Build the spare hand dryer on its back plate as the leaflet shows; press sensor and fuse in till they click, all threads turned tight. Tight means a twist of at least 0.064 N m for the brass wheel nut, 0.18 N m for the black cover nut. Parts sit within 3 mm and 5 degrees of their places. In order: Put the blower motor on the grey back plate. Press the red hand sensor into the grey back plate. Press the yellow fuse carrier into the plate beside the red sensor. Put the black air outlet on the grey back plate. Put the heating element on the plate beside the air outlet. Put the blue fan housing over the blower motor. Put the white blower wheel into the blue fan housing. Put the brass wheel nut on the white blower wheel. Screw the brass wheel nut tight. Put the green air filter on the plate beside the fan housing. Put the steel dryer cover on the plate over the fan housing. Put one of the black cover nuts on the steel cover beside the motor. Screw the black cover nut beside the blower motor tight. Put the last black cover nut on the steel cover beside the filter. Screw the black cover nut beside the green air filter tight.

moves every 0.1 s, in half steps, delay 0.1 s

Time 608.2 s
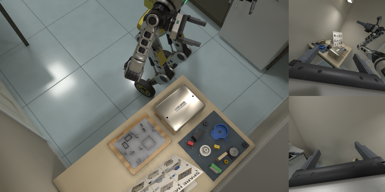C568 R565735418595507468469488406110e491791403 L625772484464507407408483534110e641817588

hold
B500500498
B500500493
B500500485
B500500477
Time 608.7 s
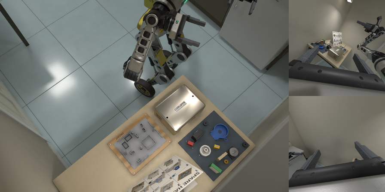C568 R563735418594507467468488406110e490791403 L625772483463507407408483536110e641817587

B500500470
L499500498 B500500463
R497500499 B500500457
B500500450
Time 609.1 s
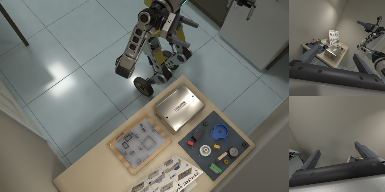C568 R553735416591507458459488410110e479791408 L621772475454507411412483544110e646817578

B500500444
B500500438
B500500434
B500500429
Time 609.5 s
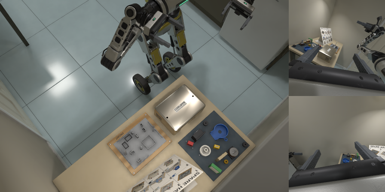C568 R534735415582507443444488418110e461792419 L611772462440507421421483559110e654817560

B500500425
B500500421
B500500419
B500500417
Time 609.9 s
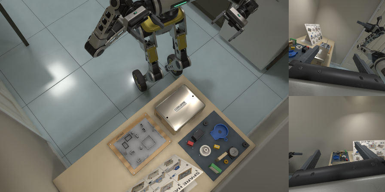C568 R510735419567507426427488433110e440792439 L595772447423507436436483575110e659817534

B500500416
R498500501 B500500415
B500500414
R500500500 B500500415
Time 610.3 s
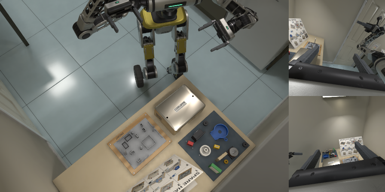C568 R484735430547507412413488453110e422792466 L574772435410507457457483589110e657817504

B500500416
L500500500 B500500419
B500500421
B500500424
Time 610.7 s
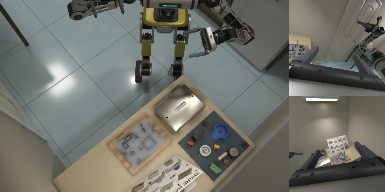C568 R463735446524507403404488476110e411792496 L551772430402507481480483596110e648817475

B500500428
B500500433
B500500438
R502500499 B500500443
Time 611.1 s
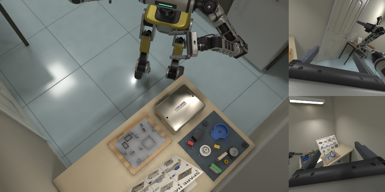C568 R448735464503507400401488496110e408792524 L531772429400507502500483599110e635817452

B500500449
B500500456
B500500462
B500500469
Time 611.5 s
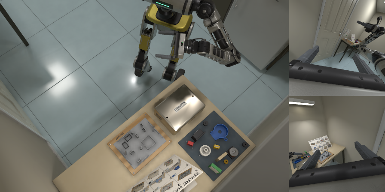C568 R440735478488507401401488511110e410791545 L517772431402507516515483597110e623817438

R499500498 L502500499 B500500476
B500500484
R501500497 L502500499 B500500492
B504500498
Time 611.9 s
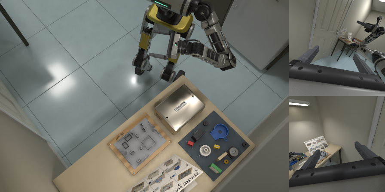C568 R437735484482507402402488517110e412792554 L511772433403507522521483596110e616817432

B517500500
B533500500
B543500500
B542500500
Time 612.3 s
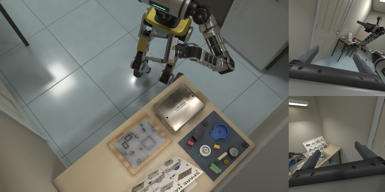C568 R433735476482507402402488517110e409791549 L507772425403507522521483596110e613817426

B531500500
B514500500
hold
B499500500
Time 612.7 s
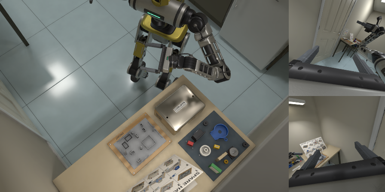C568 R428735465482507402402488517110e402791537 L502772415403507522521483596110e607817414

B501500500
B503500500
B504500500
B505500500
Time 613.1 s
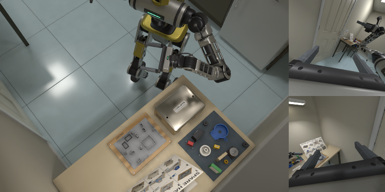C568 R428735465482507402402488517110e402791537 L502772415403507522521483596110e607817414

B506500500
B507500500
B508500500
B509500500
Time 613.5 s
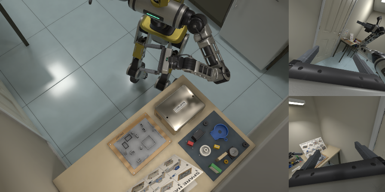C568 R426735463482507402402488517110e401791535 L500772412403507522521483596110e605817412

B509500500
B509500500
B510500500
B510500500
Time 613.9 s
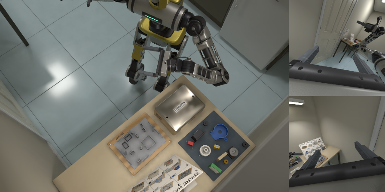C568 R425735460482507402402488517110e399791532 L499772409403507522521483596110e604817409

B510500500
B511500500
B511500500
B511500500
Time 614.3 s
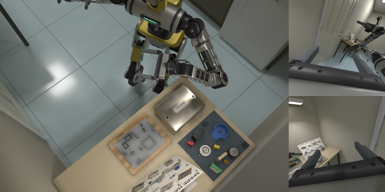C568 R423735456482507402402488517110e397791528 L496772405403507522521483596110e602817405

B511500500
B511500500
B511500500
B510500500
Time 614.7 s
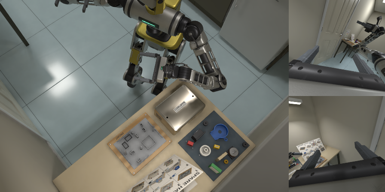C568 R420735452482507402402488517110e395791524 L494772401403507522521483596110e599817401

B510500500
B510500500
B509500500
B509500500
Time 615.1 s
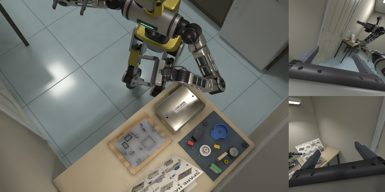C568 R418735448482507402402488517110e393791520 L492772397403507522521483596110e597817397

B508500500
B507500500
B506500500
B506500500
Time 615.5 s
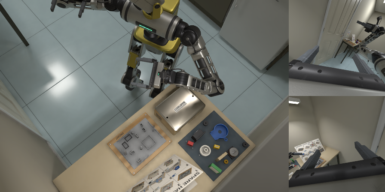C568 R417735445482507402402488517110e391791517 L491772394403507522521483596110e596817394

B505500500
B504500500
B503500500
hold
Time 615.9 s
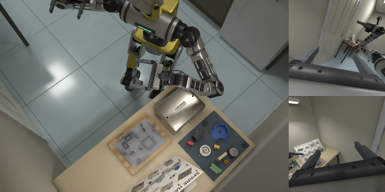C568 R416735443482507402402488517110e390791515 L490772392403507522521483596110e595817392

B501500500
hold
hold
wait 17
B500500498
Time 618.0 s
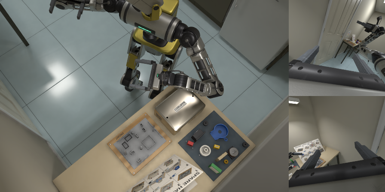C568 R416735443482507402402488517110e390791514 L490772392403507522521483596110e594817391

B500500490
B500500477
L498500501 B500500463
R499500503 B500500452
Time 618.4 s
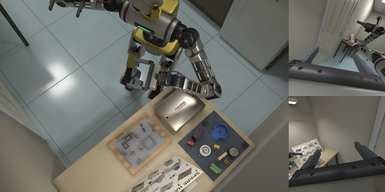C568 R414735447477507403403488522110e391791518 L486772393404507527525483595110e592817389

B500500442
B500500434
L498500501 B500500428
R498500501 B500500425
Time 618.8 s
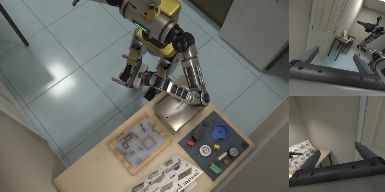C568 R409735467461507408409488538110e398791538 L470772400410507543542483589110e575817378

B500500423
B500500423
B500500426
B500500432
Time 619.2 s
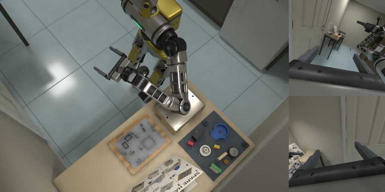C568 R408735492441507420420488558110e414792564 L452772414422507563561483577110e549817368

B500500440
B500500449
L502500499 B500500460
R501500497 B500500472
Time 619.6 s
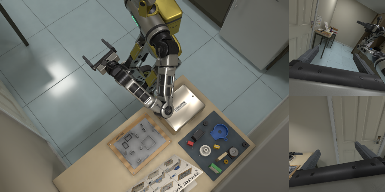C568 R411735510428507431431488571110e430792581 L441772426434507575573483566110e527817364

B500500485
L501500497 B501500497
R499500498 B503500508
B507500518
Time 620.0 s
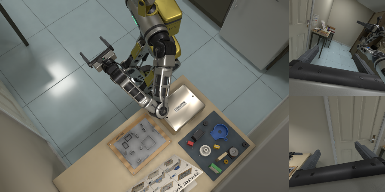C568 R412735514426507433433488573110e436791586 L439772428437507577576483563110e521817363

B511500527
L499500498 B515501536
R499500498 B519501544
L501500497 B522501552
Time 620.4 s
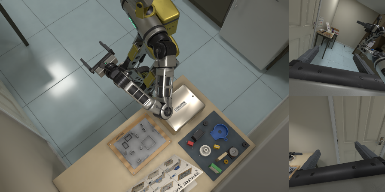C568 R405735502432507427427488567110e424791578 L440772419430507571570483570110e527817362

B524501559
R499500498 B527501565
B529502570
B531502575
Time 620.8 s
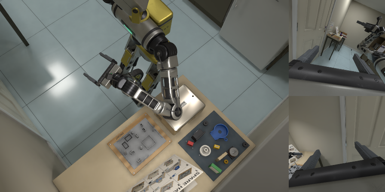C568 R394735476446507416416488553110e401791556 L443772401419507558556483581110e538817361

B532503579
L502500499 B533503581
B534503583
B534502583
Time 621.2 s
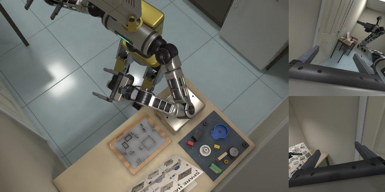C568 R387735440467507406406488532110e376791520 L453772379407507537535483592110e554817362

B534502582
B533502580
R502500499 B532503578
B531502575
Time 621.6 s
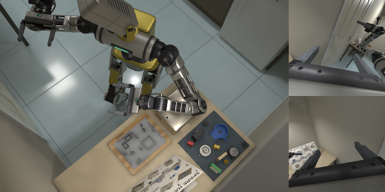C568 R389735402491507401401488508110e358791477 L468772359401507513512483598110e570817367

B529502570
B526501563
R499500503 B523501557
B521501550
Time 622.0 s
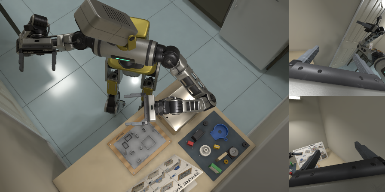C568 R398735372511507401401488488110e353791438 L483772345400507493492483598110e583817374

L498500501 B518501542
B514501533
B510500524
B506500515
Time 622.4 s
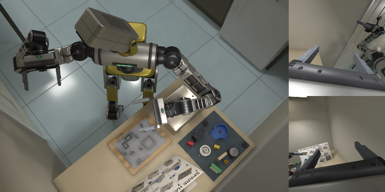C568 R406735356523507403404488477110e353791413 L494772339402507482481483597110e590817380

R497500504 L498500501 B502500507
L498500501
hold
hold
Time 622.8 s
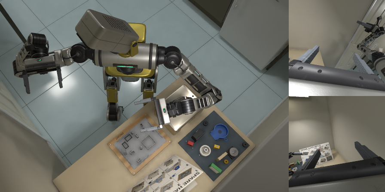C568 R407735354524507403404488475110e354791408 L495772339402507480479483596110e591817382

hold
hold
hold
L539520493501510484493
L582540489503522467484
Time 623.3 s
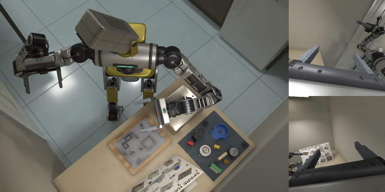C568 R407735354524507403404488475110e354791408 L496772339402508481480483596110e591817382

L613548487503528458500
L621552487501532454491
L628554486498534452500
L631554484495534451491
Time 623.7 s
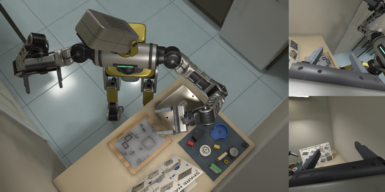C568 R407735354524507403404488475110e354791408 L519783335407538501495486599085e596811383

L633554483493532452500e512446485
L629554483493532452491e519432493
L613546487492528459500e516440496
L593536488491522466500e513452503
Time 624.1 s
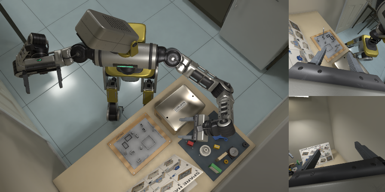C568 R407735354524507403404488475110e354791408 L546794331427566517514490598067e599799381

L581532487491520469493e514442506
L583532486489520470500e518430513
L586532487488520472500e515436515
Re503502492 L587534486488520472500e508448512
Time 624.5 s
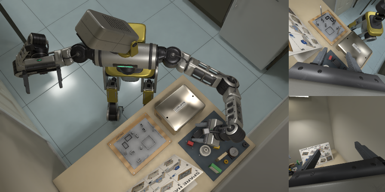C568 R407735354524507403404488475110e354791408 L564801329446581521527493596060e602787382

Re499500503 L599538483485524467500e504460507
L619544477480528461500e501478506
L629546476476530458500e504492507
L635548473474532459500e506500511
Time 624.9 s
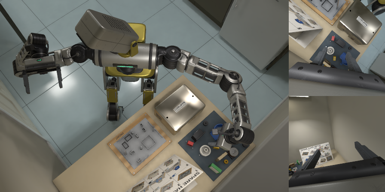C568 R407735354524507403404488475110e354791408 L587809324471594518543496590060e603778384

L631548471470534459500
L626548469465536458500
L605544473468530465500
L572540483484516481500
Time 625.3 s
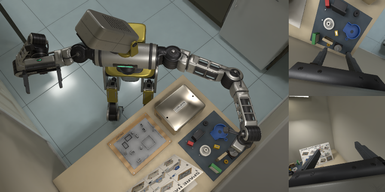C568 R407735354524507403404488475110e354791408 L614819318502600499563500578060e605779388

L540530491
hold
L502504499499500498500
hold
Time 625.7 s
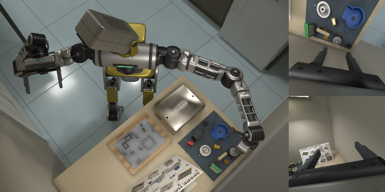C568 R407735354524507403404488475110e354791408 L622824317506600495566500575060e606780390

hold
L499500498
hold
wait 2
L500518500
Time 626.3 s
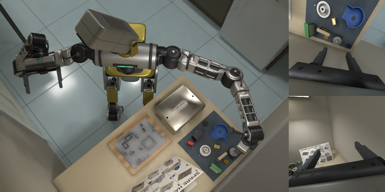C568 R407735354524507403404488475110e354791408 L621824317507600494566500575060e606780390

L502536499
L502548499
L502552499
L502552499
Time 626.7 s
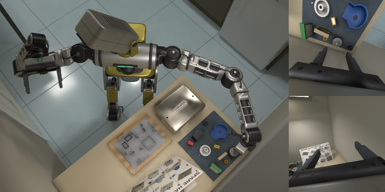C568 R407735354524507403404488475110e354791408 L622831316507600494566500575060e606782390

L503552501
L502552499
L502552499
L502550499
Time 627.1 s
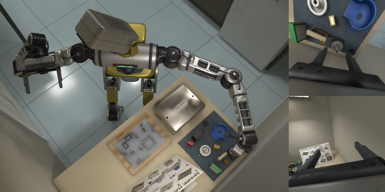C568 R407735354524507403404488475110e354791408 L622843316507600494566500575060e606784390

L502550499
L503546496
L503538496
L504530498
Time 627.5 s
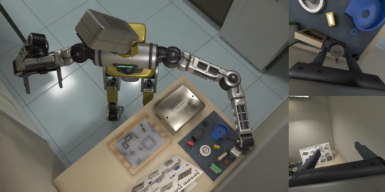C568 R407735354524507403404488475110e354791408 L623853316507600494566500575060e605787389

L502524499
L500514500
L500504500
hold
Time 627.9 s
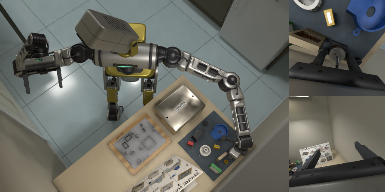C568 R407735354524507403404488475110e354791408 L623857316507600494566500575060e605788388

L500498500500500500480
hold
L500500500
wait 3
L500458500500500500490
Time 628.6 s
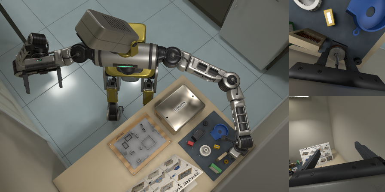C568 R407735354524507403404488475110e354791408 L623857316507600494566500575047e605788388

L500412500
L491380500
L475378504500496500500
L447398507500482500500
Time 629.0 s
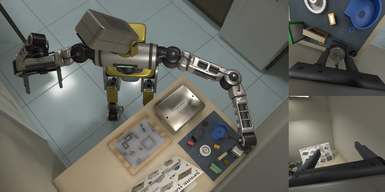C568 R407735354524507403404488475110e354791408 L622842316507600494566500575047e606785390

L415428510500464500500e505482506
L391468511500452500500e504490503
L377500514501446502500e498498496
L371520517501444502500e495504487
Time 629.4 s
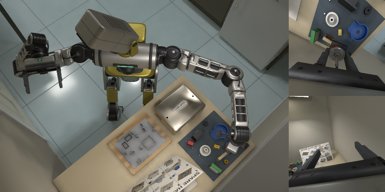C568 R407735354524507403404488475110e354791408 L606826318508600495548500588047e607781391

L370526515501446502500e491506478
L370528515499448503500e487506466
L369528516499448503500
L369526516500448500500
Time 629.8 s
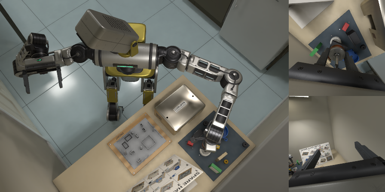C568 R407735354524507403404488475110e354791408 L579831321509600499510500599047e605782387

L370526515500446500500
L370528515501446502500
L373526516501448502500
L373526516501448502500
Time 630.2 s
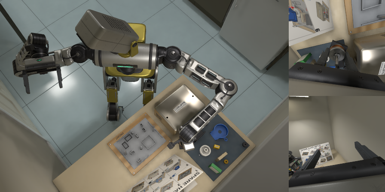C568 R407735354524507403404488475110e354791409 L552837324508600502472500596047e598785375

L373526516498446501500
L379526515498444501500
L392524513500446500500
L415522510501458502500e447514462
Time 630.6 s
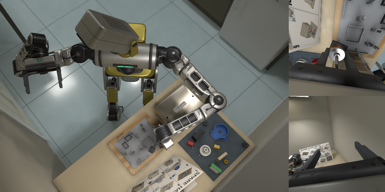C568 R407735354524507403404488475110e354791409 L525843328507600505437500578047e584790361

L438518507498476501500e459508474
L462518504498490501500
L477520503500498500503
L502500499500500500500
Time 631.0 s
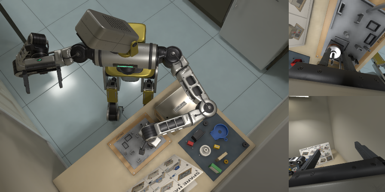C568 R407735354524507403404488475110e354791408 L511846329506600505422501563037e575792354

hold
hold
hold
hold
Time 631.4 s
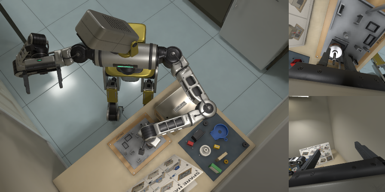C568 R407735354524507403404488475110e354791408 L511846329506600505422501563040e575792354

L504498500502512499524
L507496501502524499500
L509498500503530501500
L509504500503530501500
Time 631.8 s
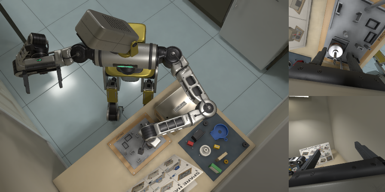C568 R407735354524507403404488475110e354791408 L512846329506600505428501569064e575792354

L507512501500522500500
L503518501500512500500
L501524502500506500500
L500524500
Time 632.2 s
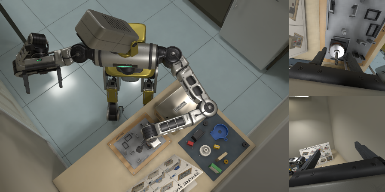C568 R407735354524507403404488475110e354791408 L513848330507600505440500580064e576793355

L500516500
hold
hold
L500500500500500500476
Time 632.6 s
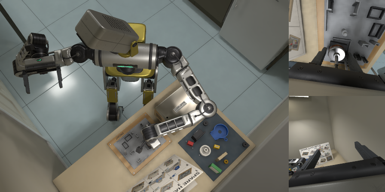C568 R407735354524507403404488475110e354791408 L513852330507600505441500581064e576794355

hold
hold
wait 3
L500494500500500500490
L498488501500498500500
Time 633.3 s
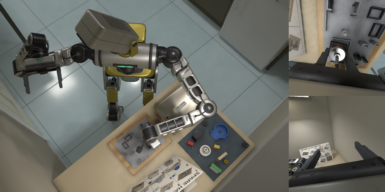C568 R407735354524507403404488475110e354791408 L513852330507600505441500581047e576794355

L488486502500490500500
L478492505502484499500
L482496505
L492496502500496500500
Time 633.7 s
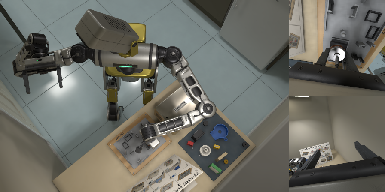C568 R407735354524507403404488475110e354791408 L511850330507600506436500577047e574794354

L500498500
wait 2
L500498500
hold
L500502500499498503500
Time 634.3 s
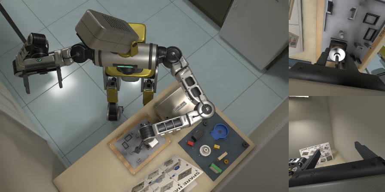C568 R407735354524507403404488475110e354791408 L510850330507600506435500576047e573794354

L500506500
L500508500
L500508500
L500510500
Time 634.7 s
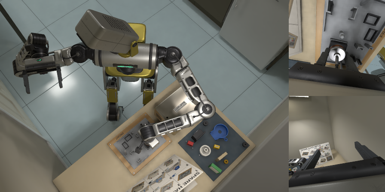C568 R407735354524507403404488475110e354791408 L510851330506600506434499575047e574795354

L500510500
L500510500
L500510500
L500510500
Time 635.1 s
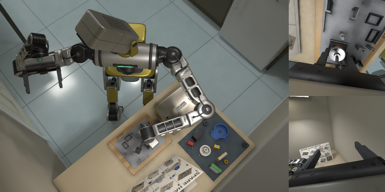C568 R407735354524507403404488475110e354791408 L510853330506600506434499575047e574796354

L500510500
L500508500
L500498500
L500498500500500500500
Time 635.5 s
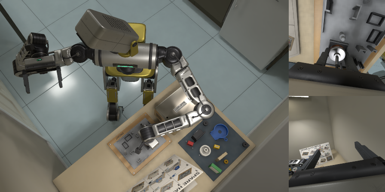C568 R407735354524507403404488475110e354791408 L510855330506600506434500575047e574796354

hold
hold
hold
hold
L500500500500500500513
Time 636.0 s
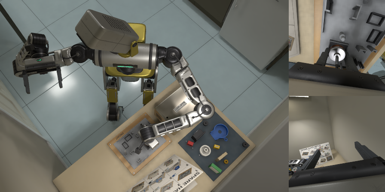C568 R407735354524507403404488475110e354791408 L510855330506600506434500575047e574796354

hold
hold
hold
L501498502
L504468500
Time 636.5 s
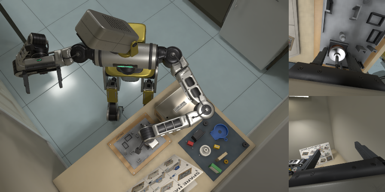C568 R407735354524507403404488475110e354791408 L510855330506600506434500575060e574796354

L512430496500500500497
L543418496498492501500
L580430497496482502495
L608456496497476504500
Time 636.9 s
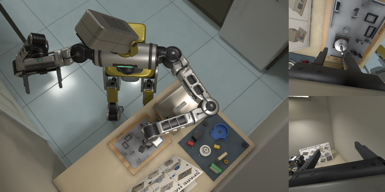C568 R406735354524507403404488475110e354791408 L516841330505600505431500573052e577791355

L620482497497474504500
L623500497497472504500
L623506499496472502500
L623510497495470503500
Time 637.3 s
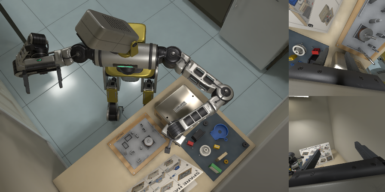C568 R407735354525507403404488475110e354791408 L542838329501600503418499558052e595787371

L618512498495470503497
L594518499496478500500
L562520497
L529516499
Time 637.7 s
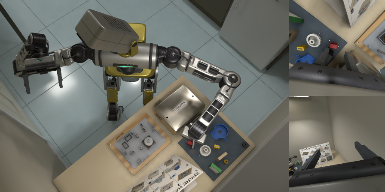C568 R407735354524507403404488475110e354791408 L564841329500600499409500542049e605786387

L511506499
hold
L500500500
hold
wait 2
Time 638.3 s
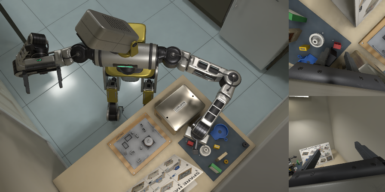C568 R407735354524507403404488475110e354791408 L566842328500600499409500542049e606786389

L498516501503500501500
L497534499
L499546498
L500548500
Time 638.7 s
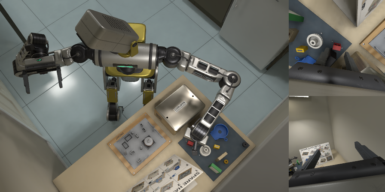C568 R407735354524507403404488475110e354791408 L566847328500600501409500542049e605787388

L500542500
L500536500
L500530500
L500522500
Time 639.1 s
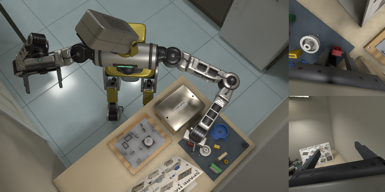C568 R407735354524507403404488475110e354791408 L566856328500600501409500542049e605789388

L500512500
L500504500
hold
L500500500500500500473
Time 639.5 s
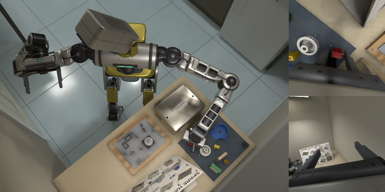C568 R407735354524507403404488475110e354791408 L566858328500600501409500542049e605790388

hold
hold
hold
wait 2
L474468502500496500490e498488492
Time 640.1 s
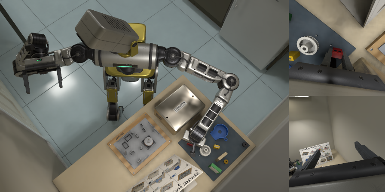C568 R407735354524507403404488475110e354791408 L566858328500600501409500542029e605790388

L446440505500490500500e492486480
L418432506500470500500e482490462
L398440508500452500500
L386446510500448500500
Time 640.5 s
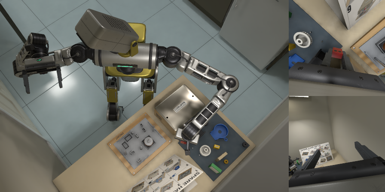C568 R407735354524507403404488475110e354791408 L553847329500600500404500528029e603788384

L382448511501450502500
L381450510501452502500
L381450510501452502500
L381450510500452500500
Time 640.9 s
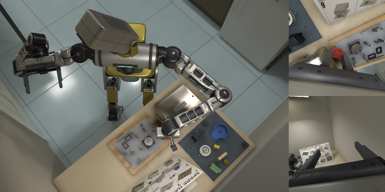C568 R407735354524507403404488475110e354791409 L528835332499600500400499492029e593788369

L381450510500452500500e415478427
L381452510500452500500
L381458510501450502500
L388484510501448502500
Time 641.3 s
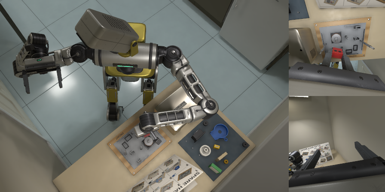C568 R407735354524507403404488475110e354791408 L503825334500600500409500458029e574784353

L399512509500452500500
L426544505500470500500
L454568503499488503500
L480580501
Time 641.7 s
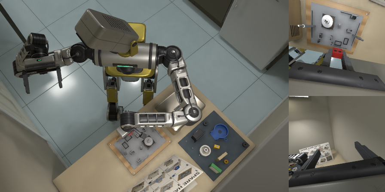C568 R407735354524507403404488475110e354791408 L484830336500600500424500435029e555785345

L494580501
L498570501500500500500
L500558500
L500544500
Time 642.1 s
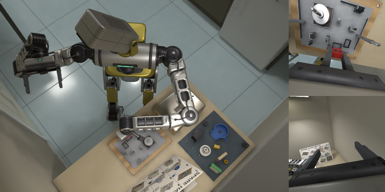C568 R407735354524507403404488475110e354791408 L482845336499600500425500434029e554793346

L500530500
L500516500
hold
hold
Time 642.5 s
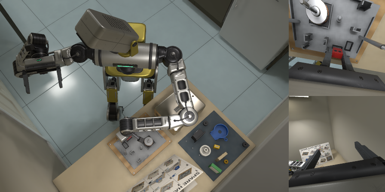C568 R407735354524507403404488475110e354791408 L482851336499600500425499434029e554797347

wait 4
L500502500
L500506500
L500510500499500498500
L500512500
L500510500
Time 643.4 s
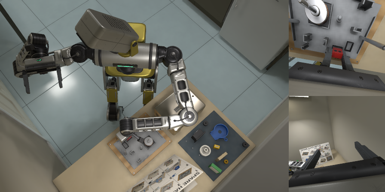C568 R407735354524507403404488475110e354791408 L482853336500600500425500434029e553797347

L500510500
L500512500
L500514500
L500512500
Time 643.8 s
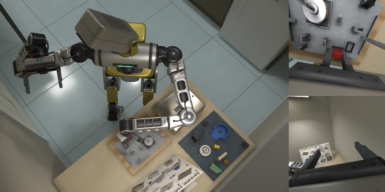C568 R407735354524507403404488475110e354791408 L482855336500600500425500434029e553798347

L500514500
L500518500
L500522500
hold
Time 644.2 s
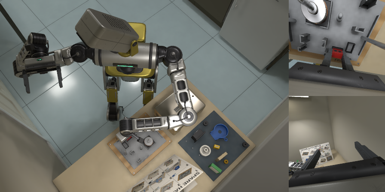C568 R407735354524507403404488475110e354792408 L482855336500600500425500434029e553799347

hold
hold
L499502498
L499502498500500500500
hold
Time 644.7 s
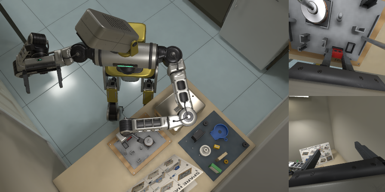C568 R407735354524507403404488475110e354792408 L482855336500600500425500434029e553799347

hold
L500500500
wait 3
L500500500500500500510
L500500500500500500506
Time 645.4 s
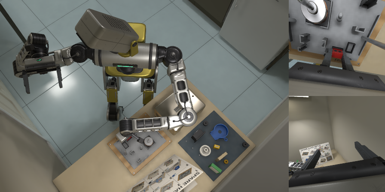C568 R407735354524507403404488475110e354791408 L482855336500600500425500434029e553799347

hold
hold
L500492500
L500464500
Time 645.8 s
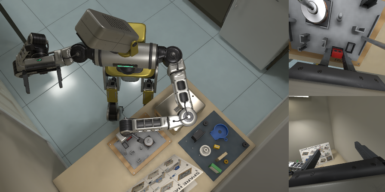C568 R407735354524507403404488475110e354791408 L482855336500600500425500434035e553799347

L504430498
L511400499
L527388500499504498500
L563402499495514494500
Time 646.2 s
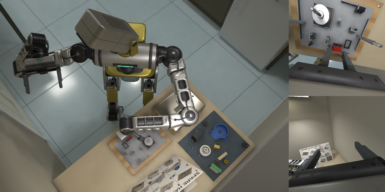C568 R407735354524507403404488475110e354791408 L483842336500600500425500434035e554792346

L597432497488524490503e579446522
L620472497485530488500e599464539
L630502498483532489500e608486557
L631518497483530489500
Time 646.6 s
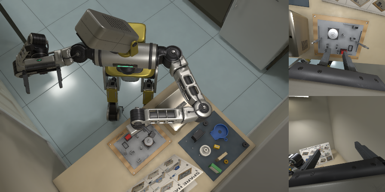C568 R407735354525507403404488475110e354792408 L501827335505600491416499446038e569782350

L630522498481530490500
L630522498482530491500
L629522496481530494500
L626522487481530494500
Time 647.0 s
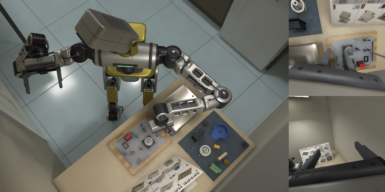C568 R407735354525507403404488475110e354792408 L529831335508597476406500467038e593783369

L626522482481530494503
L626522491481530494500
L625520503480530497500
L624520508479530499500e519474654
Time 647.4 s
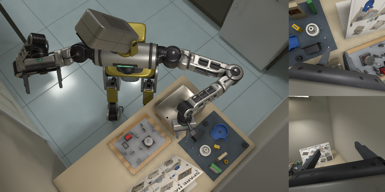C568 R407735354525507403404488475110e354792408 L556836332504592462401500488041e609782399

L624520508478530500500e502476639
L620520506478532500500e492482610
L614520499479532502500e488486574
L604526491481528503500e493494535
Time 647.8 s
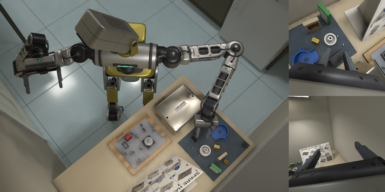C568 R407735354524507403404488475110e354791408 L582840334494585448401499511041e610777428

L594532485483526502500e499508507
L568534479487520500500e503512485
L536538474
L511530478
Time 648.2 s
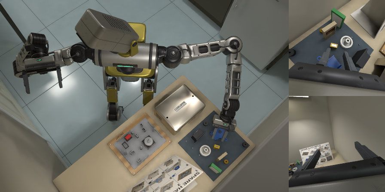C568 R407735354524507403404488475110e354792408 L601846331482578440404500528041e610778431

hold
hold
hold
hold
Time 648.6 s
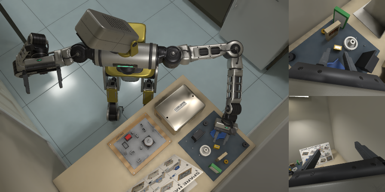C568 R407735354524507403404488475110e354791408 L603850328482578440404500530041e611778427

hold
L500500500498500501500
hold
L500500500
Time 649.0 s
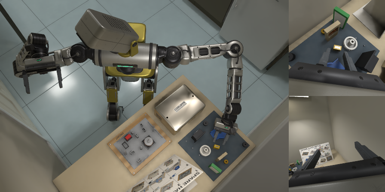C568 R407735354524507403404488475110e354791408 L603850328481578440404500530041e611778427

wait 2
L496504493
L493512481
L492520475
L494524476
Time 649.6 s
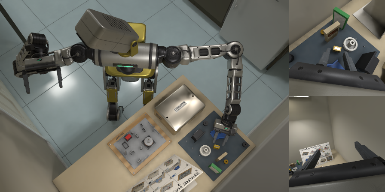C568 R407735354524507403404488475110e354791408 L602851326481577440404500530041e611779425

L495522482
L495518487
L498512492
hold
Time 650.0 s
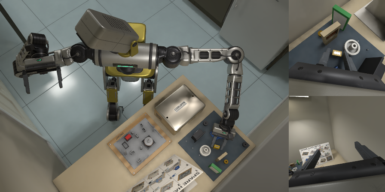C568 R407735354524507403404488475110e354791408 L601856322481578440404500530041e611780419

hold
L500498500500500500479
hold
hold
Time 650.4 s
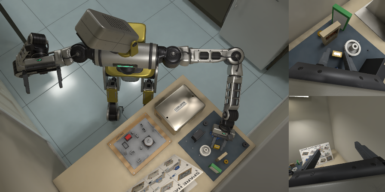C568 R407735354524507403404488475110e354791408 L601856322481578440404500530035e611780419

hold
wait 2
L493460499500500500490
L481420498
L449408502500504500500
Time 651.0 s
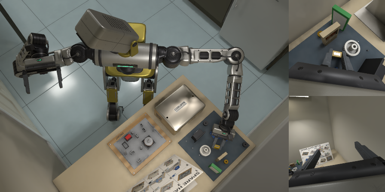C568 R407735354524507403404488475110e354791408 L600854322481577440405500530027e611780420

L415422501500510500500
L390444501500516500500
L377466501500518500500
L370482502501518502500
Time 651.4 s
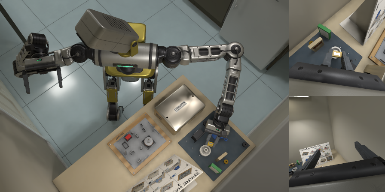C568 R407735354524507403404488475110e354791408 L584837322478578441407500536027e611778423

L368486501501518502500
L368486501500518500500
L369486503500518500500
L369488504501516502500
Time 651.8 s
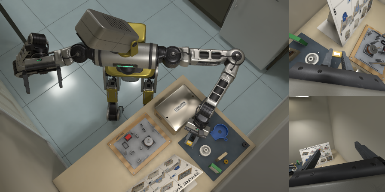C568 R407735354524507403404488475110e354791408 L556833322470578445412500548027e611780413

L370486502501516502500e482512404
L370486502500518500500e473508395
L370486502500518500500e461506390
L371488504500516500500e448506387
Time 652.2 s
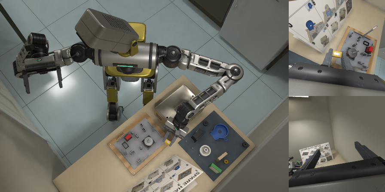C568 R407735354524507403404488475110e354792407 L528830323463578449419500558027e607782393

L369486503498516501500
L369490503498518501500
L371498504501518502500
L383520504501518502500
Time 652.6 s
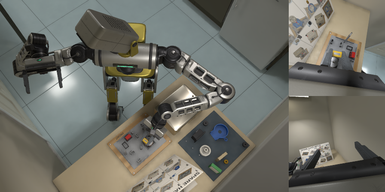C568 R407735354524507403404488475110e354791408 L501828324458578454426500568027e593784369

L400544502500516500500e423524438
L431562502
L460568501
L483566502
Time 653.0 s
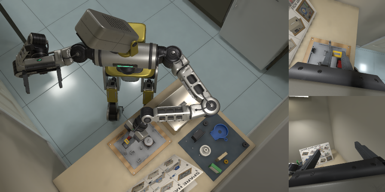C568 R407735354524507403404488475110e354791408 L479836324453578459434500575027e577789355

L494558501
L498544501
L500532500500502500500
L502518499
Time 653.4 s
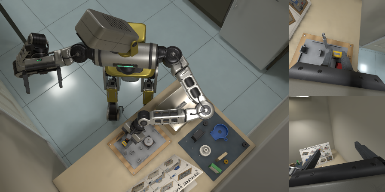C568 R407735354524507403404488475110e354791408 L477848324453578458434500575027e574797355

hold
hold
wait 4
L501500502
L499504503498500501500
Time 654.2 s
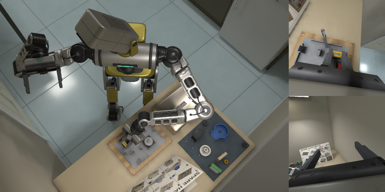C568 R407735354524507403404488475110e354791408 L477850324453578459434500576027e574798355

L499508503
L501510502
L500510500
L500512500
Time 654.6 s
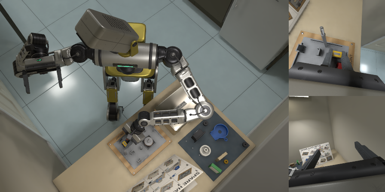C568 R407735354524507403404488475110e354792408 L477851325452577458434500576027e574799356

L500514500e497502499
L500516500e497502499
L500520500e497506499
L500522500
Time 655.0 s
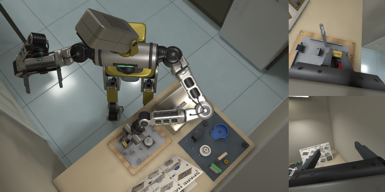C568 R407735354524507403404488475110e354792408 L477852325452577458435501576027e574800356

L500524500
L500524500
L500520500
hold
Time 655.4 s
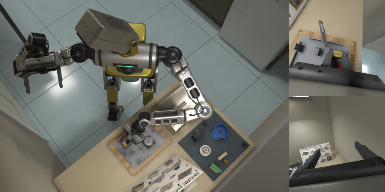C568 R407735354524507403404488475110e354791408 L477854325452576457435501576027e574801356

hold
L499502498500500500500
hold
hold
hold
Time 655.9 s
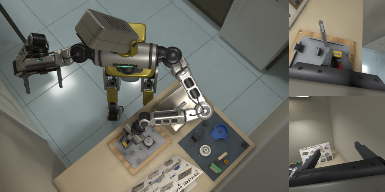C568 R407735354524507403404488475110e354792408 L477854325452576458435500576027e574801356

L500500500
hold
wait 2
L500500500500500500513
hold
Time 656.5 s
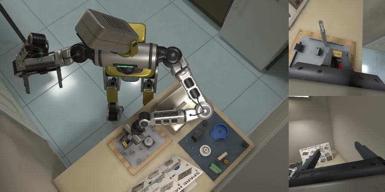C568 R407735354524507403404488475110e354791408 L477854325451576457435501576027e574801356

hold
hold
L503494501502500499500
L512468510
L526440516
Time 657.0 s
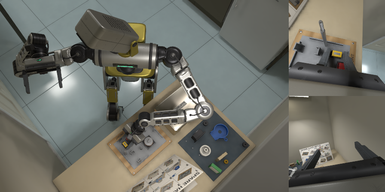C568 R407735354524507403404488475110e354791408 L477853325452577458435500576040e575800356

L551422521502498499500
L574418520502500499505
L597436513502500499500e584442567
L613460505503500496504
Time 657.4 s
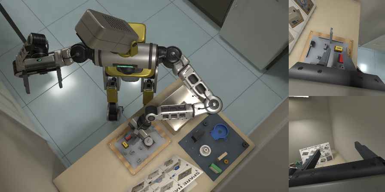C568 R407735354524507403404488475110e354791408 L487838329452577458434500575044e585791361

L623482499
L626496500504500498503
L626502509
L625502519503500496503
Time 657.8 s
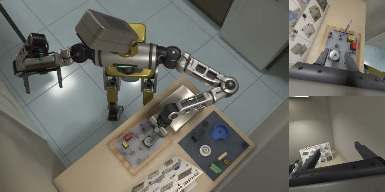C568 R407735354525507403404488475110e354791408 L512833329453579459434500575051e603784383

L620502532
L619502540503500496500
L620502537
L622504527504500498500
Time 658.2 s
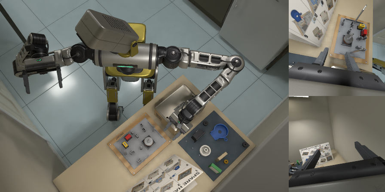C568 R407735354524507403404488475110e354791408 L538833335455580461434500575054e611781411

L624506522504500498500e496494583
L624508517503500496500e493504565
L617518516
L599532514503500496500
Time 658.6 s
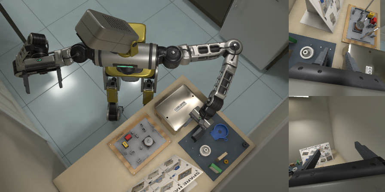C568 R407735354524507403404488475110e354791408 L565834340456581462433499575054e610779430

L565542509
L532540506
L511526503
hold
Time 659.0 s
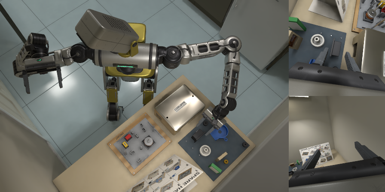C568 R407735354524507403404488475110e354791408 L580842342457582463434499575054e610779433

hold
hold
hold
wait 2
L493516490498500501500
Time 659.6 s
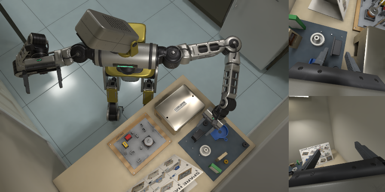C568 R407735354524507403404488475110e354791408 L580843343457582463433499575054e610779433

L486532482496500502500
L483540480
L482538482
L484530486
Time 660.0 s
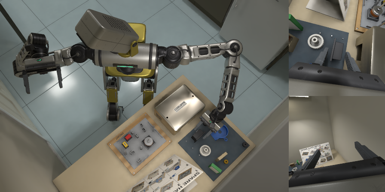C568 R407735354524507403404488475110e354791408 L577849339456581461434500575054e610779428

L488520490500500500500
L494512497
hold
hold
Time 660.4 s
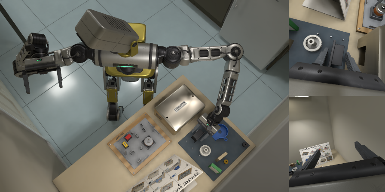C568 R407735354524507403404488475110e354791408 L575853338456581462434500575054e611780424

L500498500500500500473
hold
hold
hold
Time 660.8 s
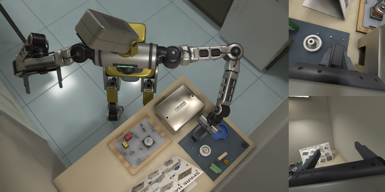C568 R407735354524507403404488475110e354791408 L575853338456581462434500575034e611780424

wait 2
R500496500 L502496499500500500490
R500482500e500482500 L502482499e500488500
R500464500e500466500 L500466500e500468500
R500452500e500452500 L500452500e500454500
R500450500e497448504 L498450501e501452502
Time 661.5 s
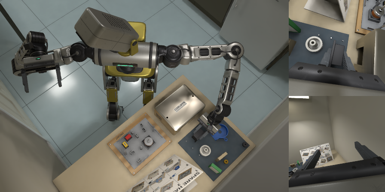C568 R407731354524507403404488475110e354787409 L575849337456581461433500575034e611777424

R500452500e497448511 L500450500e500460504
R500460500e499460503 L500462500e500462500
R501476502e505480488 L500476500e500466496
hold
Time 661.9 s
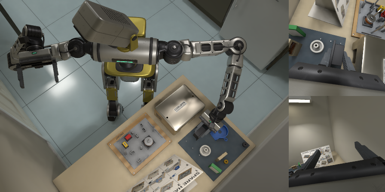C568 R407721354524507403404488475110e353777410 L575839338457581462434500575034e611768425

hold
L500500500
hold
hold
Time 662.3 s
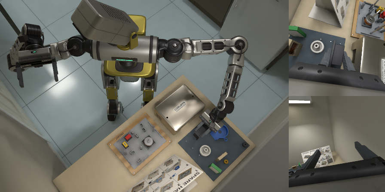C568 R407720354524507403404488475110e354776408 L575838338456581462434500575034e611765424

L491456500
L477416503
R498500501 L442414510
L404436514
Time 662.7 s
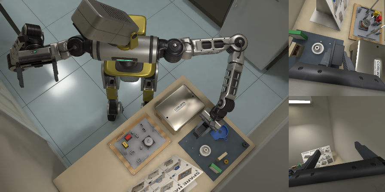C568 R407720354524507403404488475110e354776408 L573829338457581461433500575034e611765427

L379466511
L371490504499502503500
L374504482499502503500
L376508461
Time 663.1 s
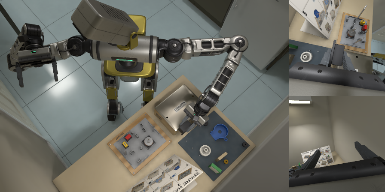C568 R407720354524507403404488475110e354776408 L550821340456581462434500575034e611764421

L372508458
L371506468e464520356
L370506484e449514362
L369508500e435518369
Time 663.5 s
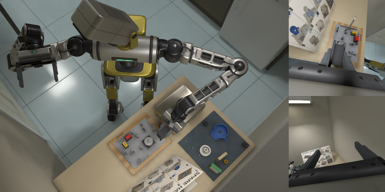C568 R407720354524507403404488475110e354776408 L522823333456581462435500576034e607769392

L374516527500500500500
L388526549
L419538560
L450546560
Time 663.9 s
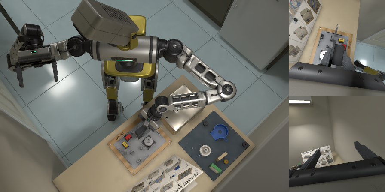C568 R407720354524507403404488475110e354776409 L496826337456581462435500576034e591774367

L477550548
L493550535
L503542523e503524510
L506530517e505512509
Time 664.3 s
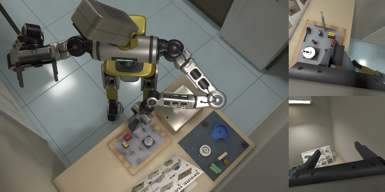C568 R407720354524507403404488475110e354776409 L489837348456581462434500575034e585785364

L505516509500500500500
hold
hold
hold
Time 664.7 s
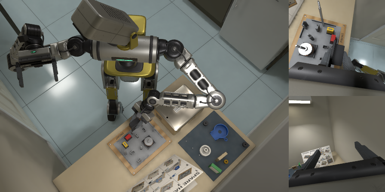C568 R407720354524507403404488475110e354776408 L490841350456581462435500576034e586786365

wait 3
L502502499
L501506497500502500500
L499510498
L499512498
L500510500
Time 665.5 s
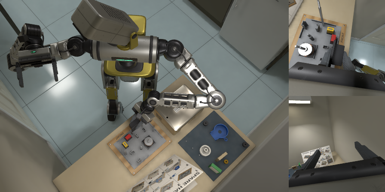C568 R407720354524507403404488475110e354776408 L490842349456581462435500576034e586787365

L500510500
L500510500
L500512500
L500512500
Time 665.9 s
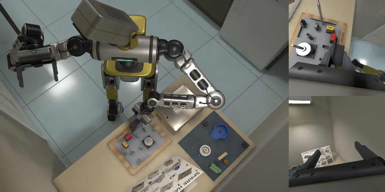C568 R407720354524507403404488475110e354776408 L490844349456581462435500576034e586788366

L500512500
L500512500
L500512500
L500512500
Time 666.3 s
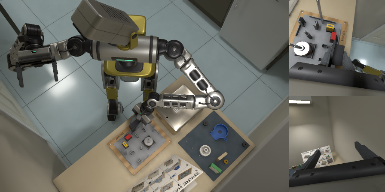C568 R407720354524507403404488475110e354776408 L490847349456581462435500576034e585790366

L500512500
L500510500
L500510500
L500512500
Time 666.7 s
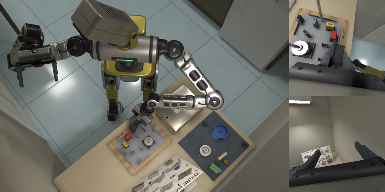C568 R407720354524507403404488475110e354776408 L490849349456581462435500576034e585791367

L500512500
L500500500
hold
hold
hold
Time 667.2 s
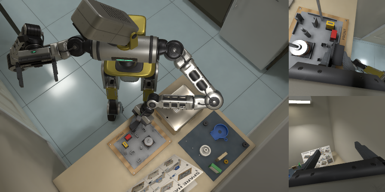C568 R407720354524507403404488475110e354776408 L490850349456581462435500576034e585792367

hold
hold
L500500500500500500512
hold
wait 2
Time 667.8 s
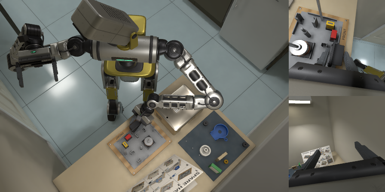C568 R407720354524507403404488475110e354776408 L490850349456581462435500576046e585792367

hold
L494478485
L487444462
L484412447
L486394447e492430468
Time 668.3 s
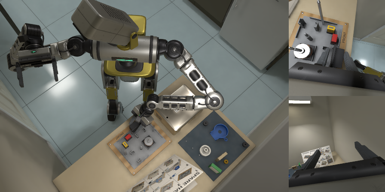C568 R407720354524507403404488475110e354776408 L489845346455581462435500576047e584789365

L502386452e507422483
L525386458500500500505e526426507
L557400457502490499500e542438530
L583420452502474499506e551452546
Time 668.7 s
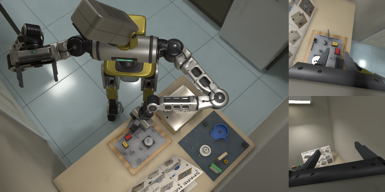C568 R407720354524507403404488475110e354776408 L489822335456581462435500576051e586773362

L604446453502462499500e554464557
L620470458501454497505
L627484468503452496500
L632492477504454498506
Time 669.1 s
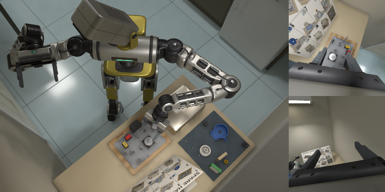C568 R407720354524507403404488475110e354776408 L510809326467582453418500558062e597766374

L635498487504454498500
L635500496504452498507
L636498506504448498500
L634498516504444498500
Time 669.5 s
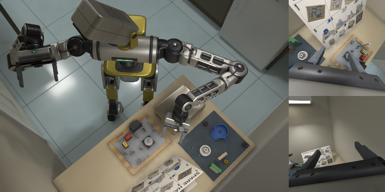C568 R407720354524507403404488475110e354776408 L539808323485584447404499526075e607765392

L633498517504440498500
L631496509504438498500
L630500491504438500500
L628506474504440500500
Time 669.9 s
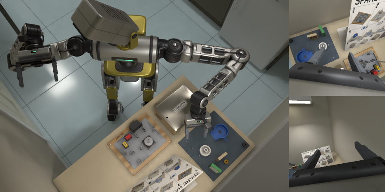C568 R407720354524507403404488475110e354776408 L567807325508585448401500484075e611765407

L618522464504446500500
L604544462503452501500
L579568466502468499500
L553580472499486498500
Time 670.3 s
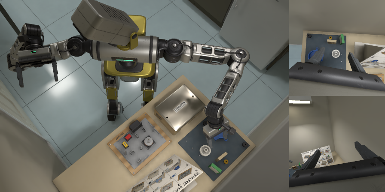C568 R407720354524507403404488475110e354776409 L593812319527587458416500446075e610765406

L532588479
L518592482
L508586485e496510475
L504570491e497506477
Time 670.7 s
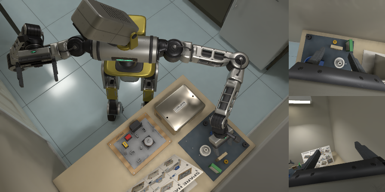C568 R407720354524507403404488475110e354776409 L602830314530587460420500440075e610768402

L500542496
L499516498
hold
hold
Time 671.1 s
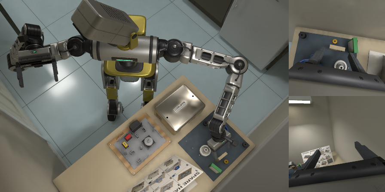C568 R407720354524507403404488475110e354776409 L602840313530586460420500441075e609769399

hold
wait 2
L505518493
L511534486
L511540483
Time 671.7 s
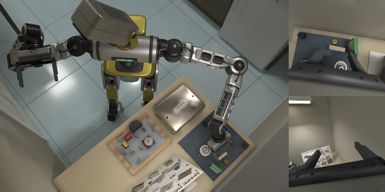C568 R407720354524507403404488475110e354776408 L603842312530587460420500441075e609769398

L511534483
L510528488
L507520492
L504510495
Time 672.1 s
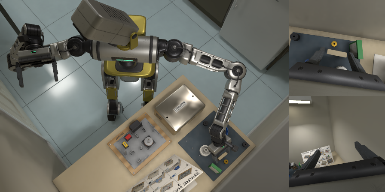C568 R407720354524507403404488475110e354776408 L605849308530587460420500441075e607771394

hold
hold
L500500500500500500473
hold
hold
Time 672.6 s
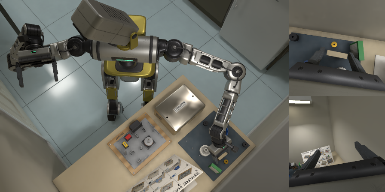C568 R407720354524507403404488475110e354776408 L605850308530586460420500441060e607772393

hold
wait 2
L475470508500500500490
L447442516
L418432524500498500500
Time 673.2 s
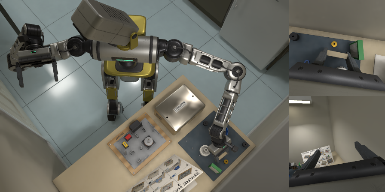C568 R407720354524507403404488475110e354776408 L604848309530587460419500441055e607771394

L398442530
L389450533500496500500
L385454535
L383454536503498501500e482496453
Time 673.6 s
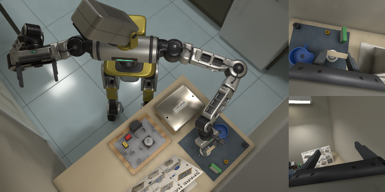C568 R407720354524507403404488475110e354776409 L584835315530586460420500439055e607770394

L383454536503498501500e476492440
L384456533500496500500
L385456535
L383456536500498500500
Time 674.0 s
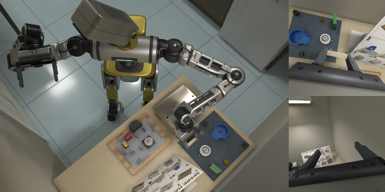C568 R407720354524507403404488475110e354776408 L559826322531587461422500438055e603769382

L383454536501498502500
L383456536e416470404
L383456536502498499500e400436407
L385458535502496499500e391410419
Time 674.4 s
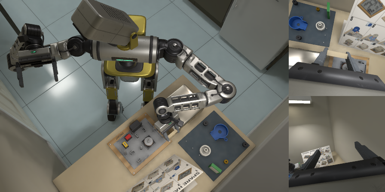C568 R407720354524507403404488475110e354776409 L535816330531587461423499437055e589767364

L385464535e378402437
L390488535e375412454
L399518532500498500500e378450464
L429550523e407500472
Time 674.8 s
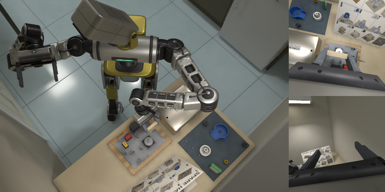C568 R407720354524507403404488475110e354776408 L511809338533587462424500435055e563748350

L457572513e442534478
L480580506e465546484
L492578502
L498568501
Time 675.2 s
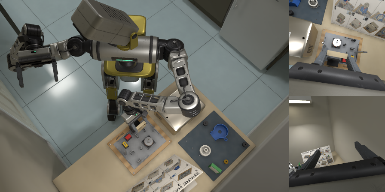C568 R407720354524507403404488475110e354776408 L500823341533587463425501434055e548752345

L501556502
L501542502
L500530500
L500516500
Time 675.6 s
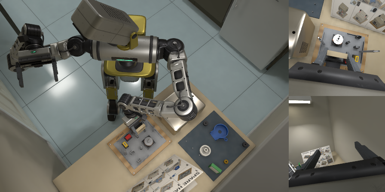C568 R407720354524507403404488475110e354776408 L500835341533587463424500435055e545760343

hold
hold
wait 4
L500502500
L503506501
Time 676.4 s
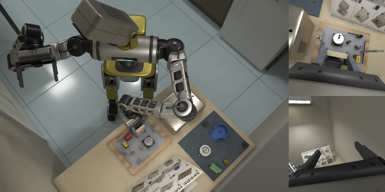C568 R407720354524507403404488475110e354776408 L500837341533587463424500435055e545761343

L503510501497500499500
L503510501
L501510502
L500510500
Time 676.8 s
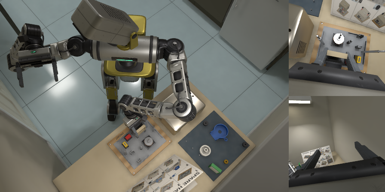C568 R407720354524507403404488475110e354776408 L500839341533586461424500435055e545762343

L500510500
L501512502
L503514501
L503514501
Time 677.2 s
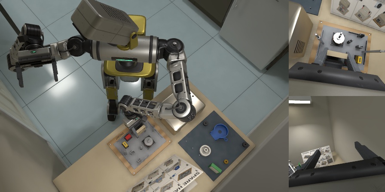C568 R407720354524507403404488475110e354776408 L500841341533586461424499435055e544764343

L503512501
L503512501
L503512501
L503514501
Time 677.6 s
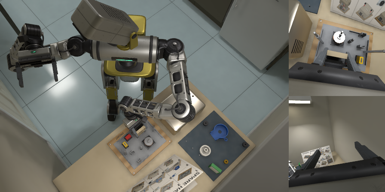C568 R407720354524507403404488475110e354776408 L500844341533586461424499435055e544765343

L503514501
L503512501
L503512501
L503512501
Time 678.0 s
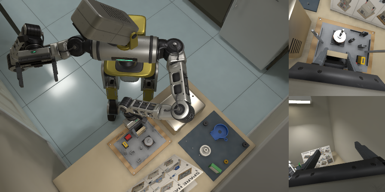C568 R407720354524507403404488475110e354776408 L500846341533586461424499435055e544767343

L503510501
hold
L502500499
L503500501
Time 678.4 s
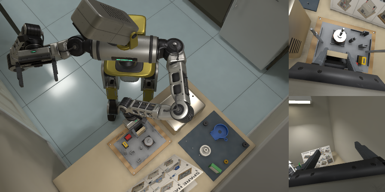C568 R407720354524507403404488475110e354776408 L500847341533586461424500435055e543768343

hold
hold
hold
hold
L503500501500500500513
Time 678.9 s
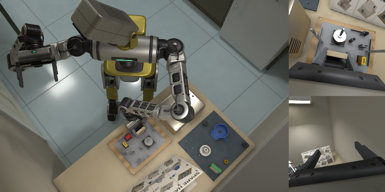C568 R407720354524507403404488475110e354776408 L500847341533586461424499435055e544768343

hold
hold
hold
L499488503
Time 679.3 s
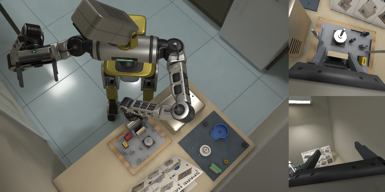C568 R407720354524507403404488475110e354776408 L500847341533586461424499435068e544768343

L496452509
L501418515502498499503
L527404518504492503500
L563414517507484505510
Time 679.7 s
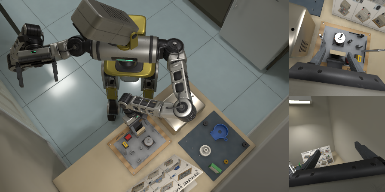C568 R407720354524507403404488475110e354776408 L501835344533587462425500434071e545762343

L597450513510474511500e619464538
L616486507511466512506
L624508501512466514500
L624516497511468512506
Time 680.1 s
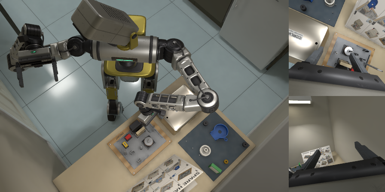C568 R407720354525507403404488475110e354776408 L521826346532591475440499420084e569755351

L623520499509470513500
L623520504509470513506e612518620
L623518506507470514500e594518629
L623518506505470513504e575522632
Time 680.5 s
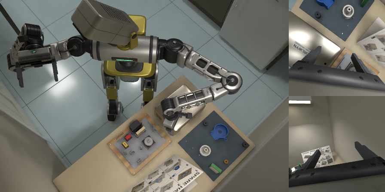C568 R407720354525507403404488475110e354776408 L548830346526596488459500409096e596759373

L623518506505472513500
L622518505505472513500
L622518500503470514500
L622518500504468516500
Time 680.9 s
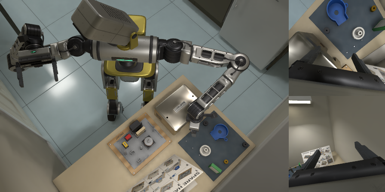C568 R407720354525507403404488475110e354776408 L574834347517599496479500402100e609765400

L619520499502468517500
L617524500501470515500
L608534500500472513500
L589542499499478512500
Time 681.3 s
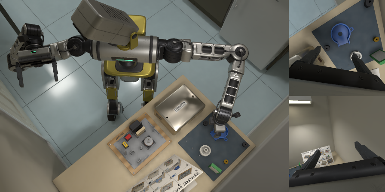C568 R407720354524507403404488475110e354776408 L599839346504600501502500400100e611768414

L555546498498488505500
L527542500
L508524498
hold
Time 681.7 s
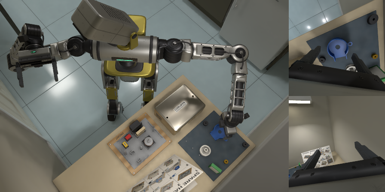C568 R407720354524507403404488475110e354776408 L610848346500600500509500400100e611768414

hold
hold
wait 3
L496518497501500502500
L495538496
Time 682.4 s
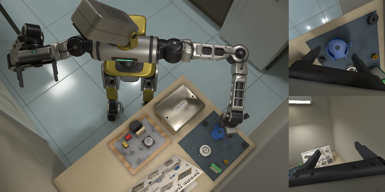C568 R407720354524507403404488475110e354776408 L610848346501600500509500400100e611768413

L496546497
L499542498
L499532498
L500524500
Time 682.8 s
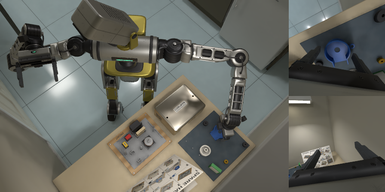C568 R407720354524507403404488475110e354776408 L609857345500600501509501400100e611768409

L498514501
L500504500
hold
L500500500500500500472
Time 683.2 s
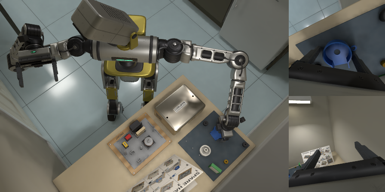C568 R407720354524507403404488475110e354776408 L609860345500600500509500400100e611768407

L500500500
hold
hold
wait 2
L495458498500500500490
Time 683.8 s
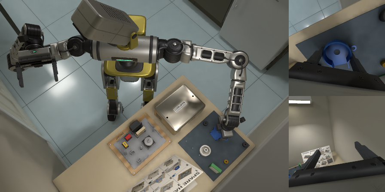C568 R407720354524507403404488475110e354776408 L609860345500600500509500400079e611768407

L483418498500502500500
L457404495500514500500
L429414489500528500500
L404432484500542500500
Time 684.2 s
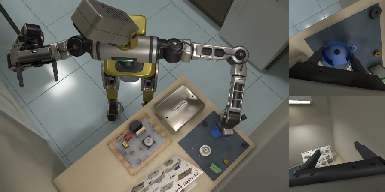C568 R407720354524507403404488475110e354776408 L604847345500600500505500400079e611767412

L387450482500552500500
L380462481501554502500
L377468480501552502500
Re500500500 L377472480500550500500e482478422
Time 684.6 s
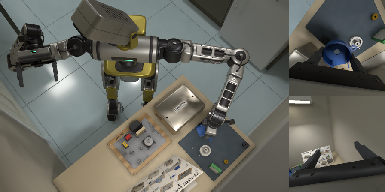C568 R407720354524507403404488475110e354776408 L582835341500600500471500404079e610766406

L377472480500550500500
L379470479500550500500
L378472482501552502500
L378472482501552502500
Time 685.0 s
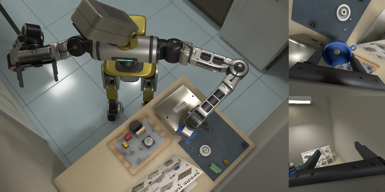C568 R407720354524507403404488475110e354776408 L556829337501600500438501422079e605761388

L377472480501552502500e434474403
L377474480500554500500e425470408
L380478481498554501500
L392494484498546501500
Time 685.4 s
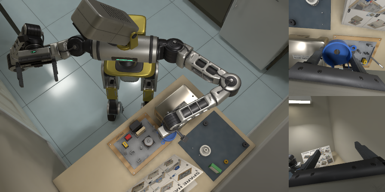C568 R407720354524507403404488475110e354776408 L530823333501600500412501452079e591756367

L409512486501536502500
L444544491501520502500
L472568494
L494572497498500501500
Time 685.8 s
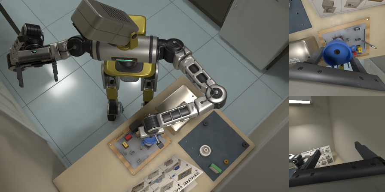C568 R407720354524507403404488475110e354776409 L511826330501600501403501477079e576757355

L500562500498500501500
L500546500
L500536500
L502526499
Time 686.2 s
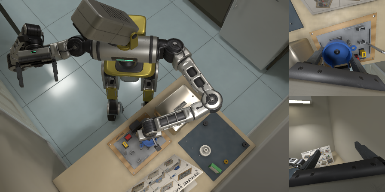C568 R407720354524507403404488475110e354776408 L510839330500600500403500477079e575763353

L500518500e496502497
L500510500
hold
hold
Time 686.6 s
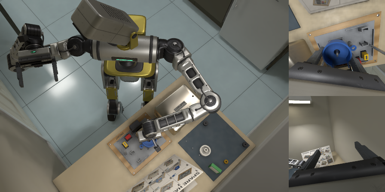C568 R407720354524507403404488475110e354776408 L510843330500600500403500477079e574764352

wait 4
L500502500
L500506500
L500510500
L499510498
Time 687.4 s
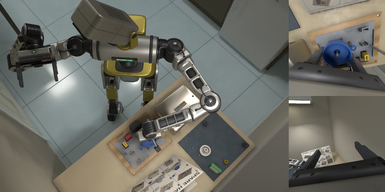C568 R407720354524507403404488475110e354776408 L510844330500600500403500477079e574765352

L499510498
L500512500
L500514500
L500512500
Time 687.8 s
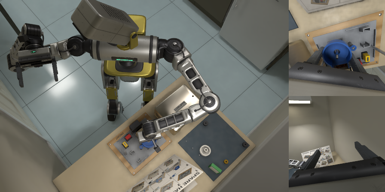C568 R407720354524507403404488475110e354776408 L509846330500600500403500477079e573766352

L500510500
L500510500
L500510500
L500510500
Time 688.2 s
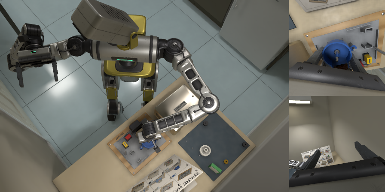C568 R407720354524507403404488475110e354776408 L509849330500600500403500477079e573767352

L500510500
L500500500
hold
hold
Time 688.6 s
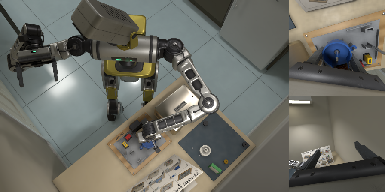C568 R407720354524507403404488475110e354777408 L509849330500600500403500477079e573768352

hold
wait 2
L500500500500500500513
hold
hold
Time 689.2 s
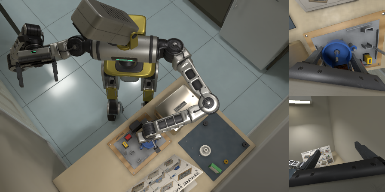C568 R407720354524507403404488475110e354776408 L509849330500600500403500477092e573768352

hold
hold
L500480500
L502454499
L515430499
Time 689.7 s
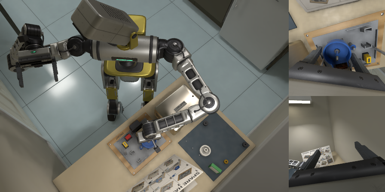C568 R407720354524507403404488475110e354776408 L509846330500600500403500477092e573767352

L536420500500502500480
L572446496487504496500
L606484492471506492483
L627512493464508492500e593500589
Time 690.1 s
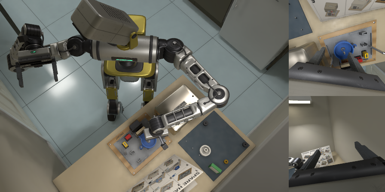C568 R407720354524507403404488475110e354776408 L520833329502600493402500479059e582760358

L629520492465508493485e588512601
L625522494468506494500e579520610
L625524494470506495500e567522616
L625524494470506495500
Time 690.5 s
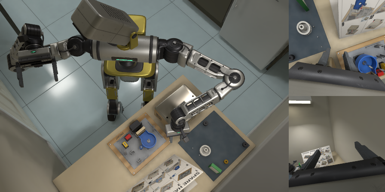C568 R407720354524507403404488475110e354776408 L548837327505595468401500484042e601762379

L625522494468506494500
L624522492466506495500
L619524490464506496497
L594524490475504495500
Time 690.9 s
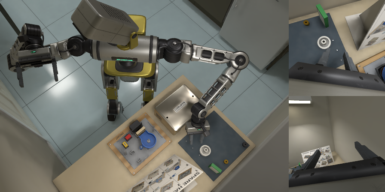C568 R407720354524507403404488475110e354777408 L574842325506584446401500489042e610767405

L562522490489502497500
L531514491
L512508496
hold
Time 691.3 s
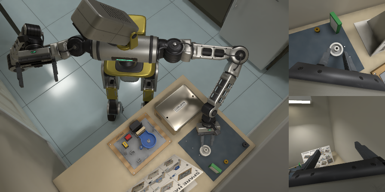C568 R407720354524507403404488475110e354776408 L586846324506579439400501491039e611768413

hold
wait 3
L498514488499500503500
L500528478
L502536474
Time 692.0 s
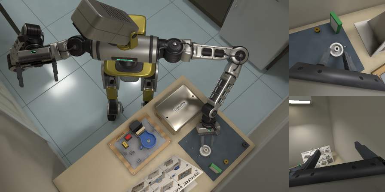C568 R407720354524507403404488475110e354776408 L586847323506579439400500490039e611768412

L501532477
L502524481
L502518486
L501510493
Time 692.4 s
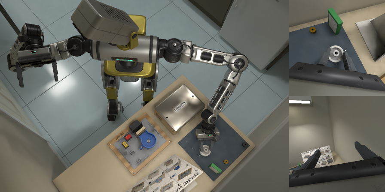C568 R407720354524507403404488475110e354776408 L586854318506579439400500490039e610768403

hold
hold
L500500500500500500473
hold
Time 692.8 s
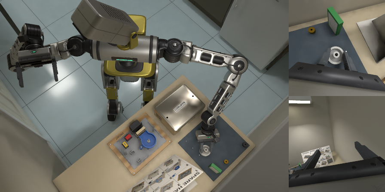C568 R407720354524507403404488475110e354776408 L586855317506579439400500490039e610769402

hold
hold
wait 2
L492458502500500500490
L479416504
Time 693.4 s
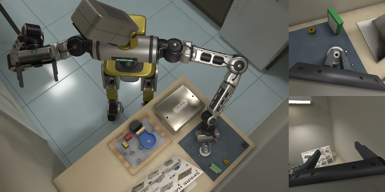C568 R407720354524507403404488475110e354776408 L586855317506579439400500490019e610769402

L447404507500496500500
L416420512500494500500
L390446514500492500500
L377466514500492500500
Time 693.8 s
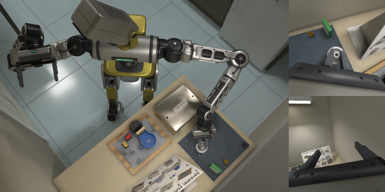C568 R407720354524507403404488475110e354776408 L575838319507579439401500488019e610767406

L370480515500490500500
L370484513500490500500
L370486511500492500500e433500366
L371484508500492500500e418498367
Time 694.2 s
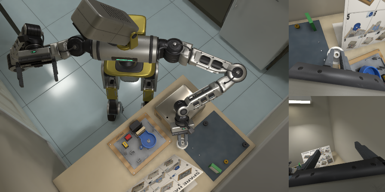C568 R407720354524507403404488475110e354776408 L549832322511579440402500481019e604767385

L376486517500490500500e403504377
L385490526501490502500e392512396
L404496523501494502500e406512423
L426500514500496500500e420510445
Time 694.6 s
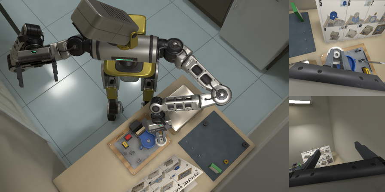C568 R407720354524507403404488475110e354777408 L522829326515579441403500475019e584768360

L452504507
L471510504
L488510502
hold
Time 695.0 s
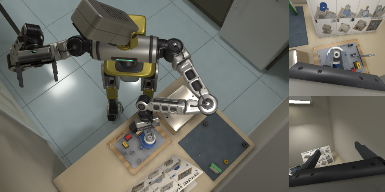C568 R407720354524507403404488475110e354776408 L511830328516579441404500473019e571770351

hold
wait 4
L499502498
L499506498
L497510499
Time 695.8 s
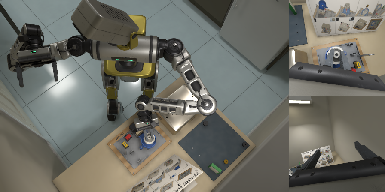C568 R407720354524507403404488475110e354776408 L510831328516579441404500473019e571771351

L498510501
L500510500
L500510500
L500508500
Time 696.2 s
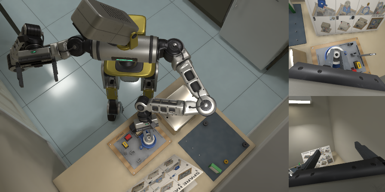C568 R407720354524507403404488475110e354776408 L510833328516579441404500473019e570772351

hold
hold
hold
L502500499501500497500
L502502499
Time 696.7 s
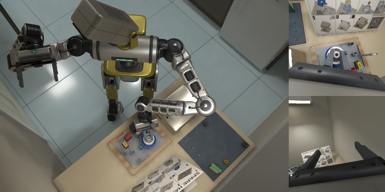C568 R407720354524507403404488475110e354776408 L510834328516579441404500473019e570773351

L501504502
L501508502
L500510500
L500512500
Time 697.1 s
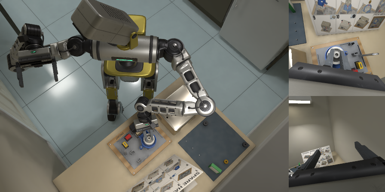C568 R407720354524507403404488475110e354776408 L510835328517579441404501473019e570773351

L500512500
L500500500500500500500
hold
hold
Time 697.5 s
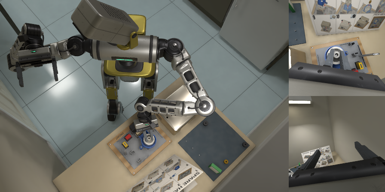C568 R407720354524507403404488475110e354776408 L510835328517579441404501473019e570774351

hold
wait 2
L500502500
L500504500503500501500
hold
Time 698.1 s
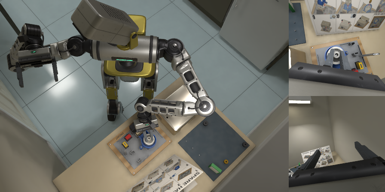C568 R407720354524507403404488475110e354776408 L510835328517579441404501473019e570774351

L503502501
L501500502
L499500503
hold
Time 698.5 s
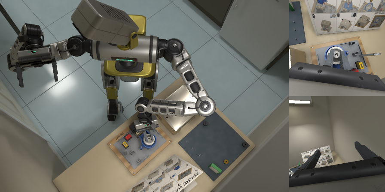C568 R407720354524507403404488475110e354776408 L510836328517580442404501473019e570774351

L498500501
L497500499
L499500498
hold
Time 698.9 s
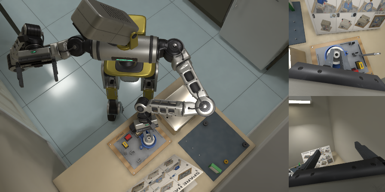C568 R407720354524507403404488475110e354776408 L510836328517579442404501473019e570774351

L501500497
hold
L502500499
hold
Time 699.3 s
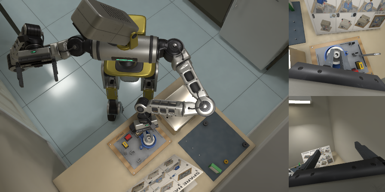C568 R407720354524507403404488475110e354776408 L510836328517580442404501473019e570774351

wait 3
L500502500
L500506500
L500510500
L500510500
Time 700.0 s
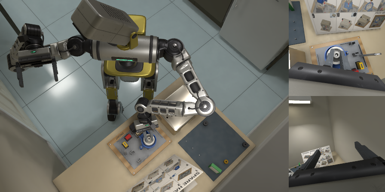C568 R407720354524507403404488475110e354776408 L510837328517580442404501473019e570774351

L500512500
L500512500
L500512500
L500510500
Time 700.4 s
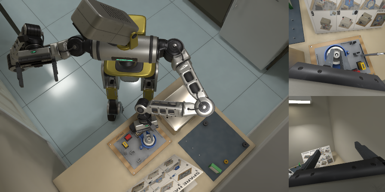C568 R407720354524507403404488475110e354776408 L510839328517580442404501473019e570776351

L500512500
L500512500
L500512500
L500512500
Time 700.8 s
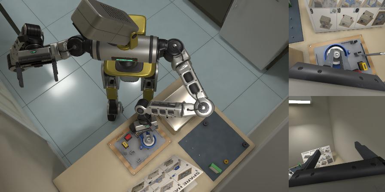C568 R407720354524507403404488475110e354776408 L510842328517580442404501473019e569777351

L500512500
L500510500
L500500500
hold
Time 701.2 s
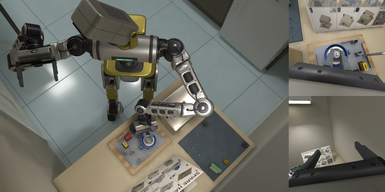C568 R407720354524507403404488475110e354776408 L510842328517579441404501473019e569778351

hold
hold
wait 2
L502500499500500500513
hold
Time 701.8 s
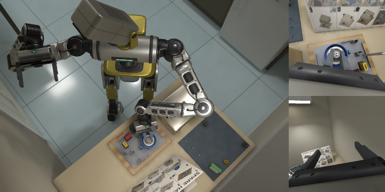C568 R407720354524507403404488475110e354776408 L510842328517580442404501473019e569778351

L500500500
hold
L499496503
L504466512
L511430521500502500500
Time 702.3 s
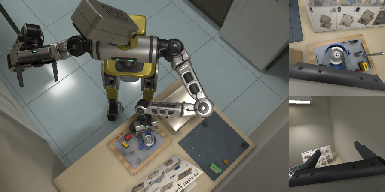C568 R407720354524507403404488475110e354776408 L510842328517580442404501473032e570778351

L525432505505522502500
L542456481514544502503
L561480480518562500500
Re500500500 L575494493520572499503e618456619
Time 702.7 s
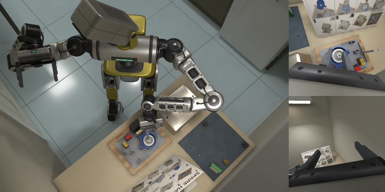C568 R407720354524507403404488475110e354777408 L515830328507582444401501488033e582769358

L579502500521570496500e592458617
L574506495518562495500e560474595
L571510493515560494500
L573512489514560493500
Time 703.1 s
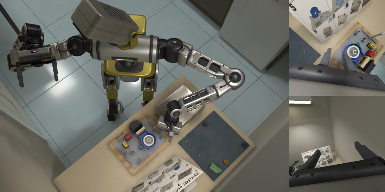C568 R407720354524507403404488475110e354777408 L531830327485590458407501537036e602761381

L579512486513562491500
L583512482513564486503
L589512481514568484500
L593514479513572482500
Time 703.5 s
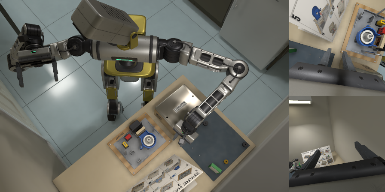C568 R407720354524507403404488475110e354776408 L548832324476594477432501573039e606762390

L601514477510576479500
L606514474507580478500
L608514474504580478500e485492472
L610514473501580477500
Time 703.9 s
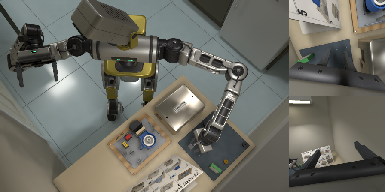C568 R407720354524507403404488475110e354776408 L569835319482598496480501598039e604762386

L611512470496580475500
L606514470494580476500
L597516470491580478500
L586520471488574481500
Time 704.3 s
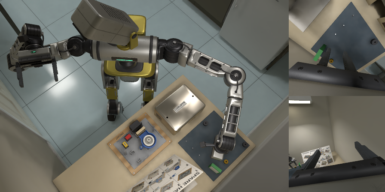C568 R407720354524507403404488475110e354776408 L592838313498600500537501593039e602762381

L578526473489560483500
L564534476492542488500
L543542482495522494500
L523540488
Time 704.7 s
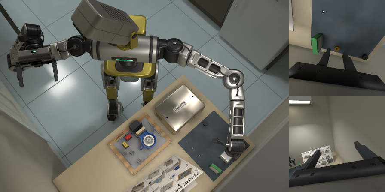C568 R407720354524507403404488475110e354776408 L609844307507599492573500568039e601765379

L511522494
hold
hold
hold
hold
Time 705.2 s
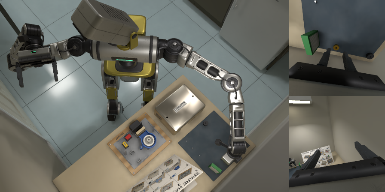C568 R407720354524507403404488475110e354776408 L612849305508599490575500566039e600767377

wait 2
L500518496
L501536493
L503542492502500499500
L503536494
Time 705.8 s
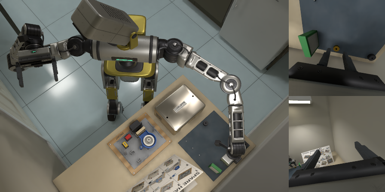C568 R407720354524507403404488475110e354776408 L612852305508599490575500566039e598769375

L503530496
L502526499
hold
L499504498
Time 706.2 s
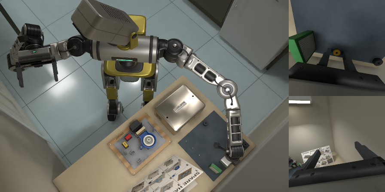C568 R407720354524507403404488475110e354776408 L613859304509599491575499566039e596773372

hold
L500500500500500500476
hold
hold
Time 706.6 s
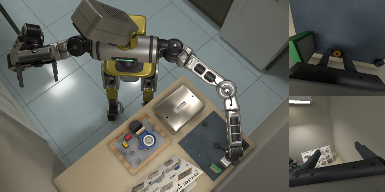C568 R407720354524507403404488475110e354776408 L613860304509599491575499566037e595773372

hold
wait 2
L492456502500500500490e513472511
L482414505500498500500e524446528
L464408509500482500500
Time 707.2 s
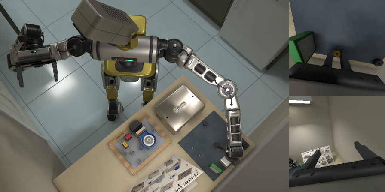C568 R407720354524507403404488475110e354776408 L612857304509599491575499566021e596771373

L449432515501464502500
L443456516501446502500
L443470516501434502500
L437480517500428500500
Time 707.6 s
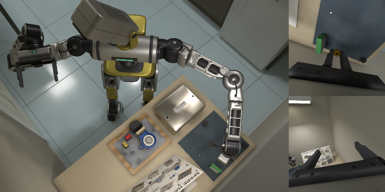C568 R407720354524507403404488475110e354776408 L603841306510599493557500582021e600763378

L428482517500428500500
L422486520500428500500
L421488521501428502500e488488481
L420488523501428502500e486482482
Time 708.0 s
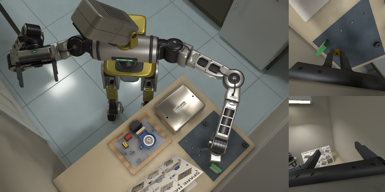C568 R407720354524507403404488475110e354776408 L588837310512599499509500600021e599760377

L419488522500428500500e485488481
L419488522500428500500e485494481
L419488522501428502500e481490476
L419490522501428502500
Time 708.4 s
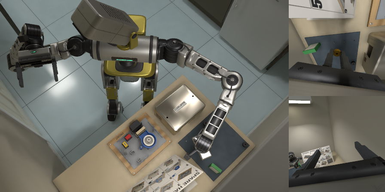C568 R407720354524507403404488475110e354776408 L571835315511599505457500590021e596758373

L417488523500428500500
L416488521500428500500
L418488520500428500500
L418490520501428502500
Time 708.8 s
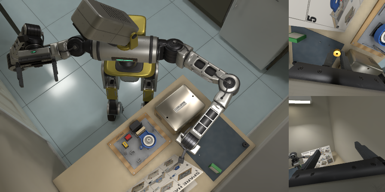C568 R407720354524507403404488475110e354776409 L553832320507599510418500557021e592756368

L418488520501428502500
L419488522500428500500
L418488520500428500500e472484476
L423490517500428500500e470480477
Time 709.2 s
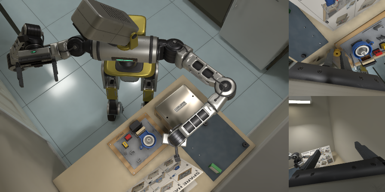C568 R407720354524507403404488475110e354776409 L536830324500599512400499508021e587754363

L430492516500428500500
L438494514500430500500
L446494512501434502500
L452496511501450502500
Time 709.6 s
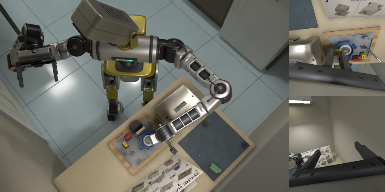C568 R407720354524507403404488475110e354776408 L521828328495599511410500457021e581751359

L457500509500468500500
L466506509500484500500
L476510506
L487508505
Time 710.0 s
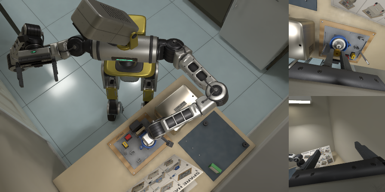C568 R407720354524507403404488475110e354776408 L511828330492599509424500434021e577750356

hold
hold
hold
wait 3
L498512496
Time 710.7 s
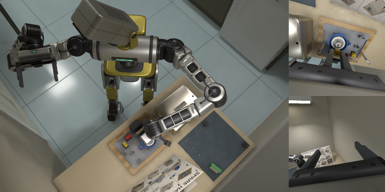C568 R407720354524507403404488475110e354776408 L510829331491599509425499434021e576751355

L496524493
L497526495
L500522500
L500514500
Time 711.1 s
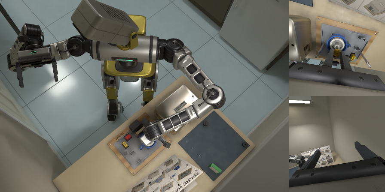C568 R407720354524507403404488475110e354776408 L509834330491599509425500434021e574753354

L498510501
hold
L500502500
hold
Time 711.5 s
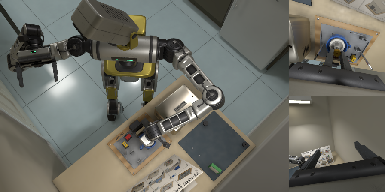C568 R407720354524507403404488475110e354776408 L509835330491599509425499434021e574754354

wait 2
L501502502
L501506502
L500508500
L500510500
L500510500
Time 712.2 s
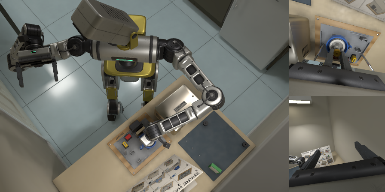C568 R407720354524507403404488475110e354776408 L509837330491599509425499434021e574754354

L500512500
L500512500
L500512500
L500500500
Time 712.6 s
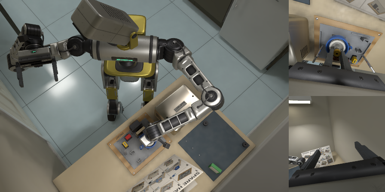C568 R407720354524507403404488475110e354776408 L509838330491599509425499434021e574755353

hold
hold
hold
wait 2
L502500499497500499510
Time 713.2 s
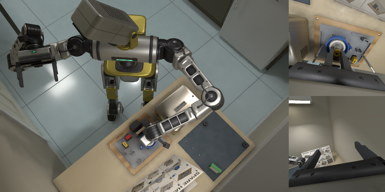C568 R407720354524507403404488475110e354776408 L509838330491599509425499434021e574755353

L502500499495500496500
L502500499490500489500
L500500500485500483500
L500500500487500489500
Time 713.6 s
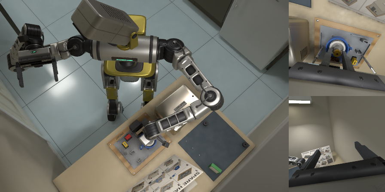C568 R407720354524507403404488475110e354776408 L510839330497600504424500434031e573754353

hold
hold
hold
L500500500500466500500
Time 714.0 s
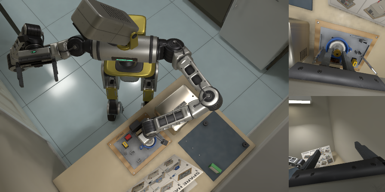C568 R407720354524507403404488475110e354776408 L510839330500600500425500434031e571753352

L500500500500432500500
L500500500500416500500
L500500500500416500500e495494498
L500500500500416500500
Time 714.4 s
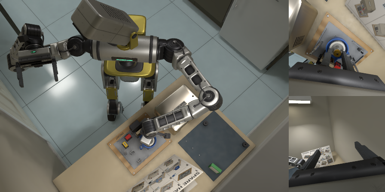C568 R407720354524507403404488475110e354776408 L510839330500600500463500407031e571753352

L500500500500430500469
L500500500500496500500
L500500500500570500500
L500500500500608500500e500502500
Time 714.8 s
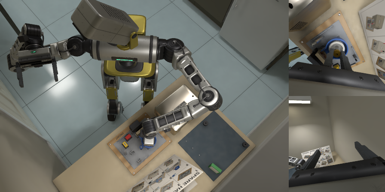C568 R407720354524507403404488475110e354776408 L510839330500600500485500401022e570752352

L500500500500614500500
L500500500500614500500
L500500500500614500500
L500500500500614500500e500500500
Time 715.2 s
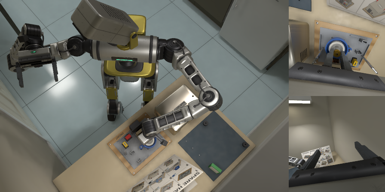C568 R407720354524507403404488475110e354776408 L510839330500600500417500445022e571753352

L500500500500614500500
L501500502500614500500
L501500502500614500500
L501500502502614499500e500500500
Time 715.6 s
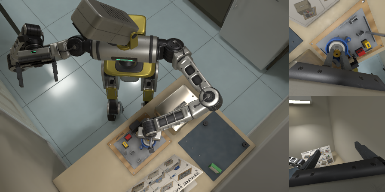C568 R407720354524507403404488475110e354776408 L510839330500600499403500525022e571754352

L500500500502614499500
L500500500502614499500
L501498502500614500500
L501498502500614500500e500500500
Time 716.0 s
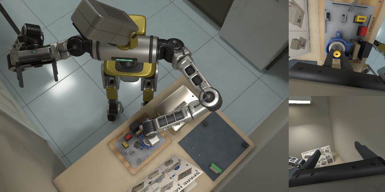C568 R407720354524507403404488475110e354776408 L509839330500600500454500589022e571754352

L500498500500614500500
L500498500502614499500
L500498500502614499500e497500499
L500498500500614500500
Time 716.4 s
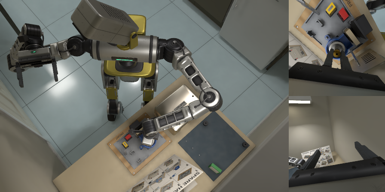C568 R407720354524507403404488475110e354777408 L509839330500600500535500594022e572755352

L501498502500614500500
L501498502500614500500
L500498500501614497500e497494499
L500498500501614497500
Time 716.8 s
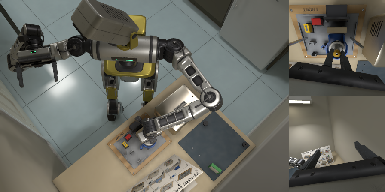C568 R407720354524507403404488475110e354776408 L510839330499600500593501537022e572756352

L500498500501614497500
L501498502500614500500
L501498502500614500500e500500500
L500498500502614499500
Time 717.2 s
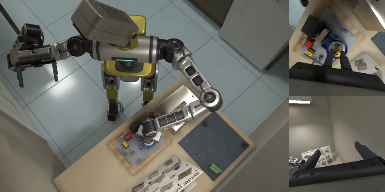C568 R407720354524507403404488475110e354776409 L510839330500600499590500456022e572756352

L500498500502606499500
L500498500500568500500
hold
hold
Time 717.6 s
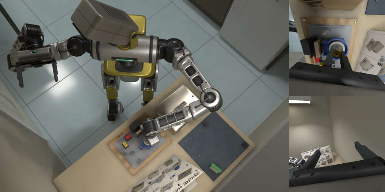C568 R407720354524507403404488475110e354776408 L510839330500600500548500412022e572756352

L500498500500500500500
hold
L500498500500492500510
L500498500500454500500e497492499
L500498500500412500500
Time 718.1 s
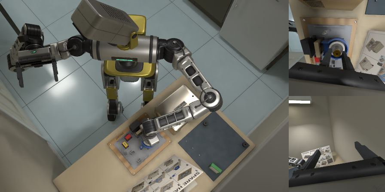C568 R407720354524507403404488475110e354776408 L510839330500600500553500415032e572756352

L500500500500392500500
L500502500500386500500
L500502500500386500500e495496498
L500500500500386500500
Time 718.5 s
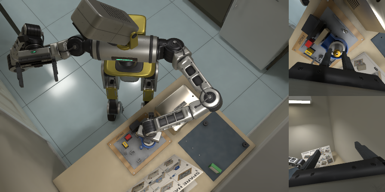C568 R407720354524507403404488475110e354777408 L509839330500600500597500478032e572756352

L500498500500386500500
L501500502500386500500
L501500502500386500500e500498500
L500500500498386501500
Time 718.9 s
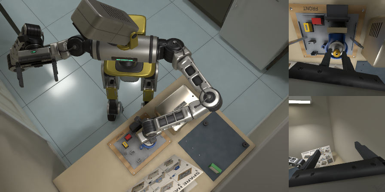C568 R407720354524507403404488475110e354776408 L510839330501600500582500557032e572755352

L499500498498386501500e498492501
L500500500500386500500
L500500500500386500500
L500500500500386500500
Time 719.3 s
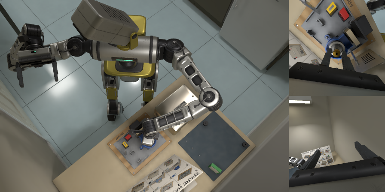C568 R407720354524507403404488475110e354776409 L510839330501600500512500599032e571754352

L500500500500386500500e500496500
L500500500498386501500
L500500500498388501500
L500500500500388500500e497496499
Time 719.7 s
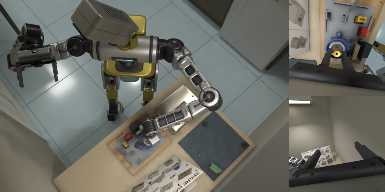C568 R407720354524507403404488475110e354776408 L510839330500600500435501576032e571754352

L500500500500386500500
L500500500500386500500
L500500500500386500500e497496499
L500500500500386500500
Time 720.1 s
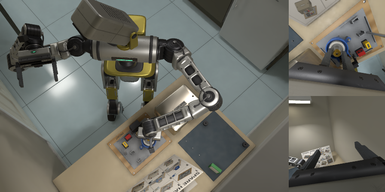C568 R407720354524507403404488475110e354776408 L510839330500600500400500503032e571754352

L500500500498386501500
L501500502500386500500e498494501
L500500500500386500500
L499500498500386500500
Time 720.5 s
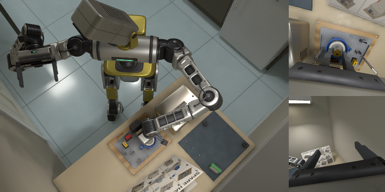C568 R407720354524507403404488475110e354776408 L510839330500600500431500427032e571753352

L500500500500386500500
L500500500500402500468
L500500500500480500500e497494499
L500500500500564500500
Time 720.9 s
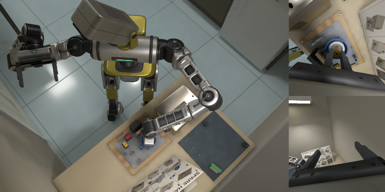C568 R407720354524507403404488475110e354776409 L510839330500600500496500400022e571753352

L500500500500606500500
L500500500500612500500
L500500500500614500500
L500500500500614500500e500500500
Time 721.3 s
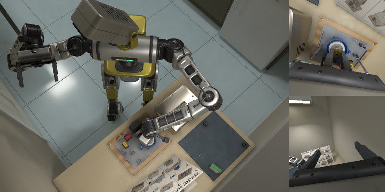C568 R407720354524507403404488475110e354776408 L510839330500600500430500429022e571753352

L500498500500614500500
L500498500500614500500
L501498502500614500500
L501498502500614500500e500502500
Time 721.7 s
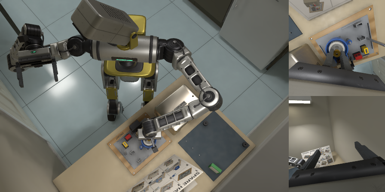C568 R407720354524507403404488475110e354776408 L509839330500600500400500505022e571754352

L500498500502614499500
L500498500501614497500
L500498500499614498500e497500499
L501498502500614500500
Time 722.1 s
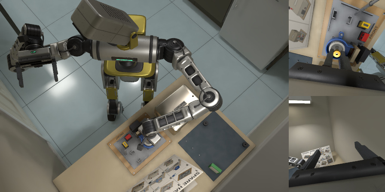C568 R407720354524507403404488475110e354776408 L509839330500600500437501577022e571754352

L501498502502614499500
L500498500502614499500e500500500
L500498500502614499500
L500498500500614500500
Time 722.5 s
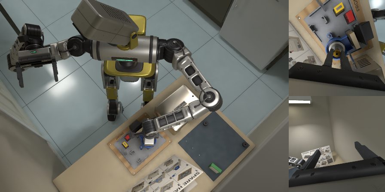C568 R407720354524507403404488475110e354776408 L509839330500600500515500599022e572755352

L501498502500614500500e500500500
L501498502500614500500
L500498500500614500500
L500498500501614497500
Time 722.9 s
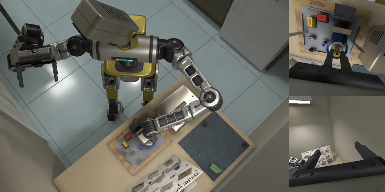C568 R407720354524507403404488475110e354776408 L509839330500600500584501555022e572755352

L500498500501614497500e497494499
L500498500500614500500
L500498500500614500500
L500498500500614500500
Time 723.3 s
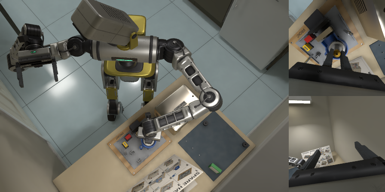C568 R407720354524507403404488475110e354776408 L509839330500600500597500475022e572755352

L500498500500614500500e500498500
L500498500500606500500
L500498500499568498500
L500498500499526498500
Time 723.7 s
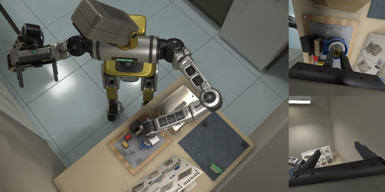C568 R407720354524507403404488475110e354776408 L510839330500600500551500414022e572756352

hold
L500498500500500500500
hold
L500498500500492500510
L500498500500454500500
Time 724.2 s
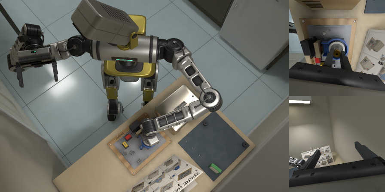C568 R407720354524507403404488475110e354776408 L509839330500600500547500412022e572756352

L500498500500412500500
L501500502500390500500e497498499
L501502502500386500500
L500500500500386500500e497496499
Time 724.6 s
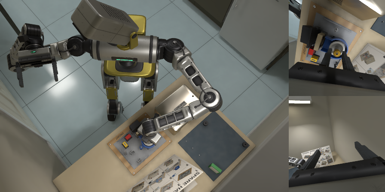C568 R407720354524507403404488475110e354776408 L510839330500600500585499448032e572756352

L500500500500386500500
L500500500498386501500
L500502500498386501500e500498500
L500500500500386500500
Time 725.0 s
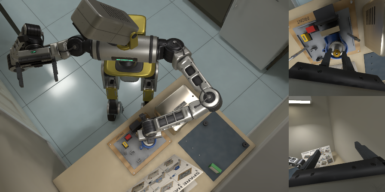C568 R407720354524507403404488475110e354776408 L510839330501600500596500529032e572756352

L500500500500386500500
L500500500498386501500e498494501
L500500500498386501500
L500500500500386500500
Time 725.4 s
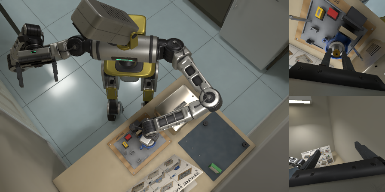C568 R407720354524507403404488475110e354776408 L510839330500600500543500590032e572755352

L500500500501386502500
L500500500500386500500e500496500
L500500500500386500500
L500500500500386500500
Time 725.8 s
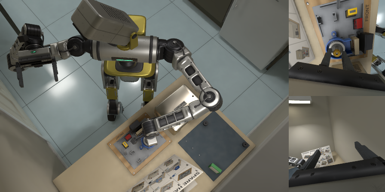C568 R407720354524507403404488475110e354776408 L510839330500600500462500592032e572755352

L500500500498386501500e497496499
L500500500498386501500
L498500501500386500500
L500502500500386500500e495498498
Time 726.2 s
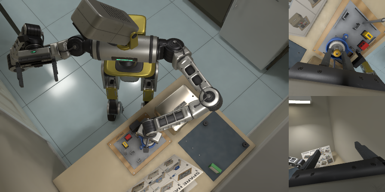C568 R407720354524507403404488475110e354776408 L510839330500600499406500533032e571754352

L500500500500386500500
L500500500500386500500
L500500500500386500500e497496499
L500500500500386500500
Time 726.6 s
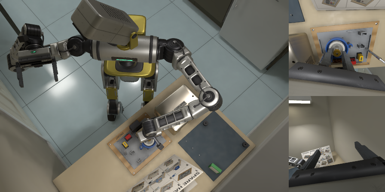C568 R407720354524507403404488475110e354776408 L510839330500600500412500452032e571754352

L500500500500386500500
L500500500500386500500e497496499
L500500500500402500468
L500500500500480500500
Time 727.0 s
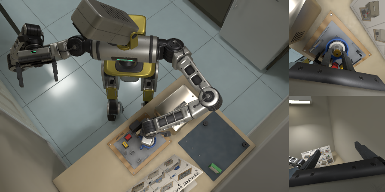C568 R407720354524507403404488475110e354776408 L510839330500600500477500403032e571753352

L500500500500564500500
L500500500500606500500e500502500
L500500500500614500500
L500500500500614500500
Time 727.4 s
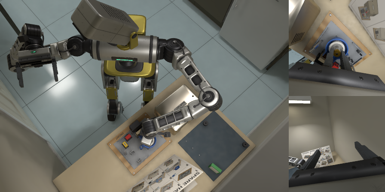C568 R407720354524507403404488475110e354777408 L509839330500600500455500411022e571753352

L500500500500614500500e500500500
L500500500500614500500
L500500500500614500500
L500500500500614500500
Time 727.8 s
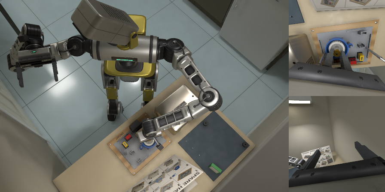C568 R407720354524507403404488475110e354776408 L509839330500600500403500474022e571753352

L500500500500614500500e500502500
L500500500500614500500
L500500500500614500500
L500500500500614500500e497500499
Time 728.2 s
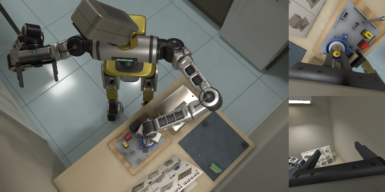C568 R407720354524507403404488475110e354776408 L509839330500600500416500554022e571754352

L500500500500614500500
L500500500499614498500
L500500500499614498500
L500500500500614500500e500500500
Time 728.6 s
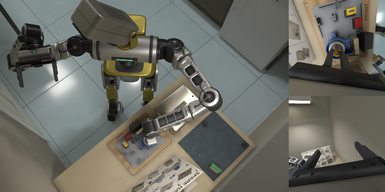C568 R407720354524507403404488475110e354776408 L509839330500600500484500599022e572755352

L500500500502614499500
L500500500502614499500
L500500500500614500500
L501500502500614500500e500500500
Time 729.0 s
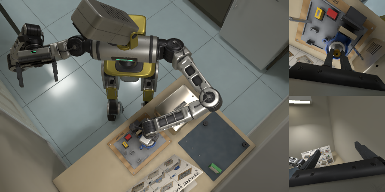C568 R407720354524507403404488475110e354776408 L509839330500600500563500578022e572755352

L501500502500614500500
L500500500499614498500
L500500500499614498500e497498499
L500500500500614500500
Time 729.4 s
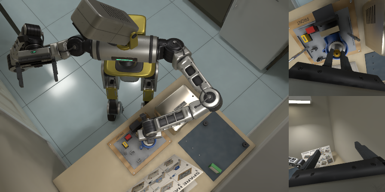C568 R407720354524507403404488475110e354777408 L509839330500600500600500506022e572756352

L500500500502614499500
L500500500500614500500
L500500500500606500500e497498499
L501500502500568500500
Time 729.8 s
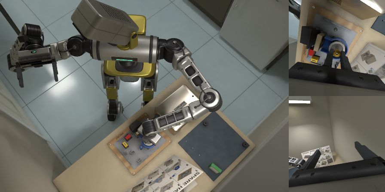C568 R407720354524507403404488475110e354776408 L509839330500600500571500430022e572756352

hold
L500500500500504500500
hold
hold
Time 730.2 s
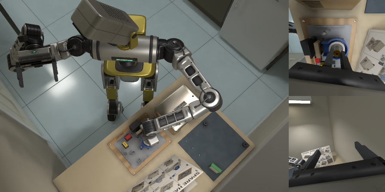C568 R407720354524507403404488475110e354776408 L509839330500600500547500412022e572756352

L500500500500454500510
L501500502500408500500
L500500500500388500500
L500500500500386500500e497496499
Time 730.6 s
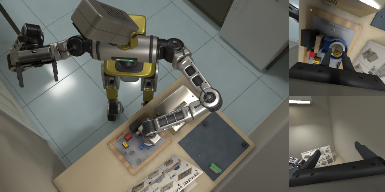C568 R407720354524507403404488475110e354776408 L510839330500600500579500439032e572756352

L500500500500384500500
L500500500500386500500
L500500500500386500500
L502500499498386501500e498494501
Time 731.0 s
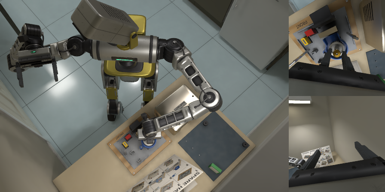C568 R407720354524507403404488475110e354776408 L509839330500600500598500518032e572756352

L500500500498386501500
L500498500500386500500
L500500500500386500500
L500502500500386500500e497494499
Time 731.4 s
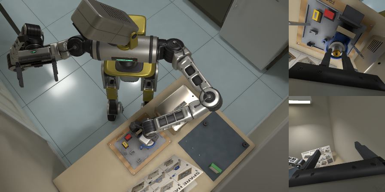C568 R407720354524507403404488475110e354776408 L510839330500600500552500585032e572755352

L500500500500386500500
L500500500500386500500
L500500500500386500500
L500500500500386500500
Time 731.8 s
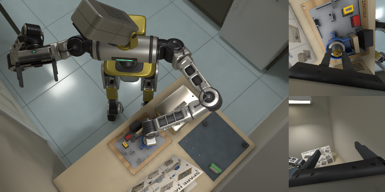C568 R407720354524507403404488475110e354776408 L510839330500600500471500596032e571755352

L500500500498386501500e497496499
L500502500498386501500
L500500500500386500500
L500500500500386500500e497496499
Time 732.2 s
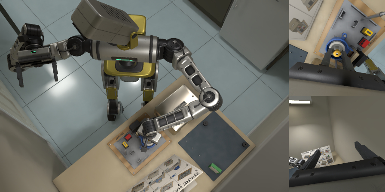C568 R407720354524507403404488475110e354776408 L510839330500600500410500543032e571754352

L500500500500386500500
L498500501500386500500
L500500500500386500500e498492501
L500500500500386500500
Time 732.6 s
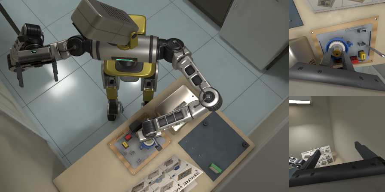C568 R407720354524507403404488475110e354776408 L510839330500600500408500461032e571754352

L500500500500386500500
L500500500500386500500
L500500500500386500500
L500500500500402500468e497494499
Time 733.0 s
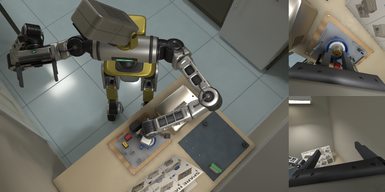C568 R407720354524507403404488475110e354776409 L510839330500600500467500406032e571753352

L500500500500480500500
L500500500500564500500
L500500500500606500500
L500500500500614500500e500500500
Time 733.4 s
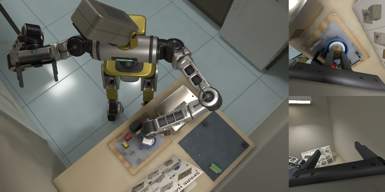C568 R407720354524507403404488475110e354776408 L509839330500600500464500407022e571753352

L500500500499614498500
L500500500500614500500
L500500500500614500500
L500500500500614500500e500500500
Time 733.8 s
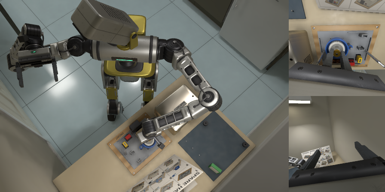C568 R407720354524507403404488475110e354776408 L509839330500600500407500464022e571754352

L500500500500614500500
L500500500500614500500
L500500500500614500500
L500500500500614500500e500500500
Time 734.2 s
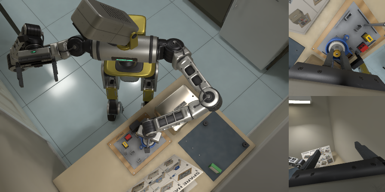C568 R407720354524507403404488475110e354776408 L509839330500600500411500545022e571754352

L500500500500614500500
L500500500500614500500
L500500500500614500500
L500500500500614500500e497500499
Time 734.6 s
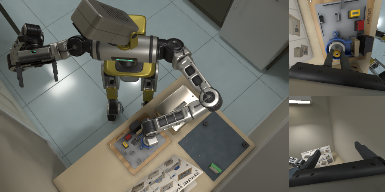C568 R407720354524507403404488475110e354776408 L509839330500600500474500597022e572755352

L500500500500614500500
L500500500500614500500
L500500500499614498500
L500500500499614498500e497496499
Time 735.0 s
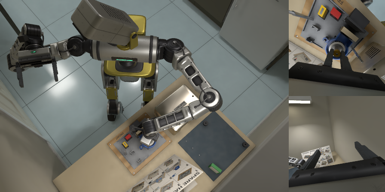C568 R407720354524507403404488475110e354776408 L509839330500600500554500584022e572756352

L500500500502614499500
L500500500502612499500
L501500502500612500500
L501500502500614500500e500498500
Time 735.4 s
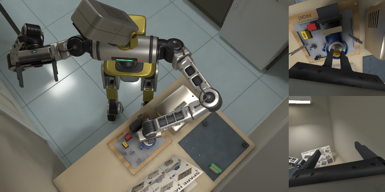C568 R407720354524507403404488475110e354776408 L509839330500600500599500517022e572756352

L500500500499614498500
L500500500501614497500
L500500500502614499500
L502500499500606500500
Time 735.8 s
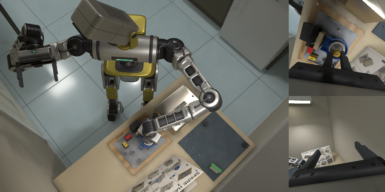C568 R407720354524507403404488475110e354776408 L509839330500600500578500438022e572756352

L500500500500568500500e500498500
L500500500499526498500
hold
hold
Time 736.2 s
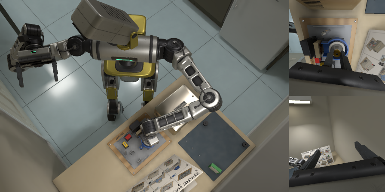C568 R407720354524507403404488475110e354776408 L509839330500600500547500412022e572756352

L500500500500454500510
L500500500500408500500
L500500500500388500500e497496499
L500500500500386500500
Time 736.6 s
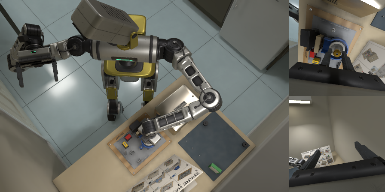C568 R407720354524507403404488475110e354777408 L509839330500600500579500439032e572756352

L500498500498386501500
L500500500498386501500e501494502
L500500500500386500500
L500500500500386500500
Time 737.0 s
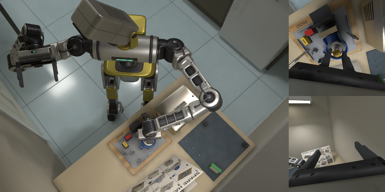C568 R407720354524507403404488475110e354776408 L510840330500600499598500518032e572755352

L500500500500386500500
L501500502500386500500
L500500500500386500500e500494500
L500500500498386501500
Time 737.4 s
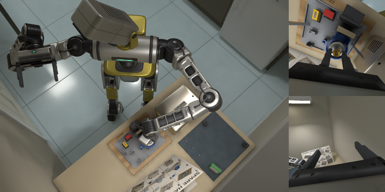C568 R407720354524507403404488475110e354776408 L510839330501600500552500585032e572756352

L499500498498386501500
L500500500500386500500e500498500
L500500500500386500500
L500500500500386500500
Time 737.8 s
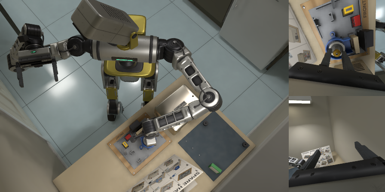C568 R407720354524507403404488475110e354776408 L510839330501600500471500596032e571755352

L500500500500386500500e500498500
L500500500498386501500
L500500500498386501500e498492501
L501500502500386500500
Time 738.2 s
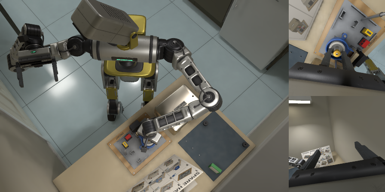C568 R407720354524507403404488475110e354776408 L509839330500600500410500543032e571755352

L500500500500386500500
L500500500500402500468
L500500500500476500500
L500500500500558500500e497496499
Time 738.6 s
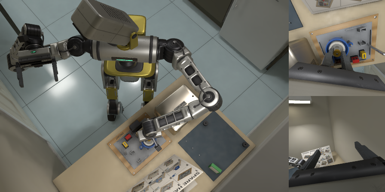C568 R407720354524507403404488475110e354776408 L510839330500600500404500472022e571754352

L500500500500600500500
L500500500500608500500
L500500500500608500500
L500498500500610500500
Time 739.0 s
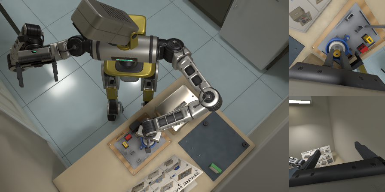C568 R407720354524507403404488475110e354776408 L510839330500600500409501541021e571754352

L500498500500610500500e500500500
L500498500502608499500
L500498500502608499500
L500498500502608499500
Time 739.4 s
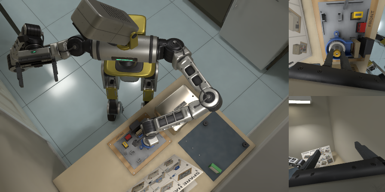C568 R407720354524507403404488475110e354776408 L510839330500600500466500594021e571755352

L500498500500608500500e501496502
L500498500500608500500
L501498502502610499500
L501498502502610499500
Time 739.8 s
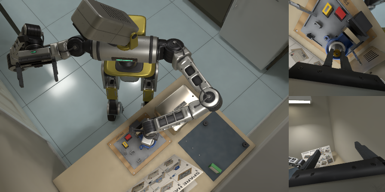C568 R407720354524507403404488475110e354776409 L510839330500600499543501590021e572755352

L501498502502608499500e500496500
L501500502500610500500
L500500500500610500500
L501500502502610499500
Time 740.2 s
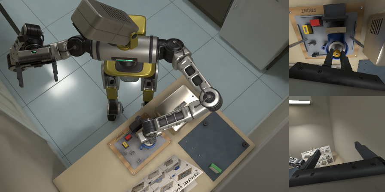C568 R407720354524507403404488475110e354776408 L510839330500600500594500533023e572755352

L500500500501610497500e496500497
L500500500499612498500
L500500500500610500500
L500500500500602500500
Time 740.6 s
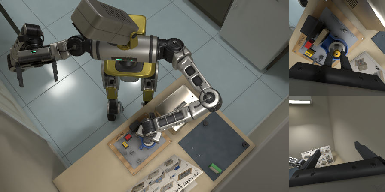C568 R407720354524507403404488475110e354776408 L510839330500600500589500455022e572756352

L500500500500566500500e497498499
L500500500500526500500
hold
hold
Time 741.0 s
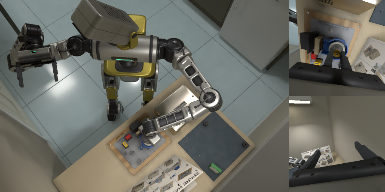C568 R407720354524507403404488475110e354777408 L510839330500600500566500425021e572756352

L500500500500514500500
L500500500500524500500
L500500500500518500500
hold
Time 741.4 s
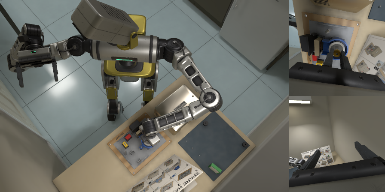C568 R407720354524507403404488475110e354777408 L510839330500600500558500419021e572756352

hold
L500500500500502500513
hold
hold
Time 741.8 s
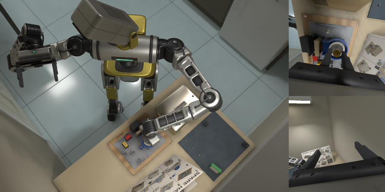C568 R407720354524507403404488475110e354777408 L510839330500600500557500418034e572756352

hold
L500492500
L500456500500490500500
L500412500500480500500
L500382500500474500500e511440521
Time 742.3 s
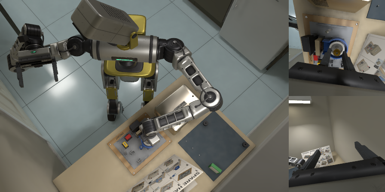C568 R407720354524507403404488475110e354777408 L510836330500600500559500419034e573754353

L504372500500470500500e511436526
L524374490500462500500e522444534
L548386480500454500500e531456538
L577420467500440500500e542478541
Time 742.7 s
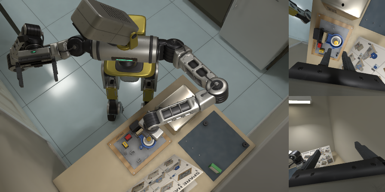C568 R407720354524507403404488475110e354776408 L511810329500600499576499435034e577742358

L601456457498430501500e551496546
L618488450496428502500e555512546
L625504449496432500500e548518541
L625514449497436499500e540522533
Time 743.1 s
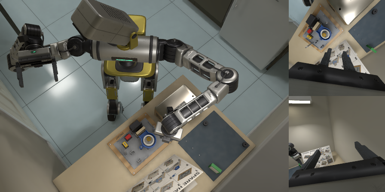C568 R407720354524507403404488475110e354776408 L531798321499600498597500477034e587740368

L624516447497438499500e530520527
L626516448496438497500
L626514448496436497500
L625518449496434497500
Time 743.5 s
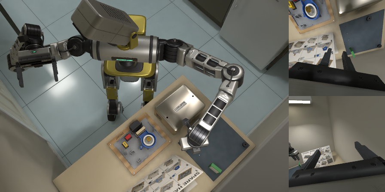C568 R407720354524507403404488475110e354776408 L558801309501600496597500524034e594745374

L622526448495434496500
L609546455495438496500
L593566461495448496500
L564584471496468497500e489526479
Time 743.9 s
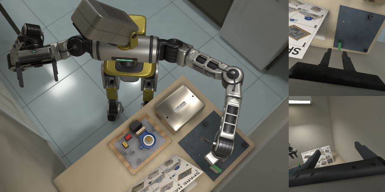C568 R407720354524507403404488475110e354776408 L583807299505600495575500566034e594749373

L539594480
L519598488499500498500
L508598494
L501584497
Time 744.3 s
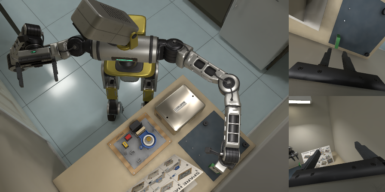C568 R407720354524507403404488475110e354776408 L594826295507600495565500576034e592756368

L500564500
L500534500
hold
hold
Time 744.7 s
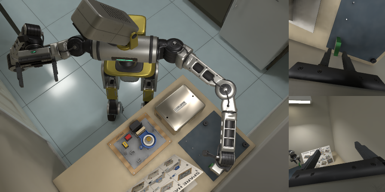C568 R407720354524507403404488475110e354776408 L594840295507600495565499576034e591762366

hold
hold
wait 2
L503518501
L504536500500498500500
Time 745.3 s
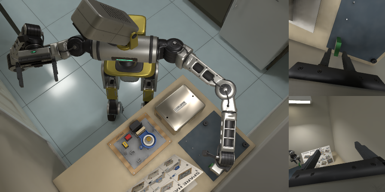C568 R407720354524507403404488475110e354776408 L594840294507600494565500576034e591762366

L504544500
L504540498
L502532499
L502524499
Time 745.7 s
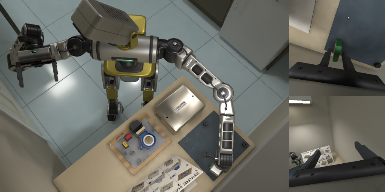C568 R407720354524507403404488475110e354776408 L595849294507600495564500577034e589766364

L502512499
hold
hold
L500500500498500501475
L500500500
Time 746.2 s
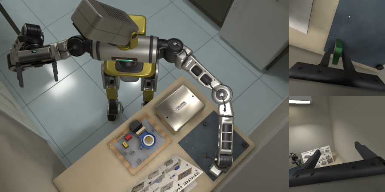C568 R407720354524507403404488475110e354776408 L595851294507600494564500577034e588768363

hold
hold
hold
hold
L500472500
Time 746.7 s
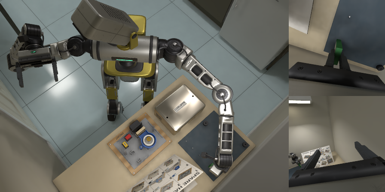C568 R407720354524507403404488475110e354776408 L595851294507600494564501577015e589768364

L500440500
L500404500e514452513
L497382499e511442517
L491368500
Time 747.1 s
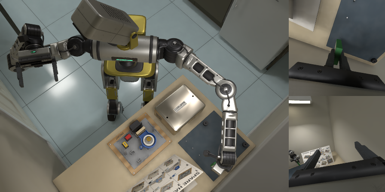C568 R407720354524507403404488475110e354776408 L595836294507600493564501577015e591762366

L478372505
L444392509503502501500
L407418512503504501500
L379450515502506499500
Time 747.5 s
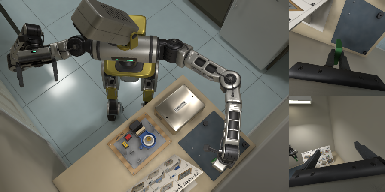C568 R407720354524507403404488475110e354776408 L587811295506600494565501576015e593751370

L370476518500506500500e481470490
L366492520500506500500
L364496521501506502500
L362496520501506502500
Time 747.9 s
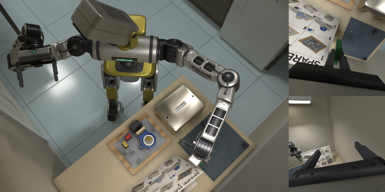C568 R407720354524507403404488475110e354776408 L559806299507600494568500573015e589745368

L364496521501506502500
L364496521501506502500e440478461
L364498521501506502500
L364498521500506500500
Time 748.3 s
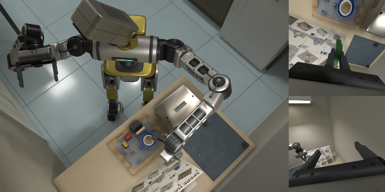C568 R407720354524507403404488475110e354776408 L530805304506600494571500570015e578741360

L366502520500506500500
L374522518498506501500
L387546516499506503500e419512465
L418568511
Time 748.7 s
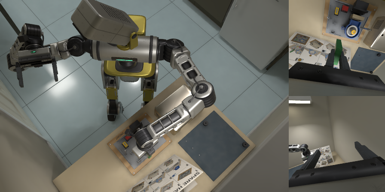C568 R407720354524507403404488475110e354776408 L503808308506600493574500567015e561739351

L450580508
L475586504
L489584501500502500500
L498576501
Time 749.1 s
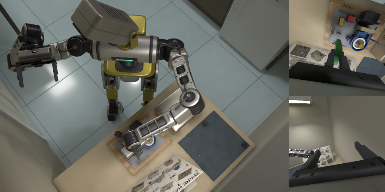C568 R407720354524507403404488475110e354776408 L493825310505600494575500566015e550746346

L500564500
L500548500
L500532500
L503518501
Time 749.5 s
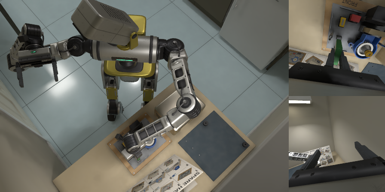C568 R407720354524507403404488475110e354776408 L492837310506600494575500566015e548754344

L502506499
hold
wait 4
L500502500
L501506502
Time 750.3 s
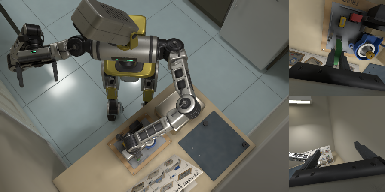C568 R407720354524507403404488475110e354776408 L493839310505600494575500566015e548755344

L501508502
L501510502
L500510500
L500510500
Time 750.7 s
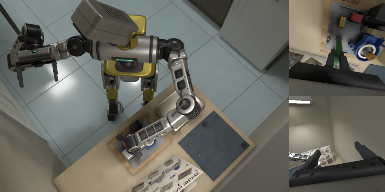C568 R407720354524507403404488475110e354776408 L493841310506600494575500566015e548756344

L500510500
L500512500e493498499
L500512500e493498499
L500510500e495504498
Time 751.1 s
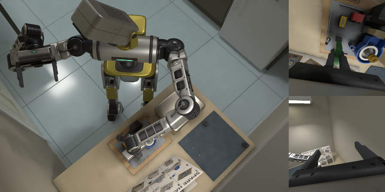C568 R407720354524507403404488475110e354776408 L493843310505600494575500566015e547757344

L498512501
L500512500
L500512500
L500512500
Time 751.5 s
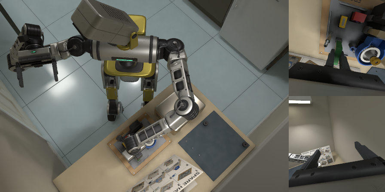C568 R407720354524507403404488475110e354776408 L493846310506600494575500566015e546758344

L500512500
L500512500
L500510500
L500510500
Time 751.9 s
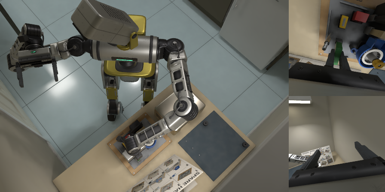C568 R407720354524507403404488475110e354776408 L493848310506600494575500566015e546759343

L500510500
hold
L500500500
hold
hold
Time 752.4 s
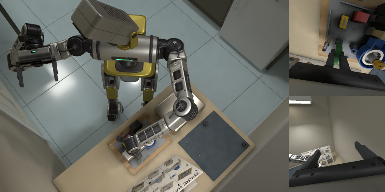C568 R407720354524507403404488475110e354776408 L493848310506600493575500566015e545760343

hold
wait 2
L500502500500500500513
hold
hold
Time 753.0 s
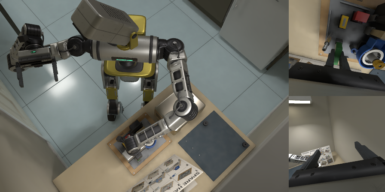C568 R407720354524507403404488475110e354776408 L493848310506600493575500566021e546760343

hold
L500484500
L499458503
L497430504
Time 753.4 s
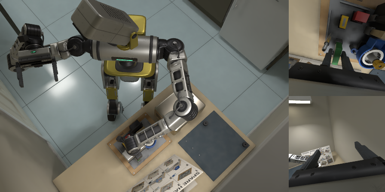C568 R407720354524507403404488475110e354776408 L493847310506600494575500566028e546759343

L497408504
L509412500500494496493
L529434496499480489500
L540462495501464484489
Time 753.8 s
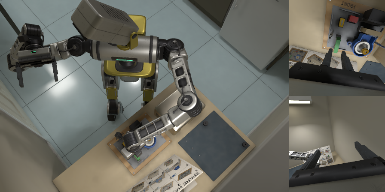C568 R407720354524507403404488475110e354776408 L493830310507600493574500567021e549750345

L540482495501452477500
L535492498504446473489
L534496500509444473500e459500494
L537496501511444474500
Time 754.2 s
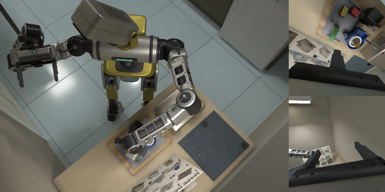C568 R407720354524507403404488475110e354776408 L501825310523597499548489587000e546746346

L539498502512444476500
L535498502511450478500
L528498501511460483500
L519498502508474489500
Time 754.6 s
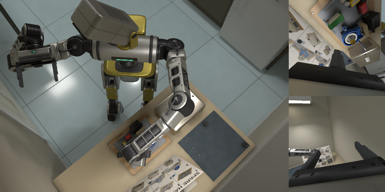C568 R407720354524507403404488475110e354776408 L509824310536591520508476597000e539749344

hold
hold
L500502500500500500500
hold
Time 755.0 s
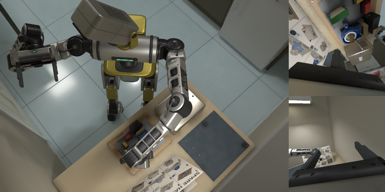C568 R407720354524507403404488475110e354776408 L511824310538589527495473596000e538751344

hold
B500500503
B498500514
B496500528
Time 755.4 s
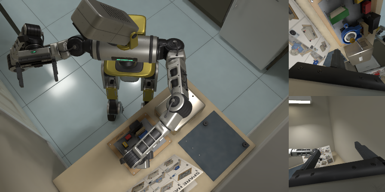C568 R407720354525507403404488475110e354776408 L512824310538589527494473596000e538751344

L503500501 B494500543
B492500555
R504500498 B491499564
L501498502 B490499570
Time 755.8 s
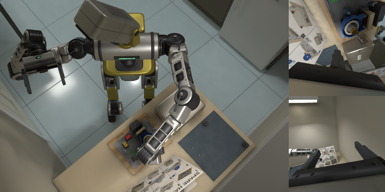C568 R417720348536507407408488464110e358776395 L526824317534589531483473595000e548751353

B490499574
B490500574
B491499570
B492499562
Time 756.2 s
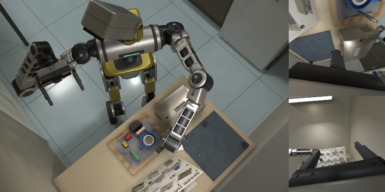C568 R437720340555507417418488445110e368776374 L550824333527589538464473589000e564751374

B493500552
B494500541
B496500527
R497500499 L499500498 B498500512
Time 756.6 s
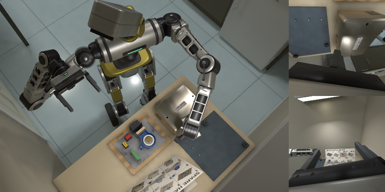C568 R452720337567507426427488432110e379776360 L565824349520589542450473582000e572751391

R495500498 L496500497
hold
hold
hold
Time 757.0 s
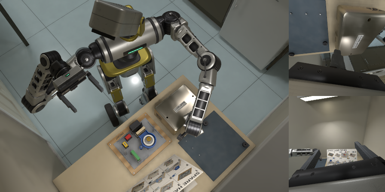C568 R454720337569507428429488431110e381776358 L566824351519589542448473581000e573751393

R515542485507486510483 L511516508508480498500
R532584470515474521465 L522530516517462498500
R552606457520466526500 L524536517520458499500
R568606462519466528485 L521528514518466500500
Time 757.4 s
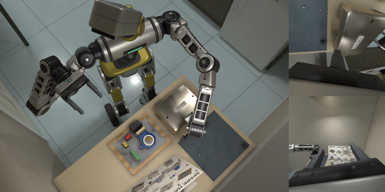C568 R457728334575516435437487424075e385784356 L568827352514586550437469571000e572756392

R586600483515468528500 L512514510509480500500
R599592500512470528487e520498483
R608584516509472527500e534492466
R610580529507474526487e554494456
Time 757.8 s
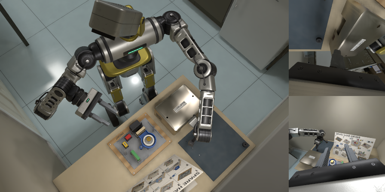C568 R474750329582539458460486409047e390789353 L571830354505582558427464557000e571762391

R609576541506476524500e575502452
R607572550505476522488e589508454 L500500500
R599572561503476523500e594508460
R593572571501476524488e598508467
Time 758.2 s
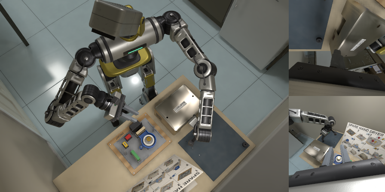C568 R498767337580555475480485403022e405790344 L571830354505582557427464558000e571762391

R585572582499476523500
R575574589499476523490
R560578595498474526500
R549580599496474527500
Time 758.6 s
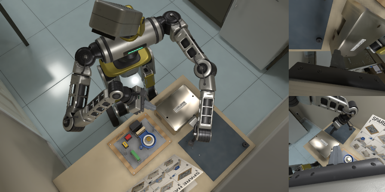C568 R516783354572569489501484401000e426792338 L571831354505582557427464558000e571762391

R534584602494472528500
R520590604492470529500
R505594601491468530500
R499598595488466529500
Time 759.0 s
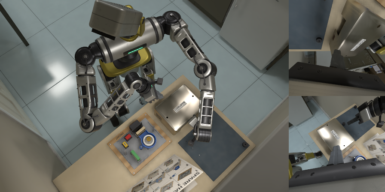C568 R524801375557582500524483405000e444794339 L571831354505582557427464558000e571762391

R520600578486466530500
R545596560485468528500
R552580543485472523500
R542560530488478515500
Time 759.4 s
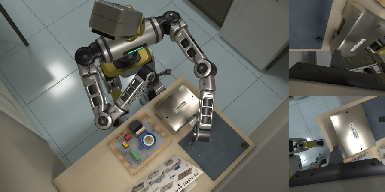C568 R529822392538593503551482416000e460798345 L571830354505582557427464558000e571762391

R523532515493488508500
hold
hold
hold
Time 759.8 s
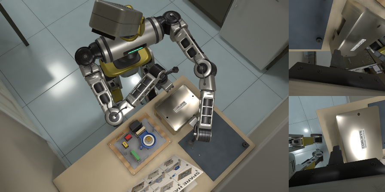C568 R535830396530595500561481423000e468798349 L571831354505582557427464558000e571762391

hold
hold
hold
R502528499e489520506 L498528501502500499500
R503556496502500499500 L496556502
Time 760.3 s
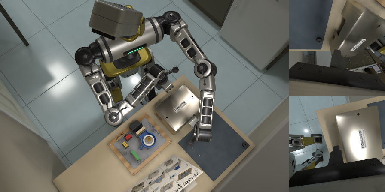C568 R535830396530595501560481422000e468798349 L571831354505582557427464558000e571762391

R505568493 L494568505
R508560489 L493560508
R511540490500502500500 L490542512
R510520488 L489520510
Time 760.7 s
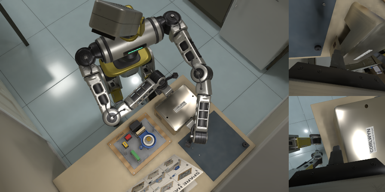C568 R536844395530595501560482422000e464804350 L570844356505581558427464557000e569770390

L494506505
hold
hold
R504500498 L499498503
R508500494 L495498507
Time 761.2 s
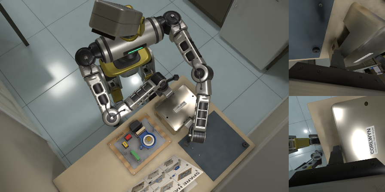C568 R537845393530595501560482422000e463804350 L569846357506581558427464558000e569771390

R509500491 L492498511
R512500485499500498500 L487500514
R514500479 L484500517
R515500477 L482502518
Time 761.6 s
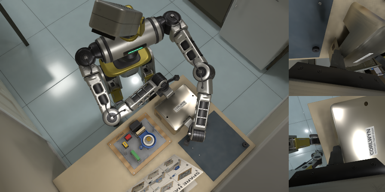C568 R538845393529596503561484422000e464804350 L568845357507582557426466558000e571769391

R517500476 L482502518
L482504518
hold
L481506516508500507500
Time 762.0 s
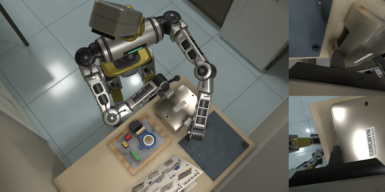C568 R538845393528596505562485423000e464804350 L568845358508583555426468559000e572767391

hold
hold
R516494474 L481498519
R518480473 L480484522
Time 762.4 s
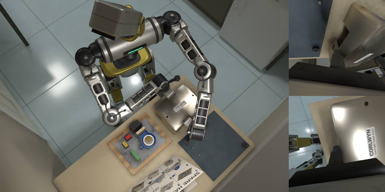C568 R538845393528596505562486423000e464804350 L568845358508583556426467559000e572768391

R517474471492500493500 L481480528508492507500
R509474466492488493500 L483484533508482507500
R503482458492478493500 L484494540508474507500
R502488456493474490500 L485502546509468509500
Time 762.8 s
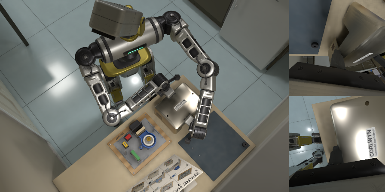C568 R537842393527596507566487426000e464802349 L569841359505583555423468555000e575764393

R504492455493474490500 L482504548507466510500
R508492455493474490500 L479504547507466510500
R511492456492474488500 L476504546508466512500
R513490455494472488500 L471504544508466512500
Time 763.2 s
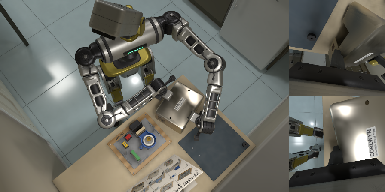C568 R532842390524596514582488444000e458799345 L572840365493584554412469536000e583762399

R516490456494472488500 L468502543506466512500
R521490458494472488500 L467502542506466512500
R524490459495472487500 L465504541506466515500
R525488460495472487500 L462502540506466515500
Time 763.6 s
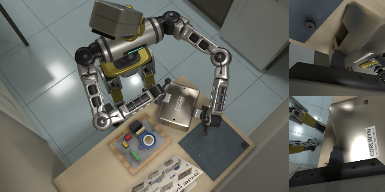C568 R529842385520596519593488465000e454796342 L574841371480584551406470513000e591761407

R528488463495472487500 L460500536505466513500
R531488468497472486500 L459500535505466513500
R532488470498472483500 L457500534503466514500
R533488472498472483500 L455500530501466515500
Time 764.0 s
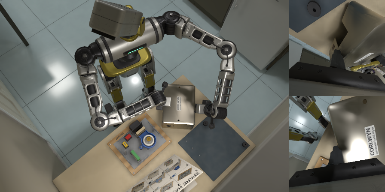C568 R527842379514596524599489489000e453794341 L574841377468584544405469490000e598760416

R536486474499470485500 L453498527501466515500
R538486478499470485500 L454498524500466513500
R538488482501470484500 L453496522500466513500
R539488489501470484500 L451494519500466513500
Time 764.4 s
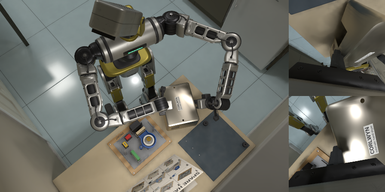C568 R527842373508596526599489512000e453791340 L573842384458584535411469467000e604759426

R540488491502470486500 L452494516497466513500
R542490494502470486500 L453494513497466513500
R543490496504470487500 L452492511497464513500
R543492500504470487500 L453492509495464512500
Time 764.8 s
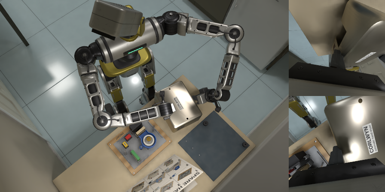C568 R529842367502596528593488535000e457789340 L570842390450583524421468447000e607759437

R545492504504470487500 L454492506495464512500
R545492508504468487500 L454490503494466510500
R544494511507468487500 L455490501494466510500
R543494514508468489500 L455490496493464508500
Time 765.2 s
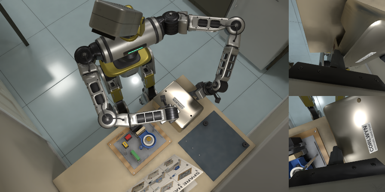C568 R532842363496596528582488556000e463787341 L566842395446583512437468429000e609759448

R545494517508468489500 L458490493493464508500
R544494520508468489500 L461490491491466509500
R542494525508470489500 L462490488490466507500
R542494528508470489500 L466490486489468506500
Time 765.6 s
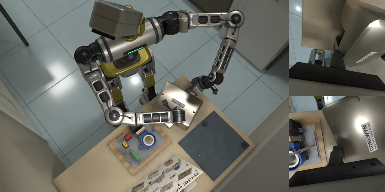C568 R537842359489596526566487574000e471785345 L561842398444583499455469416000e610760458

R541496531509472491500 L468490483489470506500
R537500533509476491500 L471492479489472506500
R532508535512482492500 L476498476489478506500
R525514539512490492500 L485504472
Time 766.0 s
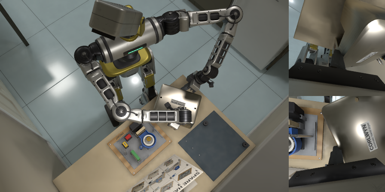C568 R541841357484596523550488586000e478783348 L556842401445583488473469409000e609761465

R519516542 L492508471488494504500
R518514543510498493500 L493508470
R518510543 L493502470
L496500471
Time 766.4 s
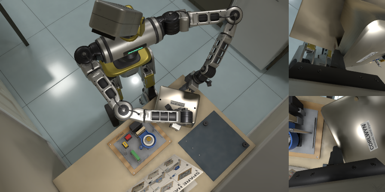C568 R542845356484596522546488588000e479784350 L554845401445583486477469408000e609762465

hold
hold
hold
hold
R515502533 L498500488
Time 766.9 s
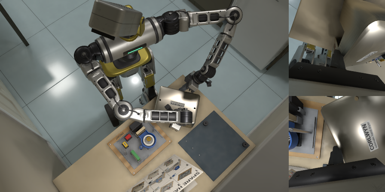C568 R542845356484596521546488588000e479784350 L554845401445582485477468408000e609762465

R513500520 L502496499e497518533
R507476510 L502474504e493518551
R504450503 L502446504e489514557
R500438500 L500436500e489506548
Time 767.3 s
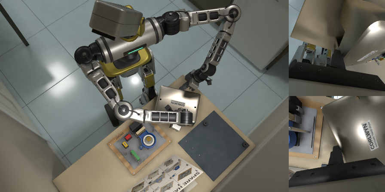C568 R543844356485596524545485588000e479784350 L555844403445582483478466408000e609764471

R499446503 L500448500e489504535
R501466502 L501470497
L501488497
L499496498
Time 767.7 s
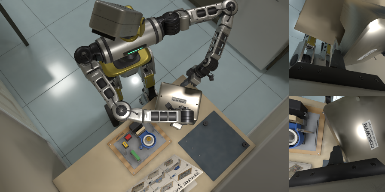C568 R542834356486596526545483588000e478779348 L555834403445581481479465409000e607765478

hold
hold
hold
R503498505 L500500496
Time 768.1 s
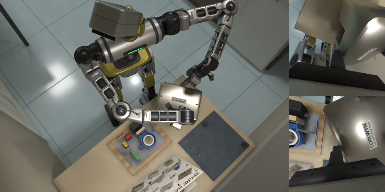C568 R542834356486596526545483587000e478779348 L555833403445581481479465409000e607765478

R502500508 L499500494
R502506508 L499506494
R505512509 L502512495
R506520511 L503520496
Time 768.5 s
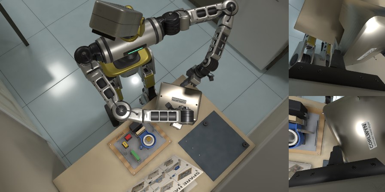C568 R542834356486596526545483587000e478780348 L555834403445581482479465409000e607765477

R506526511e503506505 L504526498e501512497
R506530511e509516509 L504528498
R507528510 L504528498
R505524509 L502524495
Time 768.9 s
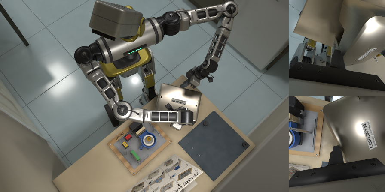C568 R543840357486596525545483588000e479782349 L555840404445581482479465409000e607767477

R502518508 L500518496
R502514508 L501512493
R502510508 L502508495
R505504509 L501506493
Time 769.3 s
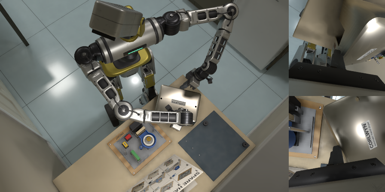C568 R543844357486596525545483588000e480784350 L556844404445581482479465409000e608767475

R504504507 L500506496
R503504501 L503506501
R499504494 L505504509
R497500486 L505500518
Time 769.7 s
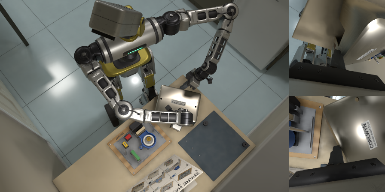C568 R543845357486596526545483588000e480784350 L556844404444581481479464409000e608768475

R495496478 L506496524
R495492482 L505492518
R497492490 L503492510
R500494496
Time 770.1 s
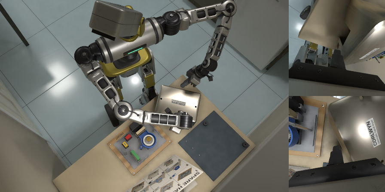C568 R542844353486595527545482587000e479784350 L557844408445581481479464409000e606768481

L500498500
hold
hold
hold
R491486505498524501500 L515488494496516488500
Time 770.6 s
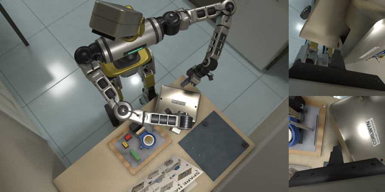C568 R542843353486595526545482587000e479783349 L557843408445581481479464409000e606768481

R481472507496548500500 L530476489491534478500
R476462506496562500500 L541468479488546472500
R474460507494566501500 L547466469484550470500
R475460508495568503500 L551468460479552473500
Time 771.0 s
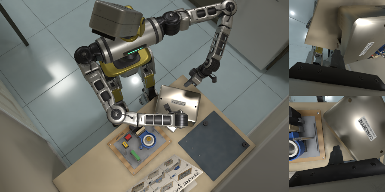C568 R539838354494596527568484571000e471783344 L562839406452587487456463418000e607767478

R475462508496570505500 L550472454476552474500
R476466510496570505500 L549478447472552476500
R476468510496570505500 L547480442469552480500
R476470510497570506500 L540484439468550485500
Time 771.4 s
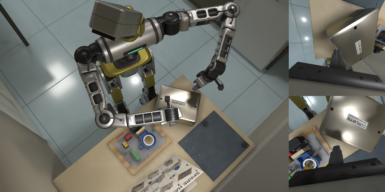C568 R534830356505597522595488530000e460780338 L573833396465593487422463448000e608764472

R479472511497570506500 L535488437467550488500
R479476511497570508500 L530494437465552493500
R478478514499570507500 L524496438464552496500
R478480514499570507500 L517500446464552500500
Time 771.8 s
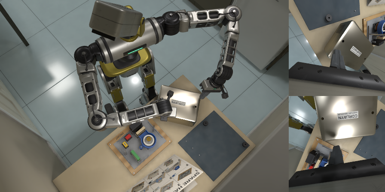C568 R529824358511598515598493479000e453778336 L581830383466591477408463490000e609764465

R480480513499570507500 L510502454466550504500
R481484515500570509500 L508504467471542506500
R481486516502570508500 L504504478479530507500
R482488518504570507500e498504501 L502502490488516504500
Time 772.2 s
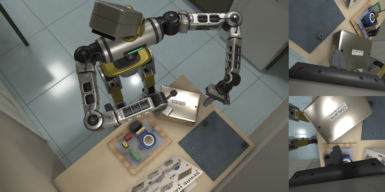C568 R525820361512599509575497434000e450775335 L584830373454584470412464531000e610766459

R483490520504570507500e500502500
R483494520504570507500e503502501 L500500500498502501500
R486496521504570507500e503504501 L500500500
R486498521505570506500e500502500 L500500500500500500500
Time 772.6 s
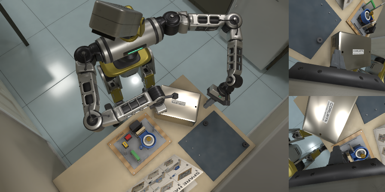C568 R521818365511599505533502405000e450776335 L584831371450581469416464540000e610767458

R487502523506570503500
R490504523506570503500
R490504525506570503500
R490506525506570503500
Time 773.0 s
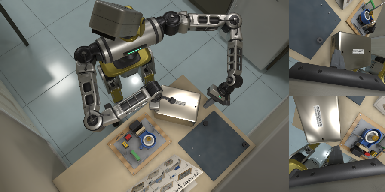C568 R519818370510599504482506402000e450776335 L584831371450581469416464540000e610767458

R492508524507570501500
R493512526507570501500
R494514528506568499500
R496516527506568499500
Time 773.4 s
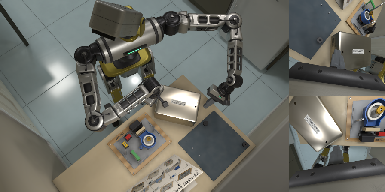C568 R517820375511599504436510424000e451779336 L584831371450581469416464540000e610767458

R497520529508570498500
R499522528507570496500
R499522530504570495500
R499524530504570495500
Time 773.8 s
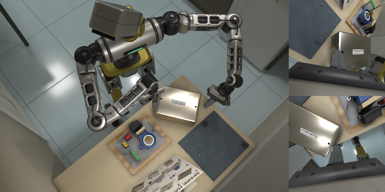C568 R516824381515599502407515466000e452784337 L584831371450581469416464540000e610767458

R499526530504568495500
R501524524504558495500
R500518518503544496500
R500510509501526497500
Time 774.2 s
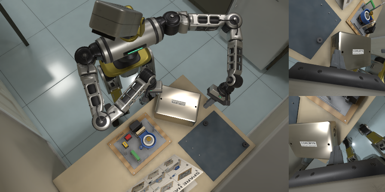C568 R516829387518598497403518513000e456790340 L584831371450581469416464540000e610767458

hold
hold
hold
hold
hold
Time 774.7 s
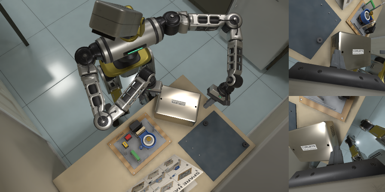C568 R516830388519598496405519524000e457792341 L584831371450581469416464540000e610767458

hold
R501528502 L498528501
R504556500 L496556500502500499500
R508566498499500503500 L492566502
R512558496 L489558501
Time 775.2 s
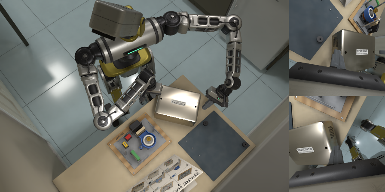C568 R517838388519598496405519524000e456795342 L583838372450582470416464540000e610769457

R512540498 L487540505
R512520498 L487520505
R508506498 L490506503
R504502500
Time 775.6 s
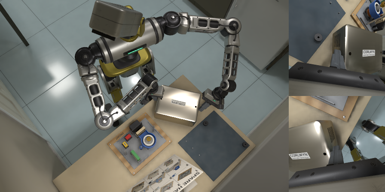C568 R520845388518598495405518524000e456798343 L580845372451582470416464540000e610772455

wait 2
L500500500
R506498499 L496500502
R512500498 L490500503
R514500497 L484500504
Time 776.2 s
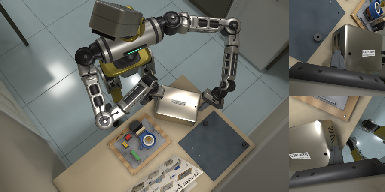C568 R520845388518598495405518524000e456798344 L580845372451582470416464540000e610772455

R519500497 L479500504
R522500495 L475500504
R524500494 L471500506
hold
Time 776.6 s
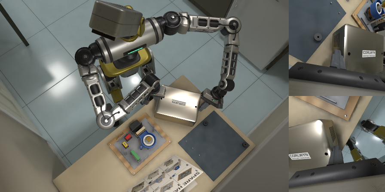C568 R521845388515599496404516524000e458798344 L580845372453582468414466538000e610771456

R521500493
hold
hold
R523492493 L470492507
R525476492 L467476506
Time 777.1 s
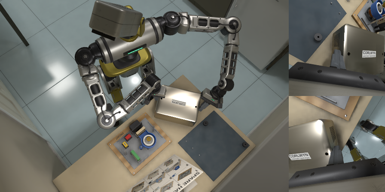C568 R521845388514599496404515524000e459798344 L580845372454583468414467538000e610771456

R528452490 L465456507
R528432492 L463442510
R528422492 L463432510
R528416490 L463428510
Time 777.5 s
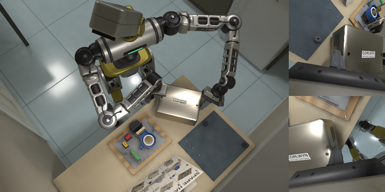C568 R522838388513599497404513523000e461795344 L580837372455583467413468537000e610769459

R528414490 L462426509
R527414491 L459426508
R519420479497498486500 L453430504504506512500
R506426463498492488500 L445438502504500512500
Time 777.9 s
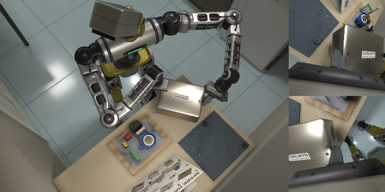C568 R522822388512599496404513523000e465787342 L580821372456583467413468537000e610765462

R493446447500486487500 L435456496503494510500
R484470434500482487500 L427480490503488510500
R478486431500480487500 L423496486501486511500
R479494432499480485500 L426502487501486511500
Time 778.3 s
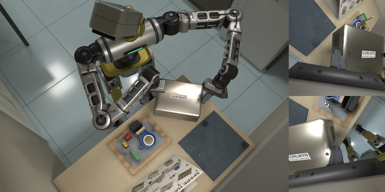C568 R516812379512599498402513513000e456782338 L575811370459583463409468528000e610763461

R481494438500480487500 L429502485501488511500
R480494440500480487500 L432502486501488511500
R481494442500482487500 L434500485500488509500
R481494447501482488500 L435498487500488509500
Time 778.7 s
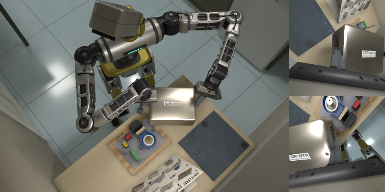C568 R506812366514599501401514498000e439782335 L567811366464583457407467514000e610762458

R482492448499482489500 L438496485499488507500
R483494450499482489500 L441500486497488508500
R484494452500482491500 L443498485499488507500
R482496453502482490500 L444498484499488507500
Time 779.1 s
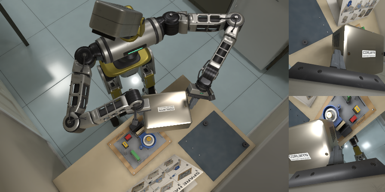C568 R499812354515599502402515485000e426782335 L559811363470583453406467502000e610761452

R482496453502482490500 L446498483499488507500
R483496455500482491500 L447498485498488505500
R484496456501482493500 L448496486498486505500
R484496456501482493500 L450498485497486506500
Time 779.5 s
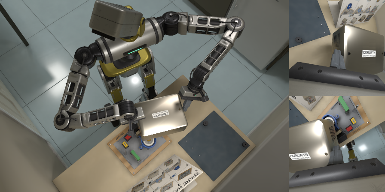C568 R492811344515599505405516473000e416781337 L552812360475583450406466491000e609759445

R483496459501484493500 L451498483497488506500
R484496461499484494500 L451496485497488504500
R486496460500482496500 L451496485497488504500
R486496460500482496500 L453496484497488504500
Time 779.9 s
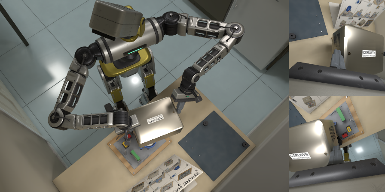C568 R487811334515599506409517463000e411780339 L544812357481582447408466480000e607759436

R485498463502484495500 L454494481497488504500
R484498461502484495500 L454494481497488504500
R485496463500484496500 L456496480497488504500
R486496464500484496500 L459496481497488504500
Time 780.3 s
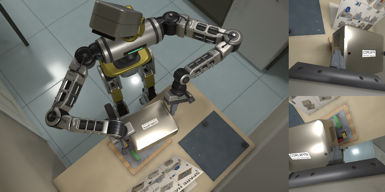C568 R482812325515599508414517452000e408780340 L536812354486582445411466470000e603758425

R487496466500486496500 L458496484497488504500
R488494468501486497500 L458496484497488504500
R492494471501486497500 L461496482497490504500
R493496474501486497500 L465494484496490502500
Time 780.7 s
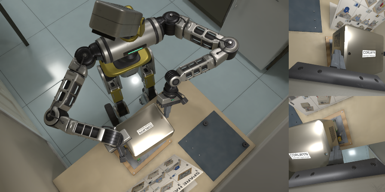C568 R477811317514599510419517444000e407779340 L529812351492582444415465461000e597758415

R496500479503488496500 L468494485496492502500
R499500485503490496500 L470496486496494502500
R503496492501492497500 L472496485497494504500
R506496499501494497500 L475494486497496504500
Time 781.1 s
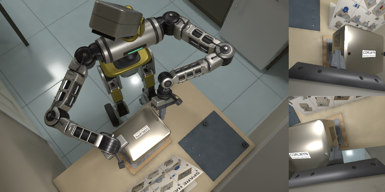C568 R475812311513598511424517438000e408778339 L524812349496582443417465455000e592759408

R511498503502494495500 L477494485
R516498510 L479494486
R521498514 L479492486
R523496518 L479492486
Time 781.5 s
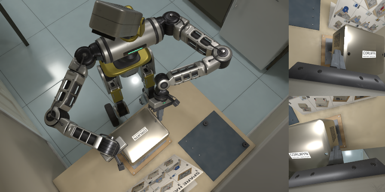C568 R474812310512599511425516436000e408778339 L522812347499583444419466452000e589759405

R524496519 L478492484
R524496519503496494500 L477492487494504505500
hold
hold
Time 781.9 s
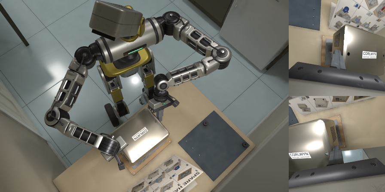C568 R474811310511599510424515436000e408778339 L522812347500583445419468451000e588759404

hold
R525502518506494490500 L477494490492504506500
R530508518505490488500 L471496492493500504500
R529516521505490488500 L469504493493500504500
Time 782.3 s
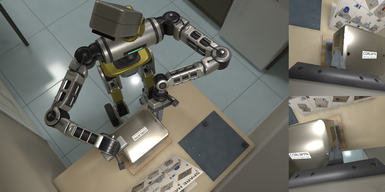C568 R474812310511599509425515436000e408778339 L522813348501583445419468450000e588759404

R530522523505490488500 L471512492491502505500
R528530524 L473520491492502506500
R528536524 L474528489
R527540522 L474532484
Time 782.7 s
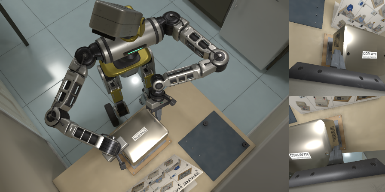C568 R475817310512599509427515434000e407780340 L521818349505583445421470447000e586761402

R528538524 L476532483
R528532524 L476524483
R528526524 L476516483
R528516524 L473508482
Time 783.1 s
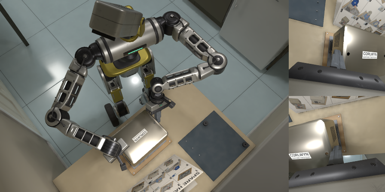C568 R475825310512599509427515433000e407783341 L521826349505583445421470447000e585766401

R528508524
hold
R529498526
hold
R531498525 L472488481
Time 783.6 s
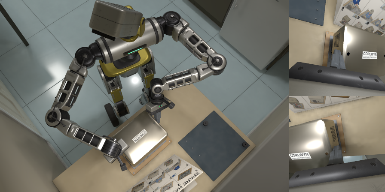C568 R475827310512599509427515434000e407784341 L521827349505584445421470447000e585768401

hold
hold
hold
R532502526 L475494482490508507500
R532514526510494488500 L475502482
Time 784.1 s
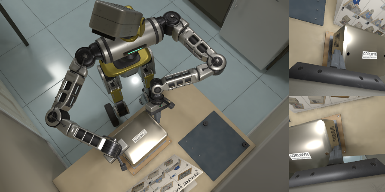C568 R475827310512599508427514434000e407784341 L521827349506584445421470447000e585768400

R532528526 L474514480492508506500
R532540526 L474528480
R532544526 L474534480491508509500
R532538526 L473530482
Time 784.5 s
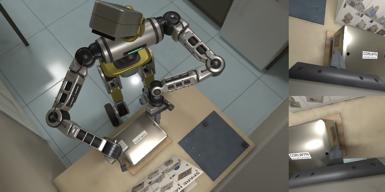C568 R475834310512599509427515433000e407786342 L521834349506584446420472447000e584771400

R532530526 L473520482
R532524526 L472514481
R532520526 L472508481
R533514528 L472506481
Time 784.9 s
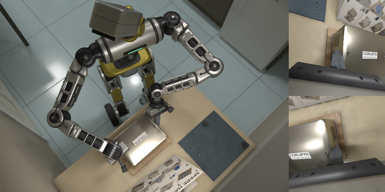C568 R475840310512599509427515434000e407788342 L521840349506584446420471447000e584775401

R533508528 L472500481
hold
R533504525
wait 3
R524504519 L480494488
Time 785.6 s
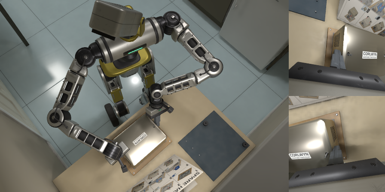C568 R475841310512599509427515433000e407789343 L521841349506584445420471447000e584777401

R515504512 L489494497
R506504503 L497494504
R498502496 L505492506
R496496493 L509488509
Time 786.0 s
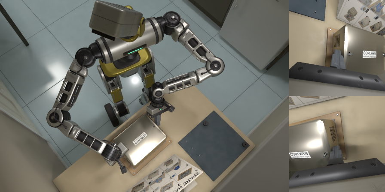C568 R474841309515598512429519432000e406789343 L522841350502582443420468450000e586777403

R494484492 L511480508
R493466495 L507466505
R494454497 L504454503e508466503
R496450497 L502452504
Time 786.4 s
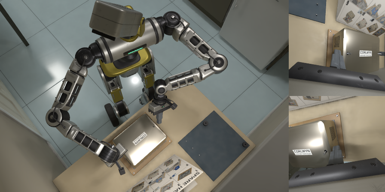C568 R473836308517598513429521432000e406788343 L523835351501582442420466451000e589775405

R497456499 L503456501
R499472498 L503474501
L500490500
hold
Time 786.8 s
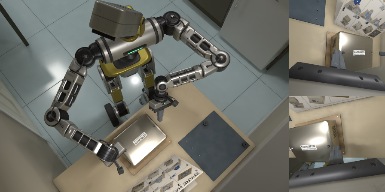C568 R473829308517598513429521433000e405785342 L524828352501582442420466451000e590769406

L500500500
L500496500
L500474500
L500454500
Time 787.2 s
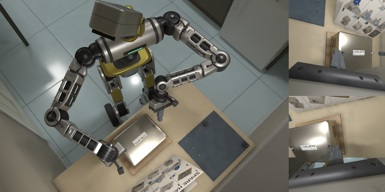C568 R473829308517598513429521432000e405785342 L524827352501582442420466451000e590769406

L500464500
L500486500
hold
hold
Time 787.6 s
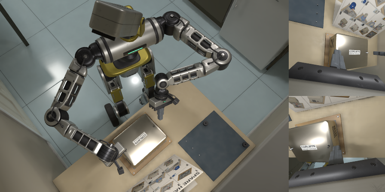C568 R473829308517598513429521432000e405785342 L524821352501582443420466451000e591766406

B501500496
B502500486
B504500472
R497500499 L497500499 B505500458
B507500445
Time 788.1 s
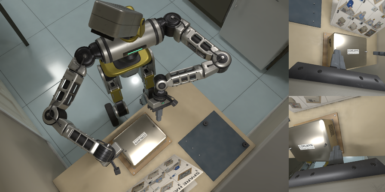C568 R468829308517598512427521435000e402785344 L520821349498582442418466454000e590766401

R498500501 B509499436
R498500501 B510499429
R498502501500502500500 B510499426
R498500501 L498500501 B510500426
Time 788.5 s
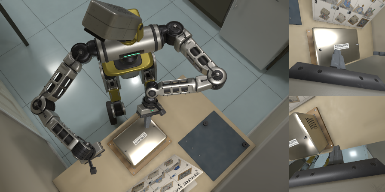C568 R444829309519598509416521450000e386784357 L504821340488582444411466470000e581766378

B509500430
B508499437
B507499447
R500500500 B506500458
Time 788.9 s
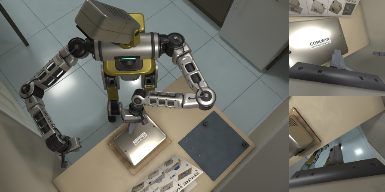C568 R418829316520598504407521469000e371784375 L483821334477582447407466489000e567766355

R502500499 L502500499 B504500472
R504500498500498500500 B502500487
R504500498 L503500501
hold
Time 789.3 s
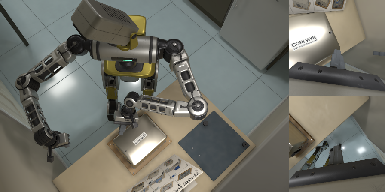C568 R408829320521598503405521477000e366785383 L474821332472582450406466497000e559766346

hold
hold
L545504508505494497510
L591510516512486494518
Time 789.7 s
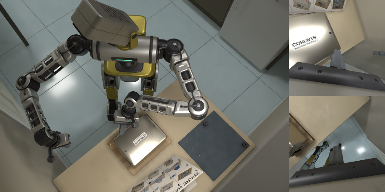C568 R408829320521598503405521477000e367785383 L474821332472582450406466497000e560766346

Re500500500 L623514511518480491500e595492545
L632516502520478490510e603488559
L635514496520478492500e604492575
L637514495520480492508e600494584
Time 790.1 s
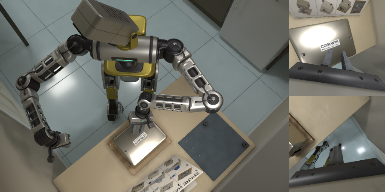C568 R408829320521598503405521477000e367785383 L501824334484589458406474479028e584764359

Re500492500 L637514499519480493500e591496593
L635514509520480494508
L635514522520482494500
L634510532518482495503
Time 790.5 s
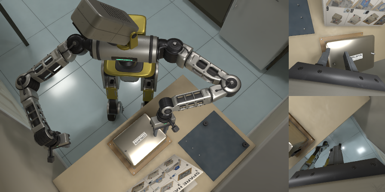C568 R408829320521598503405521477000e367784383 L526827334492594468408481465044e598764375

L628510547518482495500
L623510556519482497500
L618512563519480497500
L617514566520480499500e511512618
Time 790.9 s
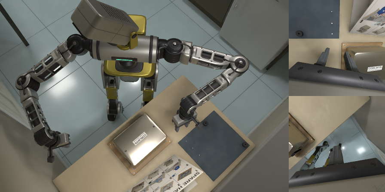C568 R408829320521598503405521477000e367784383 L554829343498598480413488451047e609765401

L621522555522478500500e502514596
L619532538523478501500e498512562
L600552523518484500500
L574568516511490499500
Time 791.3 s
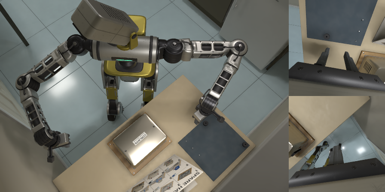C568 R408829320521598503405521477000e367784383 L579833355499600495422497437047e611768421

L543568509
L517558502
L502534499
hold
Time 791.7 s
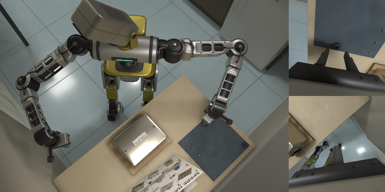C568 R408829320521598503405521477000e367784383 L590847357500600500425500434047e611767421

L500500500
hold
hold
hold
hold
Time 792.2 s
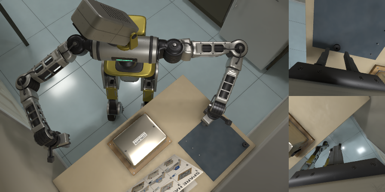C568 R408829320521598503405521477000e367784383 L590849357500600500425500434047e611767420

L498518501
L499536503
L501544502
L500540500
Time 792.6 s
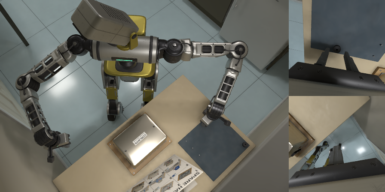C568 R408829320521598503405521477000e367784383 L590853357500600500425500434047e611767419

L500532500
L500522500
L500512500
hold
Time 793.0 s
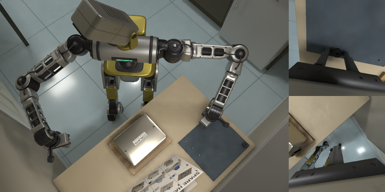C568 R408829320521598503405521477000e367784383 L590860357500600500425500434047e611768415

hold
L500500500500500500472
hold
hold
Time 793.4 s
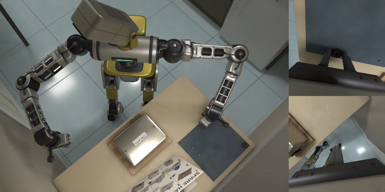C568 R408829320521598503405521477000e367784383 L590860357500600500425500434026e611768415

hold
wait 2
L476468497500500500490
L448438491
L421428487500504500500
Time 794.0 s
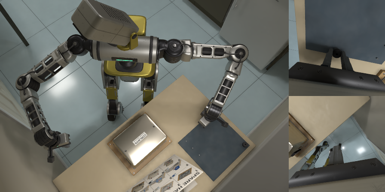C568 R408829320521598503405521477000e367784383 L586855356500600500425500434026e611768415

L401436483
L389442481500506500500
L387444482
L387446482501504502500e483490405
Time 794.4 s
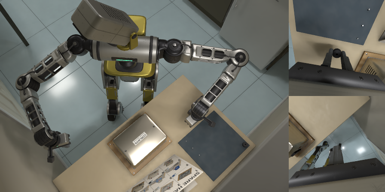C568 R408829320521598503405521477000e367784383 L565842353501600500423500436026e611767408

L387446482501504502500e473484395
Re499498498 L386448480501506502500e461478390
L387448482
L391450484500504500500
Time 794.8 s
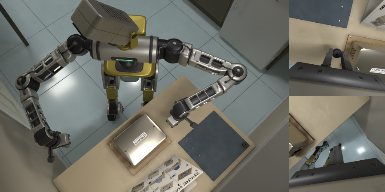C568 R408829320521598503405521477000e367784383 L541831349500600500421500439026e605764387

L398454485500504500500
L416466485501504502500
L435478488501504502500
L456492493
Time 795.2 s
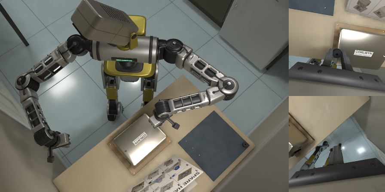C568 R408829320521598503405521477000e367784383 L521822346500600500419500441026e591760367

L473500496
L487504497e488496490
Le496496497
Re501506502
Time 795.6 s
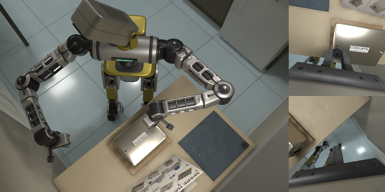C568 R408829320521598503405521477000e367784383 L516822345500600500419500442026e586759361

hold
hold
hold
hold
L500512500
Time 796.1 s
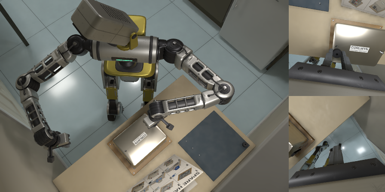C568 R408829320521598503405521477000e367784383 L516822345500600500419500442026e586759362

L500526500
L498530501
L498526501
L500518500
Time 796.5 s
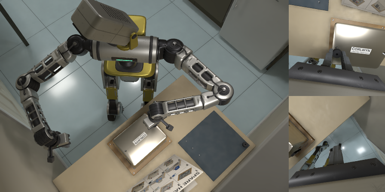C568 R408829320521598503405521477000e367784383 L516826346500600500419500442026e586761361

L500514500
hold
hold
hold
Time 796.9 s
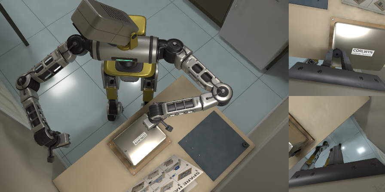C568 R408829320521598503405521477000e367784383 L516829346500600500419500442026e585762361

L502500499
L502502499497498499500
L500506500
L499508503500500500500
L501510502
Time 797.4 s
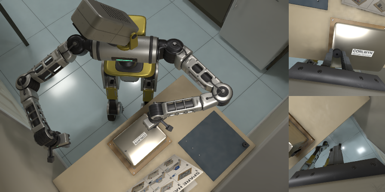C568 R408829320521598503405521477000e367784383 L516829345500600499419500441026e585762361

L500510500
L500512500
L500512500
L500512500
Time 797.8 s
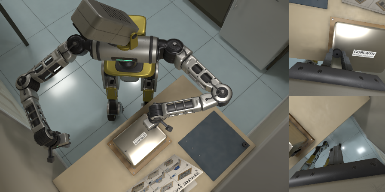C568 R408829320521598503405521477000e367784383 L516832346500600500419500441026e585763361

L500510500
L500500500
hold
hold
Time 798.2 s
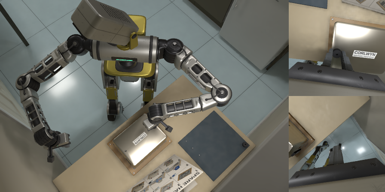C568 R408829320521598503405521477000e367784383 L516832346500600500419500441026e585764360

hold
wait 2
L501500502500546500500
L501500502500592500500
L500500500500612500500
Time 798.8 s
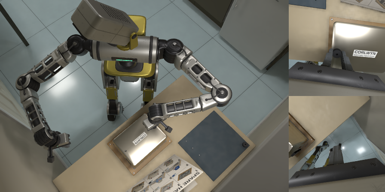C568 R408829320521598503405521477000e367784383 L516832346500600500413500451026e585764361

L500500500500612500500e497494499
L500500500499612498500
L500500500499612498500
L500500500499614498500e496490497
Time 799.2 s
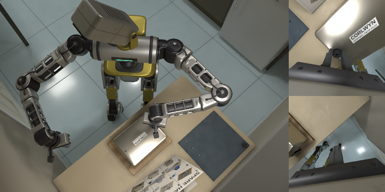C568 R408829320521598503405521477000e367785383 L516832346500600500405500531026e585763361

L500500500499614498500
L500500500499614498500
L500500500499612498500
L498500501499612498500
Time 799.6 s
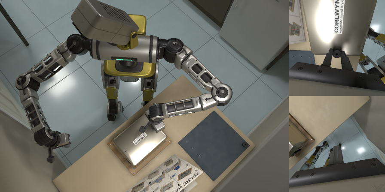C568 R408829320521598503405521477000e367784383 L516832346500600500459500591026e585762360

L498500501499614498500
L499500503499614498500e494492497
L499500503499614498500
L499500503499614498500
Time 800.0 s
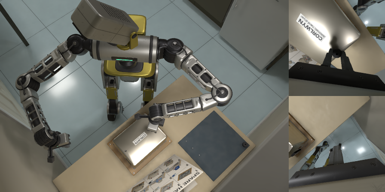C568 R408829320521598503405521477000e367784383 L516833345500600500539500592026e585762360

L499500503500612500500
L499500503500612500500
L499498503501614497500e499492498
L499498503501614497500
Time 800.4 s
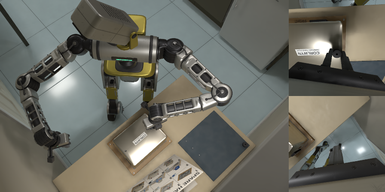C568 R408829320521598503405521477000e367784383 L516833345500600499594500534026e585761360

L499498503500614500500
L501498502499614498500e497492499
L501498502501612497500
L501498502501612497500
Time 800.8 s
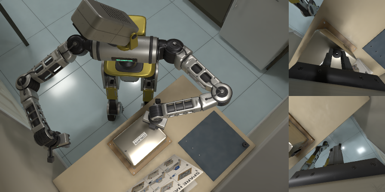C568 R408829319521598503405521477000e367784383 L516833345500600499588500453026e585760360

L501498502499606498500
L501498502499568498500
L501498502499526498500
hold
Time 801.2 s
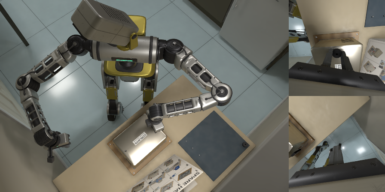C568 R408829319521598503405521477000e367785383 L516833345500600500537500407026e585760360

hold
L500500500500500500500
hold
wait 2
L501498502499452498510
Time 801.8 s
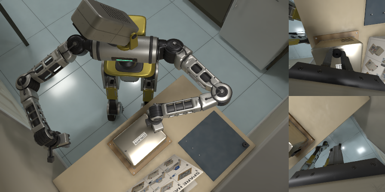C568 R408829320521598503405521477000e367785383 L516833345500600500535500406026e585760360

L501498502499406498500
L501498502500386500500
L500500500500386500500e503500501
L500500500500386500500
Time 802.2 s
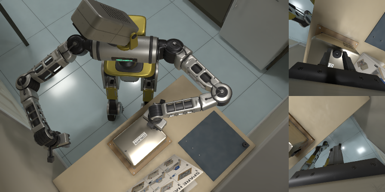C568 R408829320521598503405521477000e367785383 L516832346500600500584500447036e585761360

L499500498500386500500
L500500500500386500500
L500500500498386501500e500498500
L500500500498386501500
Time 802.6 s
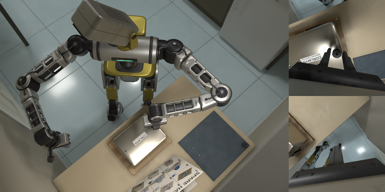C568 R408829320521598503405521477000e367785383 L516832346501600500596499527036e585762360

L500500500498386501500
L500502500500386500500
L500500500501386502500e504502503
L500500500499386503500
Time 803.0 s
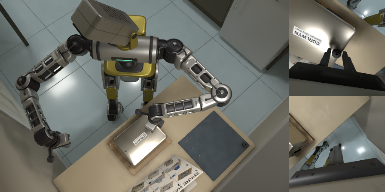C568 R408829320521598503405521477000e367784383 L516833346501600500545500590036e585763360

L500500500498386501500
L500500500500386500500
L500500500500386500500e499498498
L500500500500386500500
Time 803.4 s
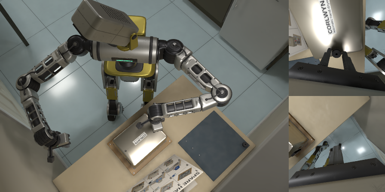C568 R408829320521598503405521477000e367785383 L516832346500600500463500593036e585764361

L500500500500386500500
L500502500500386500500
L500500500498386501500e504504503
L500500500498386501500
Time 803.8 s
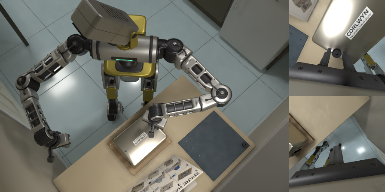C568 R408829320521598503405521477000e367784383 L516833346500600500406500535036e585764360

L500498500500386500500
L500500500501386502500e500502500
L500502500500386500500
L500500500500386500500
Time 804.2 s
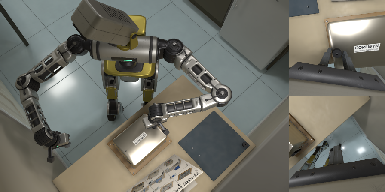C568 R408829320521598503405521477000e367784383 L516832346500600500411500454036e585765361

L500500500500386500500e502504499
L500500500500386500500
L500500500500402500464
L500500500500480500500
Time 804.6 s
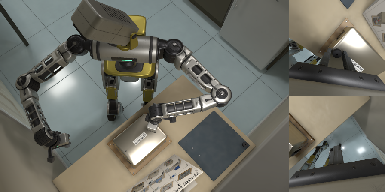C568 R408829320521598503405521477000e367785383 L516832346500600500474500403036e585766361

L500500500500562500500e502494499
L501500502500606500500
L501500502500614500500
L501500502500614500500e498492501
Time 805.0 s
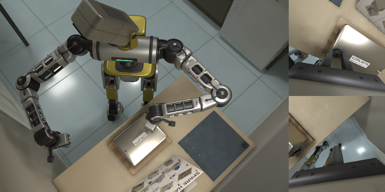C568 R408829320521598503405521477000e367785383 L516832346500600499436500423026e586766361

L501500502500614500500
L501500502502614499500
L500500500501614497500
Re500502500 L500500500499614498500e497492499
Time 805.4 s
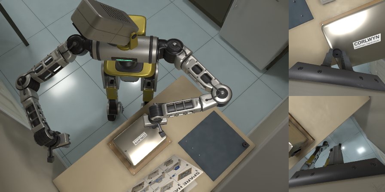C568 R408829320521598503405521477000e367784383 L516832346500600500400500496026e586765361

L500500500499614498500
L501500502499616498500
L501500502499616498500
L500500500499614498500e496490497
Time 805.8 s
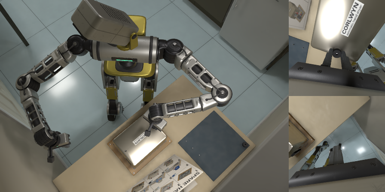C568 R408829320521598503405521477000e367785383 L516833346500600500430500572026e585764361

L500500500499614498500
L500498500499614498500
L501498502499614498500
L499498503499614498500
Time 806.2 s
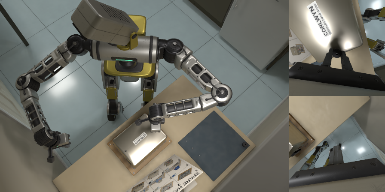C568 R408829320521598503405521477000e367784383 L516833345500600500507500600026e585763360

L499498503499614498500
L499498503500614500500e497488499
L499498503502614499500
L499498503502614499500
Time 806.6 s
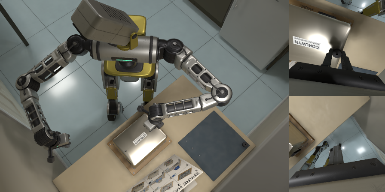C568 R408829319521598503405521477000e367784383 L516833345500600499578500562026e585762360

L499498503502614499500
L501498502502614499500
L501498502502614499500e497494499
L501498502499614498500
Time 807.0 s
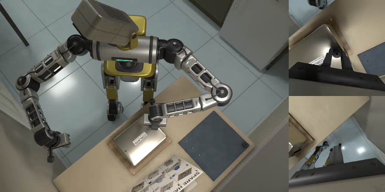C568 R408829319521598503405521477000e367784383 L516833345500600500599500483026e585762360

L501498502499614498500
L501498502501614497500
L501498502499606498500e497490499
L501498502499568498500
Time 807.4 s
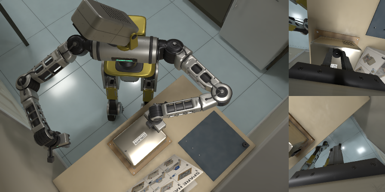C568 R408829319521598503405521477000e367785383 L516833345500600500554500416026e585761360

L501498502499526498500
hold
hold
L501498502499454498510
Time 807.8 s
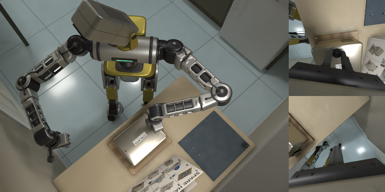C568 R408829319521598503405521477000e367785383 L516833345500600500536500407026e585760360

L501498502499406498500
L500498500500386500500
L500500500498386501500e500502500
L500500500500386500500
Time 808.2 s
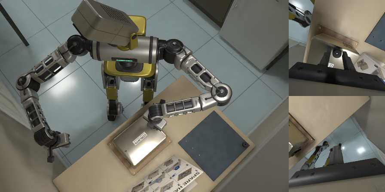C568 R408829320521598503405521477000e367785383 L516832346500600500584500446036e585761360

L500500500500386500500
L502500499500386500500e501502502
L500500500498386501500
L500500500498386501500
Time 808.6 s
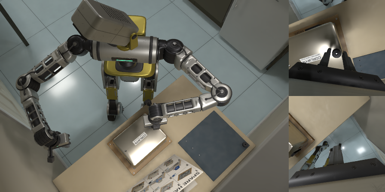C568 R408829320521598503405521477000e367785383 L516833346500600500596500527036e585762360

L500500500500386500500
L500500500500386500500e499502498
L500500500500386500500
L500500500498386501500
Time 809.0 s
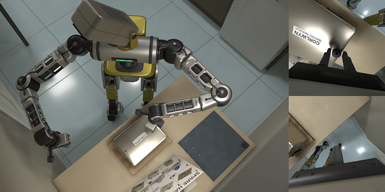C568 R408829320521598503405521477000e367785383 L516832346501600500545500590036e585763360

L500502500498386501500e500500500
L500500500498386501500
L500500500500386500500
L500500500501386502500
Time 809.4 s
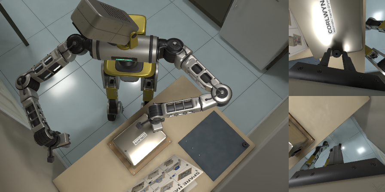C568 R408829320521598503405521477000e367784383 L516832346501600499463501593036e585763360

L500500500498386501500e501504502
L500500500498386501500
L500498500500386500500
L500498500501386502500e500502500
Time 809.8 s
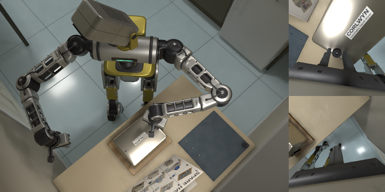C568 R408829320521598503405521477000e367785383 L516832346500600499406500535036e585764361

L500502500500386500500
L500502500500386500500
L500502500500386500500e499502498
L500498500500386500500
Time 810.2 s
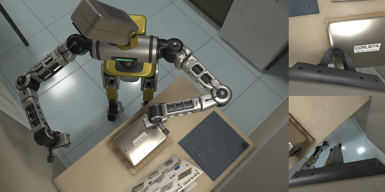C568 R408829320521598503405521477000e367784383 L516833346500600500411500454036e585766361

L500498500500386500500
L500500500500386500500
L500502500500402500464e499500498
L500500500498478501500
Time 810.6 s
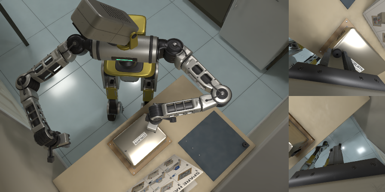C568 R408829320521598503405521477000e367784383 L516832346500600500474500403036e586766361

L498498501500562500500
L499498503500606500500
L499498503500616500500
L499498503500616500500e498490501
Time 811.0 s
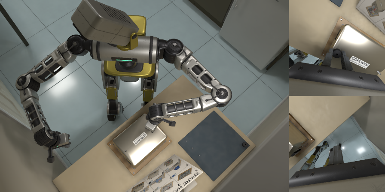C568 R408829319521598503405521477000e367784383 L516833345500600499437500422026e586766361

L499498503500616500500
L499498503500616500500
L499498503501616497500
L499498503501616497500e498492496
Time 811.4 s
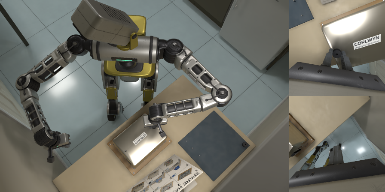C568 R408829319521598503405521477000e367784383 L516833345500600500400500495026e586765361

L501498502500616500500
L501498502500616500500
L501498502501616497500
L501498502501616497500e496490497
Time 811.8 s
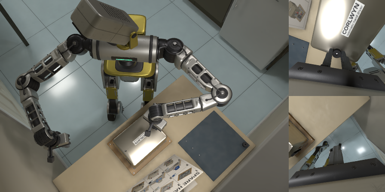C568 R408829320521598503405521477000e367784383 L516833345500600500429500571026e585764361

L501498502500616500500
L501498502500616500500
L501498502500614500500
L501498502499614498500e497490499
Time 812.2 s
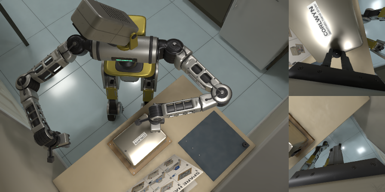C568 R408829319521598503405521477000e367784383 L516833345500600500506500600026e585763360

L501498502499614498500
L501498502500614500500
L501498502500614500500
L501498502502614499500e496492497
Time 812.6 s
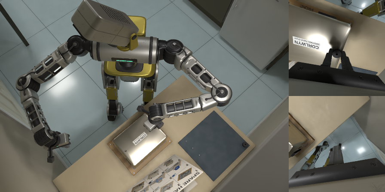C568 R408829319521598503405521477000e367785383 L516833346500600499578500562026e585762360

L501498502501614497500
L500498500499614498500
L500498500499614498500
L500498500499614498500
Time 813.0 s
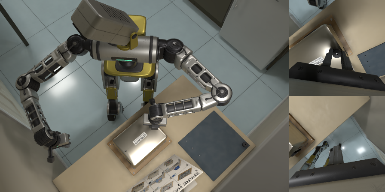C568 R408829320521598503405521477000e367784383 L516833346500600500599500484026e585761360

L500498500499614498500e497492499
L500498500499616498500
L500498500499608498500
L500498500499568498500
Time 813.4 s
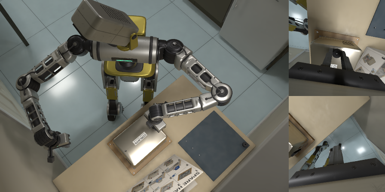C568 R408829320521598503405521477000e367785383 L516833346500600500554500416026e585761360

hold
L500498500499504498500
hold
L498498501500492500510
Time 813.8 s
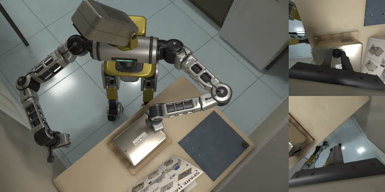C568 R408829320521598503405521477000e367785383 L516833345500600500536500407026e585761360

L498498501500454500500
L501498502500412500500e497494499
L503500501500390500500
L500500500500386500500
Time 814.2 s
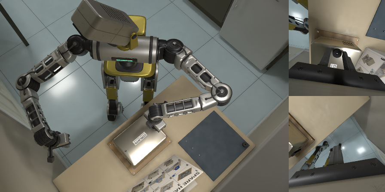C568 R408829320521598503405521477000e367785383 L516832346500600500572500430036e585761360

L500502500500386500500
L500500500500386500500
L500500500500386500500e500498500
L500500500500386500500
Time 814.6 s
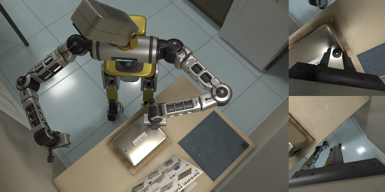C568 R408829320521598503405521477000e367785383 L516832346500600500600500507036e585762360

L500500500498386501500
L502500499498386501500
L500500500500386500500
L500500500500386500500e499498498
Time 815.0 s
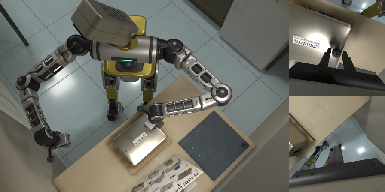C568 R408829320521598503405521477000e367785383 L516832346500600499562500578036e585762360

L500500500500386500500
L500502500500386500500
L500502500500386500500
L499500498498386501500e501504502
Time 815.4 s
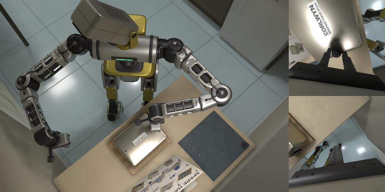C568 R408829320521598503405521477000e367784383 L516833346501600500483500599036e585763360

L500500500498386501500
L500498500500386500500
L500498500500386500500e499496498
L500502500500386500500
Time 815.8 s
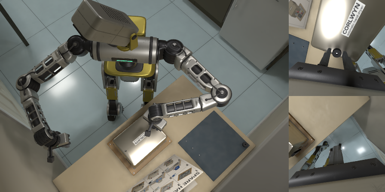C568 R408829320521598503405521477000e367785383 L516832346501600500415501553036e585764360

L500502500498386501500
L500502500498386501500
L500500500500386500500
L500500500500386500500e502502499
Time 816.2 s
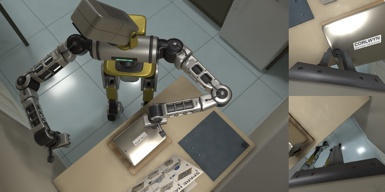C568 R408829320521598503405521477000e367784383 L516833346500600499404500473036e585765361

L500500500500386500500
L500500500500386500500
L500500500500386500500e502502499
L500500500498402501464
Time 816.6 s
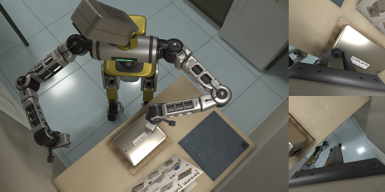C568 R408829320521598503405521477000e367784383 L516833346501600500456500410036e585766361

L498500501500480500500
L500500500500564500500
L501500502500606500500e502494499
L501500502502614499500
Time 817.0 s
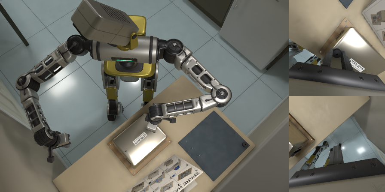C568 R408829320521598503405521477000e367785383 L516833345500600499453499412026e586767361

L501500502502614499500
L501500502500614500500e498492501
L501500502500614500500
L501500502499614498500
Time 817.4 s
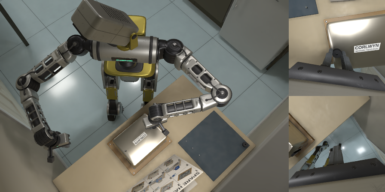C568 R408829320521598503405521477000e367785383 L516833345500600499403500475026e585765361

L501500502499614498500
L501500502501614497500e496494497
L501500502501614497500
L501500502501614497500
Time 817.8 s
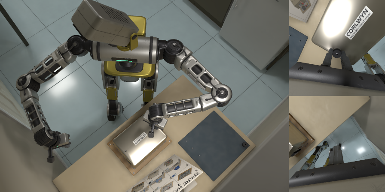C568 R408829320521598503405521477000e367785383 L516833345500600500417500555026e585764361

L501500502499614498500e496490497
L501500502499614498500
L501500502499614498500
L501498502499614498500
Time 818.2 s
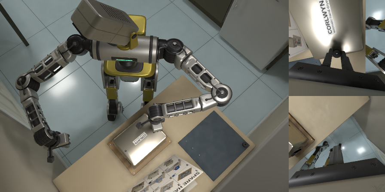C568 R408829320521598503405521477000e367784383 L516833345500600500485500599026e585763360

L501498502500616500500
L501498502502616499500e497490499
L501498502501614497500
L501498502499614498500
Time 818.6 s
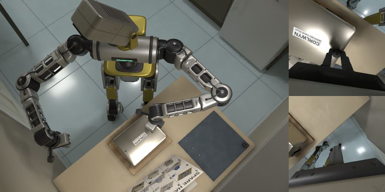C568 R408829320521598503405521477000e367785383 L516833345500600500564501577026e585762360

L501498502501614497500
L501498502502614499500e496492497
L501498502502614499500
L501498502501614497500
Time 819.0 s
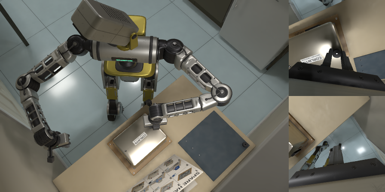C568 R408829319521598503405521477000e367785383 L516833345500600500600500504026e585762360

L501498502499614498500
L501498502499614498500
L501498502501614497500e496490497
L501498502501606497500
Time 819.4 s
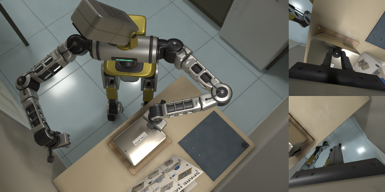C568 R408829319521598503405521477000e367784383 L516833345500600500570500429026e585761360

L501498502499568498500
hold
hold
L501498502500500500500
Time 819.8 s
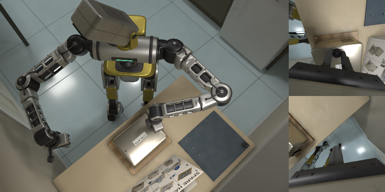C568 R408829319521598503405521477000e367784383 L516833345500600500536500407026e585760360

hold
hold
L500500500500500500500
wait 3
L501500502500452500510
L501498502500406500500
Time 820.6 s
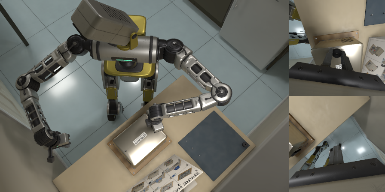C568 R408829320521598503405521477000e367784383 L516833345500600500539500408029e584760360

L500498500500388500500
L499500498500386500500e500502500
L500500500500386500500
L500500500500386500500
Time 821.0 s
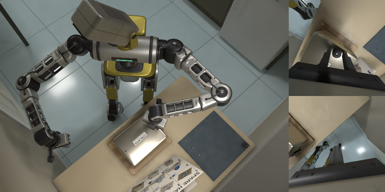C568 R408829320521598503405521477000e367785383 L516833346500600500594500465036e585761360

L500500500500386500500e499498498
L500500500500386500500
L500500500498386501500
L500502500498386501500
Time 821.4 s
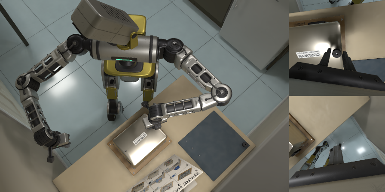C568 R408829320521598503405521477000e367784383 L516833346500600500589500546036e585761360

L500500500500386500500e500502500
L500500500500386500500
L500500500500386500500
L500500500500386500500
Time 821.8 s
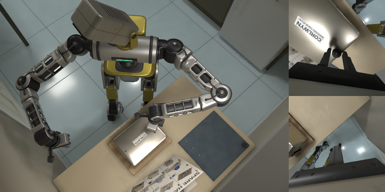C568 R408829320521598503405521477000e367785383 L516833346501600500525500597036e585763360

L500500500498386501500e500500500
L500500500498386501500
L500500500498386501500
L500502500500386500500
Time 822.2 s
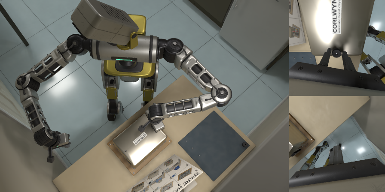C568 R408829320521598503405521477000e367784383 L516833346500600499445501583036e585764360

Re499500498 L500500500501386502500e500502500
L500500500501386502500
L500500500500386500500
L500500500500386500500
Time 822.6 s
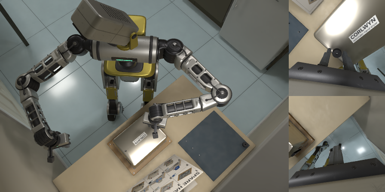C568 R408829320521598503405521477000e367784383 L516833346500600500401500514036e585765361

L500500500500386500500e502502499
L500500500500402500464
L500500500500478500500
L501500502499560498500
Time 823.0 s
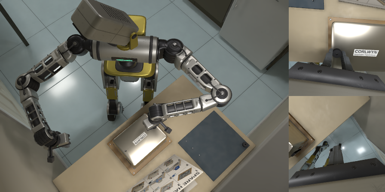C568 R408829320521598503405521477000e367784383 L516833346500600500416500446026e586766361

L500500500499600498500
L500500500500608500500e499492498
L500500500502610499500
L500500500501610497500
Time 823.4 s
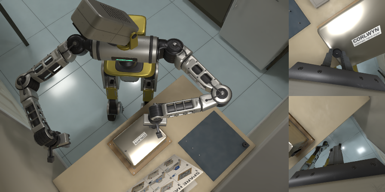C568 R408829320521598503405521477000e367784383 L516833346500600499401500513026e586765361

L500500500499608498500
L500500500499608498500e497492499
L500500500499610498500
L500500500499610498500
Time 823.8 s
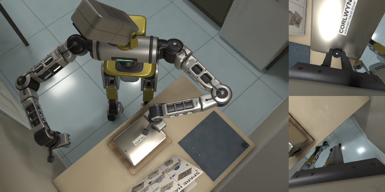C568 R408829320521598503405521477000e367784383 L516833346500600500440500580026e585764361

L500500500499610498500e496492497
L498500501499608498500
L498500501499608498500
L498500501500610500500
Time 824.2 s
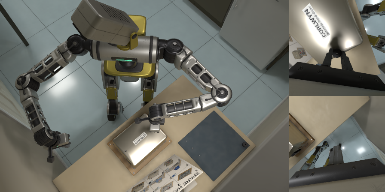C568 R408829320521598503405521477000e367784383 L516833345500600500516500599026e585763360

L499500503500610500500e497492499
L499500503500608500500
L499500503500608500500
L499500503500610500500
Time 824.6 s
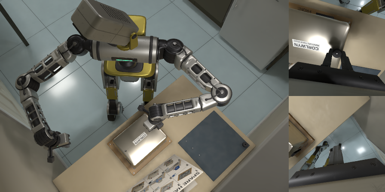C568 R408829320521598503405521477000e367784383 L516833345500600500582500558026e585762360

L499500503500610500500
L499500503499612498500e496492497
L501500502499612498500
L500500500502612499500
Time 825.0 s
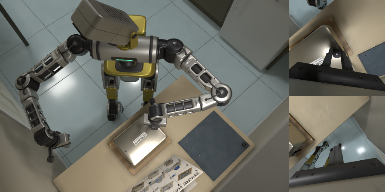C568 R408829320521598503405521477000e367784383 L516833346500600499598500482027e585762360

L500500500502612499500
L500500500500604500500
L500500500499568498500
L498498501499528498500
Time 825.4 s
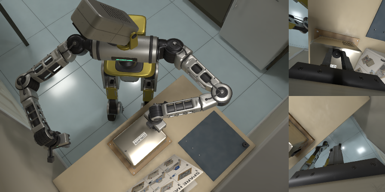C568 R408829320521598503405521477000e367784383 L516833346500600500560500420027e585761360

hold
hold
L498500501500514500500
L498500501500524500500e497492499
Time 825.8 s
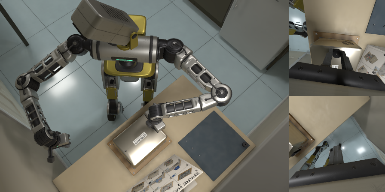C568 R408829320521598503405521477000e367784383 L516833346501600499555499417026e585761360

L498500501500518500500
hold
hold
hold
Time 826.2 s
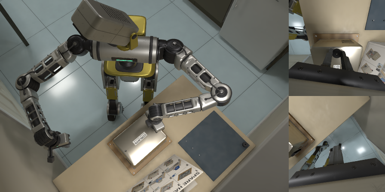C568 R408829320521598503405521477000e367784383 L516833346500600499547499412026e584760360

L498498501500502500513
hold
L500500500500502500500
hold
L502496499500496500500
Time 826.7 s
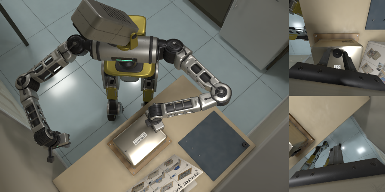C568 R408829320521598503405521477000e367784383 L516833346500600499546499411039e584760360

L508472498500474500500
L521452498500450500500
L554454492499436503500
L590472487496432505503
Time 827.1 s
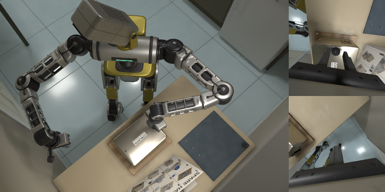C568 R408829320521598503405521477000e367784383 L518828345500600499561499421039e587758362

L613496484496440505500
L620514483495450503500
L622524480494456501500e557520601
L623526481494458501500
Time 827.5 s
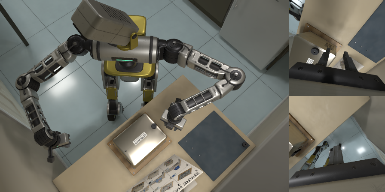C568 R408829320521598503405521477000e367784383 L540826342498600496589500455042e602761381

L623526481494458501500
L623526481494458501500
L623524481494458501500
L624526483493458499503
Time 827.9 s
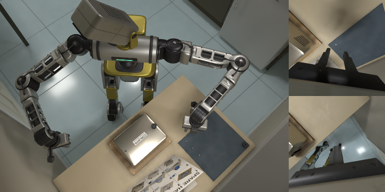C568 R408829320521598503405521477000e367784383 L566831338498600491599500485042e609765400

L623526481493458499500
L623526481495460498500
L623524481495460498500
L626524482494458497500
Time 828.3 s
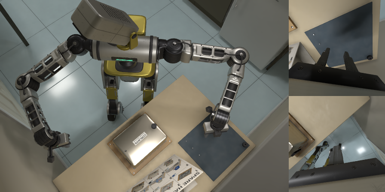C568 R408829320521598503405521477000e367784383 L593837334502599487599501516045e611767409

L624524483494458497500
L623526481494456497500
L620528481493454495500
L612530482493454495500
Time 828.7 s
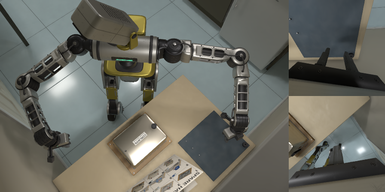C568 R408829320521598503405521477000e367784383 L619842330508598484589500546045e611767408

L587528485494470497500
L556526487496488497500
Re498500501 L527518491e493498474
hold
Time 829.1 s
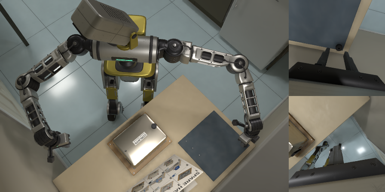C568 R408829320521598503405521477000e367784383 L639848327514598483576500565045e609768400

hold
hold
hold
hold
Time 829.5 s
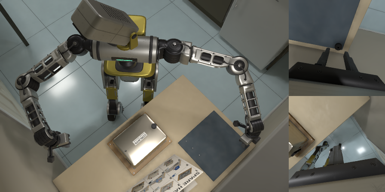C568 R408829320521598503405521477000e366784383 L640849327514597483576500565045e609767399

hold
L504516503
L509534504500498500500
L508540503
L505536497
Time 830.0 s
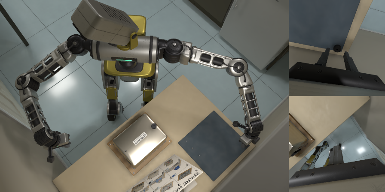C568 R408829320521598503405521477000e366784383 L641854327515597483576500565045e608768397

L504530495
L504522495
L503512496
hold
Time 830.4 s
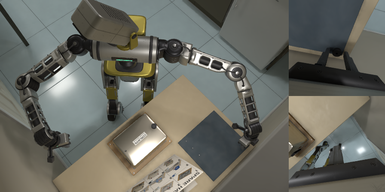C568 R408829320521598503405521477000e367784383 L642859326514597483576500565045e607770393

hold
L498500501500500500474
hold
hold
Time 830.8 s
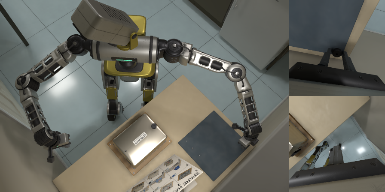C568 R408829320521598503405521477000e367784383 L641859326515597483576500565027e607770393

hold
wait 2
L474474498500494500490
L445450494500486500500
L419448492500466500500
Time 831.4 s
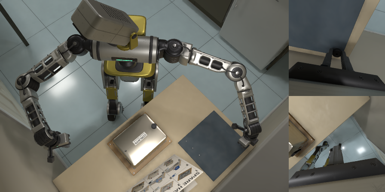C568 R408829319521598503405521477000e367784383 L640858326515597483575500566027e608769394

L402460492502444499500
L387468491500436500500
L377472489500436500500
L374474491501438502500e488488455
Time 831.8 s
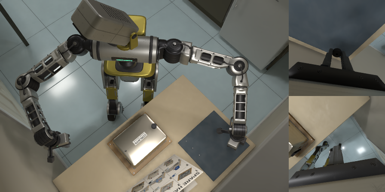C568 R408829320521598503405521477000e367784383 L619848325520597489548500588027e609767397

Re502506499 L373474489501438502500e481484442
L373472489500438500500e475482439
L372472492500438500500
L369472491500438500500
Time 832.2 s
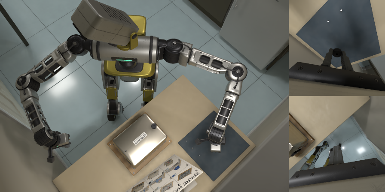C568 R408829320521598503405521477000e367785383 L593842323523597499505500600027e605764386

L371476490500438500500
L371474490500438500500
L369472491501438502500e440486427
L369472491499440503500e436482432
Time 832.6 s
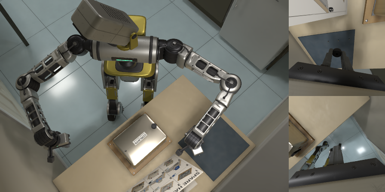C568 R408829320521598503405521477000e367784383 L565837321522597509461500592027e595762371

L370472488498440501500
L370472488500438500500
L370474488500438500500
L368474489500440500500
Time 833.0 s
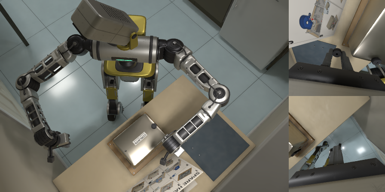C568 R408829320521598503405521477000e367784383 L537831319515597517425500566027e580759357

L368474489500440500500
L368472489500438500500
L370472488498438501500
L380476490498438501500e418492477
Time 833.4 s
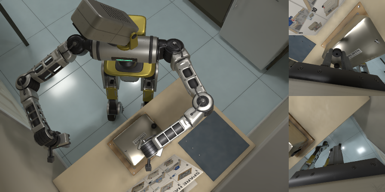C568 R408829320521598503405521477000e367784383 L509825317507597523404500527027e561758347

L393482490500442500500e425490485
L417488491500456500500
L440494493500472500500
L460504496498486501500
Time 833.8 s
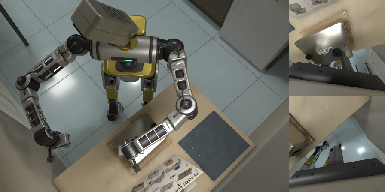C568 R408829320521598503405521477000e367784383 L486821315498597524401501487027e545757343

L474510498
L487508497
hold
hold
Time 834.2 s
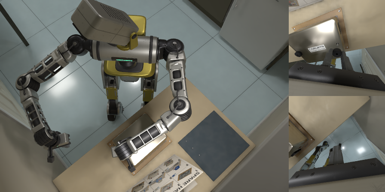C568 R408829320521598503405521477000e367784383 L480822314496597523402500481027e540758343

hold
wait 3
L500512504
L499522507
L501528506
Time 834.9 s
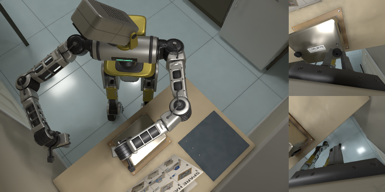C568 R408829320521598503405521477000e367784383 L480823314496597523402500481027e540758343

L501526502
L500520500
L500512500
L500506500
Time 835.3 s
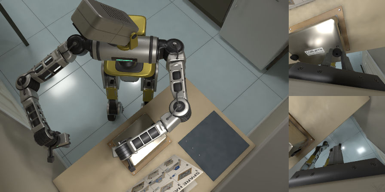C568 R408829320521598503405521477000e367784383 L480828315496597523402500481027e540761343

hold
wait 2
L498502501
hold
L498506501
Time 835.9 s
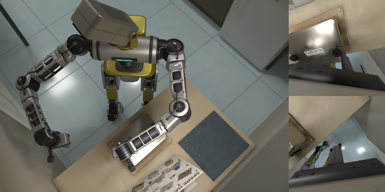C568 R408829320521598503405521477000e367784383 L480829315496597523402500481027e540761343

L500508500
L500510500
L500512500
L500500500
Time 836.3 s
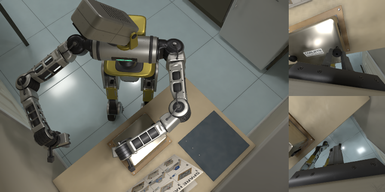C568 R408829320521598503405521477000e367784383 L479830315496597523402500481027e540762343

hold
hold
hold
L500500500
hold
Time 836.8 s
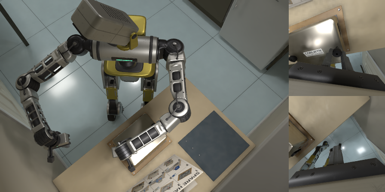C568 R408829320521598503405521477000e367784383 L480830315496597523402500481027e540762343

hold
L500502500
L501504497502502499500
L502504499
hold
L501500502
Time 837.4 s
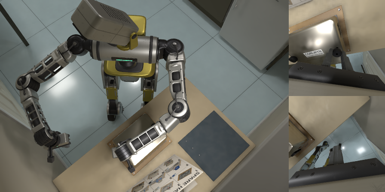C568 R408829320521598503405521477000e367784383 L480830315497597524402501482027e539763343

hold
L499500503
hold
L498500501
L497500499
hold
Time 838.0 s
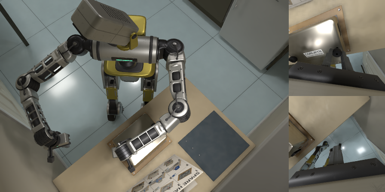C568 R408829320521598503405521477000e367784383 L480830315497597523402501482027e539762343

L499498498
L502498499
hold
hold
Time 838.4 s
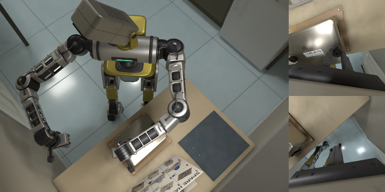C568 R408829320521598503405521477000e367784383 L480830315497597524402501482027e539763343

hold
L500502500
hold
L500504500
L500506500
L500510500
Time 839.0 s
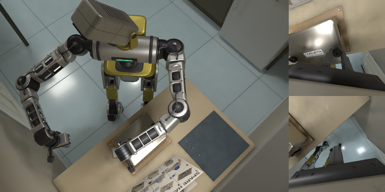C568 R408829320521598503405521477000e367784383 L480830315497597523402501482027e539763343

L500512500
L500512500
L500512500
L500500500
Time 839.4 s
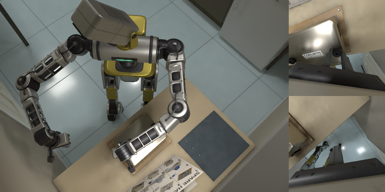C568 R408829320521598503405521477000e367784383 L480832315496597523402501482027e539764343

hold
hold
hold
hold
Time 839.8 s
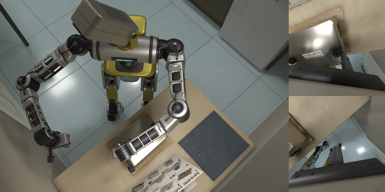C568 R408829320521598503405521477000e367784383 L480832315496597523402501482027e539764343

hold
L500500500497500499510
L500500500493500499500
L499502498484500499500
L501502497476500497500
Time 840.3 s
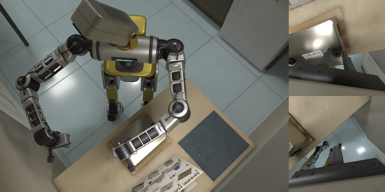C568 R408829320521598503405521477000e367784383 L480832315497598520402500482037e540763343

L502500499472498494500
L500498500473498496500
L499500498483500498500
L501500497
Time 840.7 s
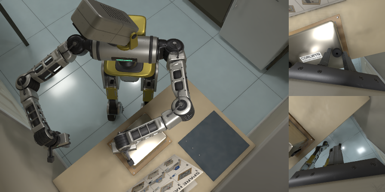C568 R408829320521598503405521477000e367784383 L480832315499600501402500481037e543758343

hold
hold
L500500500500456500500
L500500500500414500500
L500500500500396500500
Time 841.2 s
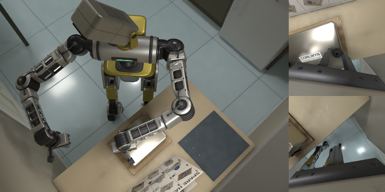C568 R408829320521598503405521477000e367784383 L480832314500600500405500470037e543758343

L500500500500394500500
L500500500500394500500
L500500500500394500500
L500500500500394500500e495482503
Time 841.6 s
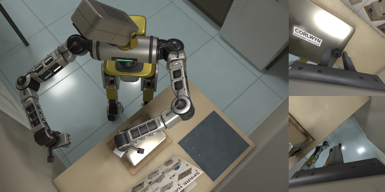C568 R408829320521598503405521477000e367784383 L480832314500600500452500412037e542756343

L500500500500410500463
L500500500500486500500
L499500503502566499500
L499500503500606500500
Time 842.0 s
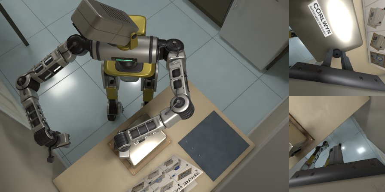C568 R408829320521598503405521477000e367784383 L480832314500600500501500400026e541754344

L499500503500614500500
L499500503502616499500
L499500503502616499500
L499500503500616500500
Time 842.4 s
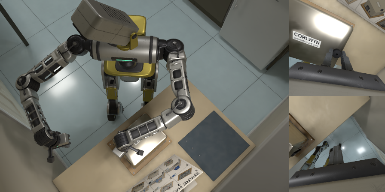C568 R408829319521598503405521477000e367784383 L480832314500600500430500429026e542756343

L499500503502614499500
L499500503502614499500
L499500503500616500500
L499500503500616500500
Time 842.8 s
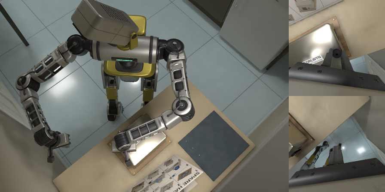C568 R408829320521598503405521477000e367784383 L480832314500600500400500504026e543759343

L499500503502616499500
L499500503500616500500e500500500
L499500503500616500500
L499500503500616500500
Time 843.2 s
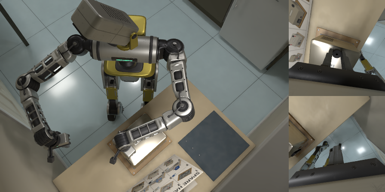C568 R408829320521598503405521477000e367784383 L480832314500600500437500577026e544760343

L501500502500616500500
L501500502500614500500
L501500502500614500500
L501498502499614498500
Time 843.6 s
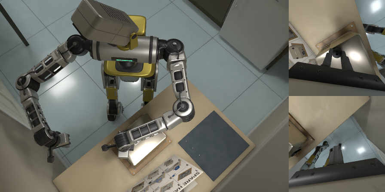C568 R408829320521598503405521477000e367784383 L480832314499600500515500599026e544762343

L501498502499614498500
L501498502500614500500
L501498502500614500500
L501498502500614500500
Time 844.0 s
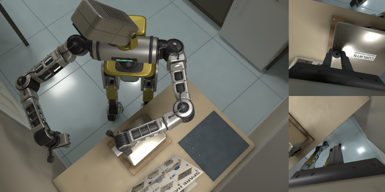C568 R408829319521598503405521477000e367784383 L480832314500600500584500555026e544763343

L501498502500614500500e500496500
L499498503500614500500
L499498503500614500500
L499498503500614500500
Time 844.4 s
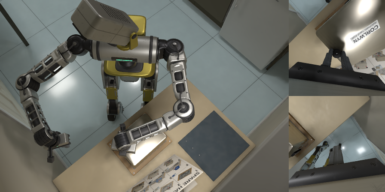C568 R408829319521598503405521477000e367784383 L480832314500600500597500475026e544763343

L499498503500608500500
L499498503500568500500
L499498503500526500500
hold
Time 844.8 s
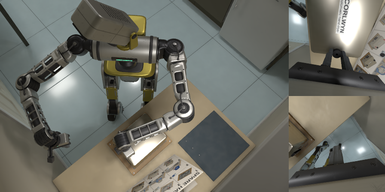C568 R408829319521598503405521477000e367784383 L480832314500600500557500418026e545764343

hold
L499498503500452500510
L499498503500406500500
L500498500500386500500
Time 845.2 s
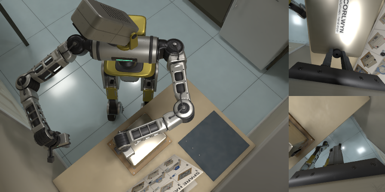C568 R408829319521598503405521477000e367784383 L480832314500600500565500424032e545764343

L502500499500386500500
L500500500500386500500e501488502
L500500500500386500500
L500500500500386500500
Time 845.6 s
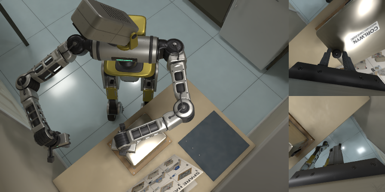C568 R408829320521598503405521477000e367785383 L480832314500600500600500497036e544763343

L500500500500386500500
L500500500500386500500
L500500500500386500500
L500500500500386500500
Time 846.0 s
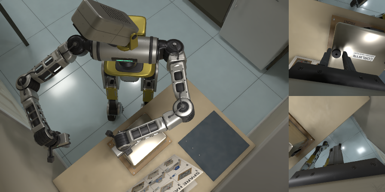C568 R408829320521598503405521477000e367785383 L480832314500600500569500572036e544762343

L500500500500386500500
L500500500500386500500
L500500500500386500500
L500500500500386500500
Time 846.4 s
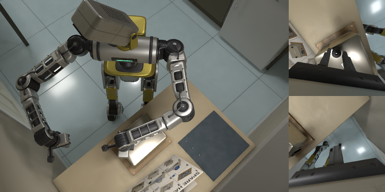C568 R408829320521598503405521477000e367785383 L480832314500600500492500600036e544762343

L500500500500388500500e496484500
L500500500500388500500
L500500500499386498500
L500500500500386500500
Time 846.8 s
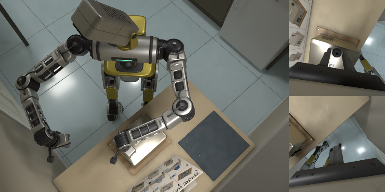C568 R408829320521598503405521477000e367784383 L480832314500600500421500562036e544759343

L499498498500386500500
L500500500500386500500
L500500500500386500500
L500500500500386500500
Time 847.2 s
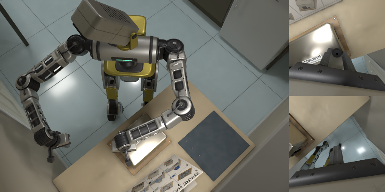C568 R408829320521598503405521477000e367784383 L480832314500600500402500483036e543758343

L500500500500386500500
L500500500500386500500
L500500500500386500500
L500500500500386500500
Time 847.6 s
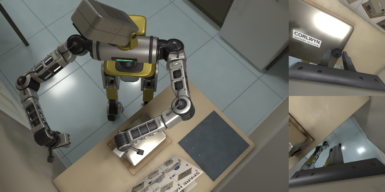C568 R408829320521598503405521477000e367784383 L480832314500600500447500415036e543756343

L500500500500402500464
L500500500500480500500
L499500503502564499500
L501500502502606499500e502506499
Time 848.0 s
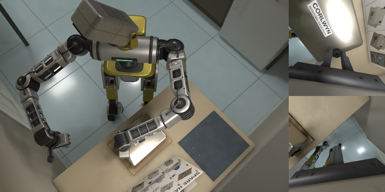C568 R408829320521598503405521477000e367784383 L480832314500600499501499400027e542755343

L501500502502614499500
L501500502500614500500
L501500502500614500500
L501500502502614499500
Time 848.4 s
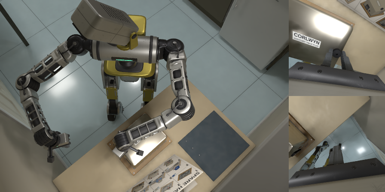C568 R408829320521598503405521477000e367784383 L480832314500600500429499430026e543757343

L501500502500614500500
L501500502500614500500
L499500503499614498500
L499500503500614500500
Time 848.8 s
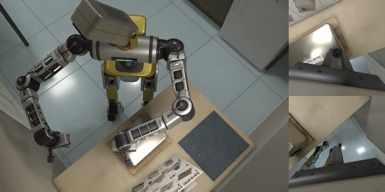C568 R408829320521598503405521477000e367784383 L480832314500600500400500506026e544759343

L499500503500614500500
L499500503499614498500
L499500503500614500500e497500499
L499500503500614500500
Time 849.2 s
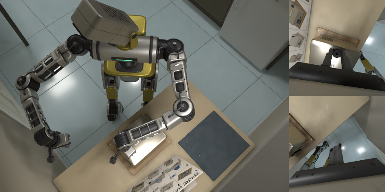C568 R408829319521598503405521477000e367784383 L480832314500600500438500578026e544761343

L499500503500614500500
L499500503500614500500
L499498503500616500500
L499498503500616500500
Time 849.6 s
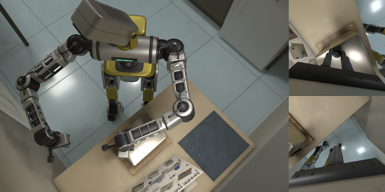C568 R408829319521598503405521477000e367784383 L480832314500600500516500599026e544762343

L499498503500614500500
L499498503500614500500
L499498503500614500500
L499498503500614500500
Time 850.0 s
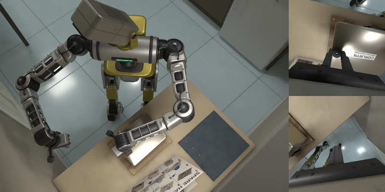C568 R408829319521598503405521477000e367784383 L480832314500600500584500554026e544763343

L499498503500614500500
L499498503500614500500e500498500
L499498503500614500500
L499498503500614500500
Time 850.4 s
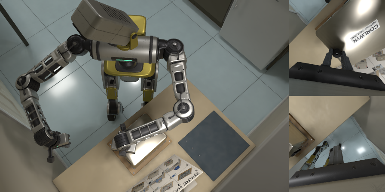C568 R408829319521598503405521477000e367784383 L480832314500600500596500473026e545764343

L499498503500606500500
L499498503500568500500
L499498503500526500500
hold
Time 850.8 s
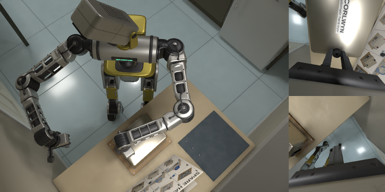C568 R408829319521598503405521477000e367784383 L480832314500600500557500418026e545765343

hold
L499498503500454500510
L499498503500406500500
L501498502500386500500
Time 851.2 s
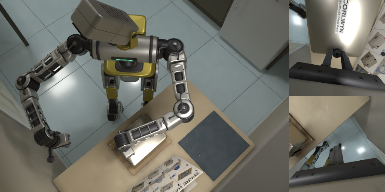C568 R408829319521598503405521477000e367784383 L480832314500600500564500423036e545765343

Re499500498 L502500499500386500500e500490500
L501500497500386500500
L499500498500386500500
L500500500500386500500
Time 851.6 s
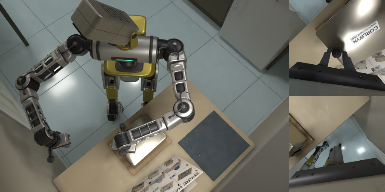C568 R408829319521598503405521477000e367784383 L480832314500600500600500496036e544763343

L500500500500386500500
L500500500500386500500
L500500500500386500500
L500500500500386500500
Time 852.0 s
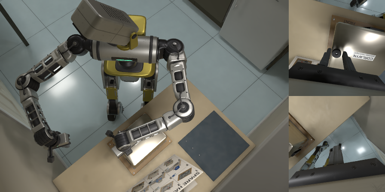C568 R408829320521598503405521477000e367784383 L480832314500600500570500572036e544763343

L500500500500386500500e498486501
L500500500500386500500
L500500500500386500500
L498500501500386500500
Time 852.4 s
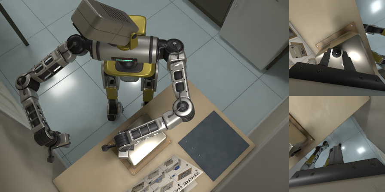C568 R408829320521598503405521477000e367784383 L480832314500600500493500600036e544761343

L500500500500386500500
L500500500500386500500
L500500500500386500500
L500500500500386500500
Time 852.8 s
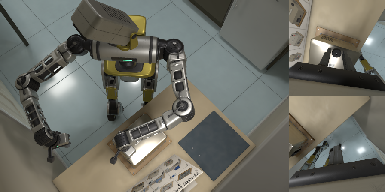C568 R408829320521598503405521477000e367784383 L480832314500600500421500562036e544760343

L500500500500386500500
L500502500500386500500
L500502500500386500500
L500500500502386499500e494486501
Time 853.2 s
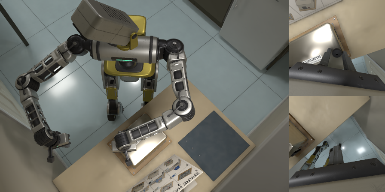C568 R408829320521598503405521477000e367784383 L480833314499600500402499483036e544759343

L500498500502388499500
L500500500500386500500
L500502500500386500500
L500500500500386500500
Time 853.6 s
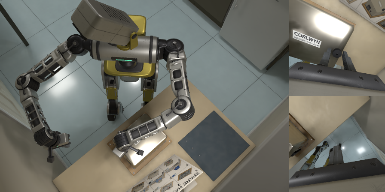C568 R408829320521598503405521477000e367784383 L480833314500600500447500415036e542757343

L500498500500402500463
L500500500500480500500
L500500500500562500500
L501502502500606500500
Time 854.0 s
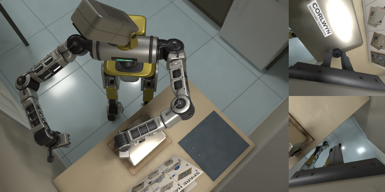C568 R408829320521598503405521477000e367784383 L480832314500600500500500400027e542755343

L501502502500614500500
L501500502500616500500
L501500502500616500500
L499500503499614498500
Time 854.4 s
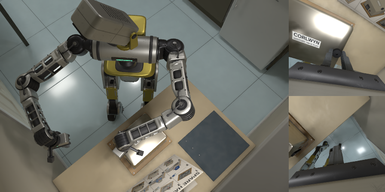C568 R408829320521598503405521477000e367784383 L480832314499600500429500430027e543758343

L499500503499614498500e500504500
L499500503500614500500
L501500502502614499500
L501500502500614500500
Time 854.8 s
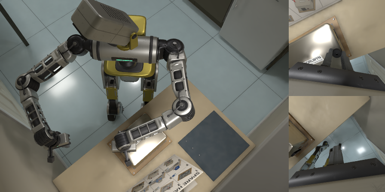C568 R408829320521598503405521477000e367784383 L480833314500600500400500506027e544759343

L499500503500614500500
L499500503500614500500
L499500503500614500500
L499500503499616498500e497502499
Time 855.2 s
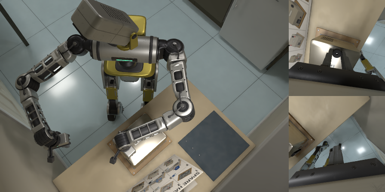C568 R408829319521598503405521477000e367784383 L480833314499600500438500578027e544761343

L499500503499616498500
L499500503500614500500
L499500503500614500500
L499500503500614500500
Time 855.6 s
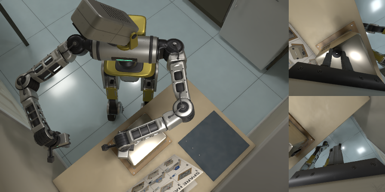C568 R408829319521598503405521477000e367784383 L480833314500600500517500599027e544762343

L499500503500614500500
L499500503500614500500
L499500503500614500500
L499500503500614500500
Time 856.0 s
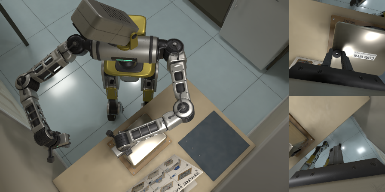C568 R408829319521598503405521477000e367784383 L480833314500600500584500554027e544764343

L499500503500614500500e500498500
Re502506499 L499500503500614500500
L499500503500614500500
L499500503500614500500
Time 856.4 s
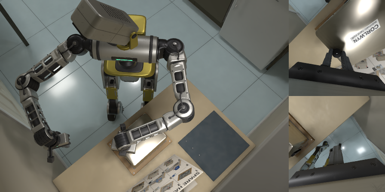C568 R408829319521598503405521477000e367784383 L480833314500600500596500473027e545764343

L499500503500608500500
L499500503500568500500
L499500503500526500500
hold
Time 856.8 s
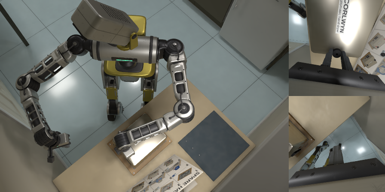C568 R408829320521598503405521477000e367784383 L480833314500600500556500417027e545765343

hold
L499500503500452500510
Re500500500 L499500503500406500500e498490501
L499500503500386500500
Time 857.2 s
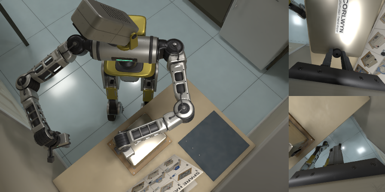C568 R408829319521598503405521477000e367784383 L480833314500600500564500423027e545765343

L502498499500386500500
L502500499500386500500
L502500499500386500500
L500500500500386500500
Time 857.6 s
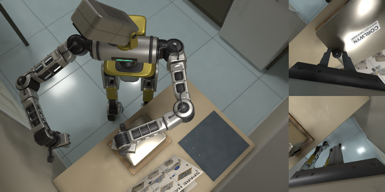C568 R408829320521598503405521477000e367784383 L480833314500600500600500496037e545764343

L500500500500386500500
L500500500500386500500
L500500500500386500500e498488501
L500500500500386500500
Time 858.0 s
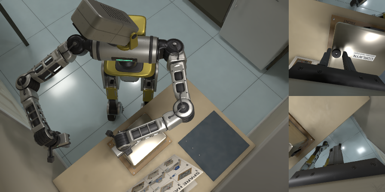C568 R408829320521598503405521477000e367784383 L480833314500600500570500572037e544763343

L498500501500386500500
L500500500498386501500
L500500500498386501500
L500500500500386500500
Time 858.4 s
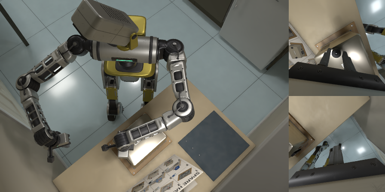C568 R408829320521598503405521477000e367785383 L480833314500600500494500600037e544762343

L500500500500386500500
L500500500500386500500
L500500500500386500500
L500500500500386500500
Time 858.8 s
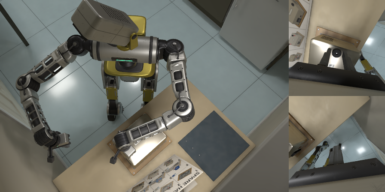C568 R408829320521598503405521477000e367785383 L480833314500600500421500562037e544761343

L500500500500386500500e496488500
L500502500500386500500
L500500500500386500500
L500500500500386500500
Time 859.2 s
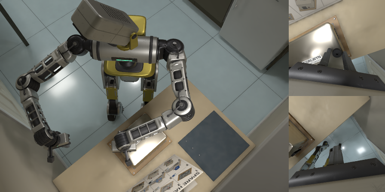C568 R408829320521598503405521477000e367784383 L480833314500600500401500483037e543759343

L500500500500386500500
L500500500500386500500
L500500500500386500500
L500500500500386500500e494486501
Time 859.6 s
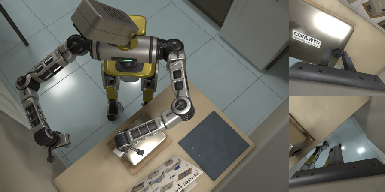C568 R408829320521598503405521477000e367785383 L480833314500600500447500415037e543757343

L500500500500402500463
L500500500500480500500
L500502500500564500500
L499502503500606500500
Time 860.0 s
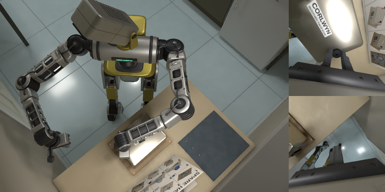C568 R408829320521598503405521477000e367784383 L480833314500600500500500400027e542755343

L499502503500614500500
L499500503500616500500
L499500503500616500500
L499500503500616500500
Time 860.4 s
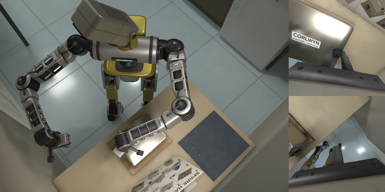C568 R408829319521598503405521477000e367785383 L480833314500600500429500430027e543758343

L499500503500616500500
L499500503500614500500
L499500503500614500500
L499500503500616500500e500500500
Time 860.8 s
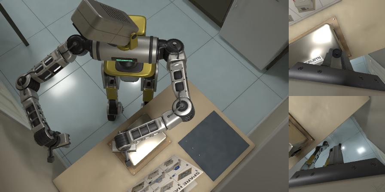C568 R408829319521598503405521477000e367784383 L480833314500600500400500506027e544760343

L499500503500616500500
L499500503500616500500
L499500503500616500500
L499500503500616500500
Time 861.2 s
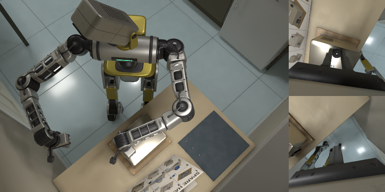C568 R408829319521598503405521477000e367784383 L480833314500600500437500578027e544761343

L501500502500616500500
L501500502500616500500
L501500502500614500500
L501500502500614500500
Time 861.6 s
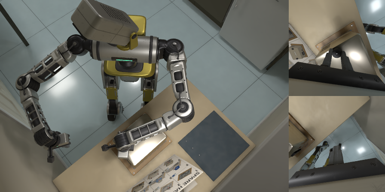C568 R408829320521598503405521477000e367784383 L480833314500600500517500599027e544763343

L501500502500616500500
L501500502500616500500
L501500502500614500500e503500501
L501500502500614500500
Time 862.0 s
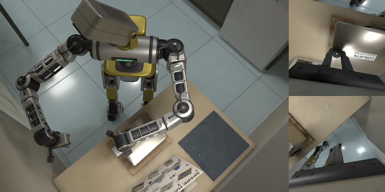C568 R408829320521598503405521477000e367784383 L480833314500600500584500554027e544764343

L499500503500616500500
L499500503500616500500
L499500503500614500500
L499500503500614500500
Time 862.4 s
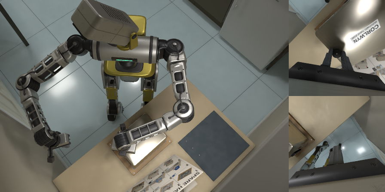C568 R408829319521598503405521477000e367784383 L480833314500600500596500473027e544764343

L499500503501608502500
L499500503501570502500
hold
hold
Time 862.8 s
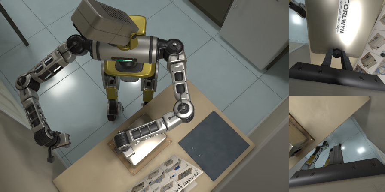C568 R408829320521598503405521477000e367784383 L480833314500600500556500417027e545765343

hold
L499500503500454500510e500494500
L499500503500408500500
L500500500501388502500
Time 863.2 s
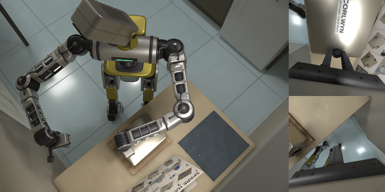C568 R408829320521598503405521477000e367784383 L480833314500600500564499423037e545765343

L502500499501386502500
L502498499500386500500e498490501
L500498500500386500500
L498500501500386500500
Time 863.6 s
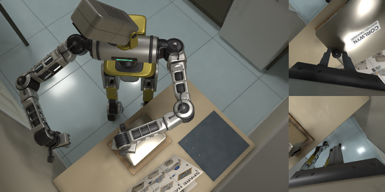C568 R408829320521598503405521477000e367784383 L480833314500600500600500496037e544764343

L499498498500386500500
L500500500500386500500
L500500500498386501500
L500500500498386501500
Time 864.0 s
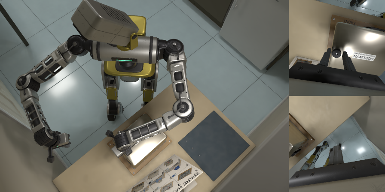C568 R408829320521598503405521477000e367785383 L480833314500600500570500571037e544763343

L500500500500386500500
L500502500501386502500
L500502500500386500500
L500500500500386500500e498486501
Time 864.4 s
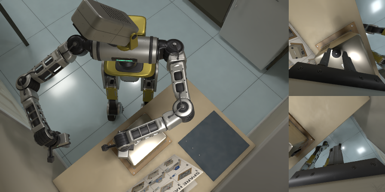C568 R408829320521598503405521477000e367785383 L480833314500600500494500600037e544762343

L500498500500386500500
L500498500500388500500
L500502500500388500500
L500500500500386500500
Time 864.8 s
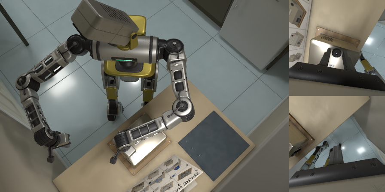C568 R408829320521598503405521477000e367785383 L480833314500600500422500562037e544760343

L500500500500386500500
L500500500500386500500
L500500500500400500463
L500500500500476500500
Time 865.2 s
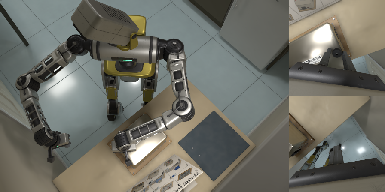C568 R408829320521598503405521477000e367785383 L480833314500600500401500484037e543759343

L501500502500560500500
L500500500500602500500
L500500500500608500500
L500500500500608500500e500500500
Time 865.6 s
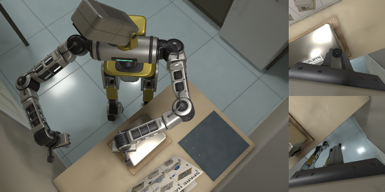C568 R408829320521598503405521477000e367785383 L480833314500600500400500505026e544760343

L500500500500608500500
L498500501500608500500
L498500501500608500500
L498500501500610500500
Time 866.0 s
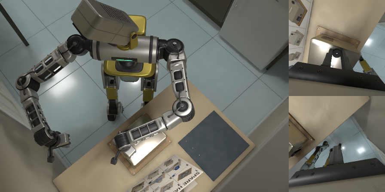C568 R408829320521598503405521477000e367784383 L480833314500600500433500574026e544761343

L498500501500610500500
L498500501498608501500
L499500503498608501500
L499498503500608500500
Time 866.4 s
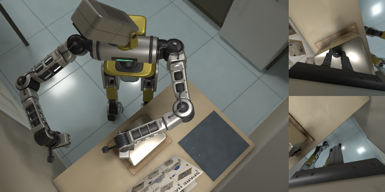C568 R408829320521598503405521477000e367784383 L480833314500600500507500600026e544763343

L499498503500610500500
L499498503500610500500
L499498503500610500500
L499498503500610500500e500500500
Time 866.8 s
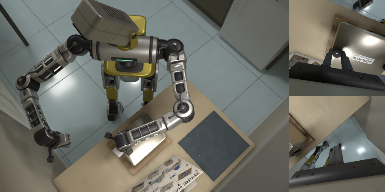C568 R408829319521598503405521477000e367784383 L480833314500600500576500565026e544764343

L499498503500610500500
L499498503500612500500
L499498503500612500500
L500500500500610500500
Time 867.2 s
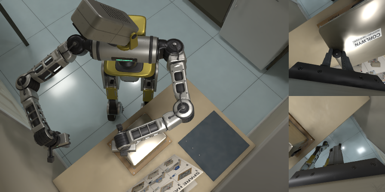C568 R408829320521598503405521477000e367784383 L480833314500600500600500492027e545764343

L500500500500604500500
L500500500500568500500
hold
L498500501
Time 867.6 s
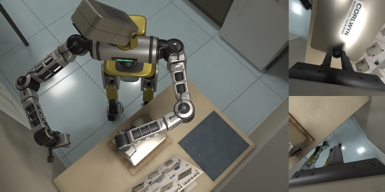C568 R408829320521598503405521477000e367784383 L480833314500600500574500432027e545765343

L498500501500504500500
R500500500500500500540 L498500501500504500513
R500500500500500500540
R500500500500500500540
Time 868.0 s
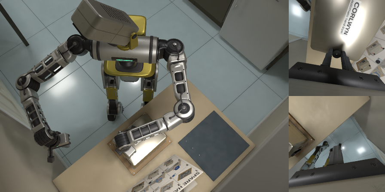C568 R408829320521598503405521477003e367784383 L480833314500600500572500431039e545765343

R500500500500500500536
hold
hold
L500498500500496500500
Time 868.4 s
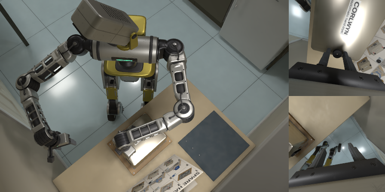C568 R408829320521598503405521477070e367784383 L480833314500600500571500430039e545765343

L500486500500478500500
L500474500500458500500e500480500
L500466500500446500500e501472502
L500464500500440500500
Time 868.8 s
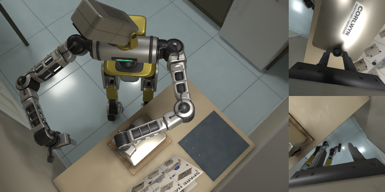C568 R408829320521598503405521477070e367784383 L480830314500600500581500442039e545763343

L500464500500436500500
L501460502500436500509
L503460505500440500500
L504456507500446500522
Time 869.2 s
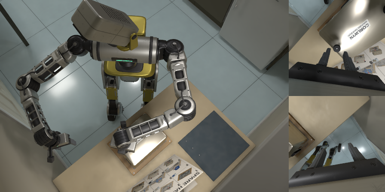C568 R408829320521598503405521477070e367785383 L480821315500600500599500490048e546757344

L508450512500466500500
L509448518
L506466512
L503488505
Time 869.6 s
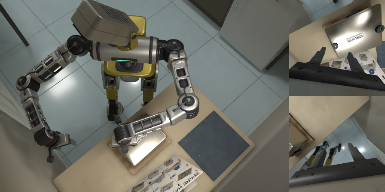C568 R408829320521598503405521477070e367785383 L481812317500600499599500510070e548752345

hold
hold
hold
hold
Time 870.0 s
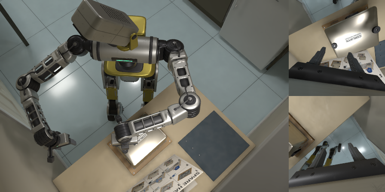C568 R408829320521598503405521477070e367785383 L482810318500600499600500510070e548752345

hold
hold
hold
hold
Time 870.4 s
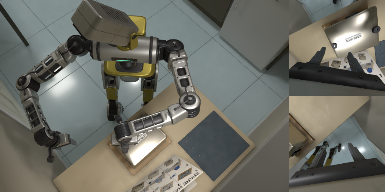C568 R408829320521598503405521477070e367785383 L482810318500600499600500510070e548752345

hold
hold
hold
hold
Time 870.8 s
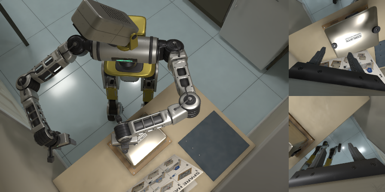C568 R408829320521598503405521477070e367785383 L482810318500600499600500510070e548752345

done
